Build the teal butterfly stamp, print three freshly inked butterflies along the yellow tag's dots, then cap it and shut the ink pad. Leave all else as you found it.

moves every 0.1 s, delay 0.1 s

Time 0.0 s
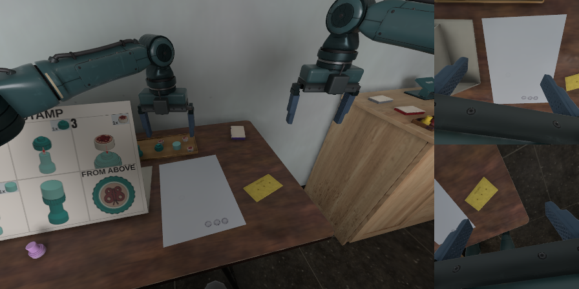C536 R558555355500600501600500500110e600512293 L466573365500600500600500500110e416527309

hold
B500499500
B501497500
B501494500
B502490500
B502487500
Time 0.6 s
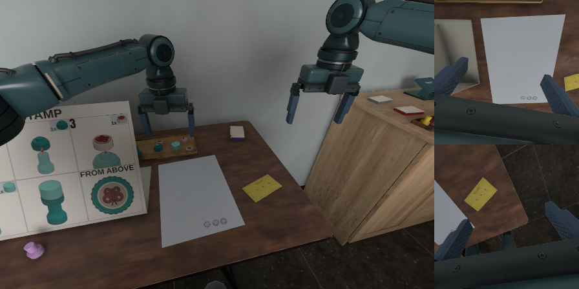C536 R558555355500600501600500500110e600512293 L466573365500600500600500500110e416527309

B503484500
B503481500
B504478500
B505475500
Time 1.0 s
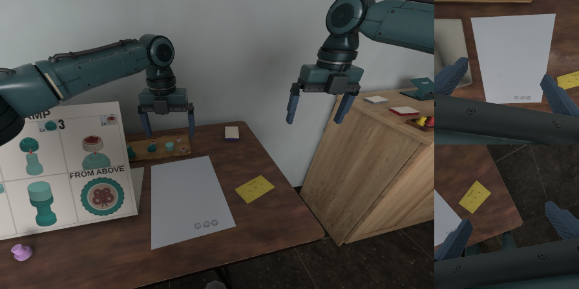C536 R558555355500600501600500500110e600512293 L466573365500600500600500500110e416527309

B505473500
B505471500
B506469500
B506467500
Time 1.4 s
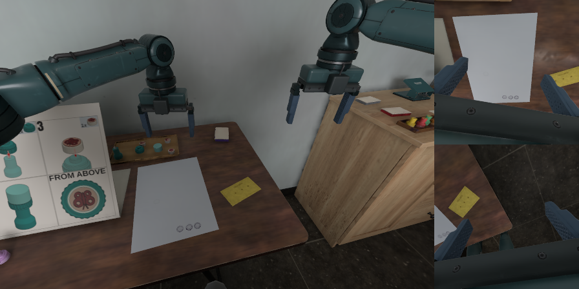C536 R558555355500600501600500500110e600512293 L466573365500600500600500500110e416527309

B506465500
B507464500
B507463500
B507462500
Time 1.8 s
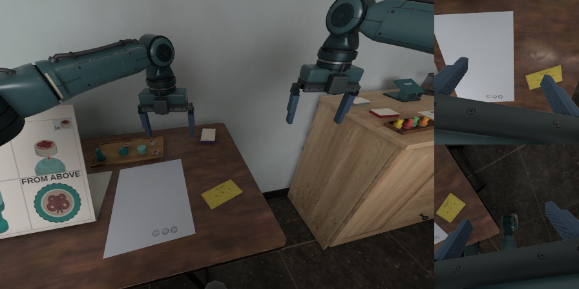C536 R558555355500600501600500500110e600512293 L466573365500600500600500500110e416527309

B507461500
B507460500
B507461500
B507461501
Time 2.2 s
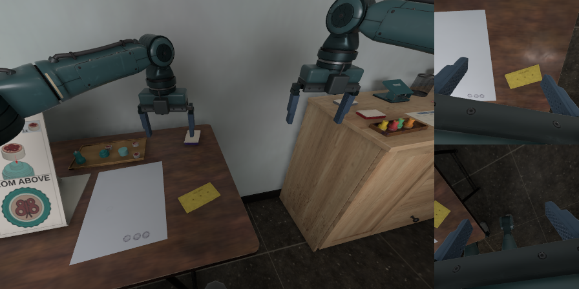C536 R558555355500600501600500500110e600512293 L466573365500600500600500500110e416526309

B507461501
B507461500
B507463499
B507464500
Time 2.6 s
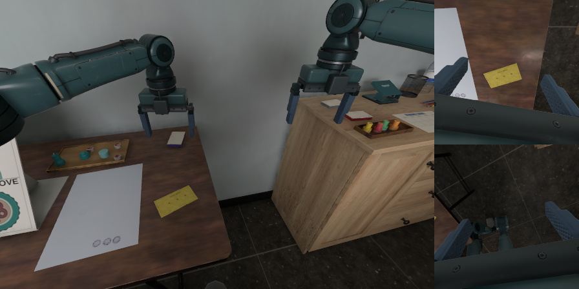C536 R558555355500600501600500500110e600512293 L466573365500600500600500500110e416527309

B507465500
B506467500
B505469500
B505472500
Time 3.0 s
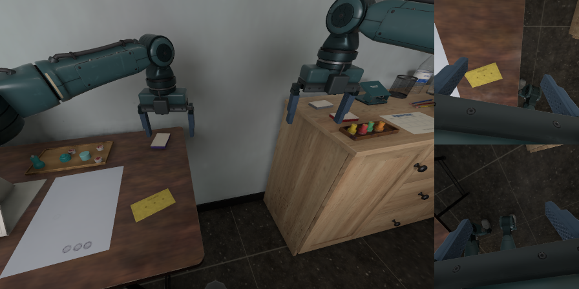C536 R558555355500600501600500500110e600512293 L466573365500600500600500500110e416526309

B505474500
B505475500
B504478500
B503481500
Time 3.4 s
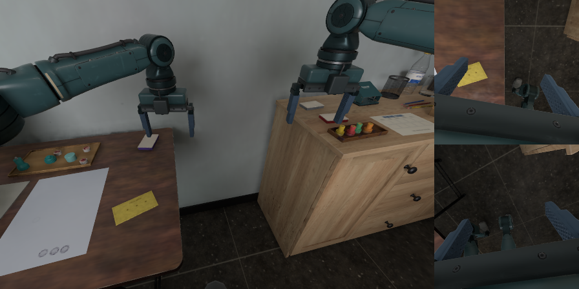C536 R558555355500600501600500500110e600512293 L466573365500600500600500500110e416526309

B503485500
B502487500
B502490500
B501493500
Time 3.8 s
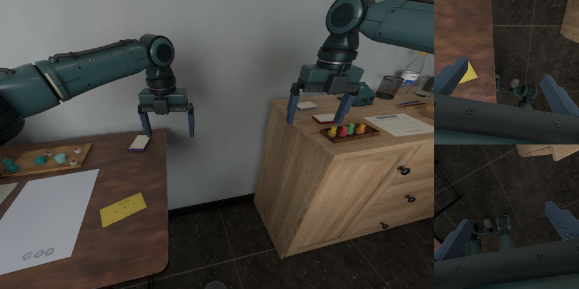C536 R558555355500600501600500500110e600512293 L466573365500600500600500500110e416526309

hold
B501499503
B503497508
B505492516
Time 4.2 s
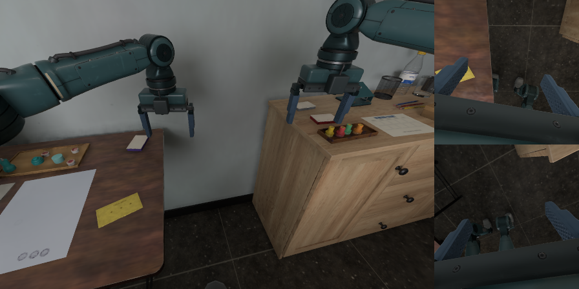C536 R558555355500600501600500500110e600512293 L466573365500600500600500500110e416527309

B507488524
B510485532
B513482539
B515479546
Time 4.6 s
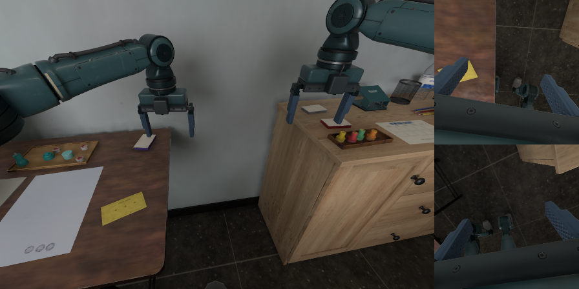C536 R558555355500600501600500500110e600512293 L466572365500600500600500500110e416527309

B517476552
B519473558
B521471563
B523469568
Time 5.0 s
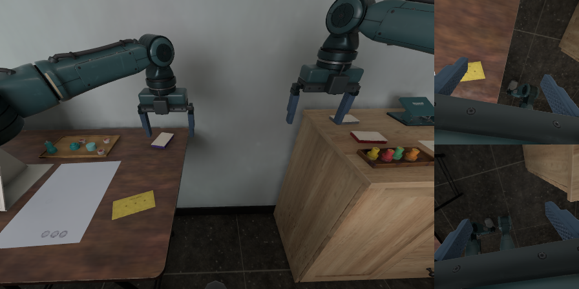C536 R558555355500600501600500500110e600512293 L466573365500600500600500500110e416527309

B525467573
B525466575
B526464579
B527464580
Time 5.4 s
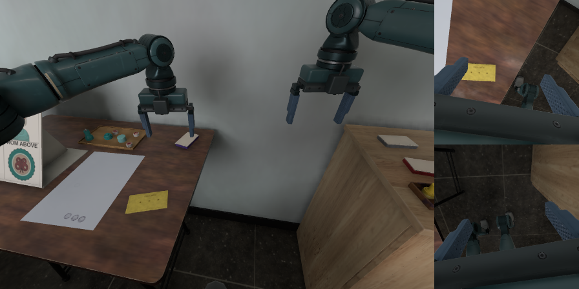C536 R558555355500600501600500500110e600512293 L466573365500600500600500500110e416527309

B528463582
B529463583
B528463582
B527464580
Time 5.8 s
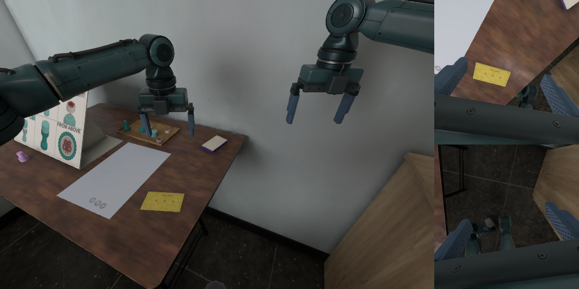C536 R558555355500600501600500500110e600512293 L466573365500600500600500500110e416527309

B526465578
B525466575
B524467572
B523469567
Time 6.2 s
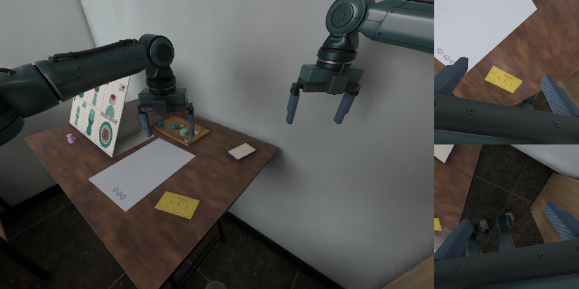C536 R558555355500600501600500500110e600512293 L466573365500600500600500500110e416527309

B521472562
B519474558
B517477551
B514480544
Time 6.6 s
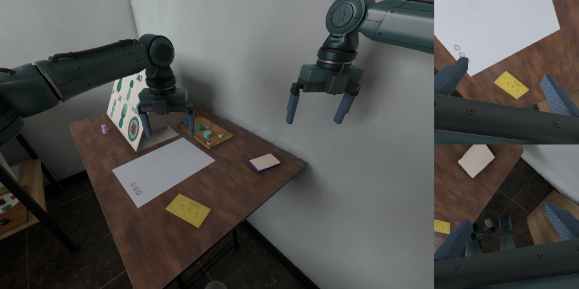C536 R558555355500600501600500500110e600512293 L466573365500600500600500500110e416527309

B512482538
B509486530
B507490522
B505493515
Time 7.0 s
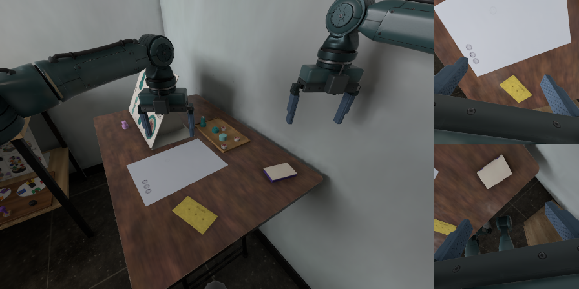C536 R558555355500600501600500500110e600512293 L466573365500600500600500500110e416527309

hold
hold
hold
hold
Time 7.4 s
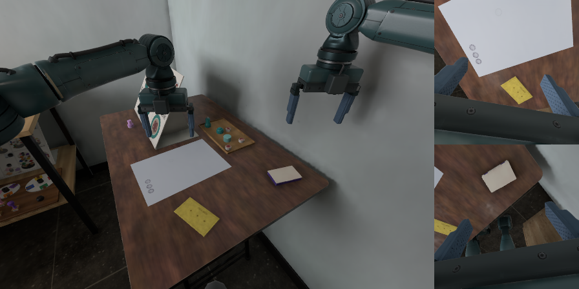C536 R558555355500600501600500500110e600512293 L466573365500600500600500500110e416527309

hold
R499508502500491500492 L508503500501504498500
R498517504500481501474 L518506499502508496494
R497530506499466502500 L533512498503515494500
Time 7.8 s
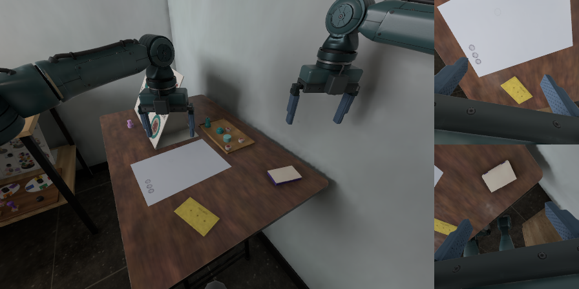C536 R558556356500600501600500505107e600513294 L467573365501600501600499498110e416527309

R496540508499454502480e500520508 L547517498505522491493
R495546508500448503500e499522509 L556521497508527489500
R495548507500446503500e499524508 L559521497510528489495
R497548506501445504500e500526507 L560521497511528489500
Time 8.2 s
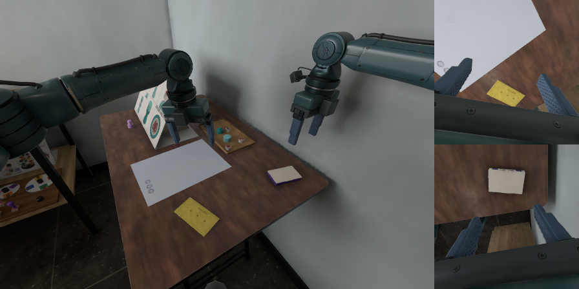C536 R556572359497600499578503562078e600521297 L485580364515599506594488468099e421533312

R497547506502445504500e500525505 L561521497512527489494
R497545505502448504500e498525506 L561521497514527490500
R497540504502453504500e497522505 L561521497515527491495
R498530503502465503500e496515505 L560521497517526491500
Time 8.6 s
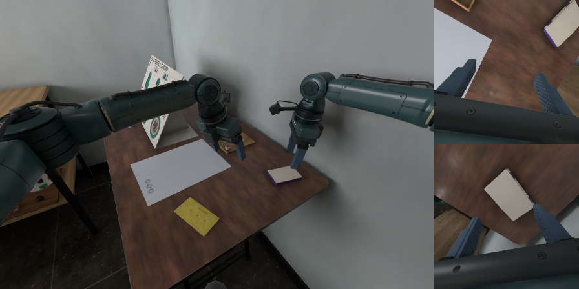C536 R554592361494600497510504599078e599532300 L512589362533593513570484431088e430541314

R499518502501479502500 L558520497517524492495
R499507501501490501500 L552517498516521493500
L544515498515518494500e524514498
R500500500 L530510499511512496500
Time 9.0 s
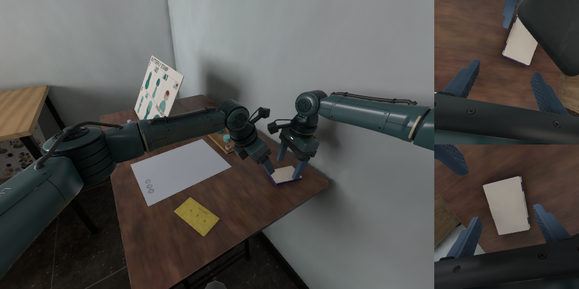C536 R554601362492600496473502596078e598537301 L537597360550584519539498408078e443550314

L518506500507507498500
L508503501503503499500
hold
L499500500
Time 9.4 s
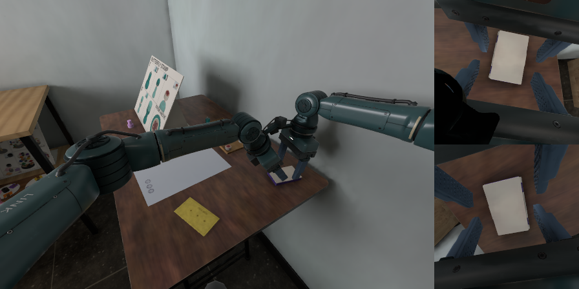C536 R554601362492600496473502596078e598537301 L546600360556580522527507404078e449552313

hold
R500501500 L499501500
R498505500 L500507499
R497510500500500499500 L500513498
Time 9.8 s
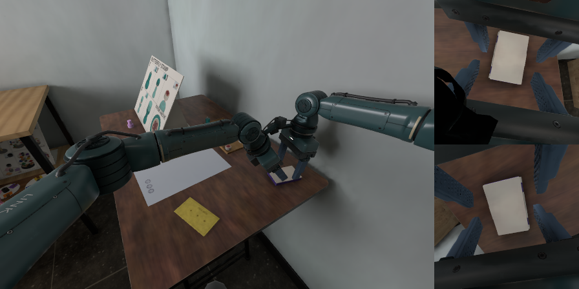C536 R554601362492600496473501596078e598537301 L546600360556580522527507404078e449553313

R497514500 L500516499
R499514500 L500516499
R500512500 L500515499
R500509500 L500511500
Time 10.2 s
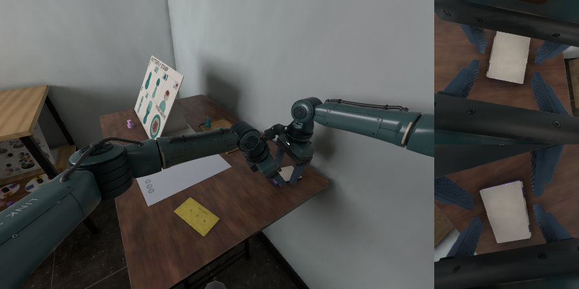C536 R553606362493600496473502596078e597539302 L546607359556580522527507404078e449556312

R500505500 L500506500
hold
R500500500
R500500500500499500460 L499500500500500500460
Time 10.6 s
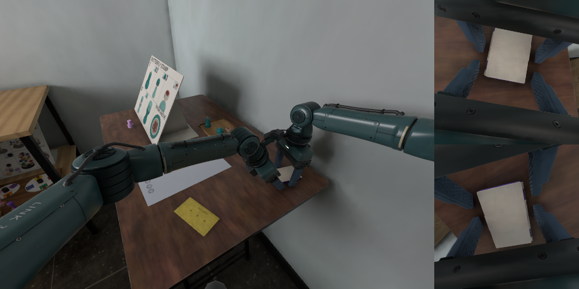C536 R553609362493600496473502596078e597540302 L546610359556580522527507404078e449558312

R500500500500499500460 L499500501500500500460
R500500500500500500460 L500500501500500500460
R500500500500501500460 L501499500500500500460
R500500500500500500460 L500499499500500500460
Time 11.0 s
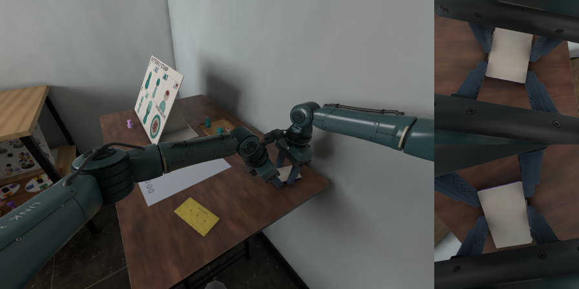C536 R553609362493600496473502596058e597540302 L546610359556580522527507404057e449558312

R500500500500500500490 L500499500500500499490
R500500500500500500490 L500500500500500499490
R500500500500500500490 L500500500500500500490
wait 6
R500499500497500499500
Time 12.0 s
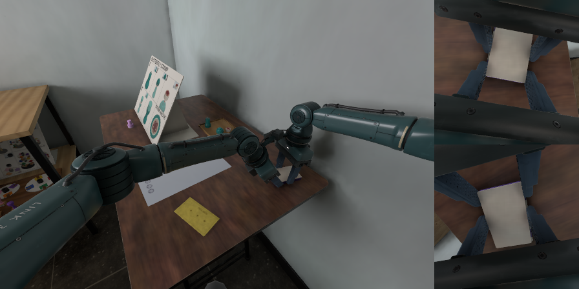C536 R553609362493600496472502596057e597540302 L546610359556580522527507404056e449558312

R500499500494500498500
R500498500492500498500
R500498500491501497500
R500498500491501497500 L500500500501500500500
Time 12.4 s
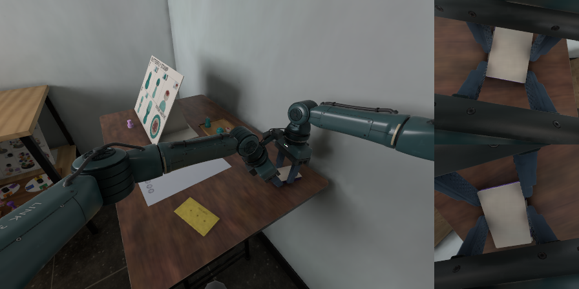C536 R553608362494599490472509596057e594541304 L546610359556580521527506404056e449558312

R500498500493500498500
R500498500495500499500
R500499500498501499513
hold
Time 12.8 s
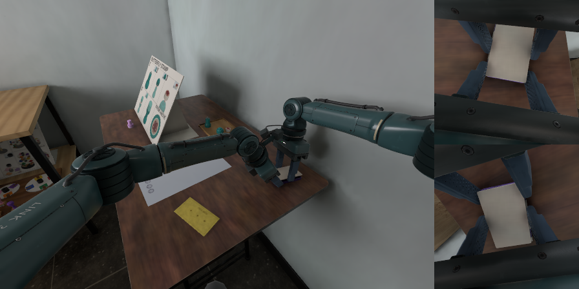C536 R553608362497598480473519594058e588541307 L546610359557580521527506404057e449558312

hold
hold
hold
R500502500504500502500
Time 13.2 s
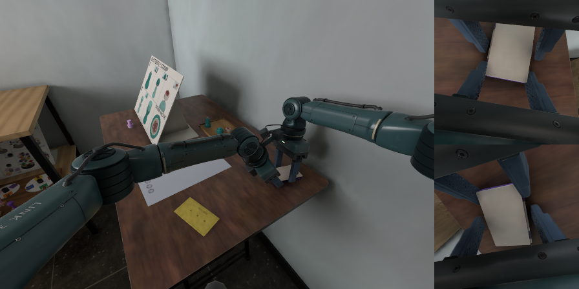C536 R553608362497598480474519595071e588541307 L546610359556580522527507404056e449558312

R500503500509500503500
R500502502510500503500
R498500505509500503500e513496494
R498498507507500502500e506494496
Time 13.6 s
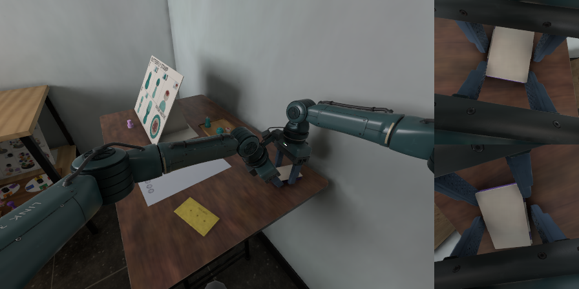C536 R553608363494599489473509596071e593541304 L546610359556580522527507404056e449558312

R498494507505500501500
R498488508507500502500
R497483508510500503500
R498483508512500504500
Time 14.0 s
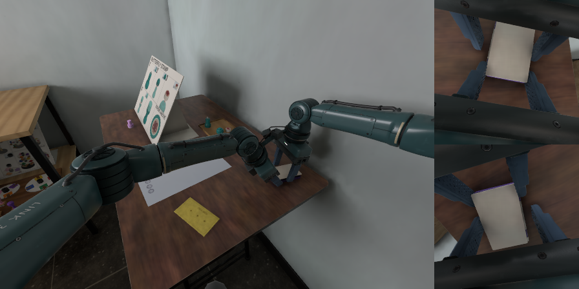C536 R552607365492600499473499596071e596539302 L546609360556579523528507404057e449558312

R498486507511500503500
R499491506507500502500
hold
hold
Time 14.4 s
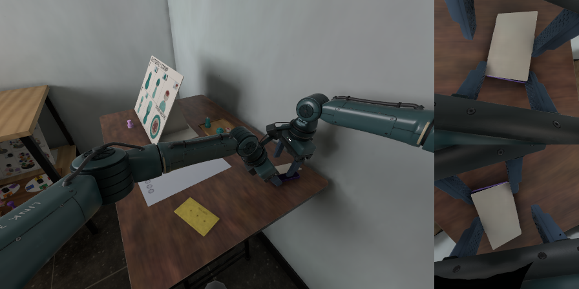C536 R551601367488599512473485595072e601537299 L545610360556580523529507405058e449558312

hold
L503499495500502500524
hold
hold
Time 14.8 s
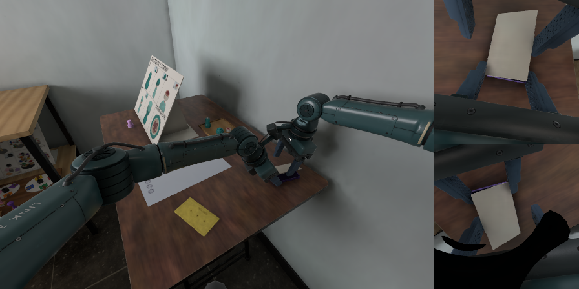C536 R551601367488599512473485595071e601537299 L545610360556580523529507405060e449558312

hold
hold
hold
R500499500 L499500500
R499495503502500501500 L496496499
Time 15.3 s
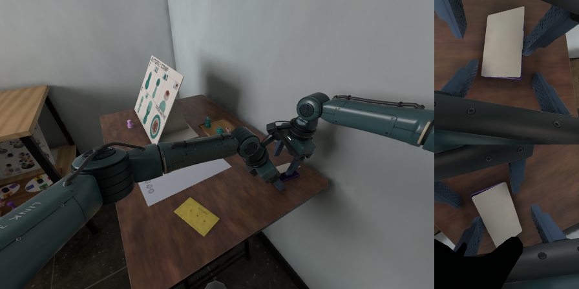C536 R551601367488598513473484595071e601537299 L546610359556580522527507404082e449558312

R498491507505500501500 L493490498
R497489509506500501500 L491485497
R497488511506500502500 L489484496e485489503
R497489514 L488484497e483488502
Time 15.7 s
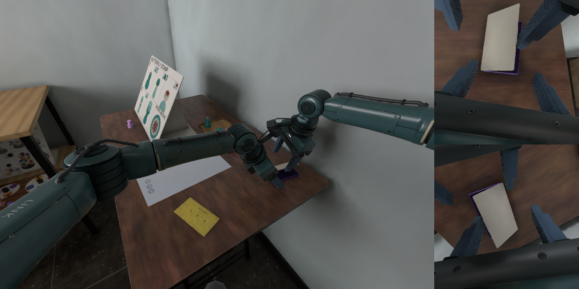C536 R550598370486597518473479594071e602536299 L544606358556580522527507404082e445556313

R496492515502500501500 L488484497
R495495515 L490486497
R496497514 L493489497
R496498513
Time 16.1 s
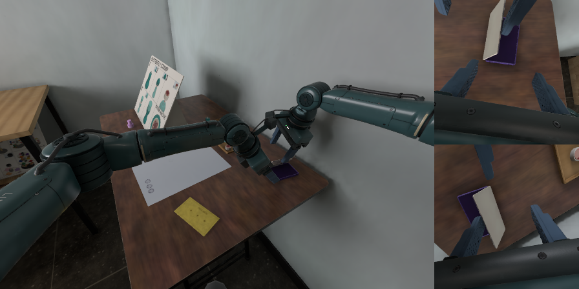C536 R549594376485596522473474593071e599536301 L539599357556580522527507404082e439551314

R496499511 L499498500
R498500507
L500500500
hold
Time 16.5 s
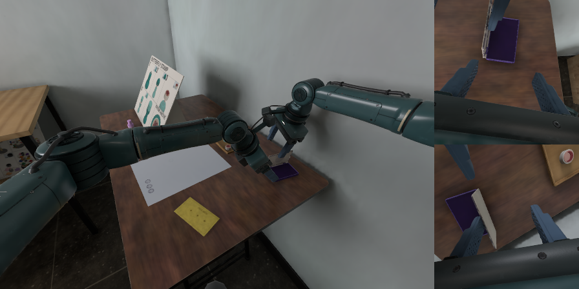C536 R547593380485596522473475593071e594536303 L538597357556580522527507404082e438551314

hold
R501498495 L503495504506499491500
R502493491 L505487507514499480492
R502480493e507487494 L503471502521501470500
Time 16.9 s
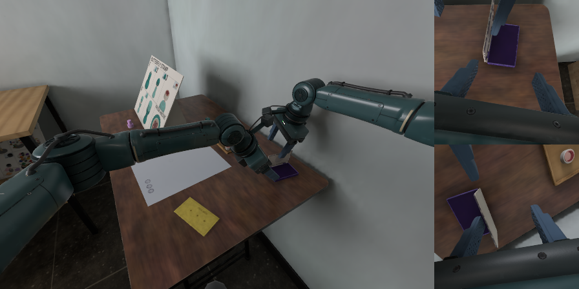C536 R548593379485596522473474593071e595536303 L538596358563573527529511405082e436552313

R501470496 L499454494526503462491
R500472498 L487439483529506460500
R499483500501499499500 L474431474531508462495
R491495503507491497500 L465431468532508468500
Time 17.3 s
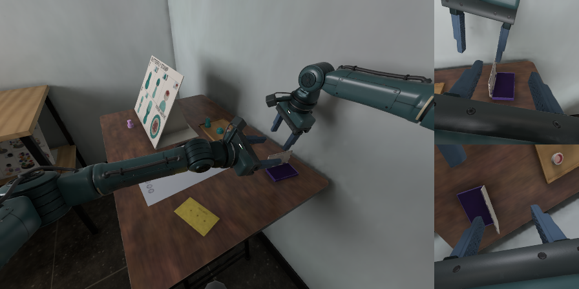C536 R548582378485596522473474593071e597531301 L535575353590516540534529411065e418567306

R479503506514481495493 L460437463532508473495
R464505507522471493500 L457444456532510478500
R451503505529464493500e501503500 L456451449533513482494
R443497498532460494500e502501499 L456462441533516487500
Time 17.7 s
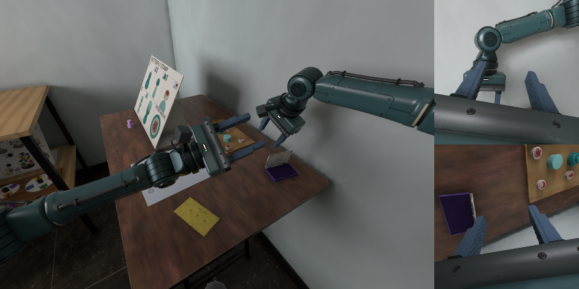C536 R537583380482590541443457570064e597531301 L518549336592466522538554425055e402576294

R439489492532460495495 L457475435534519493496
R437482484533461496500 L456491432535523501500
R435477476534461497500 L454507433535525508500
R438471467534462499500 L450526444534523519500
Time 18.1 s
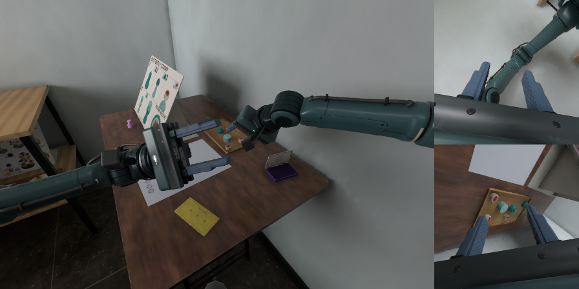C536 R510577375457566562417445501059e597533301 L499541308589461475523584451049e386564287

R440467460535463500497 L445541458534518529500
R447462454537465501500 L439550480530510538500e472458464
R453460450539467502500 L435552499526502543500e478464463
R463457448541470503500 L432547515521495545500
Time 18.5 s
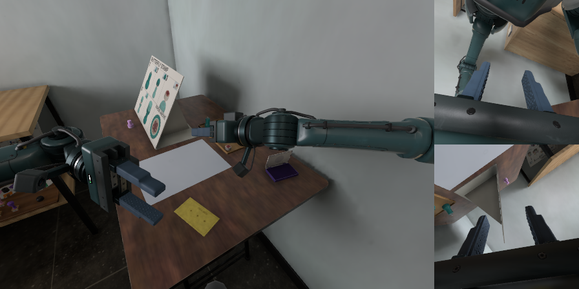C536 R486563357424533557435465433056e598537301 L474559294584520450473596493049e372547274

R471458446543472504500 L429541525517489546500
R480459447546476504500 L426534532514483545500
R489464450547480504500 L426526534511479542500
R497470454548484503500 L426517533508476539500
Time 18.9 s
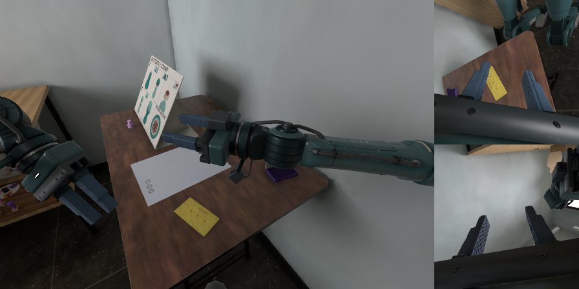C536 R474545334405499533468519407056e600547300 L443576304557578475419559501049e366539260

R502476459550488503500 L427509531507475536500
R507485468551492501500 L433503526506475531500
R510495477550496500500 L441499521504477526500
R512504484551498497500e506520488 L455497515503482520500
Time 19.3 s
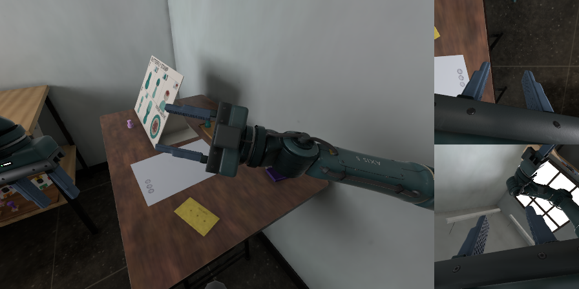C536 R476536317402482509480578441056e602559296 L414580316516599496405515472049e365538255

R513512491551501495500e508517487 L470497510502488513500
R514521498550503492500e506520485 L485498505501493506500
R515529504548503489500e504524484 L495499502
R513529507539503489500e501522486
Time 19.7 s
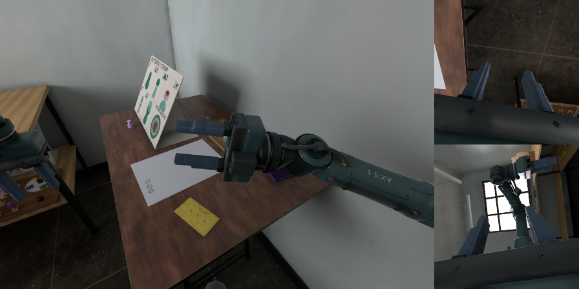C536 R482543314401489499489599512056e604568290 L403579319501600500410501457049e365537255

R509523507527502491500e501514491
R504513504514501495500
hold
hold
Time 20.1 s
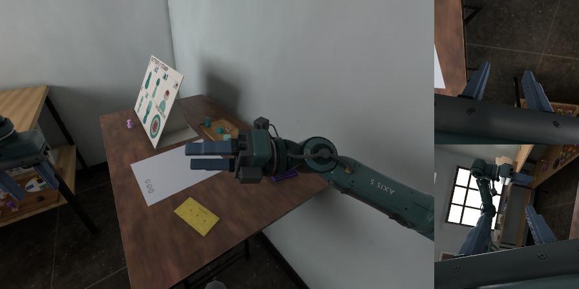C536 R485551317400500500500589545056e605574286 L402578319501600500410500457049e365537255

hold
hold
R500499500 L500499500e501495500
R500496500e500495500 L500496500e500492500
R500489500e500489500 L500489500e500488500
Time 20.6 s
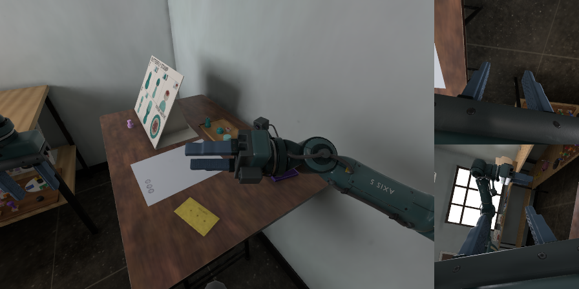C536 R485551317400500500500590544056e605575286 L402578319501600500410500457049e365537255

R500482500e500482501 L500482500e500483500
R500475500e500477502 L500475500e500480501
R500474500e500476502 L500474500e500479501
R500478499e500478501 L500479500e500479500
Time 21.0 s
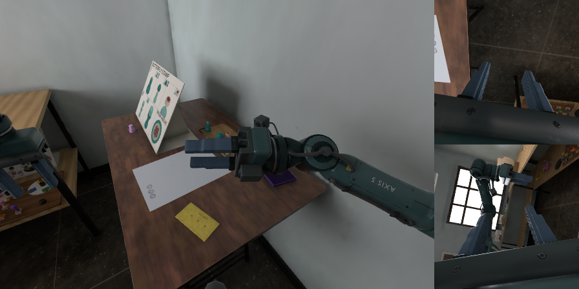C536 R485549317400500500500590544056e605575286 L402577319501600500410501457049e365537255

R500481499e500481500 L500481500e500480500
R500482500e499482500 L500482500e500481500
R500482500e499482500 L500482500e500481500
R500482500e500482500 L500482500e500482500
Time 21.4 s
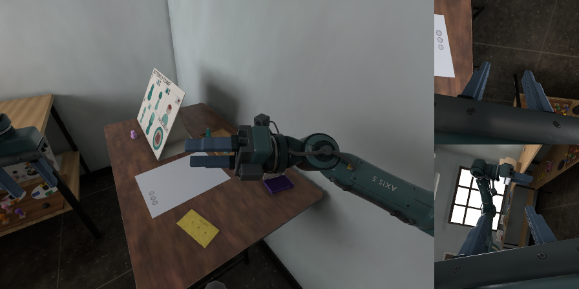C536 R485549317400500500500590544056e605574286 L402577319501600500410501457049e365537255

R500483500e500482500 L500483500e500483500
R500483500e500482500 L500483500e500482500
R500486500e499485498 L500486500e500483500
R500493500e499491497 L500492500e500488499
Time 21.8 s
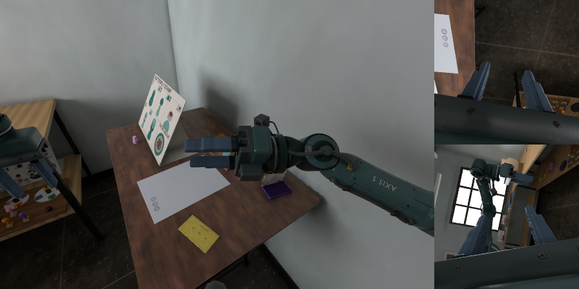C536 R485549317400500500500590544056e605574286 L402577319501600500410501457049e365537255

hold
hold
L500500500
hold
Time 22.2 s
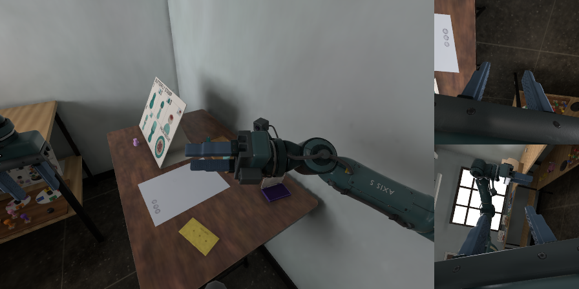C536 R485551317400500500500590544056e605574285 L402579319501600500410501457049e365536255

hold
B501499493
B502498478
L501500500500500501500 B504496460
R501500501 B505494446
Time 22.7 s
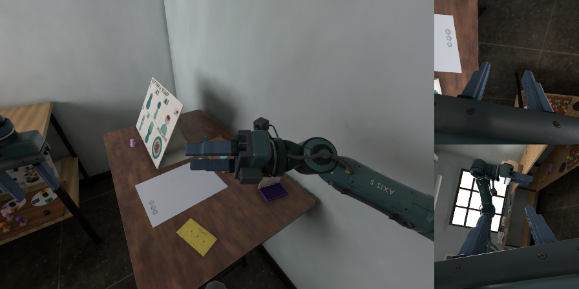C536 R485551317400500500500590544056e605574286 L403579319501600500410501457049e365536255

B506493437
B507493434
B506493439
B505494449
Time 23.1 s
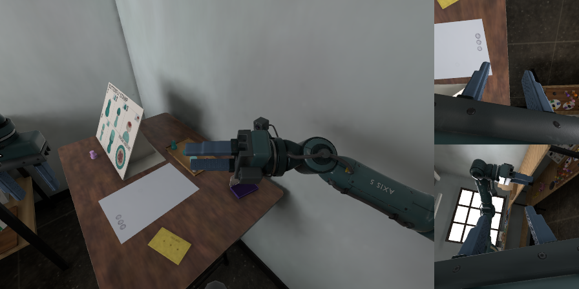C536 R485551317400500500500590544056e605574286 L403579319500600500410500457049e365536255

B504496462
B502498480
B500499494
hold
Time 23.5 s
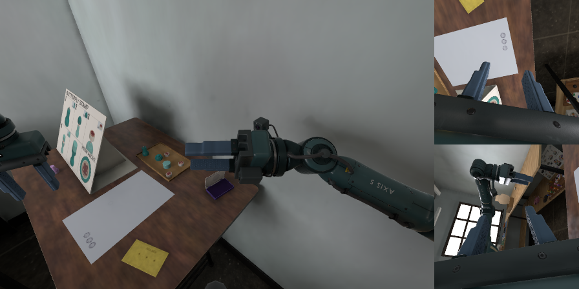C536 R485551317400500500500590544056e605574285 L402579319500600500410500457049e365536255

L500499500 B500500498
B501500495
B501500493
B501499493
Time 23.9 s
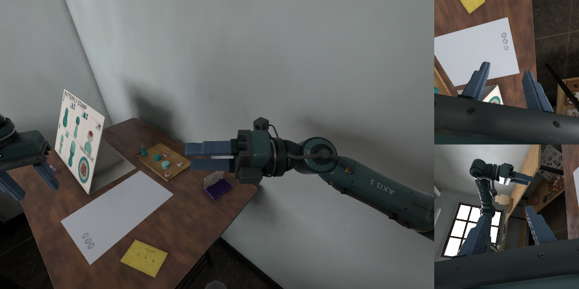C536 R485551317400500500500590544056e605574286 L403579319500600500410500457049e365536255

B501499491
L500500500 B501499490
B501499488
B501498487
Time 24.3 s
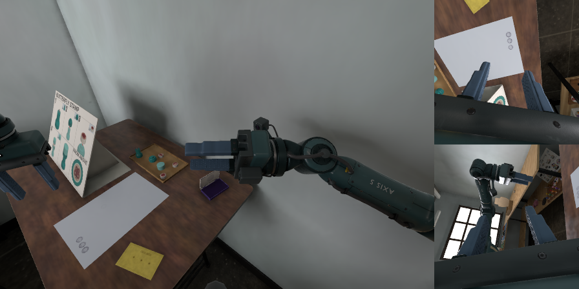C536 R485551317400500500500590544056e605574286 L403578319500600500410500457049e365536255

B502498486
B502498486
B502499485
B501499484
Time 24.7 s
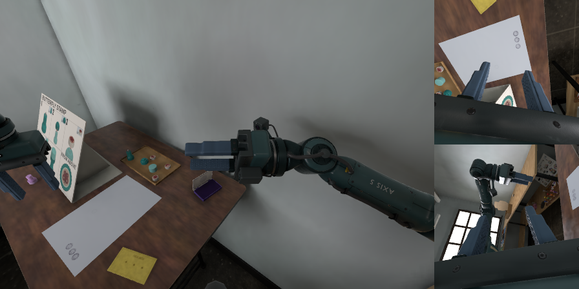C536 R485551317400500500500590544056e605574286 L402579319500600500410500457049e365536255

B501498483
B502498483
B502498482
B502498482
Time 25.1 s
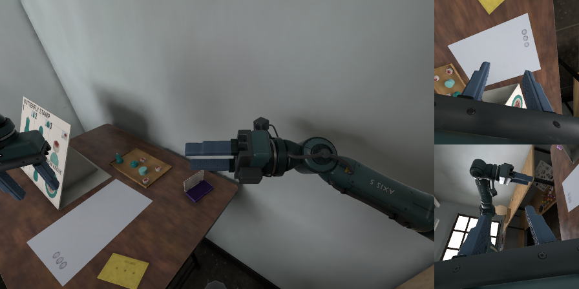C536 R485551317400500500500590544056e605574286 L402578319500600500410500457049e365536255

B502498482
B502498482
B502498483
B502498484
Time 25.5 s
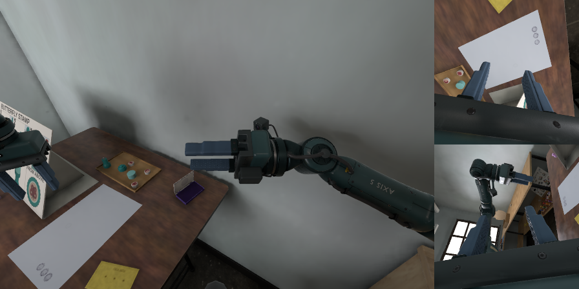C536 R485551317400500500500590544056e605574286 L402579319500600500410500457049e365536255

B501498484
B501499484
B501499484
B502498485
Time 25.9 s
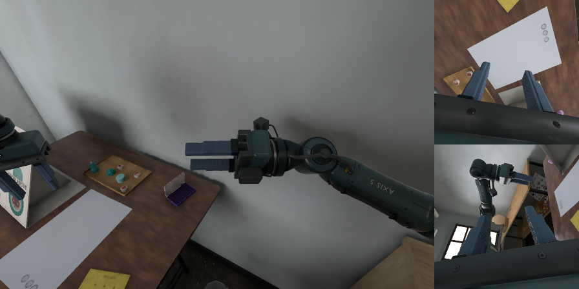C536 R485551317400500500500590544056e605574286 L402578319500600500410500457049e365536255

B502498487
B501499488
B501499489
B501499490
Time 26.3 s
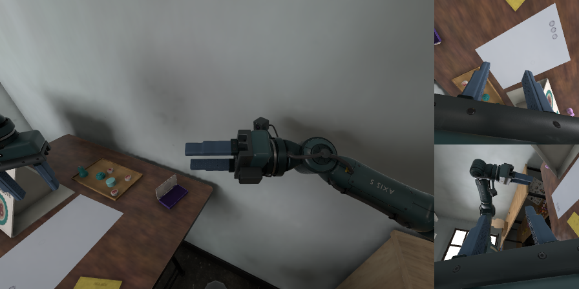C536 R485551317400500500500590544056e605574285 L402578319500600500410500457049e365536255

B501499492
B501499493
B501499494
B500500496
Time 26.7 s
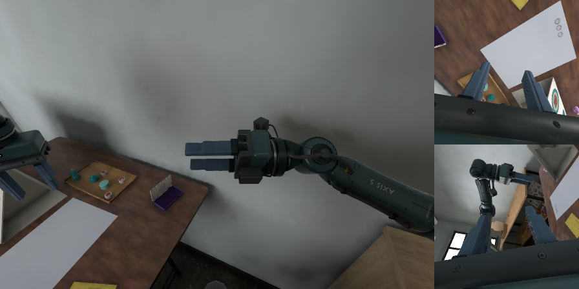C536 R485551317400500500500590544056e605574286 L403579319500600500410500457049e365536255

hold
B500500499
hold
hold
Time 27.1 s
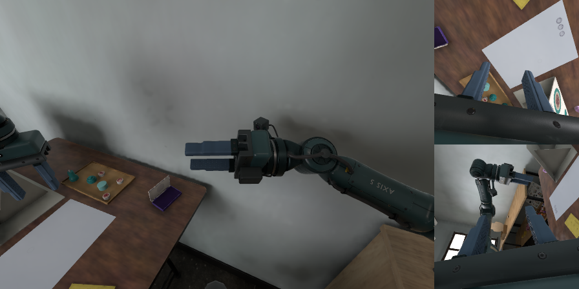C536 R485551317400500500500590544056e605574286 L403579319500600500410500457049e365536255

hold
hold
hold
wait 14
B501501496
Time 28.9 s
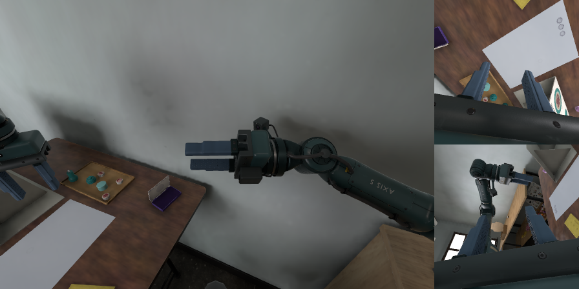C536 R485551317400500500500590544056e605574286 L402579319500600500410500457049e365536255

B502503485
B504506469
B506509454
B508512441
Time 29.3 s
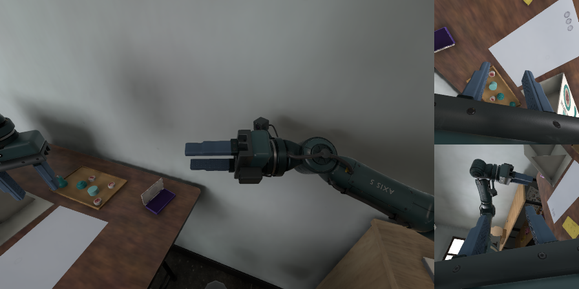C536 R485551317400500500500590544056e604574287 L402578319500600500410500457049e365536253

B509513434
B510514431
B510513433
B509512437
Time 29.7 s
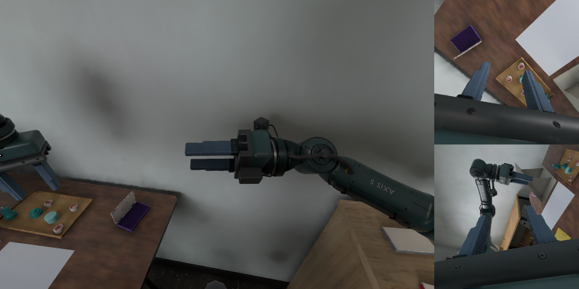C536 R485551317400500500500590544056e604574288 L402578319500600500410500457049e365536251

B507510447
B505508460
B503505476
hold
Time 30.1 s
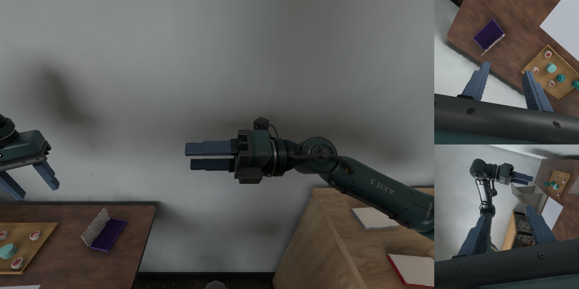C536 R485551317400500500500590544056e605574286 L402579319500600500410500457049e365536254

hold
R505493500502500500500e501502498 L493503499 B500500500
R511484502504500500500e502502497 L485509499500501500500
R520470504507500500500 L471517497500502500500
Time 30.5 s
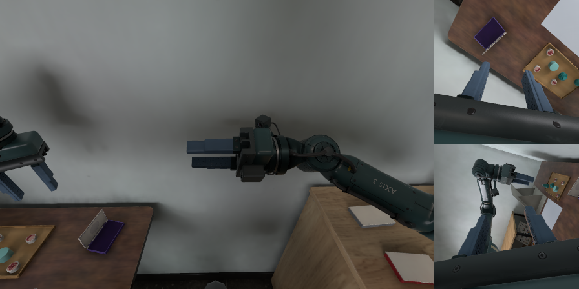C536 R487549317400500500500589546056e605575285 L400579319500600500409500458049e365536254

R528458505509500500500 L459523496500502500500
R531455504510500500500 L451527495500502500500
R527461504510500500500e504492500 L449529495500503500500
R519472504507500501500e499499501 L447530495501503501500
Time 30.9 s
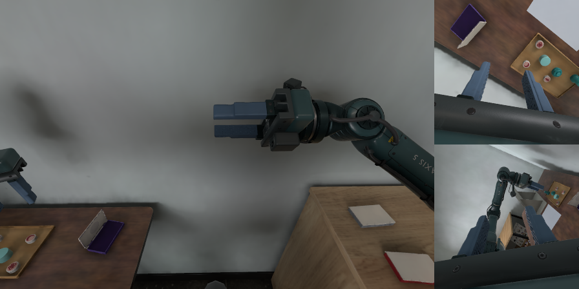C536 R498532319400500500501582557056e609570284 L383590317500600499408500461049e363539246

R511483502504500501500 L447529495501503501500
R505492501 L447529495500503500500
L447529495500503500500
L447530495500503501500
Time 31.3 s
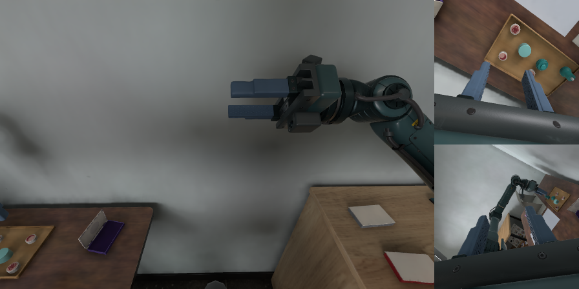C536 R503526319400500500500579562056e609569284 L360603315501600499406500465049e363541241

R500500500 L449530495501503501500
L453530497501503501500
L461529497
L478526499500502500500
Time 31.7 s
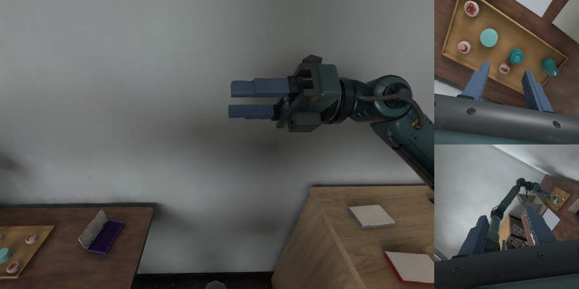C536 R503526319400500500500579562056e609569284 L338616313500600500405500469049e363542244

L492521500500501500500
L500512502
hold
L501500500
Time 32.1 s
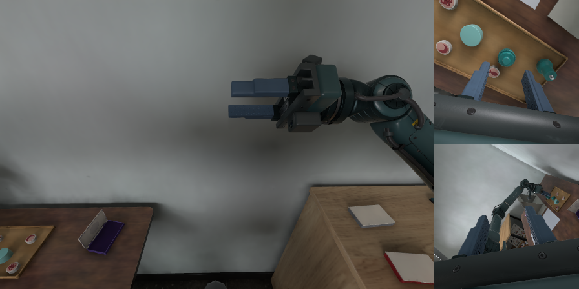C536 R503526319400500500500579562056e609569284 L335623313500600500405500470049e364543248

hold
L500501500
L500506500
L501512499
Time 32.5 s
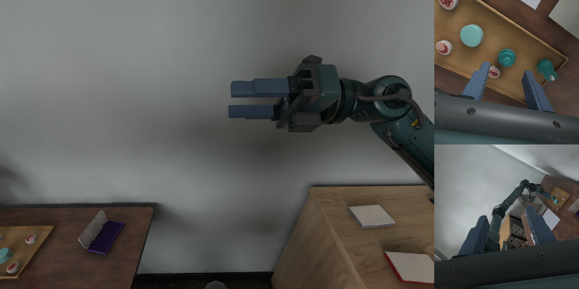C536 R503526319400500500500579562056e609569284 L335623313500600500405500470049e364543248

L501517499
L501521498501500501500
L501520499
L500516500500500500500
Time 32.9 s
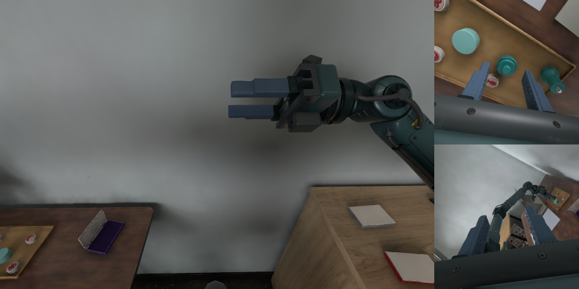C536 R503526319400500500500579562056e609569284 L335631312499600500405500470049e364545250

L500512501
L500510500
L500506500
hold
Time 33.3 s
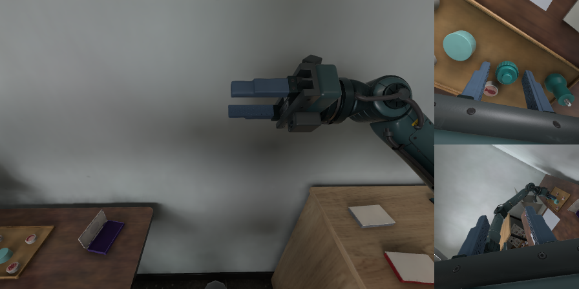C536 R503526319400500500500579562056e609569284 L335636312500600500405500470049e365546252

L500500500
L500499500500500500460
L500499500500500500460
L500500500500500500460
L500500500500500500460
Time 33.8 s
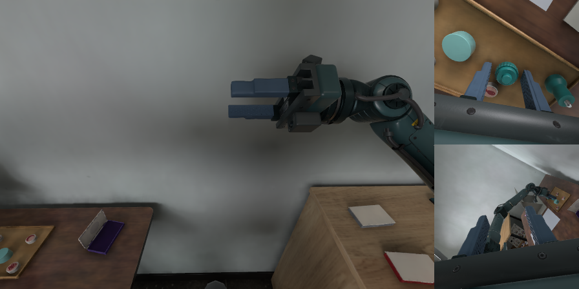C536 R503526319400500500500579562056e609569284 L335636312500600500405500470041e365546252

hold
hold
hold
hold
L500492500500497500500
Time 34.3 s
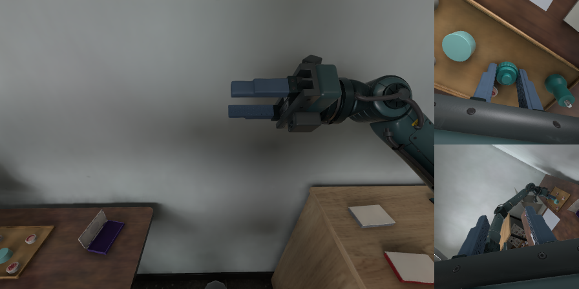C536 R503526319400500500500579562056e609569284 L335636312500600500405500470031e365546252

L499485499500491500500
L497484499500474500500
L495487499500458499500
L495490499500450499500
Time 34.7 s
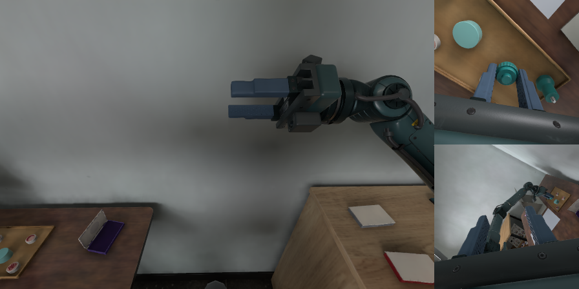C536 R503526319400500500500579562056e609569284 L334631312500600500416500445031e364545250

L495490498500447499500
L495490498500447500500
L494490498500447500500
L494490498500447499500
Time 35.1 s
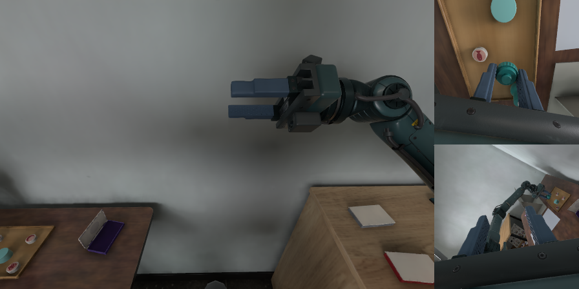C536 R503526319400500500500579562056e609569284 L332627311499600500479500402031e364544249

L494490498501447499500
L494491498500447499500
Re500501500 L492492498500447499500e500496501
L488495497500446499500e500496503
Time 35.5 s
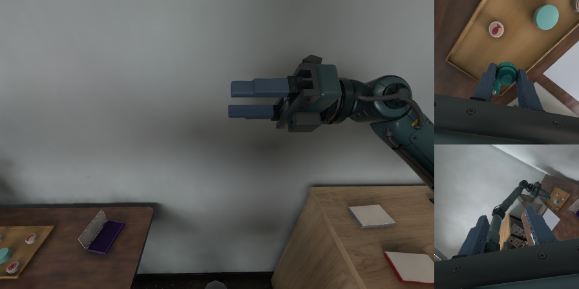C536 R503526319400500500500579562056e609569284 L329622310500600500555500417031e364544248

L485497496500447500500
L484500494500447499500
L483500495500447499500
L483499495500450500500
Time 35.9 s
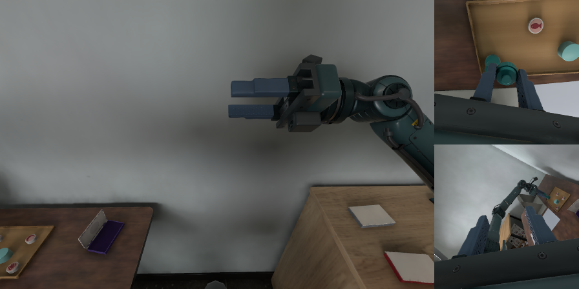C536 R503526319400500500500579562056e609569284 L323621309500600500598500481031e364543250

L485499496500456500500
L490499497501468500500
L494500498500480500500
L497500499500490500500
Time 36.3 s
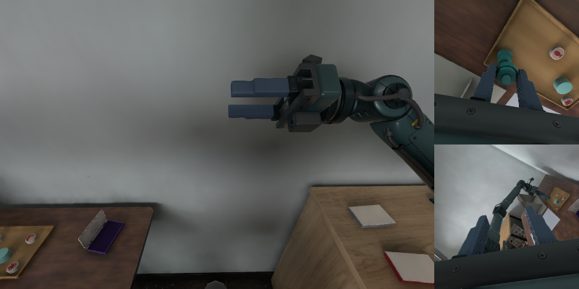C536 R503526319400500500500579562056e609569284 L317621307500600500593500538031e364544252

L499500500
hold
hold
L500504500
L500507500
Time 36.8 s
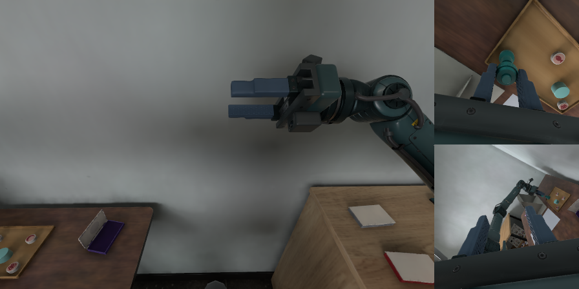C536 R503526319400500500500579562056e609569284 L317621307500600500590500543031e364544253

L500508500
L500507500
L500507500
L500506500
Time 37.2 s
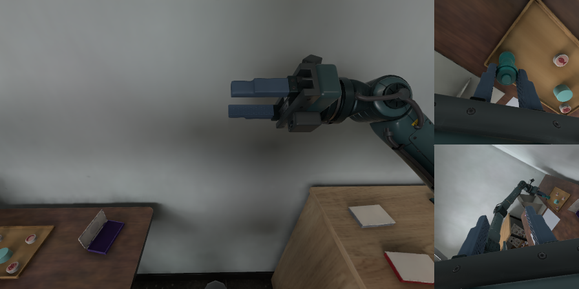C536 R503526319400500500500579562056e609569284 L317624307500600500591500543031e365545254

hold
hold
hold
L499503500
L499504500500502500500
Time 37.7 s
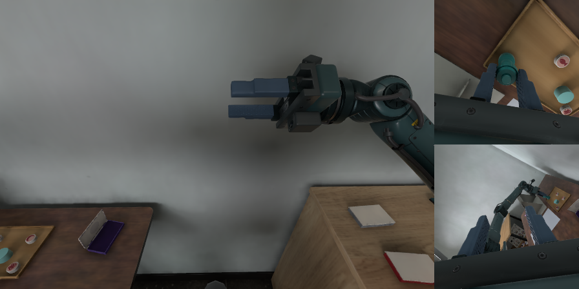C536 R503526319400500500500579562056e609569284 L317625307500600500590500543031e365545255

L500504500500513500500
L500504500500526501500
L500504500500540501500
L500504500500551501500
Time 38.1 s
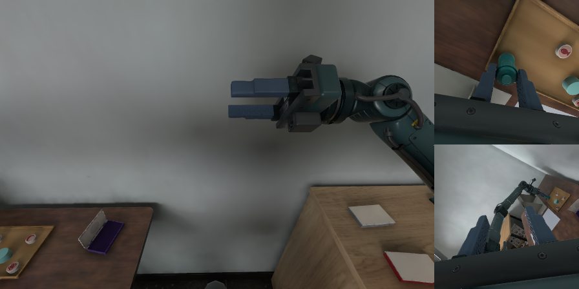C536 R503526319400500500500579562056e609569285 L316625307500600500598500518031e365546255

L500504500500555501500
L500504500500557501500
L500504500500557501500e499498502
L500504500500557501500
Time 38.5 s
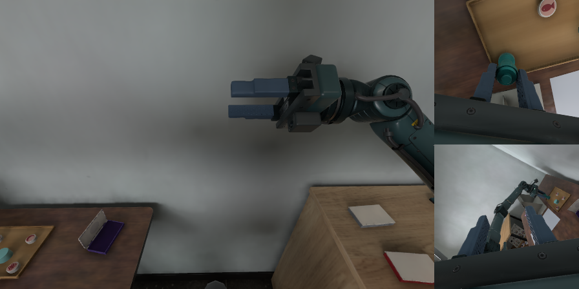C536 R503526319400500500500579562056e609569285 L317625307500600501581501441031e365546254

L500504500500556501500
L500504499499556501500
L500504499500556500500
L500504499500556500500
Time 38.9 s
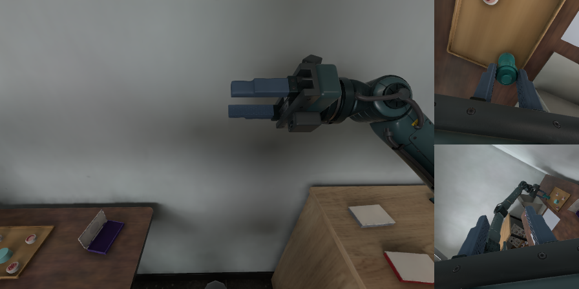C536 R503526319400500500500579562056e609569285 L317625307500600500511500401031e365545255

L500504499500557501500
L500504499499557501500
R499500500 L500504499499556501500
L499504499500556501500
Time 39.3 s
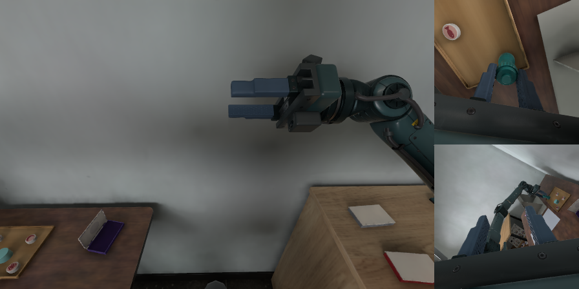C536 R503526319400500500500579562056e609569285 L317625307500600500434500425031e365546254

L499504499500557500500
L499504499499557500500
L499504499499557501500
L499504499500556501500
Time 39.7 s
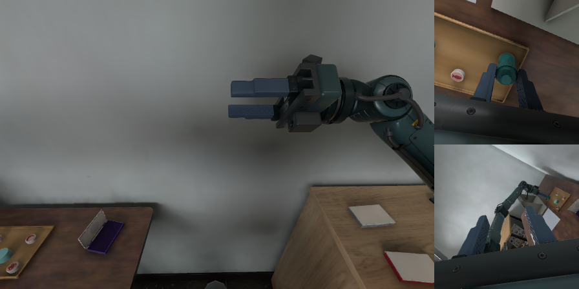C536 R503526319400500500500579562056e609569284 L316625307501600500400501498031e365547255

L499504500500556501500
L499504500499556501500e501499502
L499504500499556501500e501498503
L499503500500556501500
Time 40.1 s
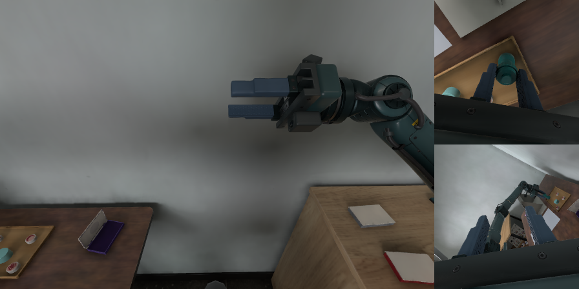C536 R503525319400500500500579562056e609569285 L316625307500600500430500572031e365547255

L499504500500557501500
L499504500500557501500
L500504500500557501500
L500504500500555501500
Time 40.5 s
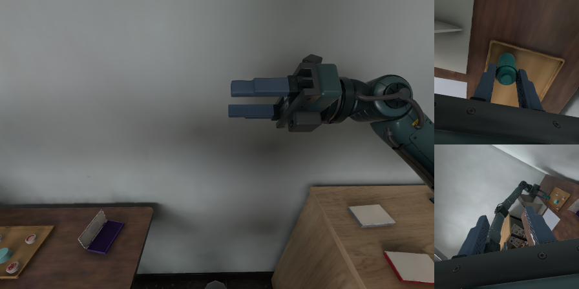C536 R503525319400500500500579562056e609569285 L316625307500600500506500600031e365546255

L500504500500546501500
L500504500500535501500
L500504500500520501500
hold
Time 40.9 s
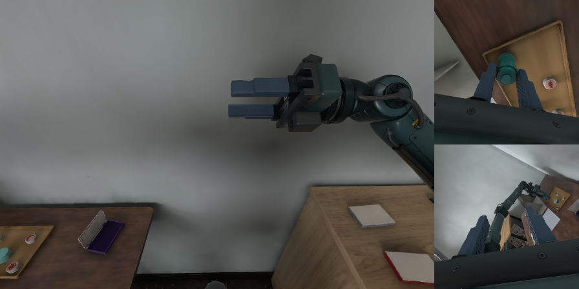C536 R503525319400500500500579562056e609569285 L316625307499600500561500579031e365547254

hold
R499500500505499499500 L499497500500499500500
R499500500509499499500e495506502 L499489500500494499500
R500500500507500500500 L500479500500477499500
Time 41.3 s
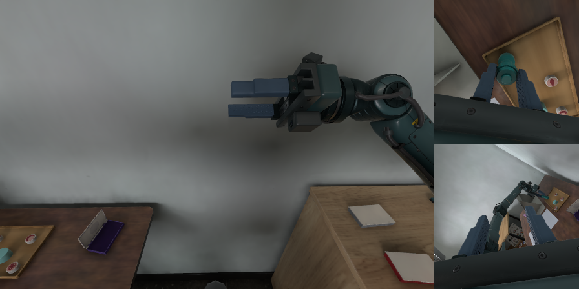C536 R503525319400500499500576565056e609569285 L317624307499600500562500578031e365546253

L505471500500459499500
L520467502499452494500
L535466502498452489500
L547465503496455486500
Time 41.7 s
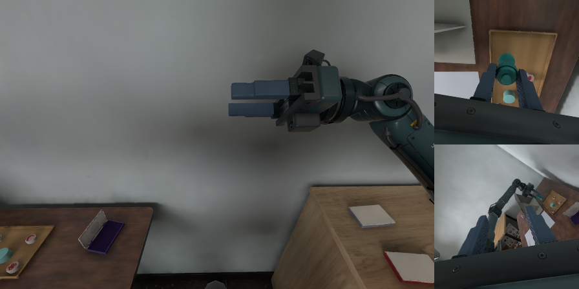C536 R503526319400500500500573569056e608571285 L322612307505600500509499600031e364543249

L553463504494455484500
L556462504491455484500
L556463504488456483500
L556462504486457483500
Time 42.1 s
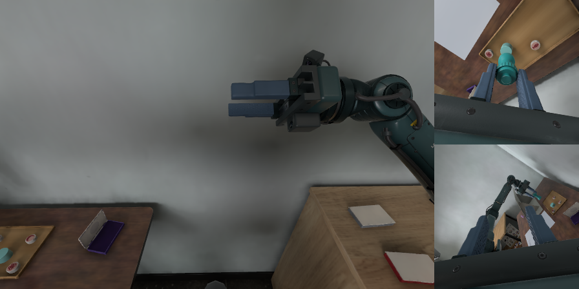C536 R503526319400500500500573568056e608571285 L344596309525597500446514583031e363541241

L556462504484458483500
L556462504482459483500
L555462504479460483500
L555461504477461483500
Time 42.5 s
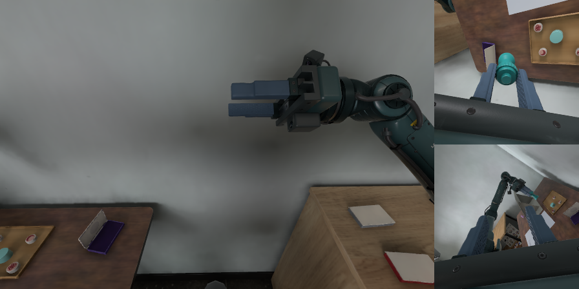C536 R503526319400500500500573568056e608571285 L368580310547588499416545531031e363540239

L556461504475462483500
L556461504473464484500
L556462505470466483500
L557465505468467483500
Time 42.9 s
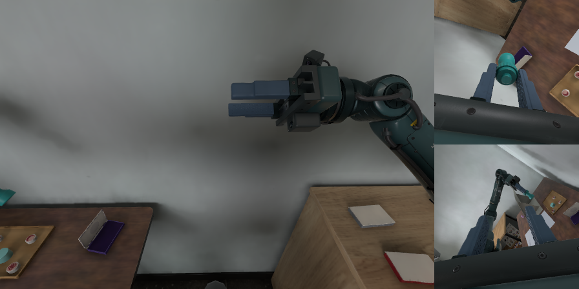C536 R503526319400500500500573568056e608571285 L391563311565576499429561464031e363539239

L558468505467469483500
L560471505465471483500
L562474505463473483500
L563476505462475483500
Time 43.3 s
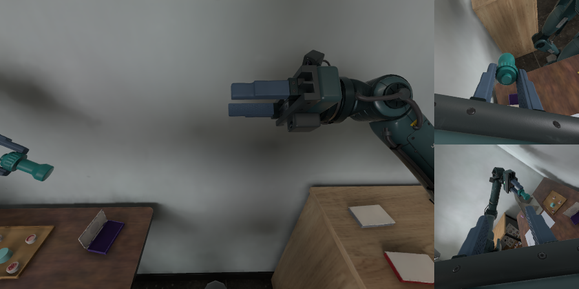C536 R503526319400500500500573568056e608571285 L416551313581559499470540414031e363539242

L562478505461477484500
Re500501500 L562479506459480484500e502496517
L562479506458482483500
L565477506455483483500
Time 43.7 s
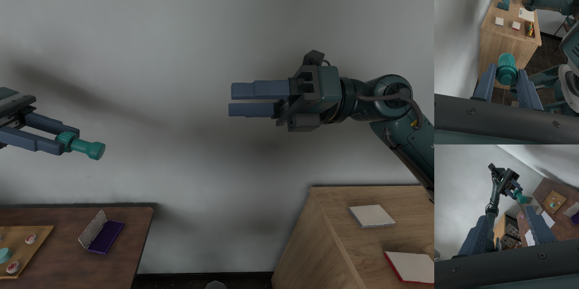C536 R503526319400500500500573568056e608571285 L442541315592539499503489401031e363539247

L564478506455486484500
L561479506456489484500
L560479506456491484500
L554481506460494486500e513494535
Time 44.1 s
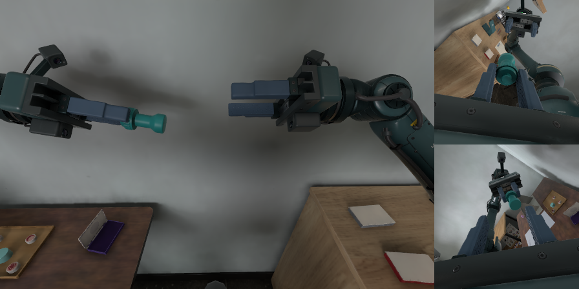C536 R503526319400500500500573568056e608571285 L470532317599517498511428431031e366537260

L545484505466496488500e514488530
L532489504476498491500e511486521
L519494503485499494500e508489513
L509498502493499497500e503497506
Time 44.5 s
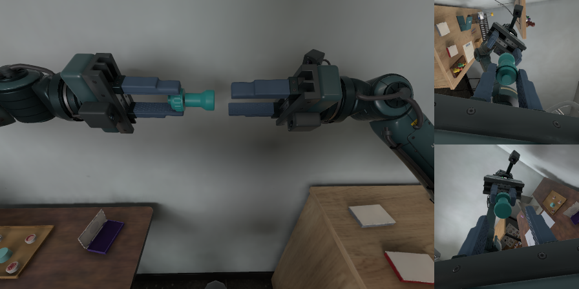C536 R503525319400500500500573568056e608571285 L487526318600501499501405469031e372532272

Le501500502
L500500501
hold
hold
hold
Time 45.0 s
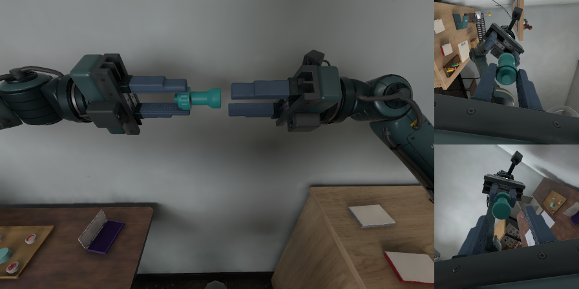C536 R503526319400500500500573568056e608571285 L488526318600500499500404473031e373531274

R496497498
R491495497
R488496497
R487498499
R488499499
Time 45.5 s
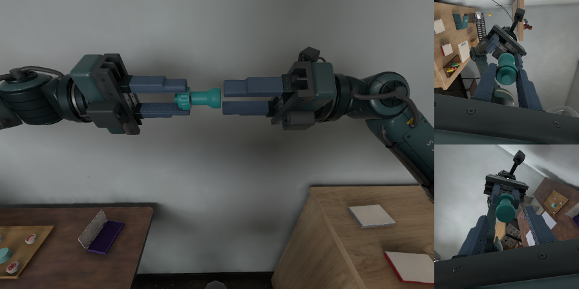C536 R500524318400500500500573568056e606570287 L488526318600500500500404473031e373531274

R490499500
R494500500
hold
hold
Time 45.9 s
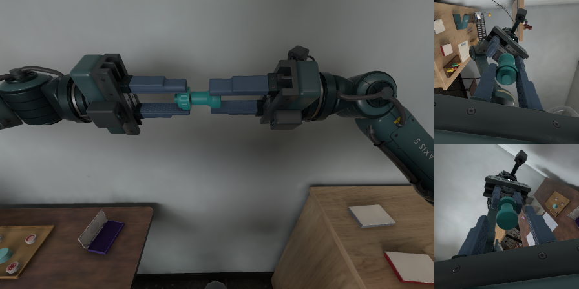C536 R495524318400500500500573568056e604569290 L488526318600500500500404473031e373531274

R501500500501500500460
R500500500500500500460
R500500500500500500460
R500500500500500500460
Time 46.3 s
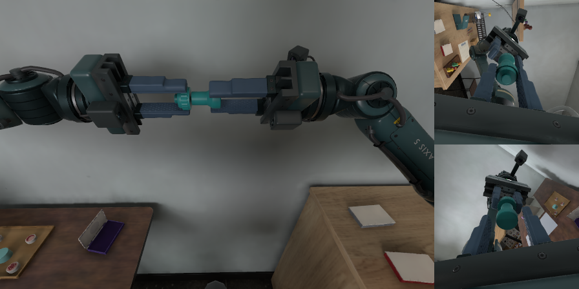C536 R495524318400500500500573569042e604569290 L488526318600500500500404473031e373531274

R500500500500500500467
hold
hold
hold
R500500500488500500500 L500500500512500500500e501496500
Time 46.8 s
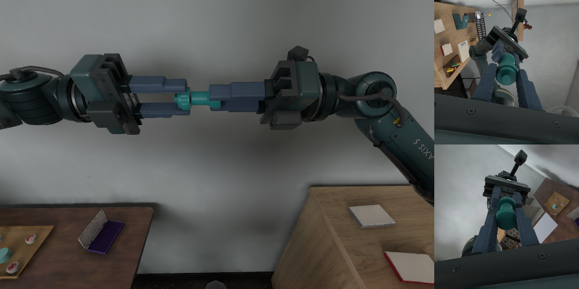C536 R495524318400500500500573569028e604569290 L488526318600500499500404473031e373531274

R500500500474500500500 L500500500526500501500
R500500500460500500500 L500499500540500501500
R500500500451500500500e511483497 L500499499549500501500
R500500500447500499500 L500499499553500501500
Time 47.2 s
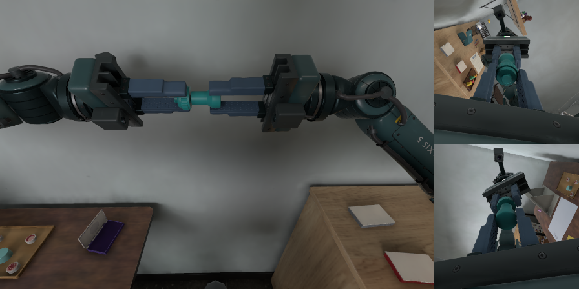C536 R495524318400500500500595531028e606567289 L488525318600500499500425434031e373532274

R501500500446500499500 L501499498554500501500
R501501501446500499500 L500499498554500501500
R501501501446501499500 L500499499554500501500
R501501501446501498500 L500499498554501500500
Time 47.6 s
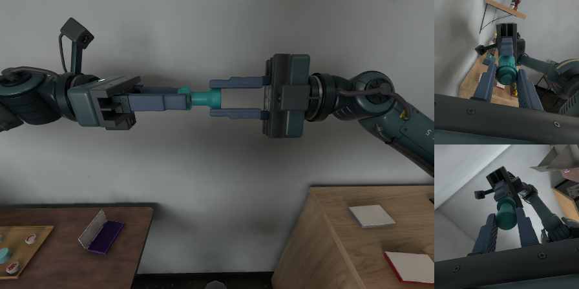C536 R495524318400499499500588453028e610559288 L488525318600501501501495400031e373537274

R501501501446501498500e508478497 L500499498554501500500
R500501501446501499500 L500499498554500501500
R501501501446501499500 L500499498554500501500
R501501501446501499500e507479495 L500500498554500500500
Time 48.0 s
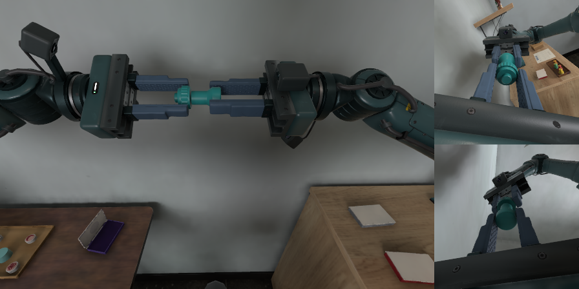C536 R495523318400499499501527404028e613551287 L488525318600502501499569428031e373542276

R501501502446501498500 L500500499554500500500
R501501502446501499500 L500500499553500500500
R501501501446501499500 L500501499553500501500
R501500501446502499500 L500500499555500501500
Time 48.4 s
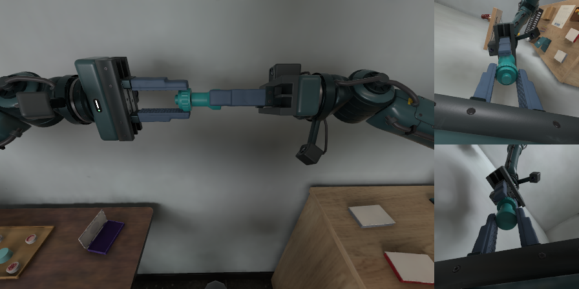C536 R495524318400500498502449414028e615544286 L488526317600501501499600499031e374549277

R501500501446502499500 L500500499555500500500
R501500502447501499500 L500501500553500500500
R501500502446501499500 L500501500553500501500
R501500501446501499500e502480495 L500501500554500501500
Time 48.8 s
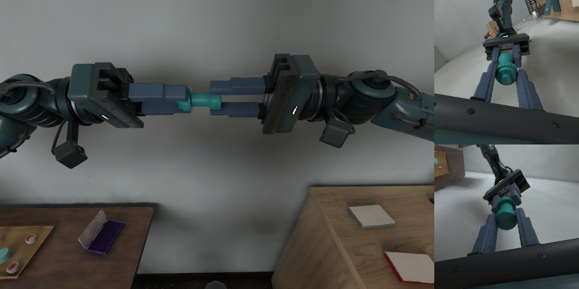C536 R495524318400500499501403477028e616538284 L488526317600500501500570572031e377557278

R501500501446501499500 L500501500554500501500
R501499501446501499500 L499501501554499501500
R501499501447501499500 L499501501554499501500
R501499501447501499500 L499501501554500501500
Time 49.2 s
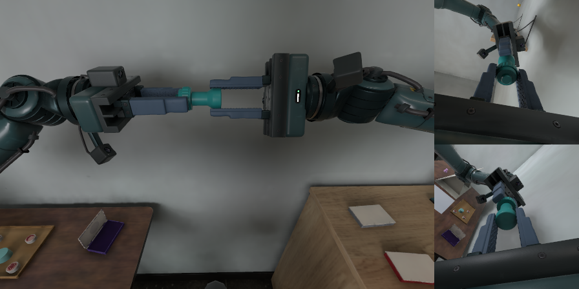C536 R495524318400500499499417555028e617530283 L488526318600499501499496600031e381565280

R501498501447501500500 L500501501553500501500e511516504
R501498501446501500500 L500500501554499501500
R501498501446501500500 L499500501554499501500
R501498501446501500500e498482495 L499500501554500501500
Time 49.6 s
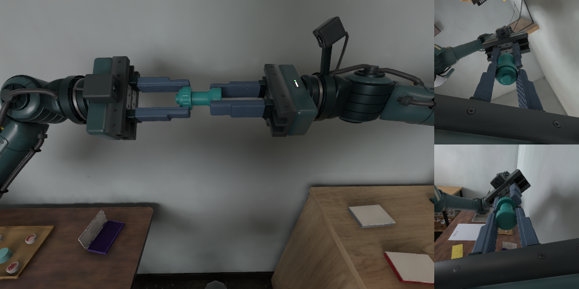C536 R495524318400501499498482598028e616523281 L488526318600499500500425566031e386573283

R501498501446501500500 L499500501554500501500
R501498500446501500500 L500500500554500500500
R501498500446501500500 L500500499554500500500
R501499500447501501500 L500500499554499501500
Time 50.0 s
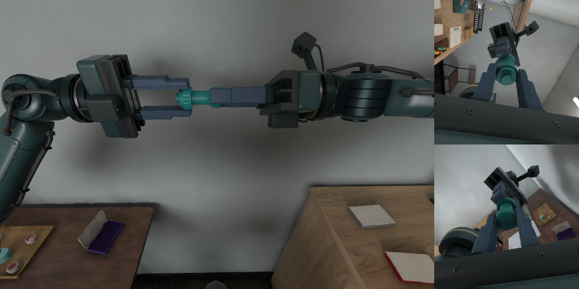C536 R495524318400501499500559581028e614515280 L489526319600499499499400492031e394580285

R501499500448501501500e495484496 L499499499552500501500
R501499501456500500500 L499499499544500501500
R501499500467500500500 L499499499533500500500
R501500499479500500500 L499499499521500500500
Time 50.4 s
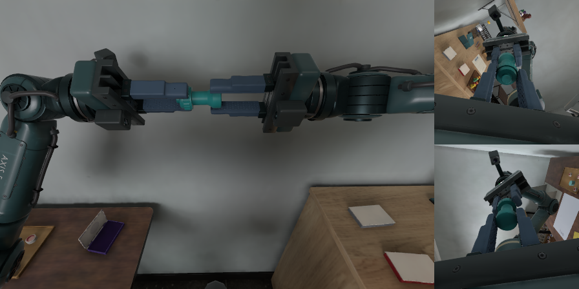C536 R495524318400501500500596526030e612509278 L489526318600501500500428431030e400584287

hold
hold
L499500500502500500512
R500500499
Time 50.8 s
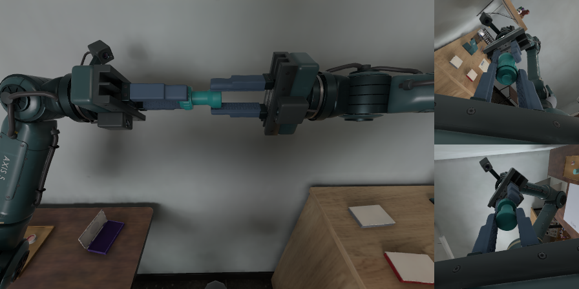C536 R495524318400501500501599516029e612507278 L488526318600500500500436424030e402585287

L500499499
hold
L499500499
L491500500494500500500
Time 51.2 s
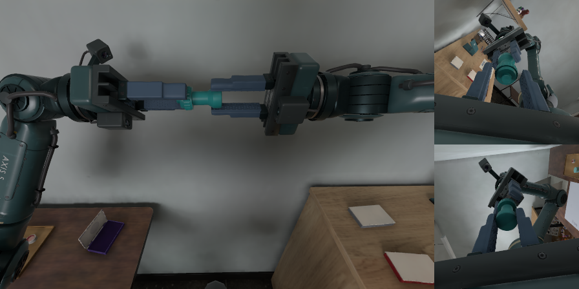C536 R495524318400500500500599514029e612507278 L488525318600500500500437423042e401585287

L481500500486500500500
L468503499478500502500
L457508498474500505500e466490476
L449520496477499511500
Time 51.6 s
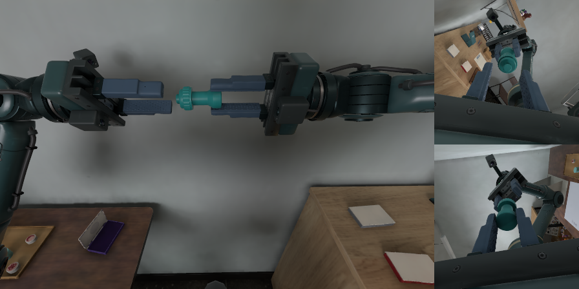C536 R495524318400500500500599514029e612507278 L478526318600503500502420440042e396584283

R500500500 L444531494482498517495
L443536493485497520500
L443536493486497521500
L442537492487496521500
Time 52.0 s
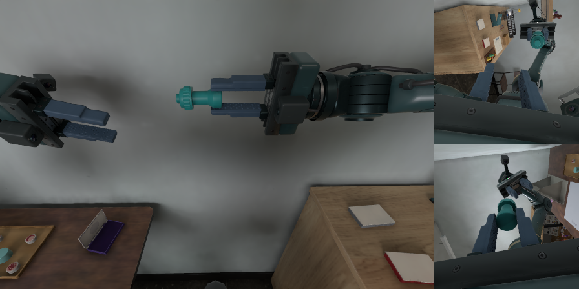C536 R495524318400500500500599514029e612507278 L454539316596527500525410464037e380577268

L442538492487495521500
L442540493487493522500
L444542494488493522500
L447546494488492522500
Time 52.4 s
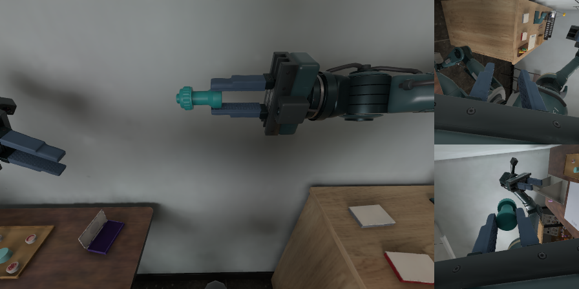C536 R495524318400500500500599514029e612507278 L429555313583555500554418484037e370568254

L449549494489491522500
L451552494490490522500
L453554495491489522500e497496478
L453556495491488522500e497495478
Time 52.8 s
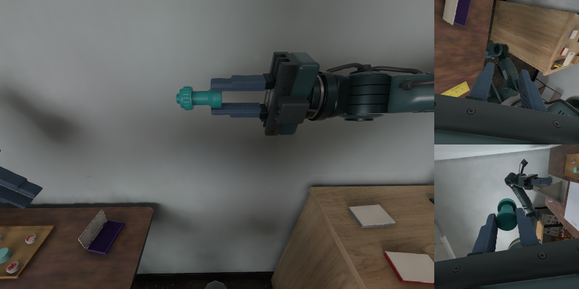C536 R495524318400501500500599514029e612507278 L408576310563578500578437505037e367565244

L453555495492488522500e500501483
L453554495494487521500e500499483
L453554495495486521500e499496483
L453553495496486522500
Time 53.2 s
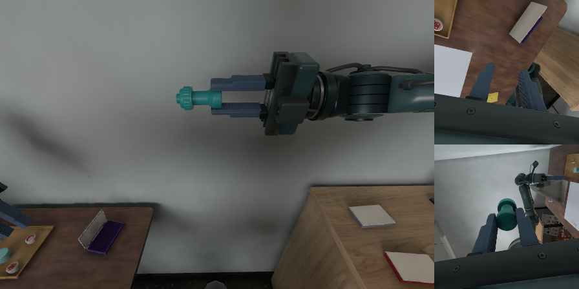C536 R495524318400501500500599514029e612507278 L387599308536593500590465527037e366564235

L454552495497486522500
L457551495498487520500
L463548496499488517500
L477538498500493510500
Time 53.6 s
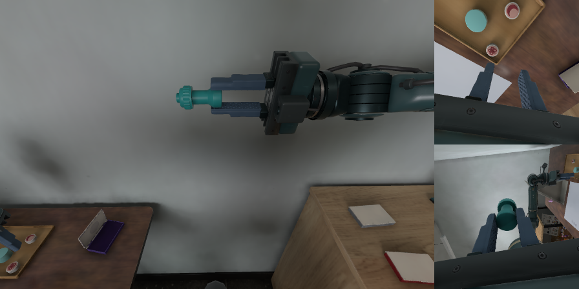C536 R495524318400501500500599514029e612507278 L368621305506600500589494545037e367564231

L491527499500497504500
L499514500
hold
hold
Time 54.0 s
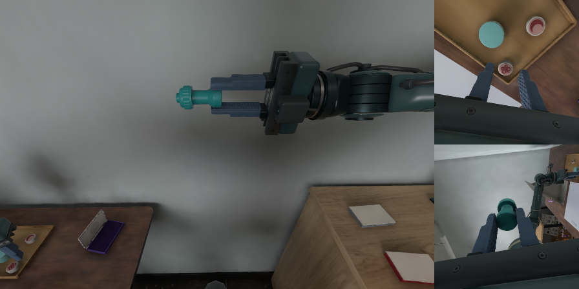C536 R495524318400501500500599514029e612507278 L364631305500600500587500550037e367566231

hold
hold
L501506498
L501512497
L500513497
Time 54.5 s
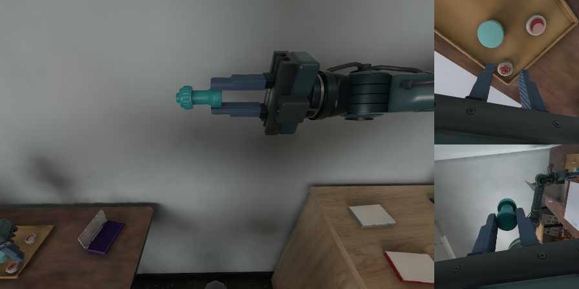C536 R495524318400500500500599514029e612507278 L365632304500600500587500550037e367566230

L500509499
L500505500
hold
hold
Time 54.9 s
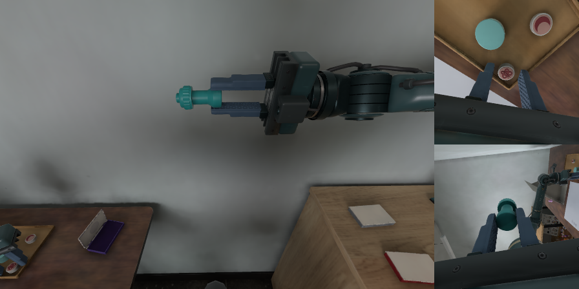C536 R495524318400501500500599514029e612507278 L365635304500600500587500549037e368567230

L500500500500500500463
hold
hold
hold
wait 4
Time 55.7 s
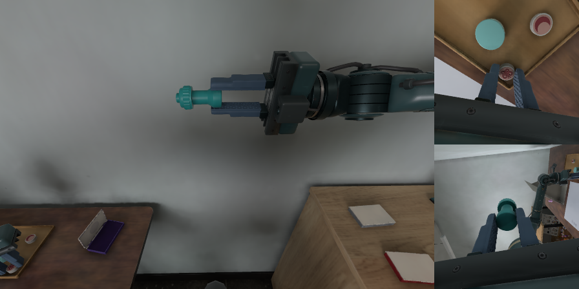C536 R495524318400501500500599514029e612507278 L365635304500600500587500549023e368567230

hold
hold
R500500500508500500500 L500492499
R500500500518500501500 L502483500
R500500500530500501500 L510473501500500496500
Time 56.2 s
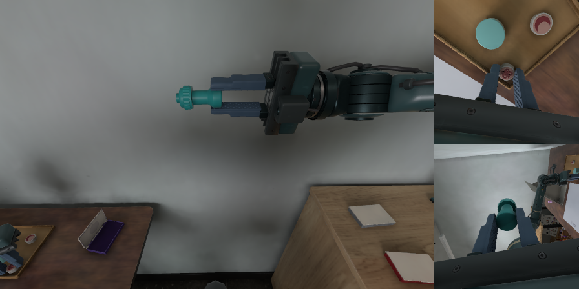C536 R495524318400501500500598519029e612507278 L365634304500600500587500550022e368567230

R500500500537500500500 L522465503500500491500
R500500500532500500500 L535460504500501486500
R500500500522500501500 L545457505500501482500
R500500500511500501500 L550457505500500480500e501504508
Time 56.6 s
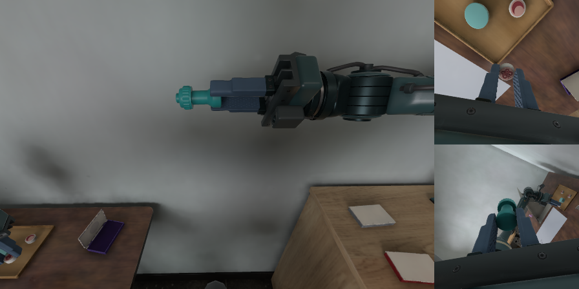C536 R495524318400500500500579561029e614513279 L374620305512599500586489549022e367565230

L551456506500500479500e500502510
L551456506500500479500
L550456505500500479500
L550455505500500479500
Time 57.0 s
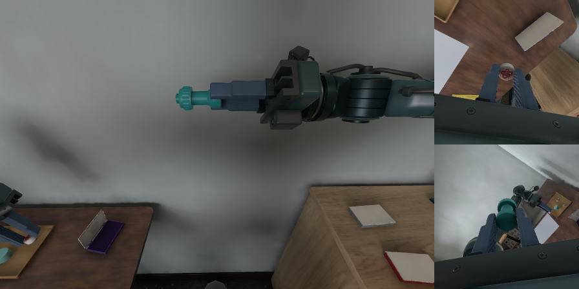C536 R495524318400499499499573569029e614514279 L395601307540592500580465549022e367565234

L550455506500501479500
L550454506500500479500
L549454506500500479500
L549454506500500479500
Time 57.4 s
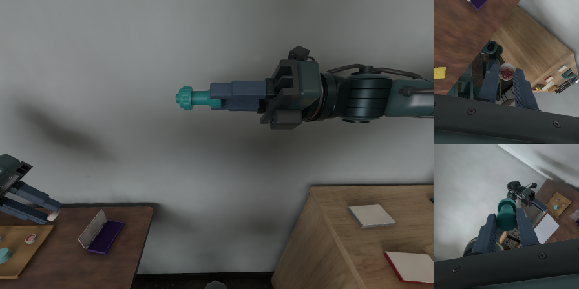C536 R495524318400499500499573568029e614514279 L417582309566576500566443549022e366563239

L549453507500500479500
L548453507500499479500
L548453507500499479500
L548453507500500479500
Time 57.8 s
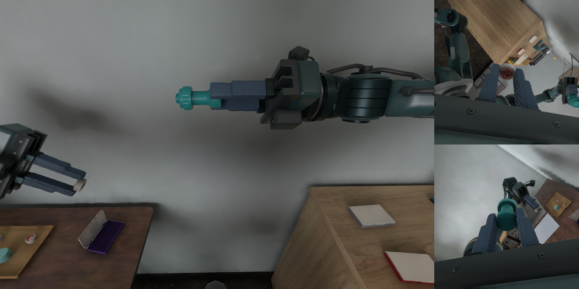C536 R495524318400499500499573568029e614514279 L438562312585553499546426549022e366561247

L547453507500500479500
L547452507500500479500
L546454507500500479500
L542458507500499481500
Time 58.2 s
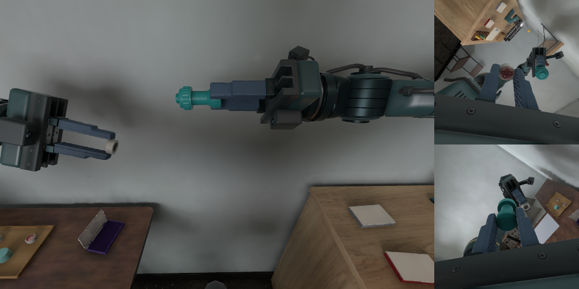C536 R495524318400499500499573568029e614514279 L458542314597526499523416549022e372569261

L534465506500499484500
L523474504500499489500
L514485503500499493500
L507493501
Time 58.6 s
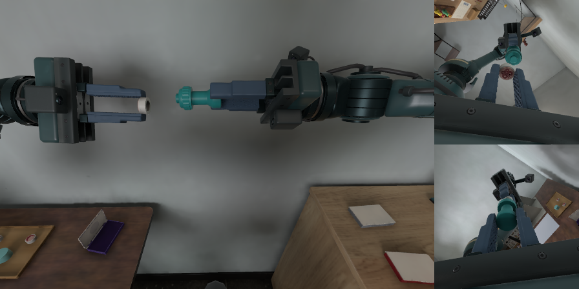C536 R495524318400499500499573568029e614514279 L473526316600503499503413550022e381574274

hold
hold
hold
hold
L505502502500500499500
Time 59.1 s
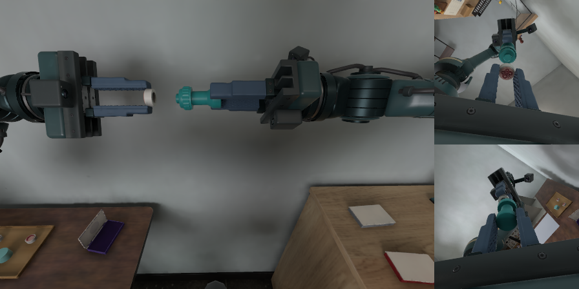C536 R495524318400499499499573568029e614514279 L475525316600501500501413550022e382574275

L511503504
L515503504500500498500
L515502504
L513501502
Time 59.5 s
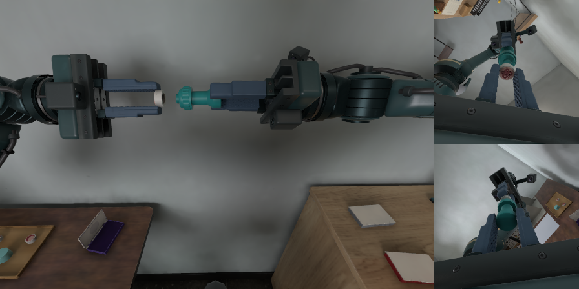C536 R495524318400499500499573568029e614514279 L478526317600499500499413550022e384575277

L510500501
L508500500500499500500
L507500500
hold
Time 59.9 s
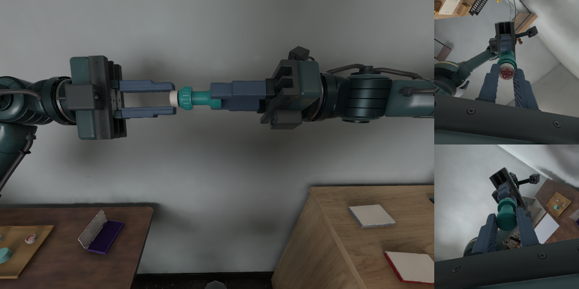C536 R495524318400499500499573568029e614514279 L483526318600498500498413550022e386576280

hold
hold
L506500499
L511500499
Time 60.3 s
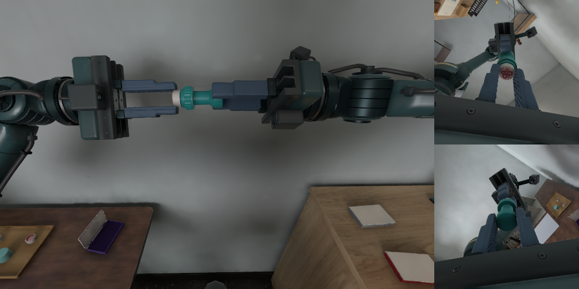C536 R496524318400499500499573568029e615514279 L484526318600498501498413550022e386576280

R497500499 L514500499
L514501498
R492500498500500499500 L513501498
hold
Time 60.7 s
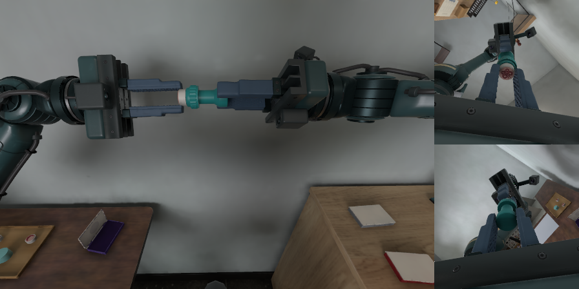C536 R498524319400499500499573568029e615514278 L486526319600498502498413550022e387575281

hold
hold
L506502497
L502502497e499498500
L498501498e497498498
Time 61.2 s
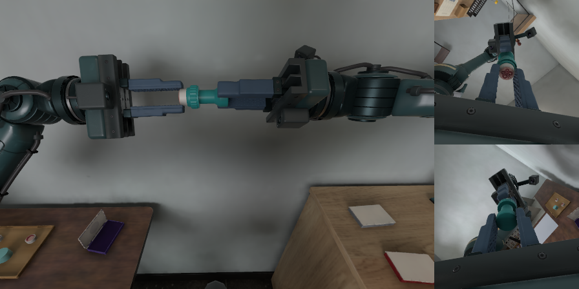C536 R498524318400500500500573568029e615514278 L486526319600498501498413550022e387575281

L496501498
L494501498
L493501499
hold
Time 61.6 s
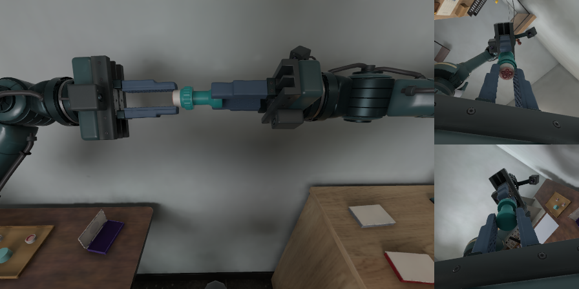C536 R495524318400500500500573568029e614514279 L484526318600498501498413550022e385575279

hold
hold
L498501500500501501523
hold
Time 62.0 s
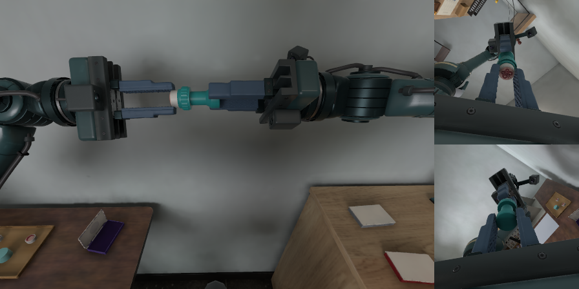C536 R495524318400500500500573568029e614514279 L483526318600498501498413550023e385575279

L498500500
L499500500500500500500
hold
hold
L495500500
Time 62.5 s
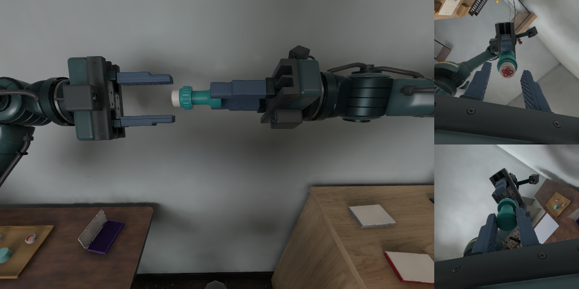C536 R495524318400500500500573568029e614514279 L482526318600498500498413549045e385575279

L486500500
L473505500500500502500
L461514499500500506500
L454526498500500512500
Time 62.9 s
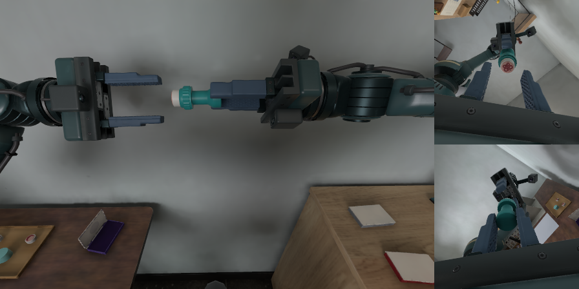C536 R495524318400500500500573568029e614514279 L476527318600499500499413550045e383575275

L451537497500500517500
L450543497500500519500
L449546497500500521500e479479465
L448546497500500522500e482476469
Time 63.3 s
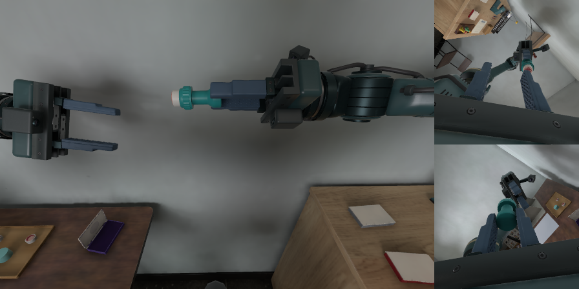C536 R495524318400500500500573568029e614514279 L455541317598521501518415549045e373571261

L448546497500500521500e486477473
L447546498500500521500e489478476
L446546498500500522500
L446546497500500522504
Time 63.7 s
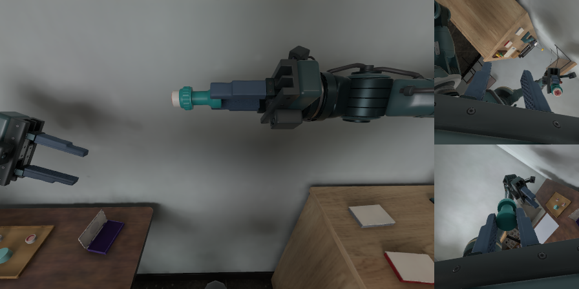C536 R495524318400500500500573568029e614514279 L433561316587549501542424549045e367562248

L446545497499500522500
L445545497499500522500
L445545497500500521500
R500500500 L445545497500500521500
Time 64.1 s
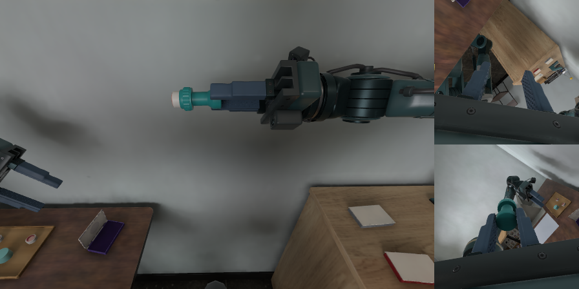C536 R495524318400500500500573568029e614514279 L410580315568574500564441550049e365557242

L444544498500500522500
L443544498500500522500
L443544497500500522500
L443544497500500522500
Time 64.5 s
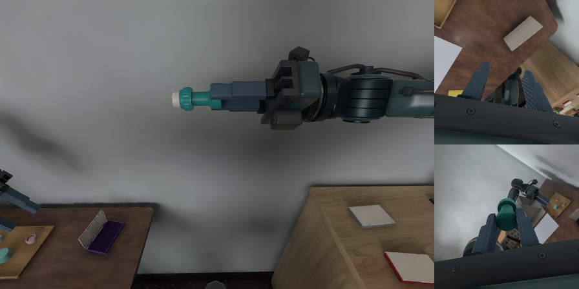C536 R495524318400500500500573568029e614514279 L386598314543590500579462549049e365558239

L443543497500500522500
L445542498500500521500
L449541498500499520500
L463536499500499515500
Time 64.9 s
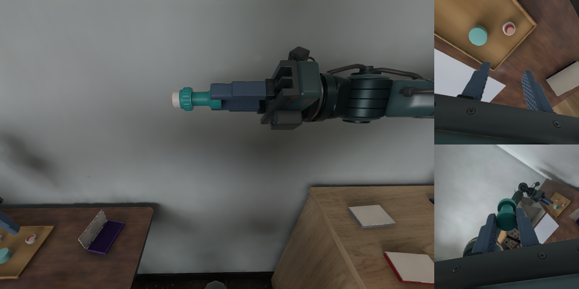C536 R495524318400500500500573568029e614514279 L362616312514599500586488549049e365557238

L481530500500500508500
L495520501
L499509500
L500502500
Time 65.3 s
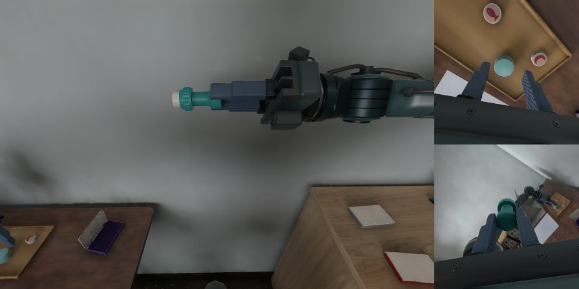C536 R495524318400500500500573568029e614514279 L353629312501600500587500549049e365560239

hold
hold
L500509498
L499517496
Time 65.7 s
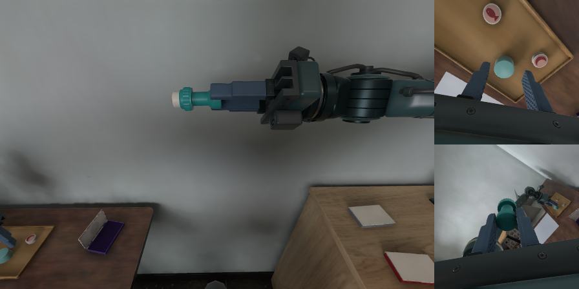C536 R495524318400500500500573568029e614514279 L352630312500600500587500549049e365560239

L499519497
L500514499
L501508500
L500503500
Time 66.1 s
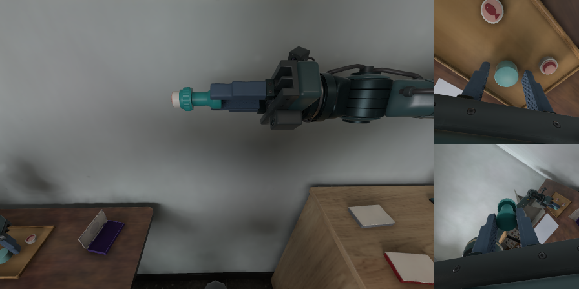C536 R495524318400500500500573568029e614514279 L353637311500600500587500549049e366563239

hold
L500500500500500501460
L500500500500500500460
L500500500500500500460
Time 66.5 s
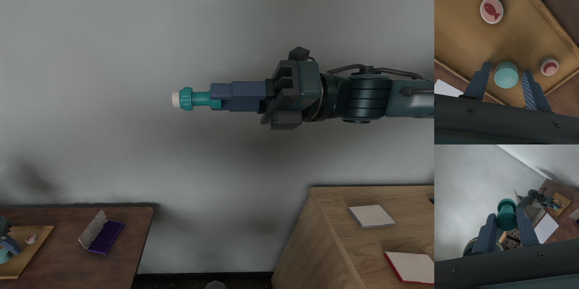C536 R495524318400500500500573568029e614514279 L352637311500600500587500549042e366564239

L500500500500500500462
hold
hold
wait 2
L500492500
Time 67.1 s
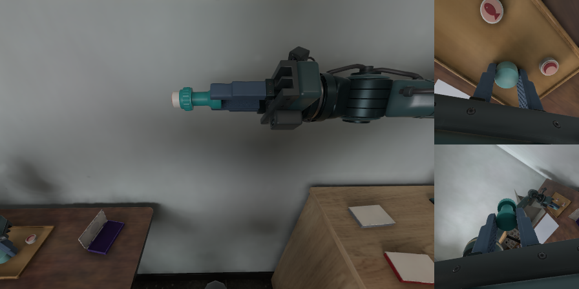C536 R495524318400500500500573568029e614514279 L352637311500600500587500549031e366564239

L502483500500500499500
L512476501500500495500
L525472503500500488500e498492497
L543471505500500480500e500501499
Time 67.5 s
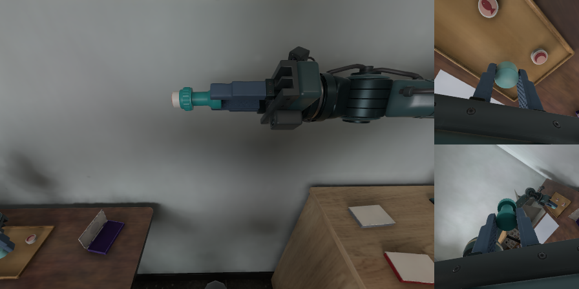C536 R495524318400500500500573568029e614514279 L356629311505600500587495549031e365560239

L556473506500500474500e502509501
L561473507500501472500e504514503
L562472507501501471500
L562471507500500471500
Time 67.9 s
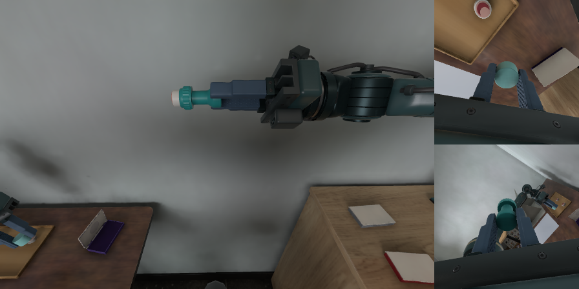C536 R495524318400500500500573568029e614514279 L379617314541591500580464549031e366562239

L561470507500500471500
L561469507500500471500
L560469507500500471500
L559469507500501471500
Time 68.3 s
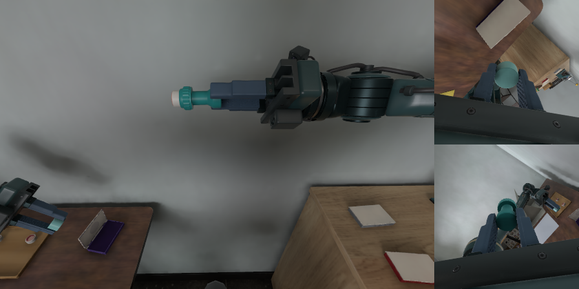C536 R495524318400500500500573568029e614514279 L406604317575566500557435549031e369571241

L558469508501501471500
L558468508501500471500
L555468507500500472500
L549471506500500475500
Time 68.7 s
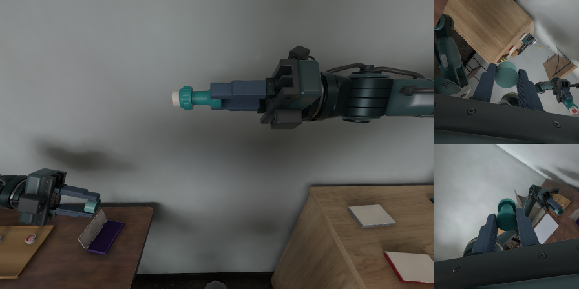C536 R495524318400500500500573568029e614514279 L431590320596529500525416549031e377584245

L540476505500500480500
L527484503500500486500
L516490502500500491500
L507496501
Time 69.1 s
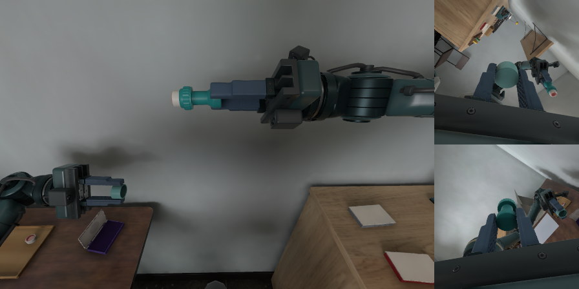C536 R495524318400500500500573568029e614514279 L446581321600503499503413549031e386595249

L502499501500499499500
hold
L500500500500500500500
B500500501
B497498509
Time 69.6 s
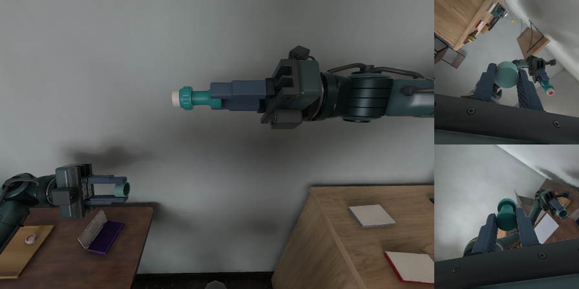C536 R495524318400500500500573568029e614514279 L448580322600500500500413549031e387596249

B492495525
B487491542
B484489555
B482487564
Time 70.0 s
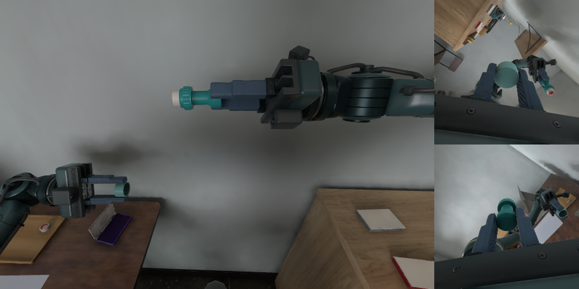C536 R495524318400500500500573568029e614514279 L448580322600500500500413549031e387596249

B481486567
B481486564
B483488556
B488491542
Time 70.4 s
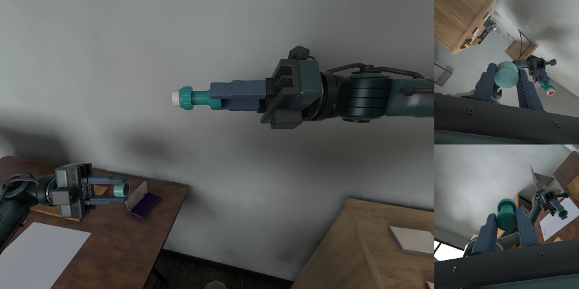C536 R495524318400500500500573568029e614514279 L448580322600500500500413549031e387596249

B493495526
B498499511
B500501509
B500501519
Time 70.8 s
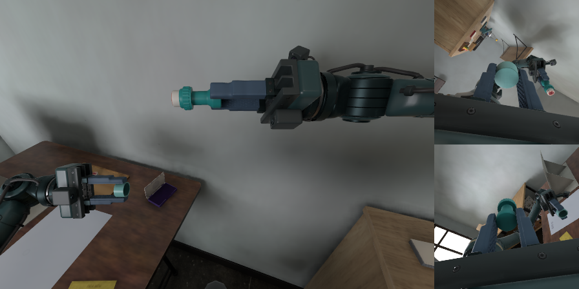C536 R495524318400500500500573568029e614514279 L448580322600500500500413549031e387596249

B498501533
B497501545
B497501555
B497501564
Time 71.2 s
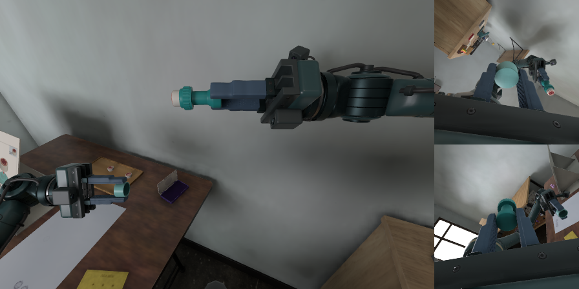C536 R495524318400500500500573568029e614514279 L448580322600500500500413549031e387596249

B497502571
B497502574
B496502576
B496502576
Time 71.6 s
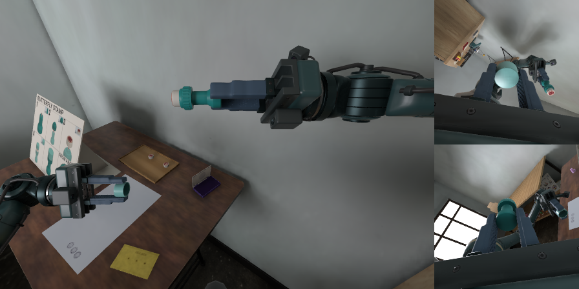C536 R495524318400500500500573568029e614514279 L448580322600500500500413549031e387596249

B497502573
B497502568
B497502560
B497501551
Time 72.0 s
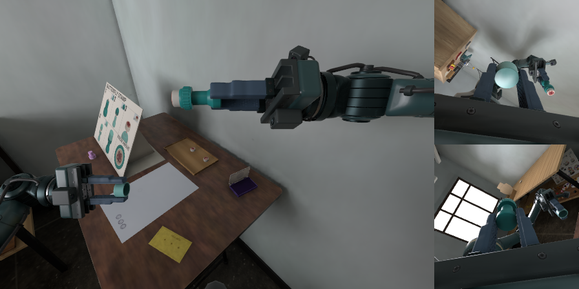C536 R495524318400500500500573568029e614514279 L448580322600500500500413549031e387596249

B498501542
B499501531
B500501517
hold
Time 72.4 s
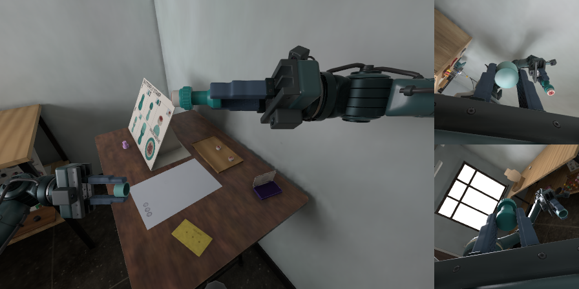C536 R495524318400500500500573568029e614514279 L448580322600500500500413549031e387596249

hold
R504507504503500496500 B500500500
R508516508507499492500
R515529515513498485500
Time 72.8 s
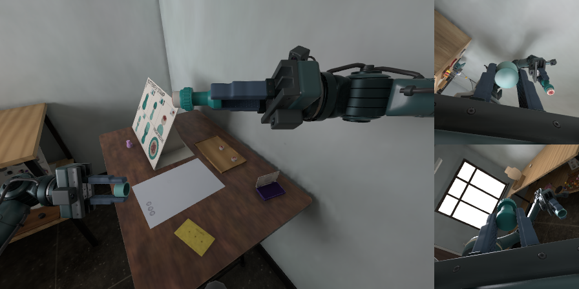C536 R496525319400502500501572570029e614513279 L448580322600500500500413549031e387596249

R523540521518497478500
R529548525521494474500e494491501
R531552527522491472500e496503508
R533554529522489471500e494508514
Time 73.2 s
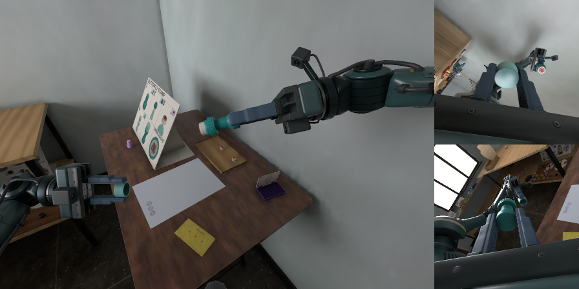C536 R505540327405531499515550585029e612508278 L448580322600500500500413549031e387596249

R533552529521487472500e491505515
R534552528520485472500e487505518
R535551528518483471500e484505520
R535550529516481471500e482507522
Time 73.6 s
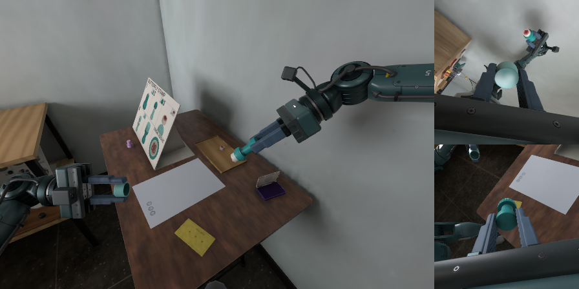C536 R520563339426568498511515598029e608511285 L448580322600500500500413549031e387596249

R535550529514480472500e479507523
R536550528512478472500e477511524
R536548528510477472500e475514525
R535547527507477473500e474519525
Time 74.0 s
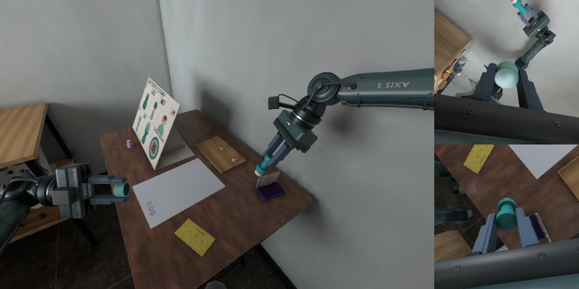C536 R535585352461592498483495598029e600515295 L448580322600500500500413549031e387596249

R531546524505478475500e474521523
R522546517503484482500e481526518
R511542509501491490500e488526512
R504533503
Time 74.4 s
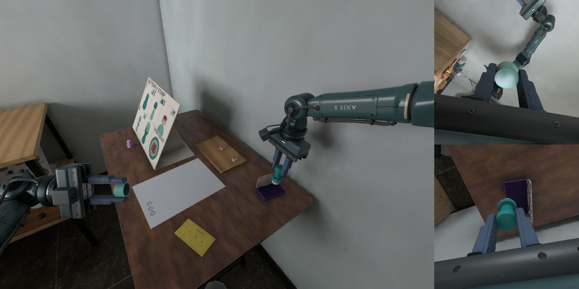C536 R548605362496600498454500589029e590524304 L448580322600500500500413549031e388596249

R501521501
R499510500
hold
hold
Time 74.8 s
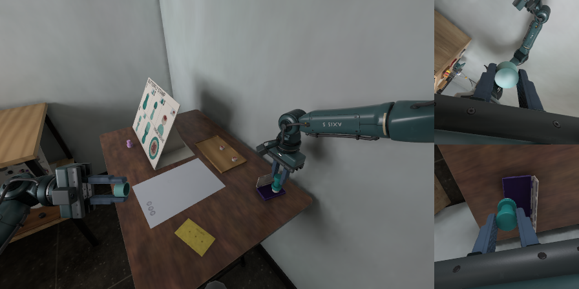C536 R549615363499600498451501587029e588530306 L448580322600500500500413549031e387596249

hold
hold
R496503505
R493507509
R493510508
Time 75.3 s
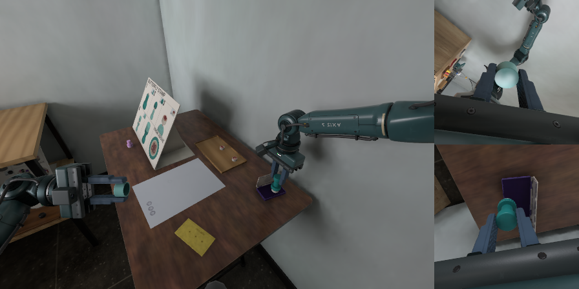C536 R549615364499600498451501587029e587531307 L448580322600500500500413549031e387596249

R496512505
R498511502
R500509500
R500505500
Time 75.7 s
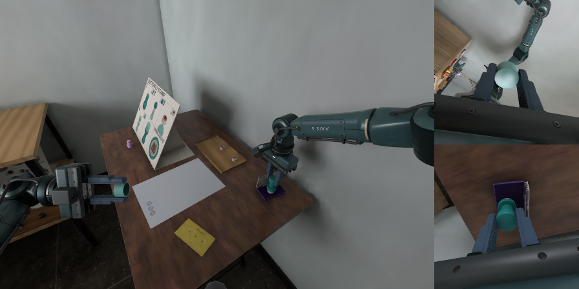C536 R546620366499600498451501587029e583535309 L448580322600500500500413549031e387596249

hold
hold
R501496500
R498488498
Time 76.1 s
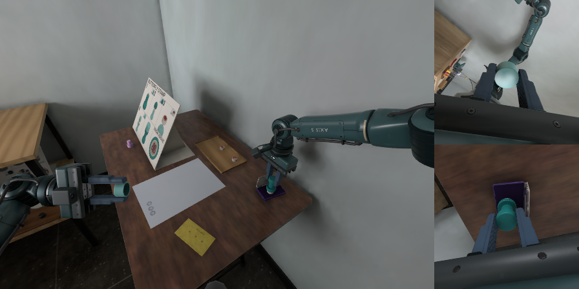C536 R546620366499600498451501587029e583535309 L448580322600500500500413549031e387596249

R484483490
R467485479
R454491471
R449495468
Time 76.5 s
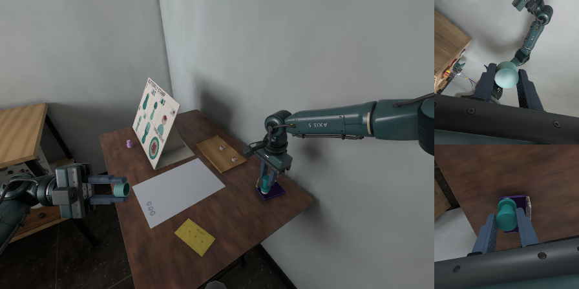C536 R537614360499600499451501587029e583530308 L448580322600500500500413549031e387596249

R446496466
R446496466e473488505
R446497465e469489505
R447497466
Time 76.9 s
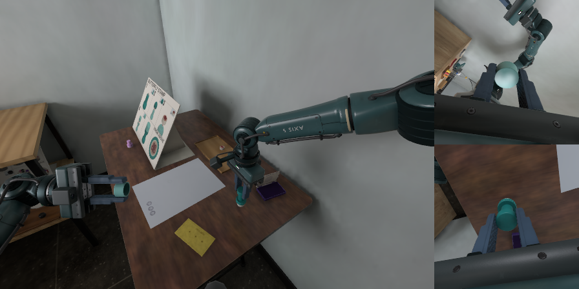C536 R514613345500600498451501587029e573525311 L448580322600500500500413549031e387596249

R447496466
R447496466
R446497466
R449498468
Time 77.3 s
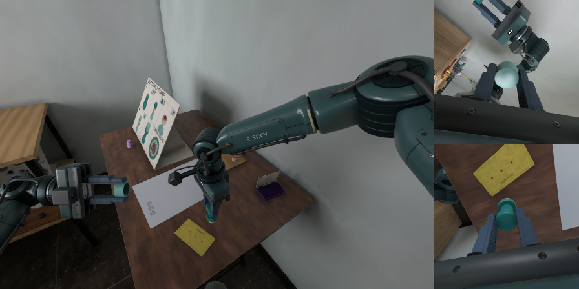C536 R491612330500600498451501587029e558523312 L448580322600500500500413549031e387596249

R461504475
R476511484
R489509493
hold
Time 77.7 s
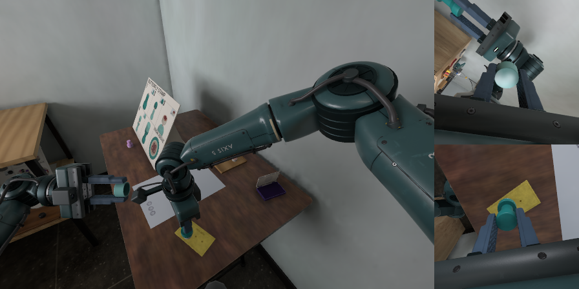C536 R476614321499600498451502587029e543524312 L448580322600500500500413549031e387596249

R500500501
hold
R501500500
R508502500
R517505501
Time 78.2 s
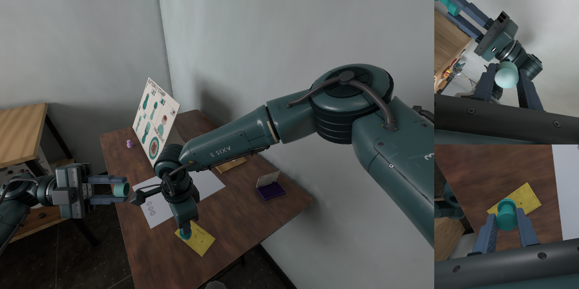C536 R476615321499600498451501587029e542525312 L448580322600500500500413549031e387596249

R523508502
R525510502
R517512501
R506513500
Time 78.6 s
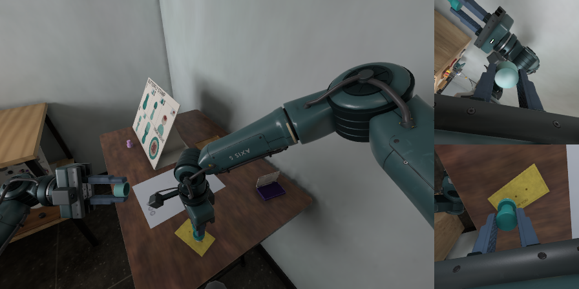C536 R485618322499600498451501587029e549525313 L448580322600500500500413549031e387596249

R501513500
R500511500
R500506500
hold
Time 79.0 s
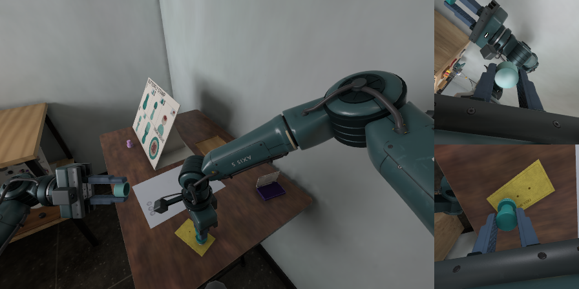C536 R486623322499600498451501587029e549527313 L448580322600500500500413549031e387596249

hold
R500496500
R502489501
R512484509
R524484518
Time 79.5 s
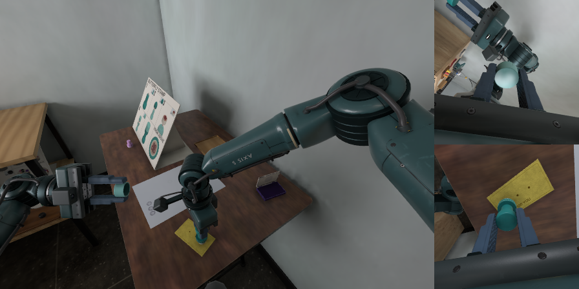C536 R486621322499600498451501587029e550526313 L448580322600500500500413549031e387596249

R536489528
R544494533
R547496534
R547496535
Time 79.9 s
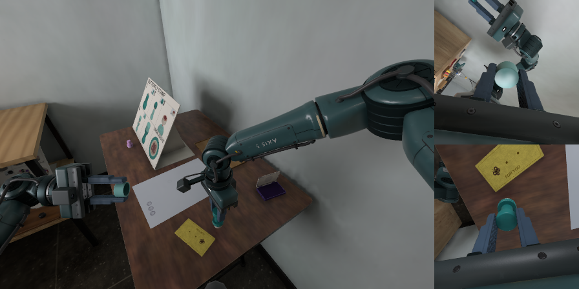C536 R500616332499600498451501587029e563524312 L448580322600500500500413549031e387596249

R546496535
R547496535e524500494
R547496534e520502495
R547495535501499499500e519505495
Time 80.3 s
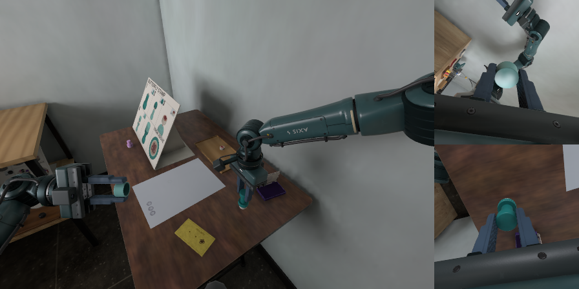C536 R521614347499600498451502587029e576525310 L448580322600500500500413549031e387596249

R546497535
R544497534
R533504524
R521511515
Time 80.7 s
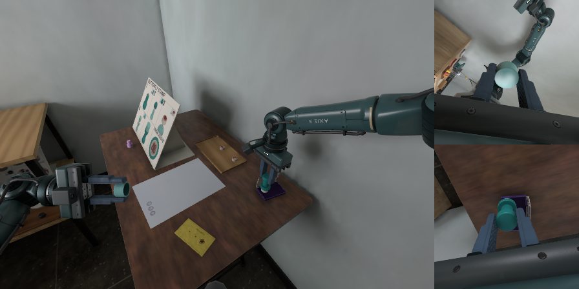C536 R541612363500600498450501587029e583528308 L448580322600500500500413549031e387596249

R509509507
R502503502
hold
hold
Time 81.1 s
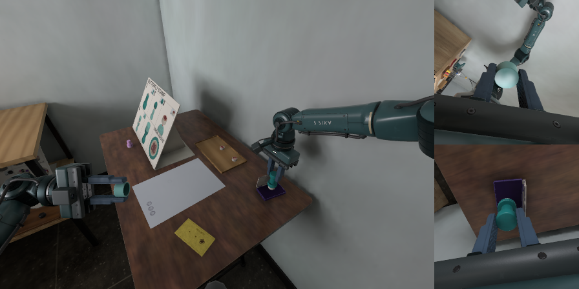C536 R547615367500600499450501587029e584532308 L448580322600500500500413549031e387596249

R498508499
R497515499499500501500
R498515499
R499510500
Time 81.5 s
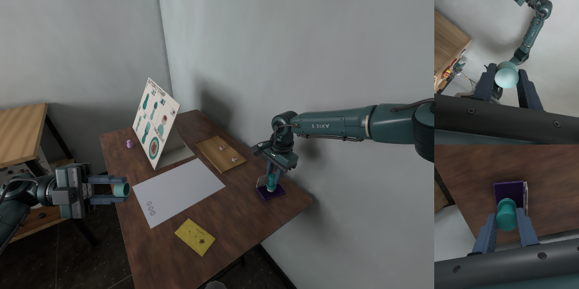C536 R546619366500600498450502587029e583534309 L448580322600500500500413549031e387596249

R500506500
hold
hold
R501503500
R501496500
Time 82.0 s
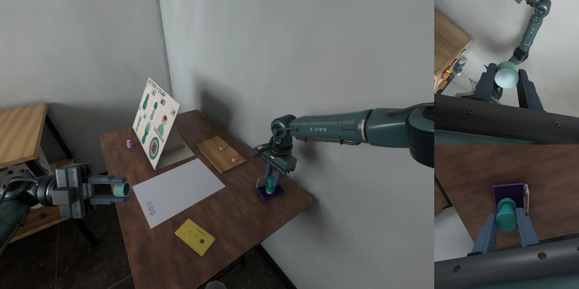C536 R546620366499600498450501587029e583535309 L448580322600500500500413549031e387596249

R498488499
R485484491
R469486481
R457492473
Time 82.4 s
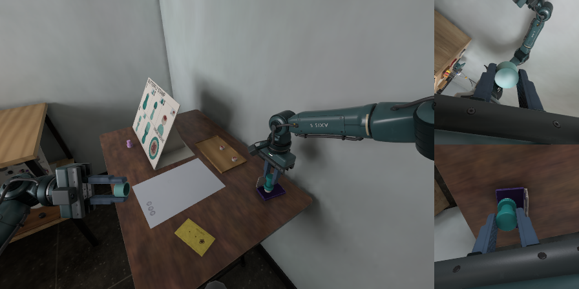C536 R541616364499600498450501587029e583532309 L448580322600500500500413549031e387596249

R451497469
R448499468
R447498468
R448498468500501500500e470490505
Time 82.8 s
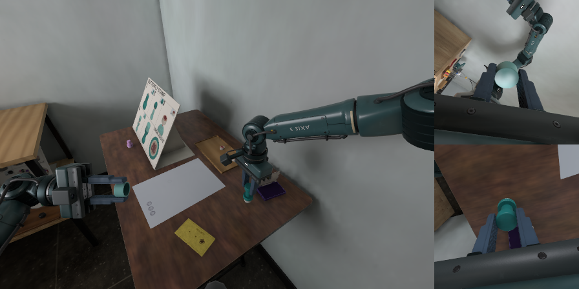C536 R520614350499600498450501587029e576527310 L448580322600500500500413549031e387596249

R448499467e467491504
R448499467e464493503
R448499467
R448498468
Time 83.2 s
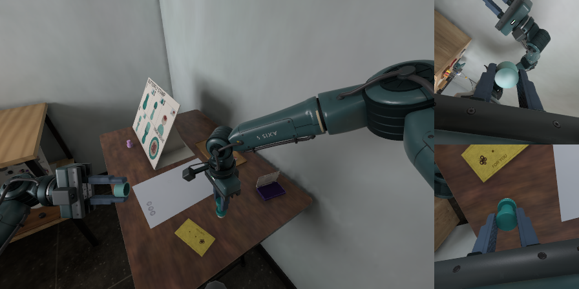C536 R498614336500600498451502587029e562524312 L448580322600500500500413549031e387596249

R450500470
R462506477
R476512485500500501500
R490510493
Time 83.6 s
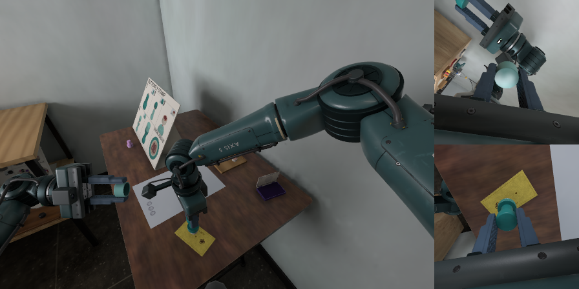C536 R479616325500600498451502587029e545524312 L448580322600500500500413549031e388596249

hold
R500500500
hold
R501500501
R506503503
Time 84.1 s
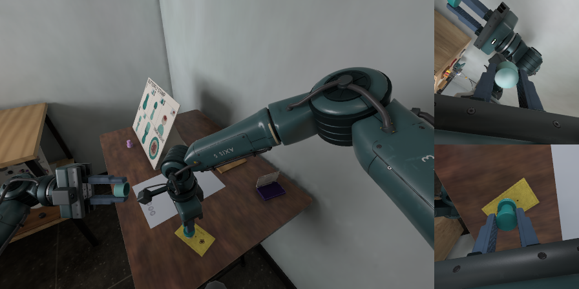C536 R477617324499600498451501587029e543526312 L448580322600500500500413549031e387596249

R510507505
R509510504500500499500
R505511502
R502510501
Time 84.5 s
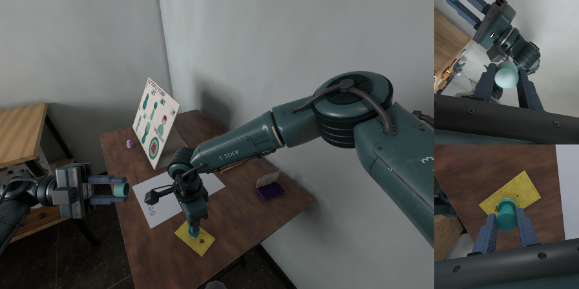C536 R481621325500600498451502587029e545527313 L448580322600500500500413549031e387596249

R500509500
R500505500
hold
hold
R500503500
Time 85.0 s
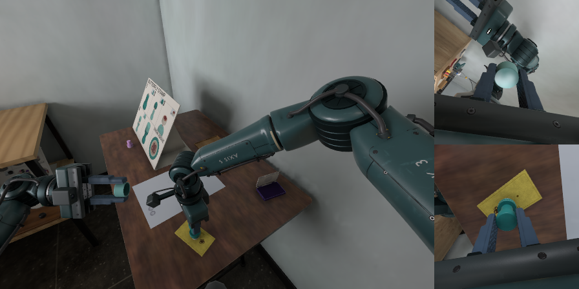C536 R481623326500600498451502587029e544529313 L448580322600500500500413549031e387596249

R500496500
R502489501
R513484508
R527484517
R540489525
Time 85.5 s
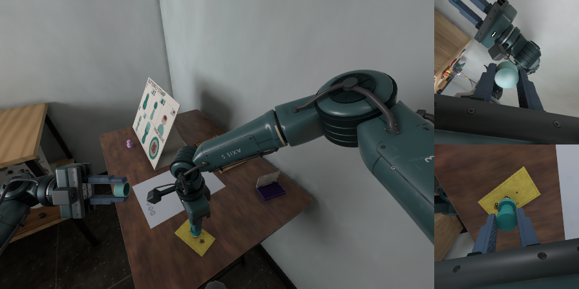C536 R483619327500600498451502587029e547526313 L448580322600500500500413549031e388596249

R548494530
R550496532
R550496532
R550497531500500500500
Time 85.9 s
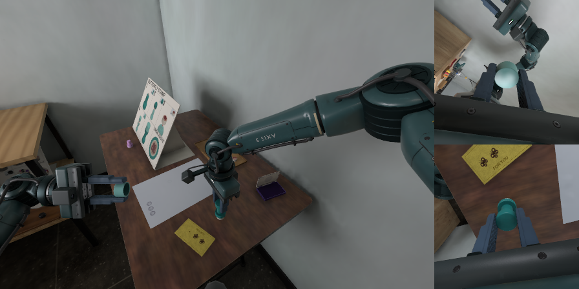C536 R502615339500600498451502587029e563525312 L448580322600500500500413549031e387596249

R550497531
R550496532
R550496531
R550497531
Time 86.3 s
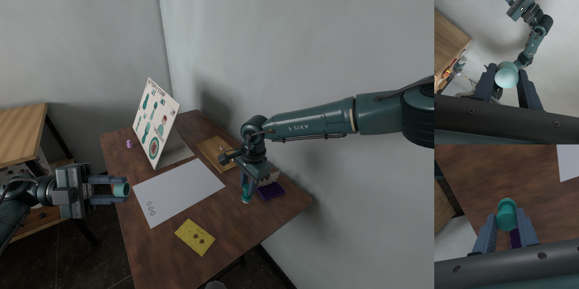C536 R524613353499600498451502587029e577527310 L448580322600500500500413549031e387596249

R547498530
R535504523
R521511514
R510509506
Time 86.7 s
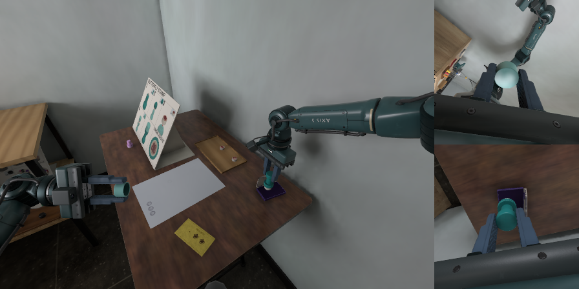C536 R544613365499600498451502587029e584531308 L448580322600500500500413549031e387596249

hold
R499500500
R499500500
hold
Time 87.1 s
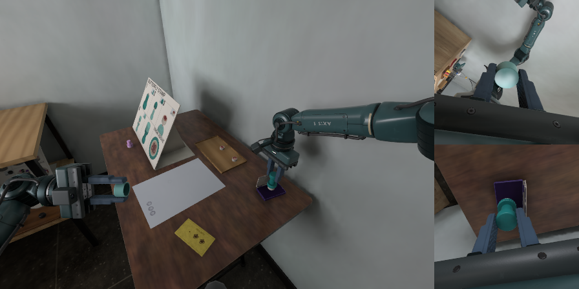C536 R546615366500600498451501587029e584532308 L448580322600500500500413549031e387596249

hold
R501507500
R501514500
R501515500
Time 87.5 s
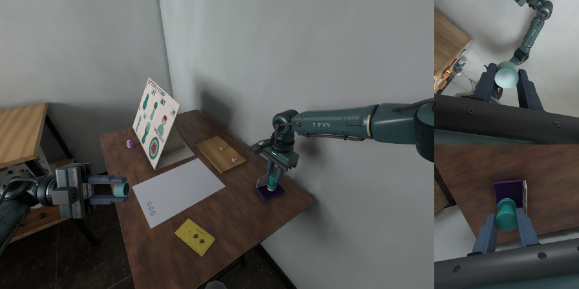C536 R546618366499600498451501587029e584533309 L448580322600500500500413549031e387596249

R500511500
R500506500
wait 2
R500503500
R500496500
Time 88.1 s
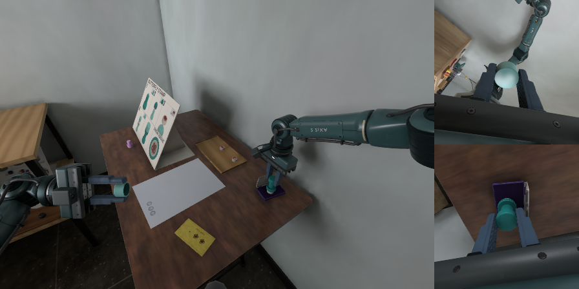C536 R546620367500600498451502587029e583535309 L448580322600500500500413549031e387596249

R497487499
R483483492e497486500
R467487482e491483501
R454493475
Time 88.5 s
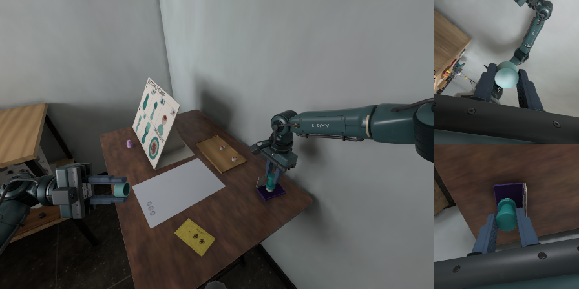C536 R543616365499600498451501587029e583532309 L448580322600500500500413549031e387596249

R447497471
R445499470
R444498470500499501500
R444498470
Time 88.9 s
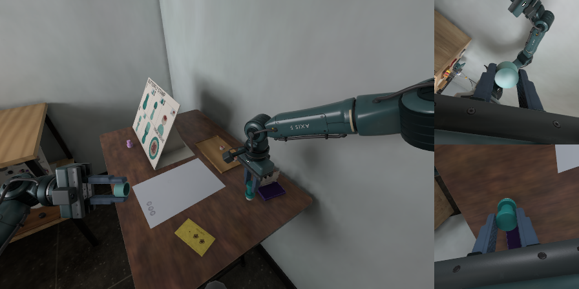C536 R522614353500600498451502587029e574527311 L448580322600500500500413549031e387596249

R445499470
R445499471
R444499470
R445499470
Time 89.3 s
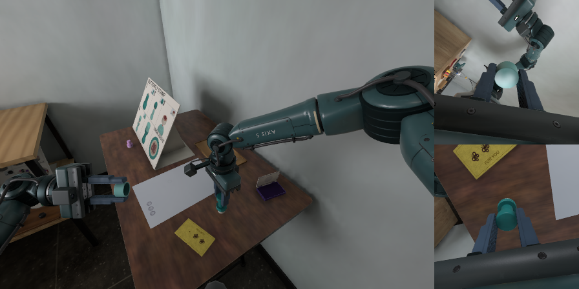C536 R498614340499600498450501587029e559526313 L448580322600500500500413549031e387596249

R447500472e457499496
R460506478
R475512486
R489510494
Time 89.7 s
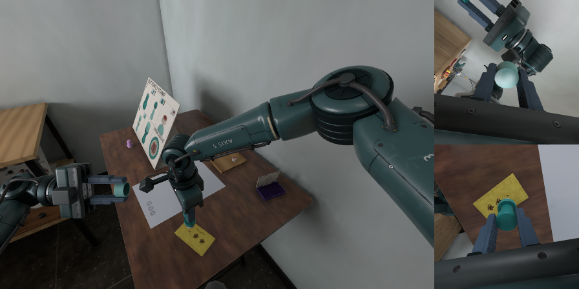C536 R476615328499600498450501587029e542526312 L448580322600500500500413549031e388596249

hold
hold
hold
R505503504500500499500
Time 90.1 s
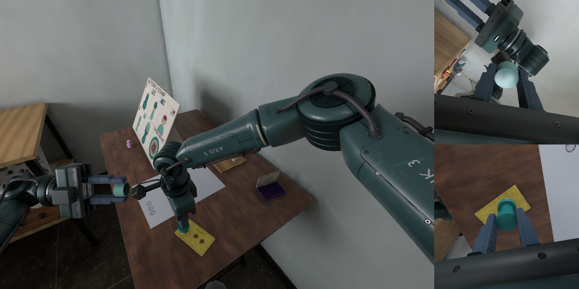C536 R473617327499600498450501587029e539528312 L448580322600500500500413549031e387596249

R509508507
R508511506
R504511503
R501509501
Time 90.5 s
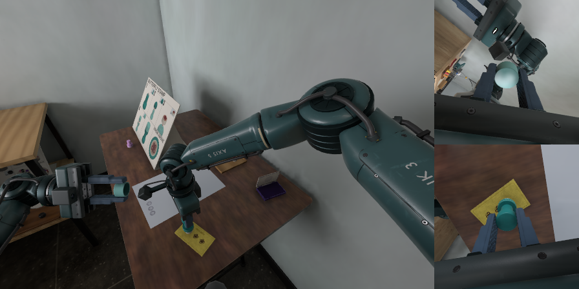C536 R476621329500600498450502587029e540530312 L448580322600500500500413549031e387596249

R500508500
R500505500
hold
hold
R500496499 L505503506
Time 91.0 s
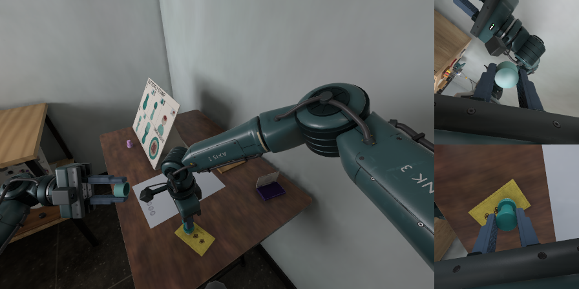C536 R476622329500600498451502587029e539531313 L448580322600500500500413549031e387596249

R501488500500501501500 L513505512
R502479503499505508500 L525509522
R505475505498510517500 L534513529
R508476507497515526500 L536514532
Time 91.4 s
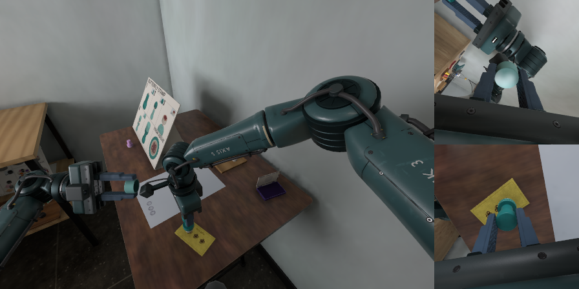C536 R476618329495600498453500588029e544528313 L454582327600500499500413549031e391598254

R509478509495518531500 L531512528
R510478509492518534500 L522509520
R510478509490518535500 L514506513
R511477509487517535500 L507503506
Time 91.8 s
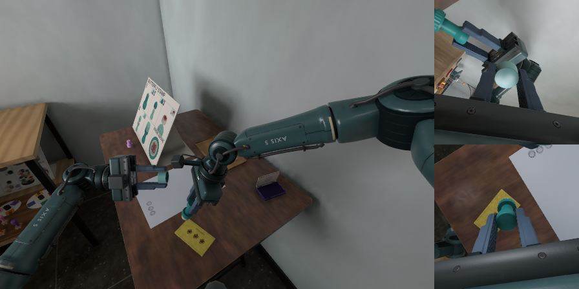C536 R480608333453588497478491597029e572530312 L467587338600500499500413549031e400600266

R512477510486515535500
R513476510484513535500
R514475510483511534500
R515475510482508534500
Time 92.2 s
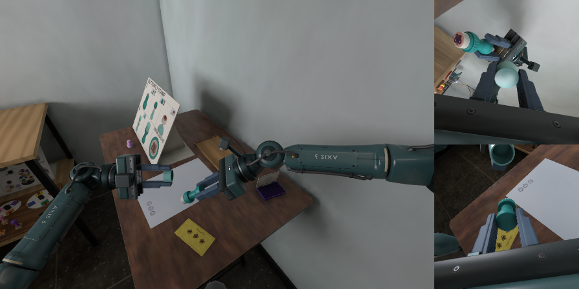C536 R485597337414551498503508600029e596552301 L468588340600500500500413549031e401601267

R515476509483506533500
R512481507487503526500
R508487505491501518500
R503493502495500509500
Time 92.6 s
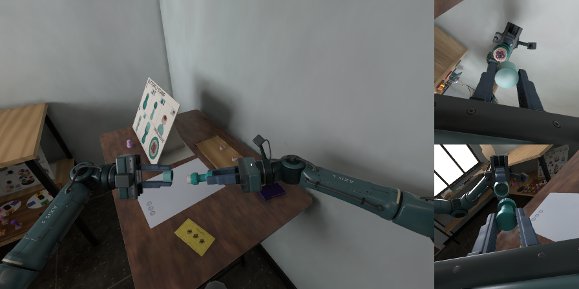C536 R492587341400508500503533594029e601573290 L468588340600500500500413549031e401601267

hold
hold
R499500500
hold
hold
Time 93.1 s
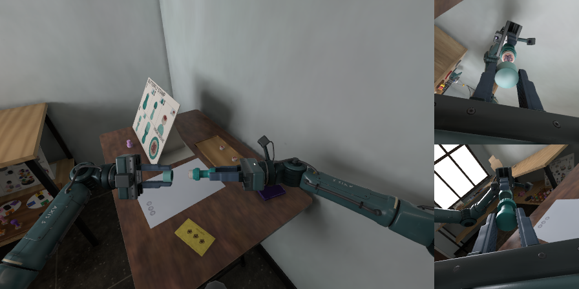C536 R493585342400501500500537593029e601576288 L468588340600500500500413549031e401601267

hold
R499500499
hold
R499500500
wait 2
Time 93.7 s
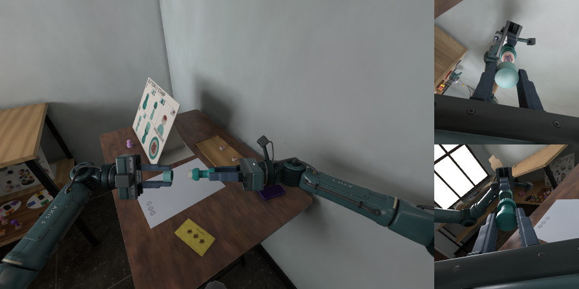C536 R492585342400501500500537593029e601576288 L468588340600500500500413549031e401601267

L506500501500500499500
L512500501
L517500502500499498500
L519500502500499498500
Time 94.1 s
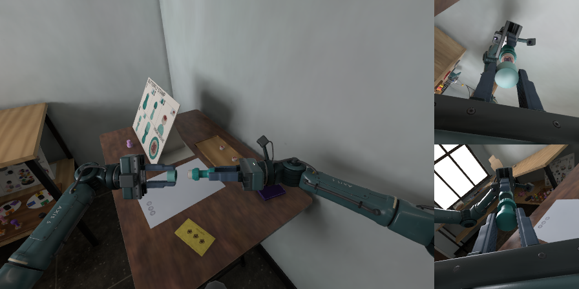C536 R492585342400501500500537593029e601576288 L472588340600499500499413549031e403601267

L517500501
L513499501500500499500
L510500501
L509500500
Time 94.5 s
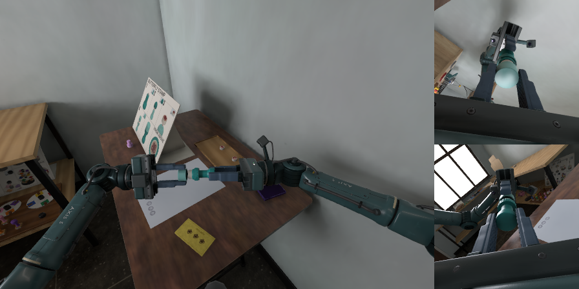C536 R492585342400501500500537593029e601576288 L479588341600497500497413549031e407603268

L509500500
L509500500
L509500500
L508499500
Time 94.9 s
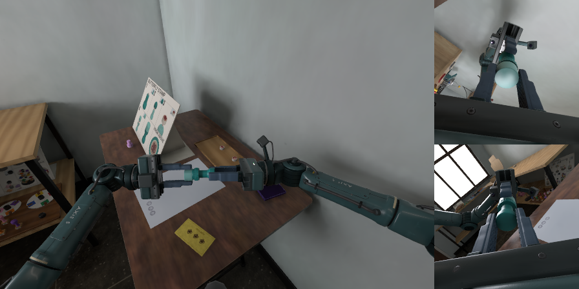C536 R493585342400501500500537593029e601576288 L482588341600497501497413549031e408604269

L505500500
hold
hold
L507500499
L511500499
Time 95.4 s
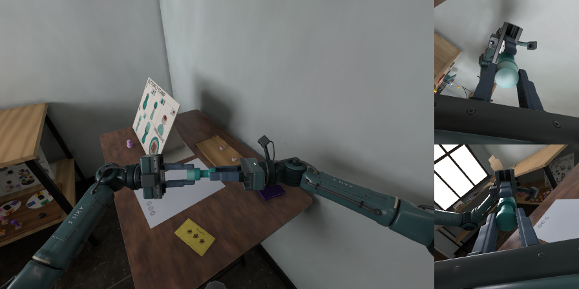C536 R493585342400501500500537593029e601576288 L484588341600497501497413549031e409604269

L513499499
L514499499
L513500498
hold
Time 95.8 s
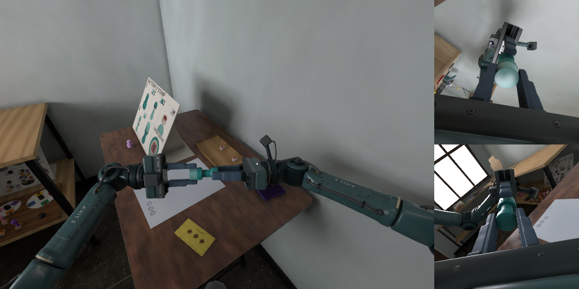C536 R495585342400501500500537593029e602576288 L485588341600497501497413549031e410604270

hold
hold
L506499497
L502499497
L498500498
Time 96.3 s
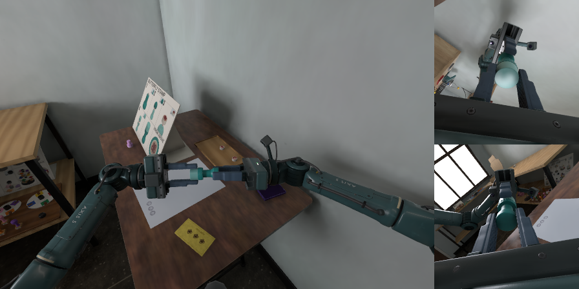C536 R495586342400501500500537593029e602576288 L485588341600497501497413549031e410604270

L496500498
L494500499
L493500499
L495501500
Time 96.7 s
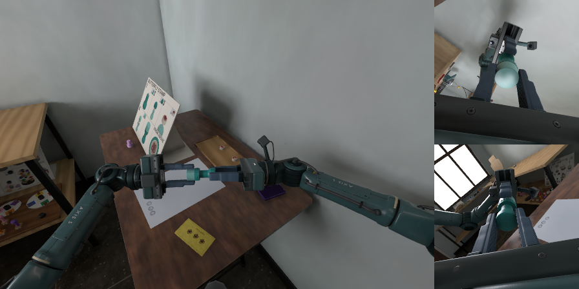C536 R493585342400501500500537593029e601576288 L483588341600497501497413549031e409604269

hold
hold
hold
L498500500500500500515
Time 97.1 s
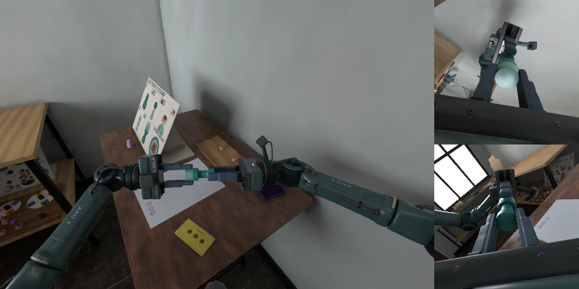C536 R492586342400501500500537593029e600576289 L483588341600497501497413549031e409604269

hold
hold
hold
L495500500
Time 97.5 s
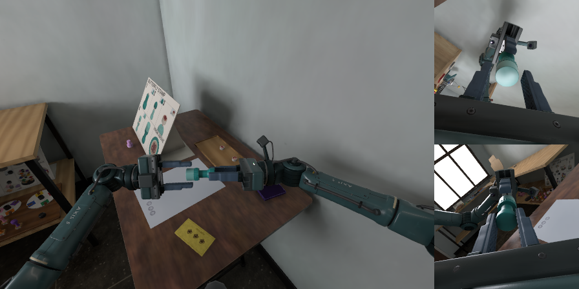C536 R492585342400501500500537593029e601576288 L482588341600497501497413549046e408604269

L487501500
R499500500501500499500 L475501500500500500512
R497501500502500497500 L461499500500500501500
R488503502507499490500 L451496501500500501540
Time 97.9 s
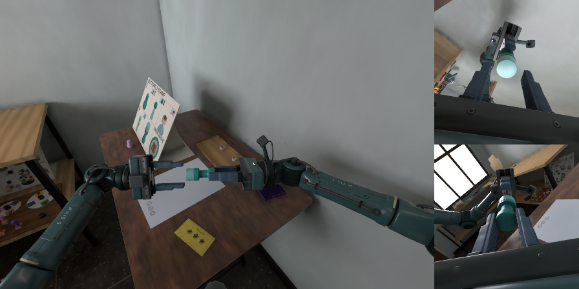C536 R492585342400502500501536593029e601576289 L474588341600497501497413549051e406603268

R476506505514497479500 L446494503500500502540
R471509507520494470500 L452494503500501502540
R474511508522492466500 L466495502500501501536
R486514509522489465500 L481497500
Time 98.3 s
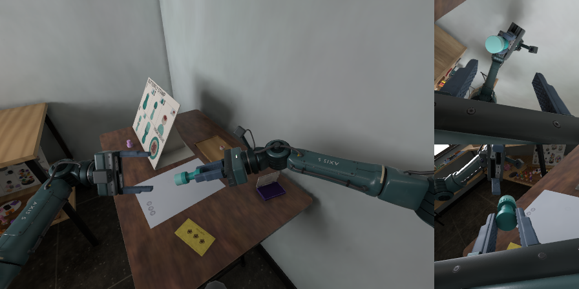C536 R482589344406535498503513599029e596563299 L453586342600499500499413549087e397597267

R501517508520486465500
R517520507518484465500
R531522507516482465500
R539523506514479466500
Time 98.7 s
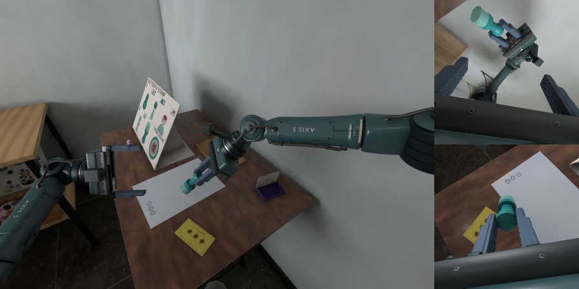C536 R485597347438578498481488597029e583538309 L450586342600499500500413549110e395596267

R541524505511477465500
R539524505507478467500
R536525504504479471500
R526526502502485479500
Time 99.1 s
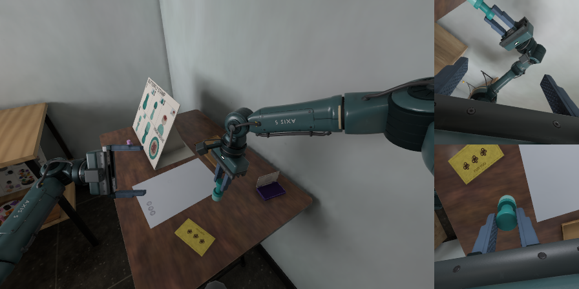C536 R502607350484599498445493583029e572528312 L450586342600499500500413549110e395596268

R512525501500493490500
R503519500500498497500
R500509500
R499502499500500500500
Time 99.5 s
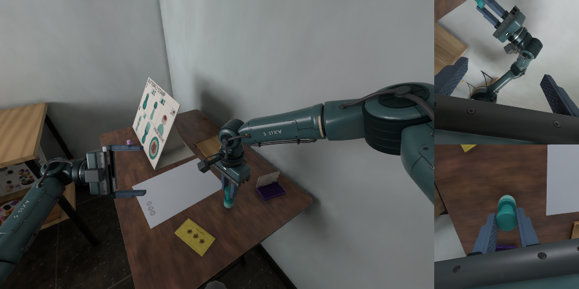C536 R507616350499600498437501577029e565531313 L450586342600500500500413549110e395596267

hold
hold
R500507499
R500513499
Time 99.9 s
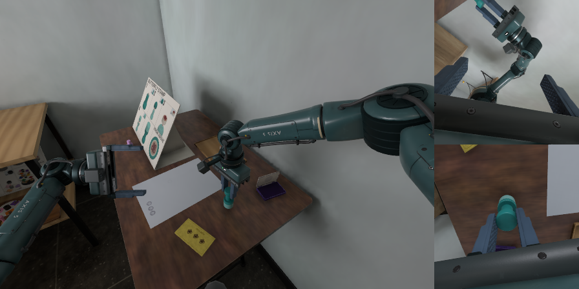C536 R507617350499600498437501577029e565531313 L450586342600499500500413549110e395596267

R500514500
R500510500
hold
R500502500
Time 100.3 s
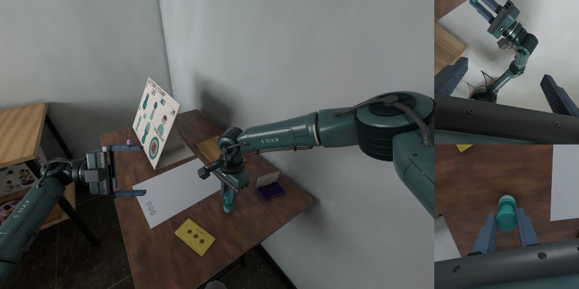C536 R507622350499600498437501577029e564534314 L450586342600499500500413549110e395596268

hold
hold
R500502500500500500518
hold
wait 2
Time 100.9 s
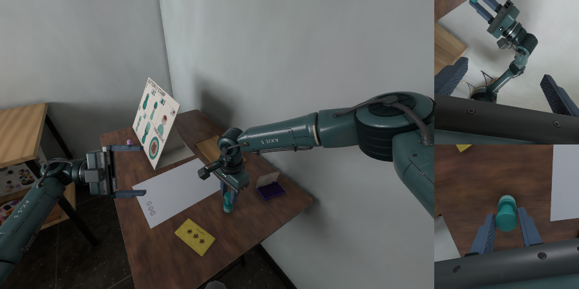C536 R507622350499600498437501577038e564535314 L450586342600499500500413549110e395596267

R500499500
hold
R500494500
R500484501
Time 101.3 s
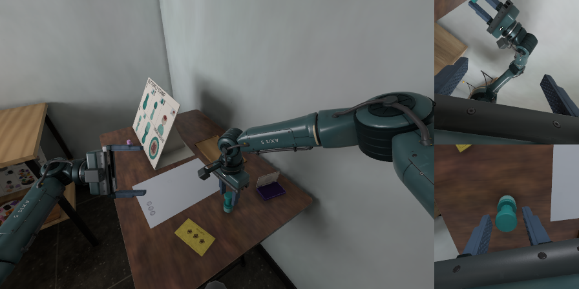C536 R507622350499600498437501577047e564535314 L450586342600499500500413549110e395596267

R507478508503500500479
R518479520507500500500
R531486533512500501469
R541494543517500501500
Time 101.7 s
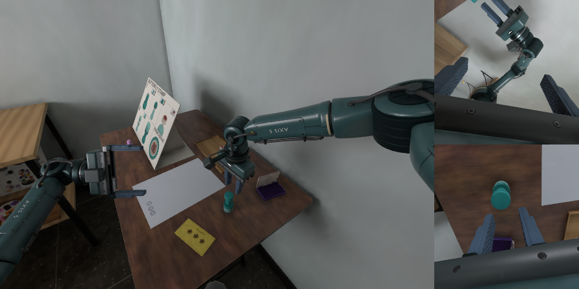C536 R512614356499600505437495577032e568530313 L450586342600499500500413549110e395596268

R546498548520500501479
R547499550520500501500
R545500548519500502490
R541501543518500501500e524514493
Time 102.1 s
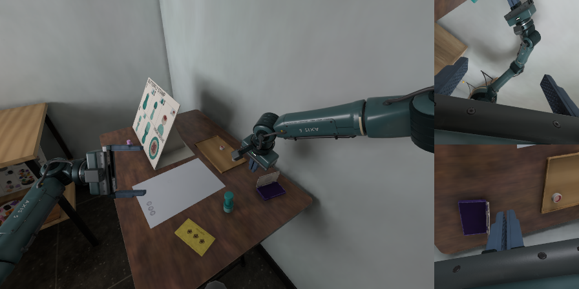C536 R532612376497594533437473573000e580528309 L450586342600499500500413549110e395596268

R530501532513500501500
R514501515506500500500
hold
hold
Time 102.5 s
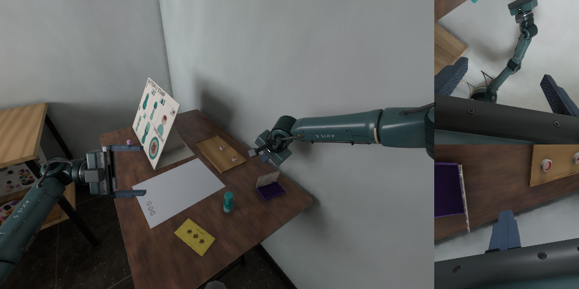C536 R542613387496588547437461567000e587533307 L450586342600500500500413549110e395596267

hold
R500507500
R500515499
R500522496
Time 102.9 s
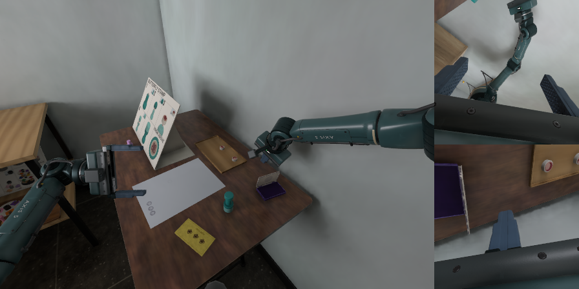C536 R542615387496588547437461567000e586533307 L450586342600499500500413549110e395596268

R502523493
R505515485e512508495
R508507478e521504490
R509501475 L500500500
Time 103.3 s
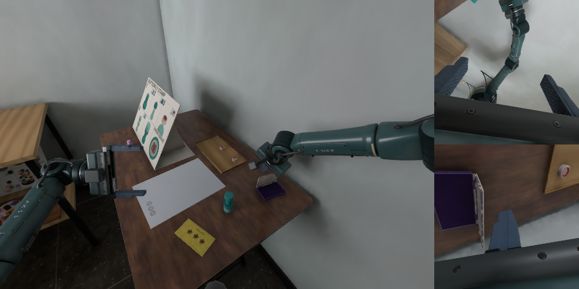C536 R543623382496588547437462567000e588538307 L450586342600499500500413549110e395596267

R509502475
R508504478
R508510479
R507514481e513510492
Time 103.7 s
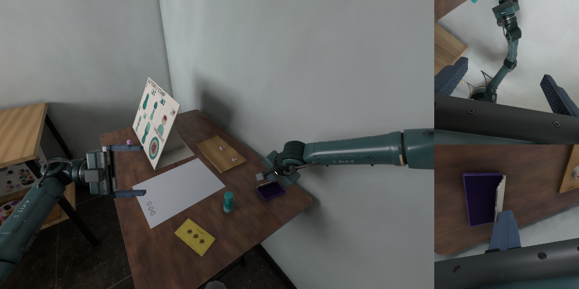C536 R547624372496588547437461567000e596537302 L450586342600499500500413549110e395596268

R506516484e512515492 Le500500499
R504515489e507513495
R502513494
R501512497
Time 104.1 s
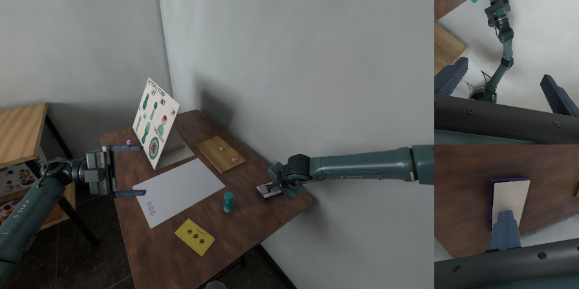C536 R549630366496588547437461567000e601542299 L450586342600500500500413549110e395596268

R500510499
R500509499
hold
hold
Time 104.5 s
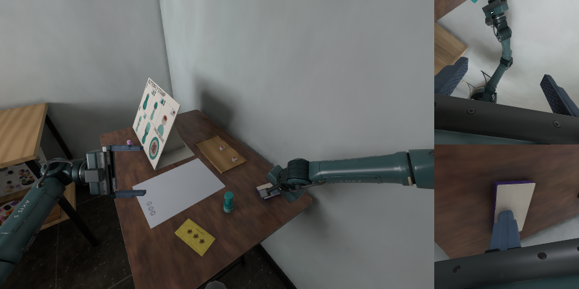C536 R549632366496588548437461567000e601544300 L450586342600499500500413549110e395596268

R501497499
R501486499499500500527
R500469500
R499454500500500500540e507474494
R499443499500500500540e510468490
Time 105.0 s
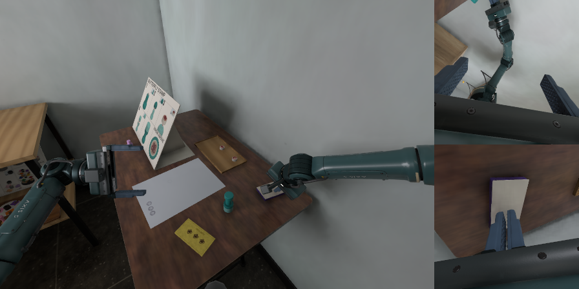C536 R549626365496588547437461568009e603541298 L450586342600499500500413549110e395596268

R498442496500500500540e509470489
R495457487500500500540
R492477479499500500540
R494491484499500500540
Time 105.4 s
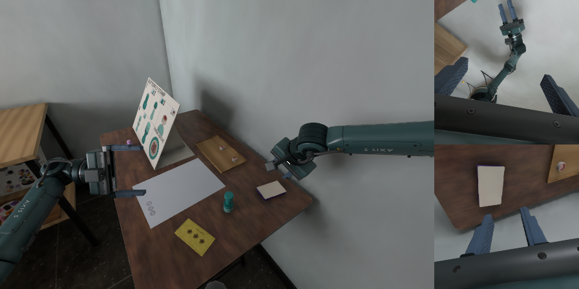C536 R548603363496588547437461567045e607529294 L450586342600499500500413549110e395596268

R497498494500500500540
R499501500500500500540
R500501501500500500538
hold
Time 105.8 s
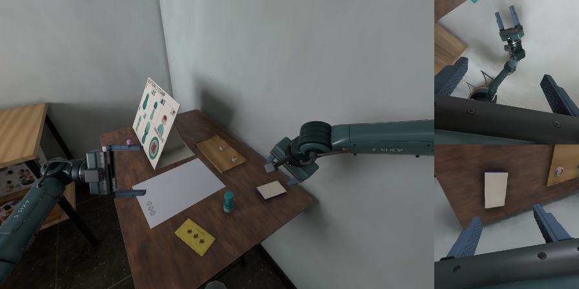C536 R547601359496588547437461567081e608528292 L450586342600499500500413549110e395596268

hold
hold
R501500500
hold
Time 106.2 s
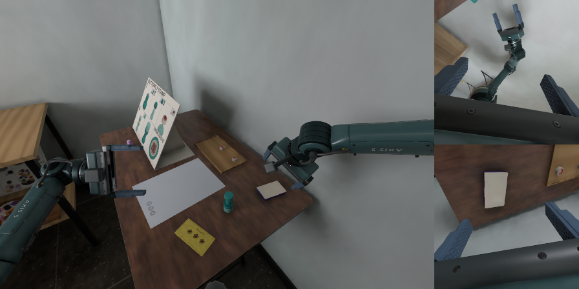C536 R547601359496588547437461567110e608528292 L450586342600499500500413549110e395596268

hold
hold
hold
hold
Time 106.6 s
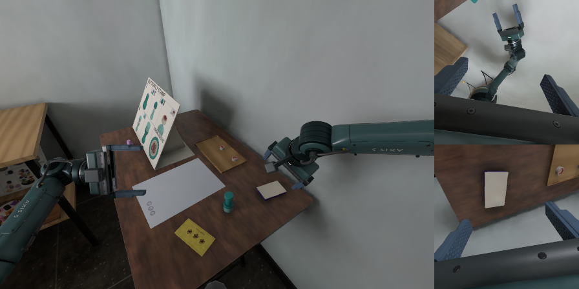C536 R547601359496588547437461567110e608528292 L450586342600499500500413549110e395596268

hold
hold
hold
hold
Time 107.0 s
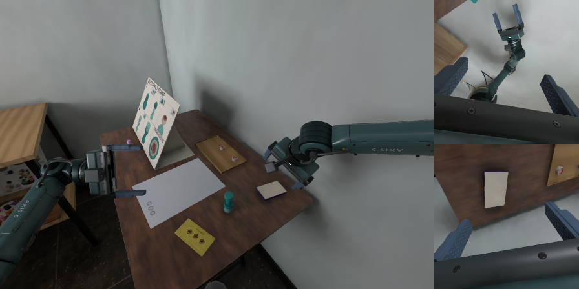C536 R547601359496588547437461567110e608528292 L450586342600499500500413549110e395596268

done
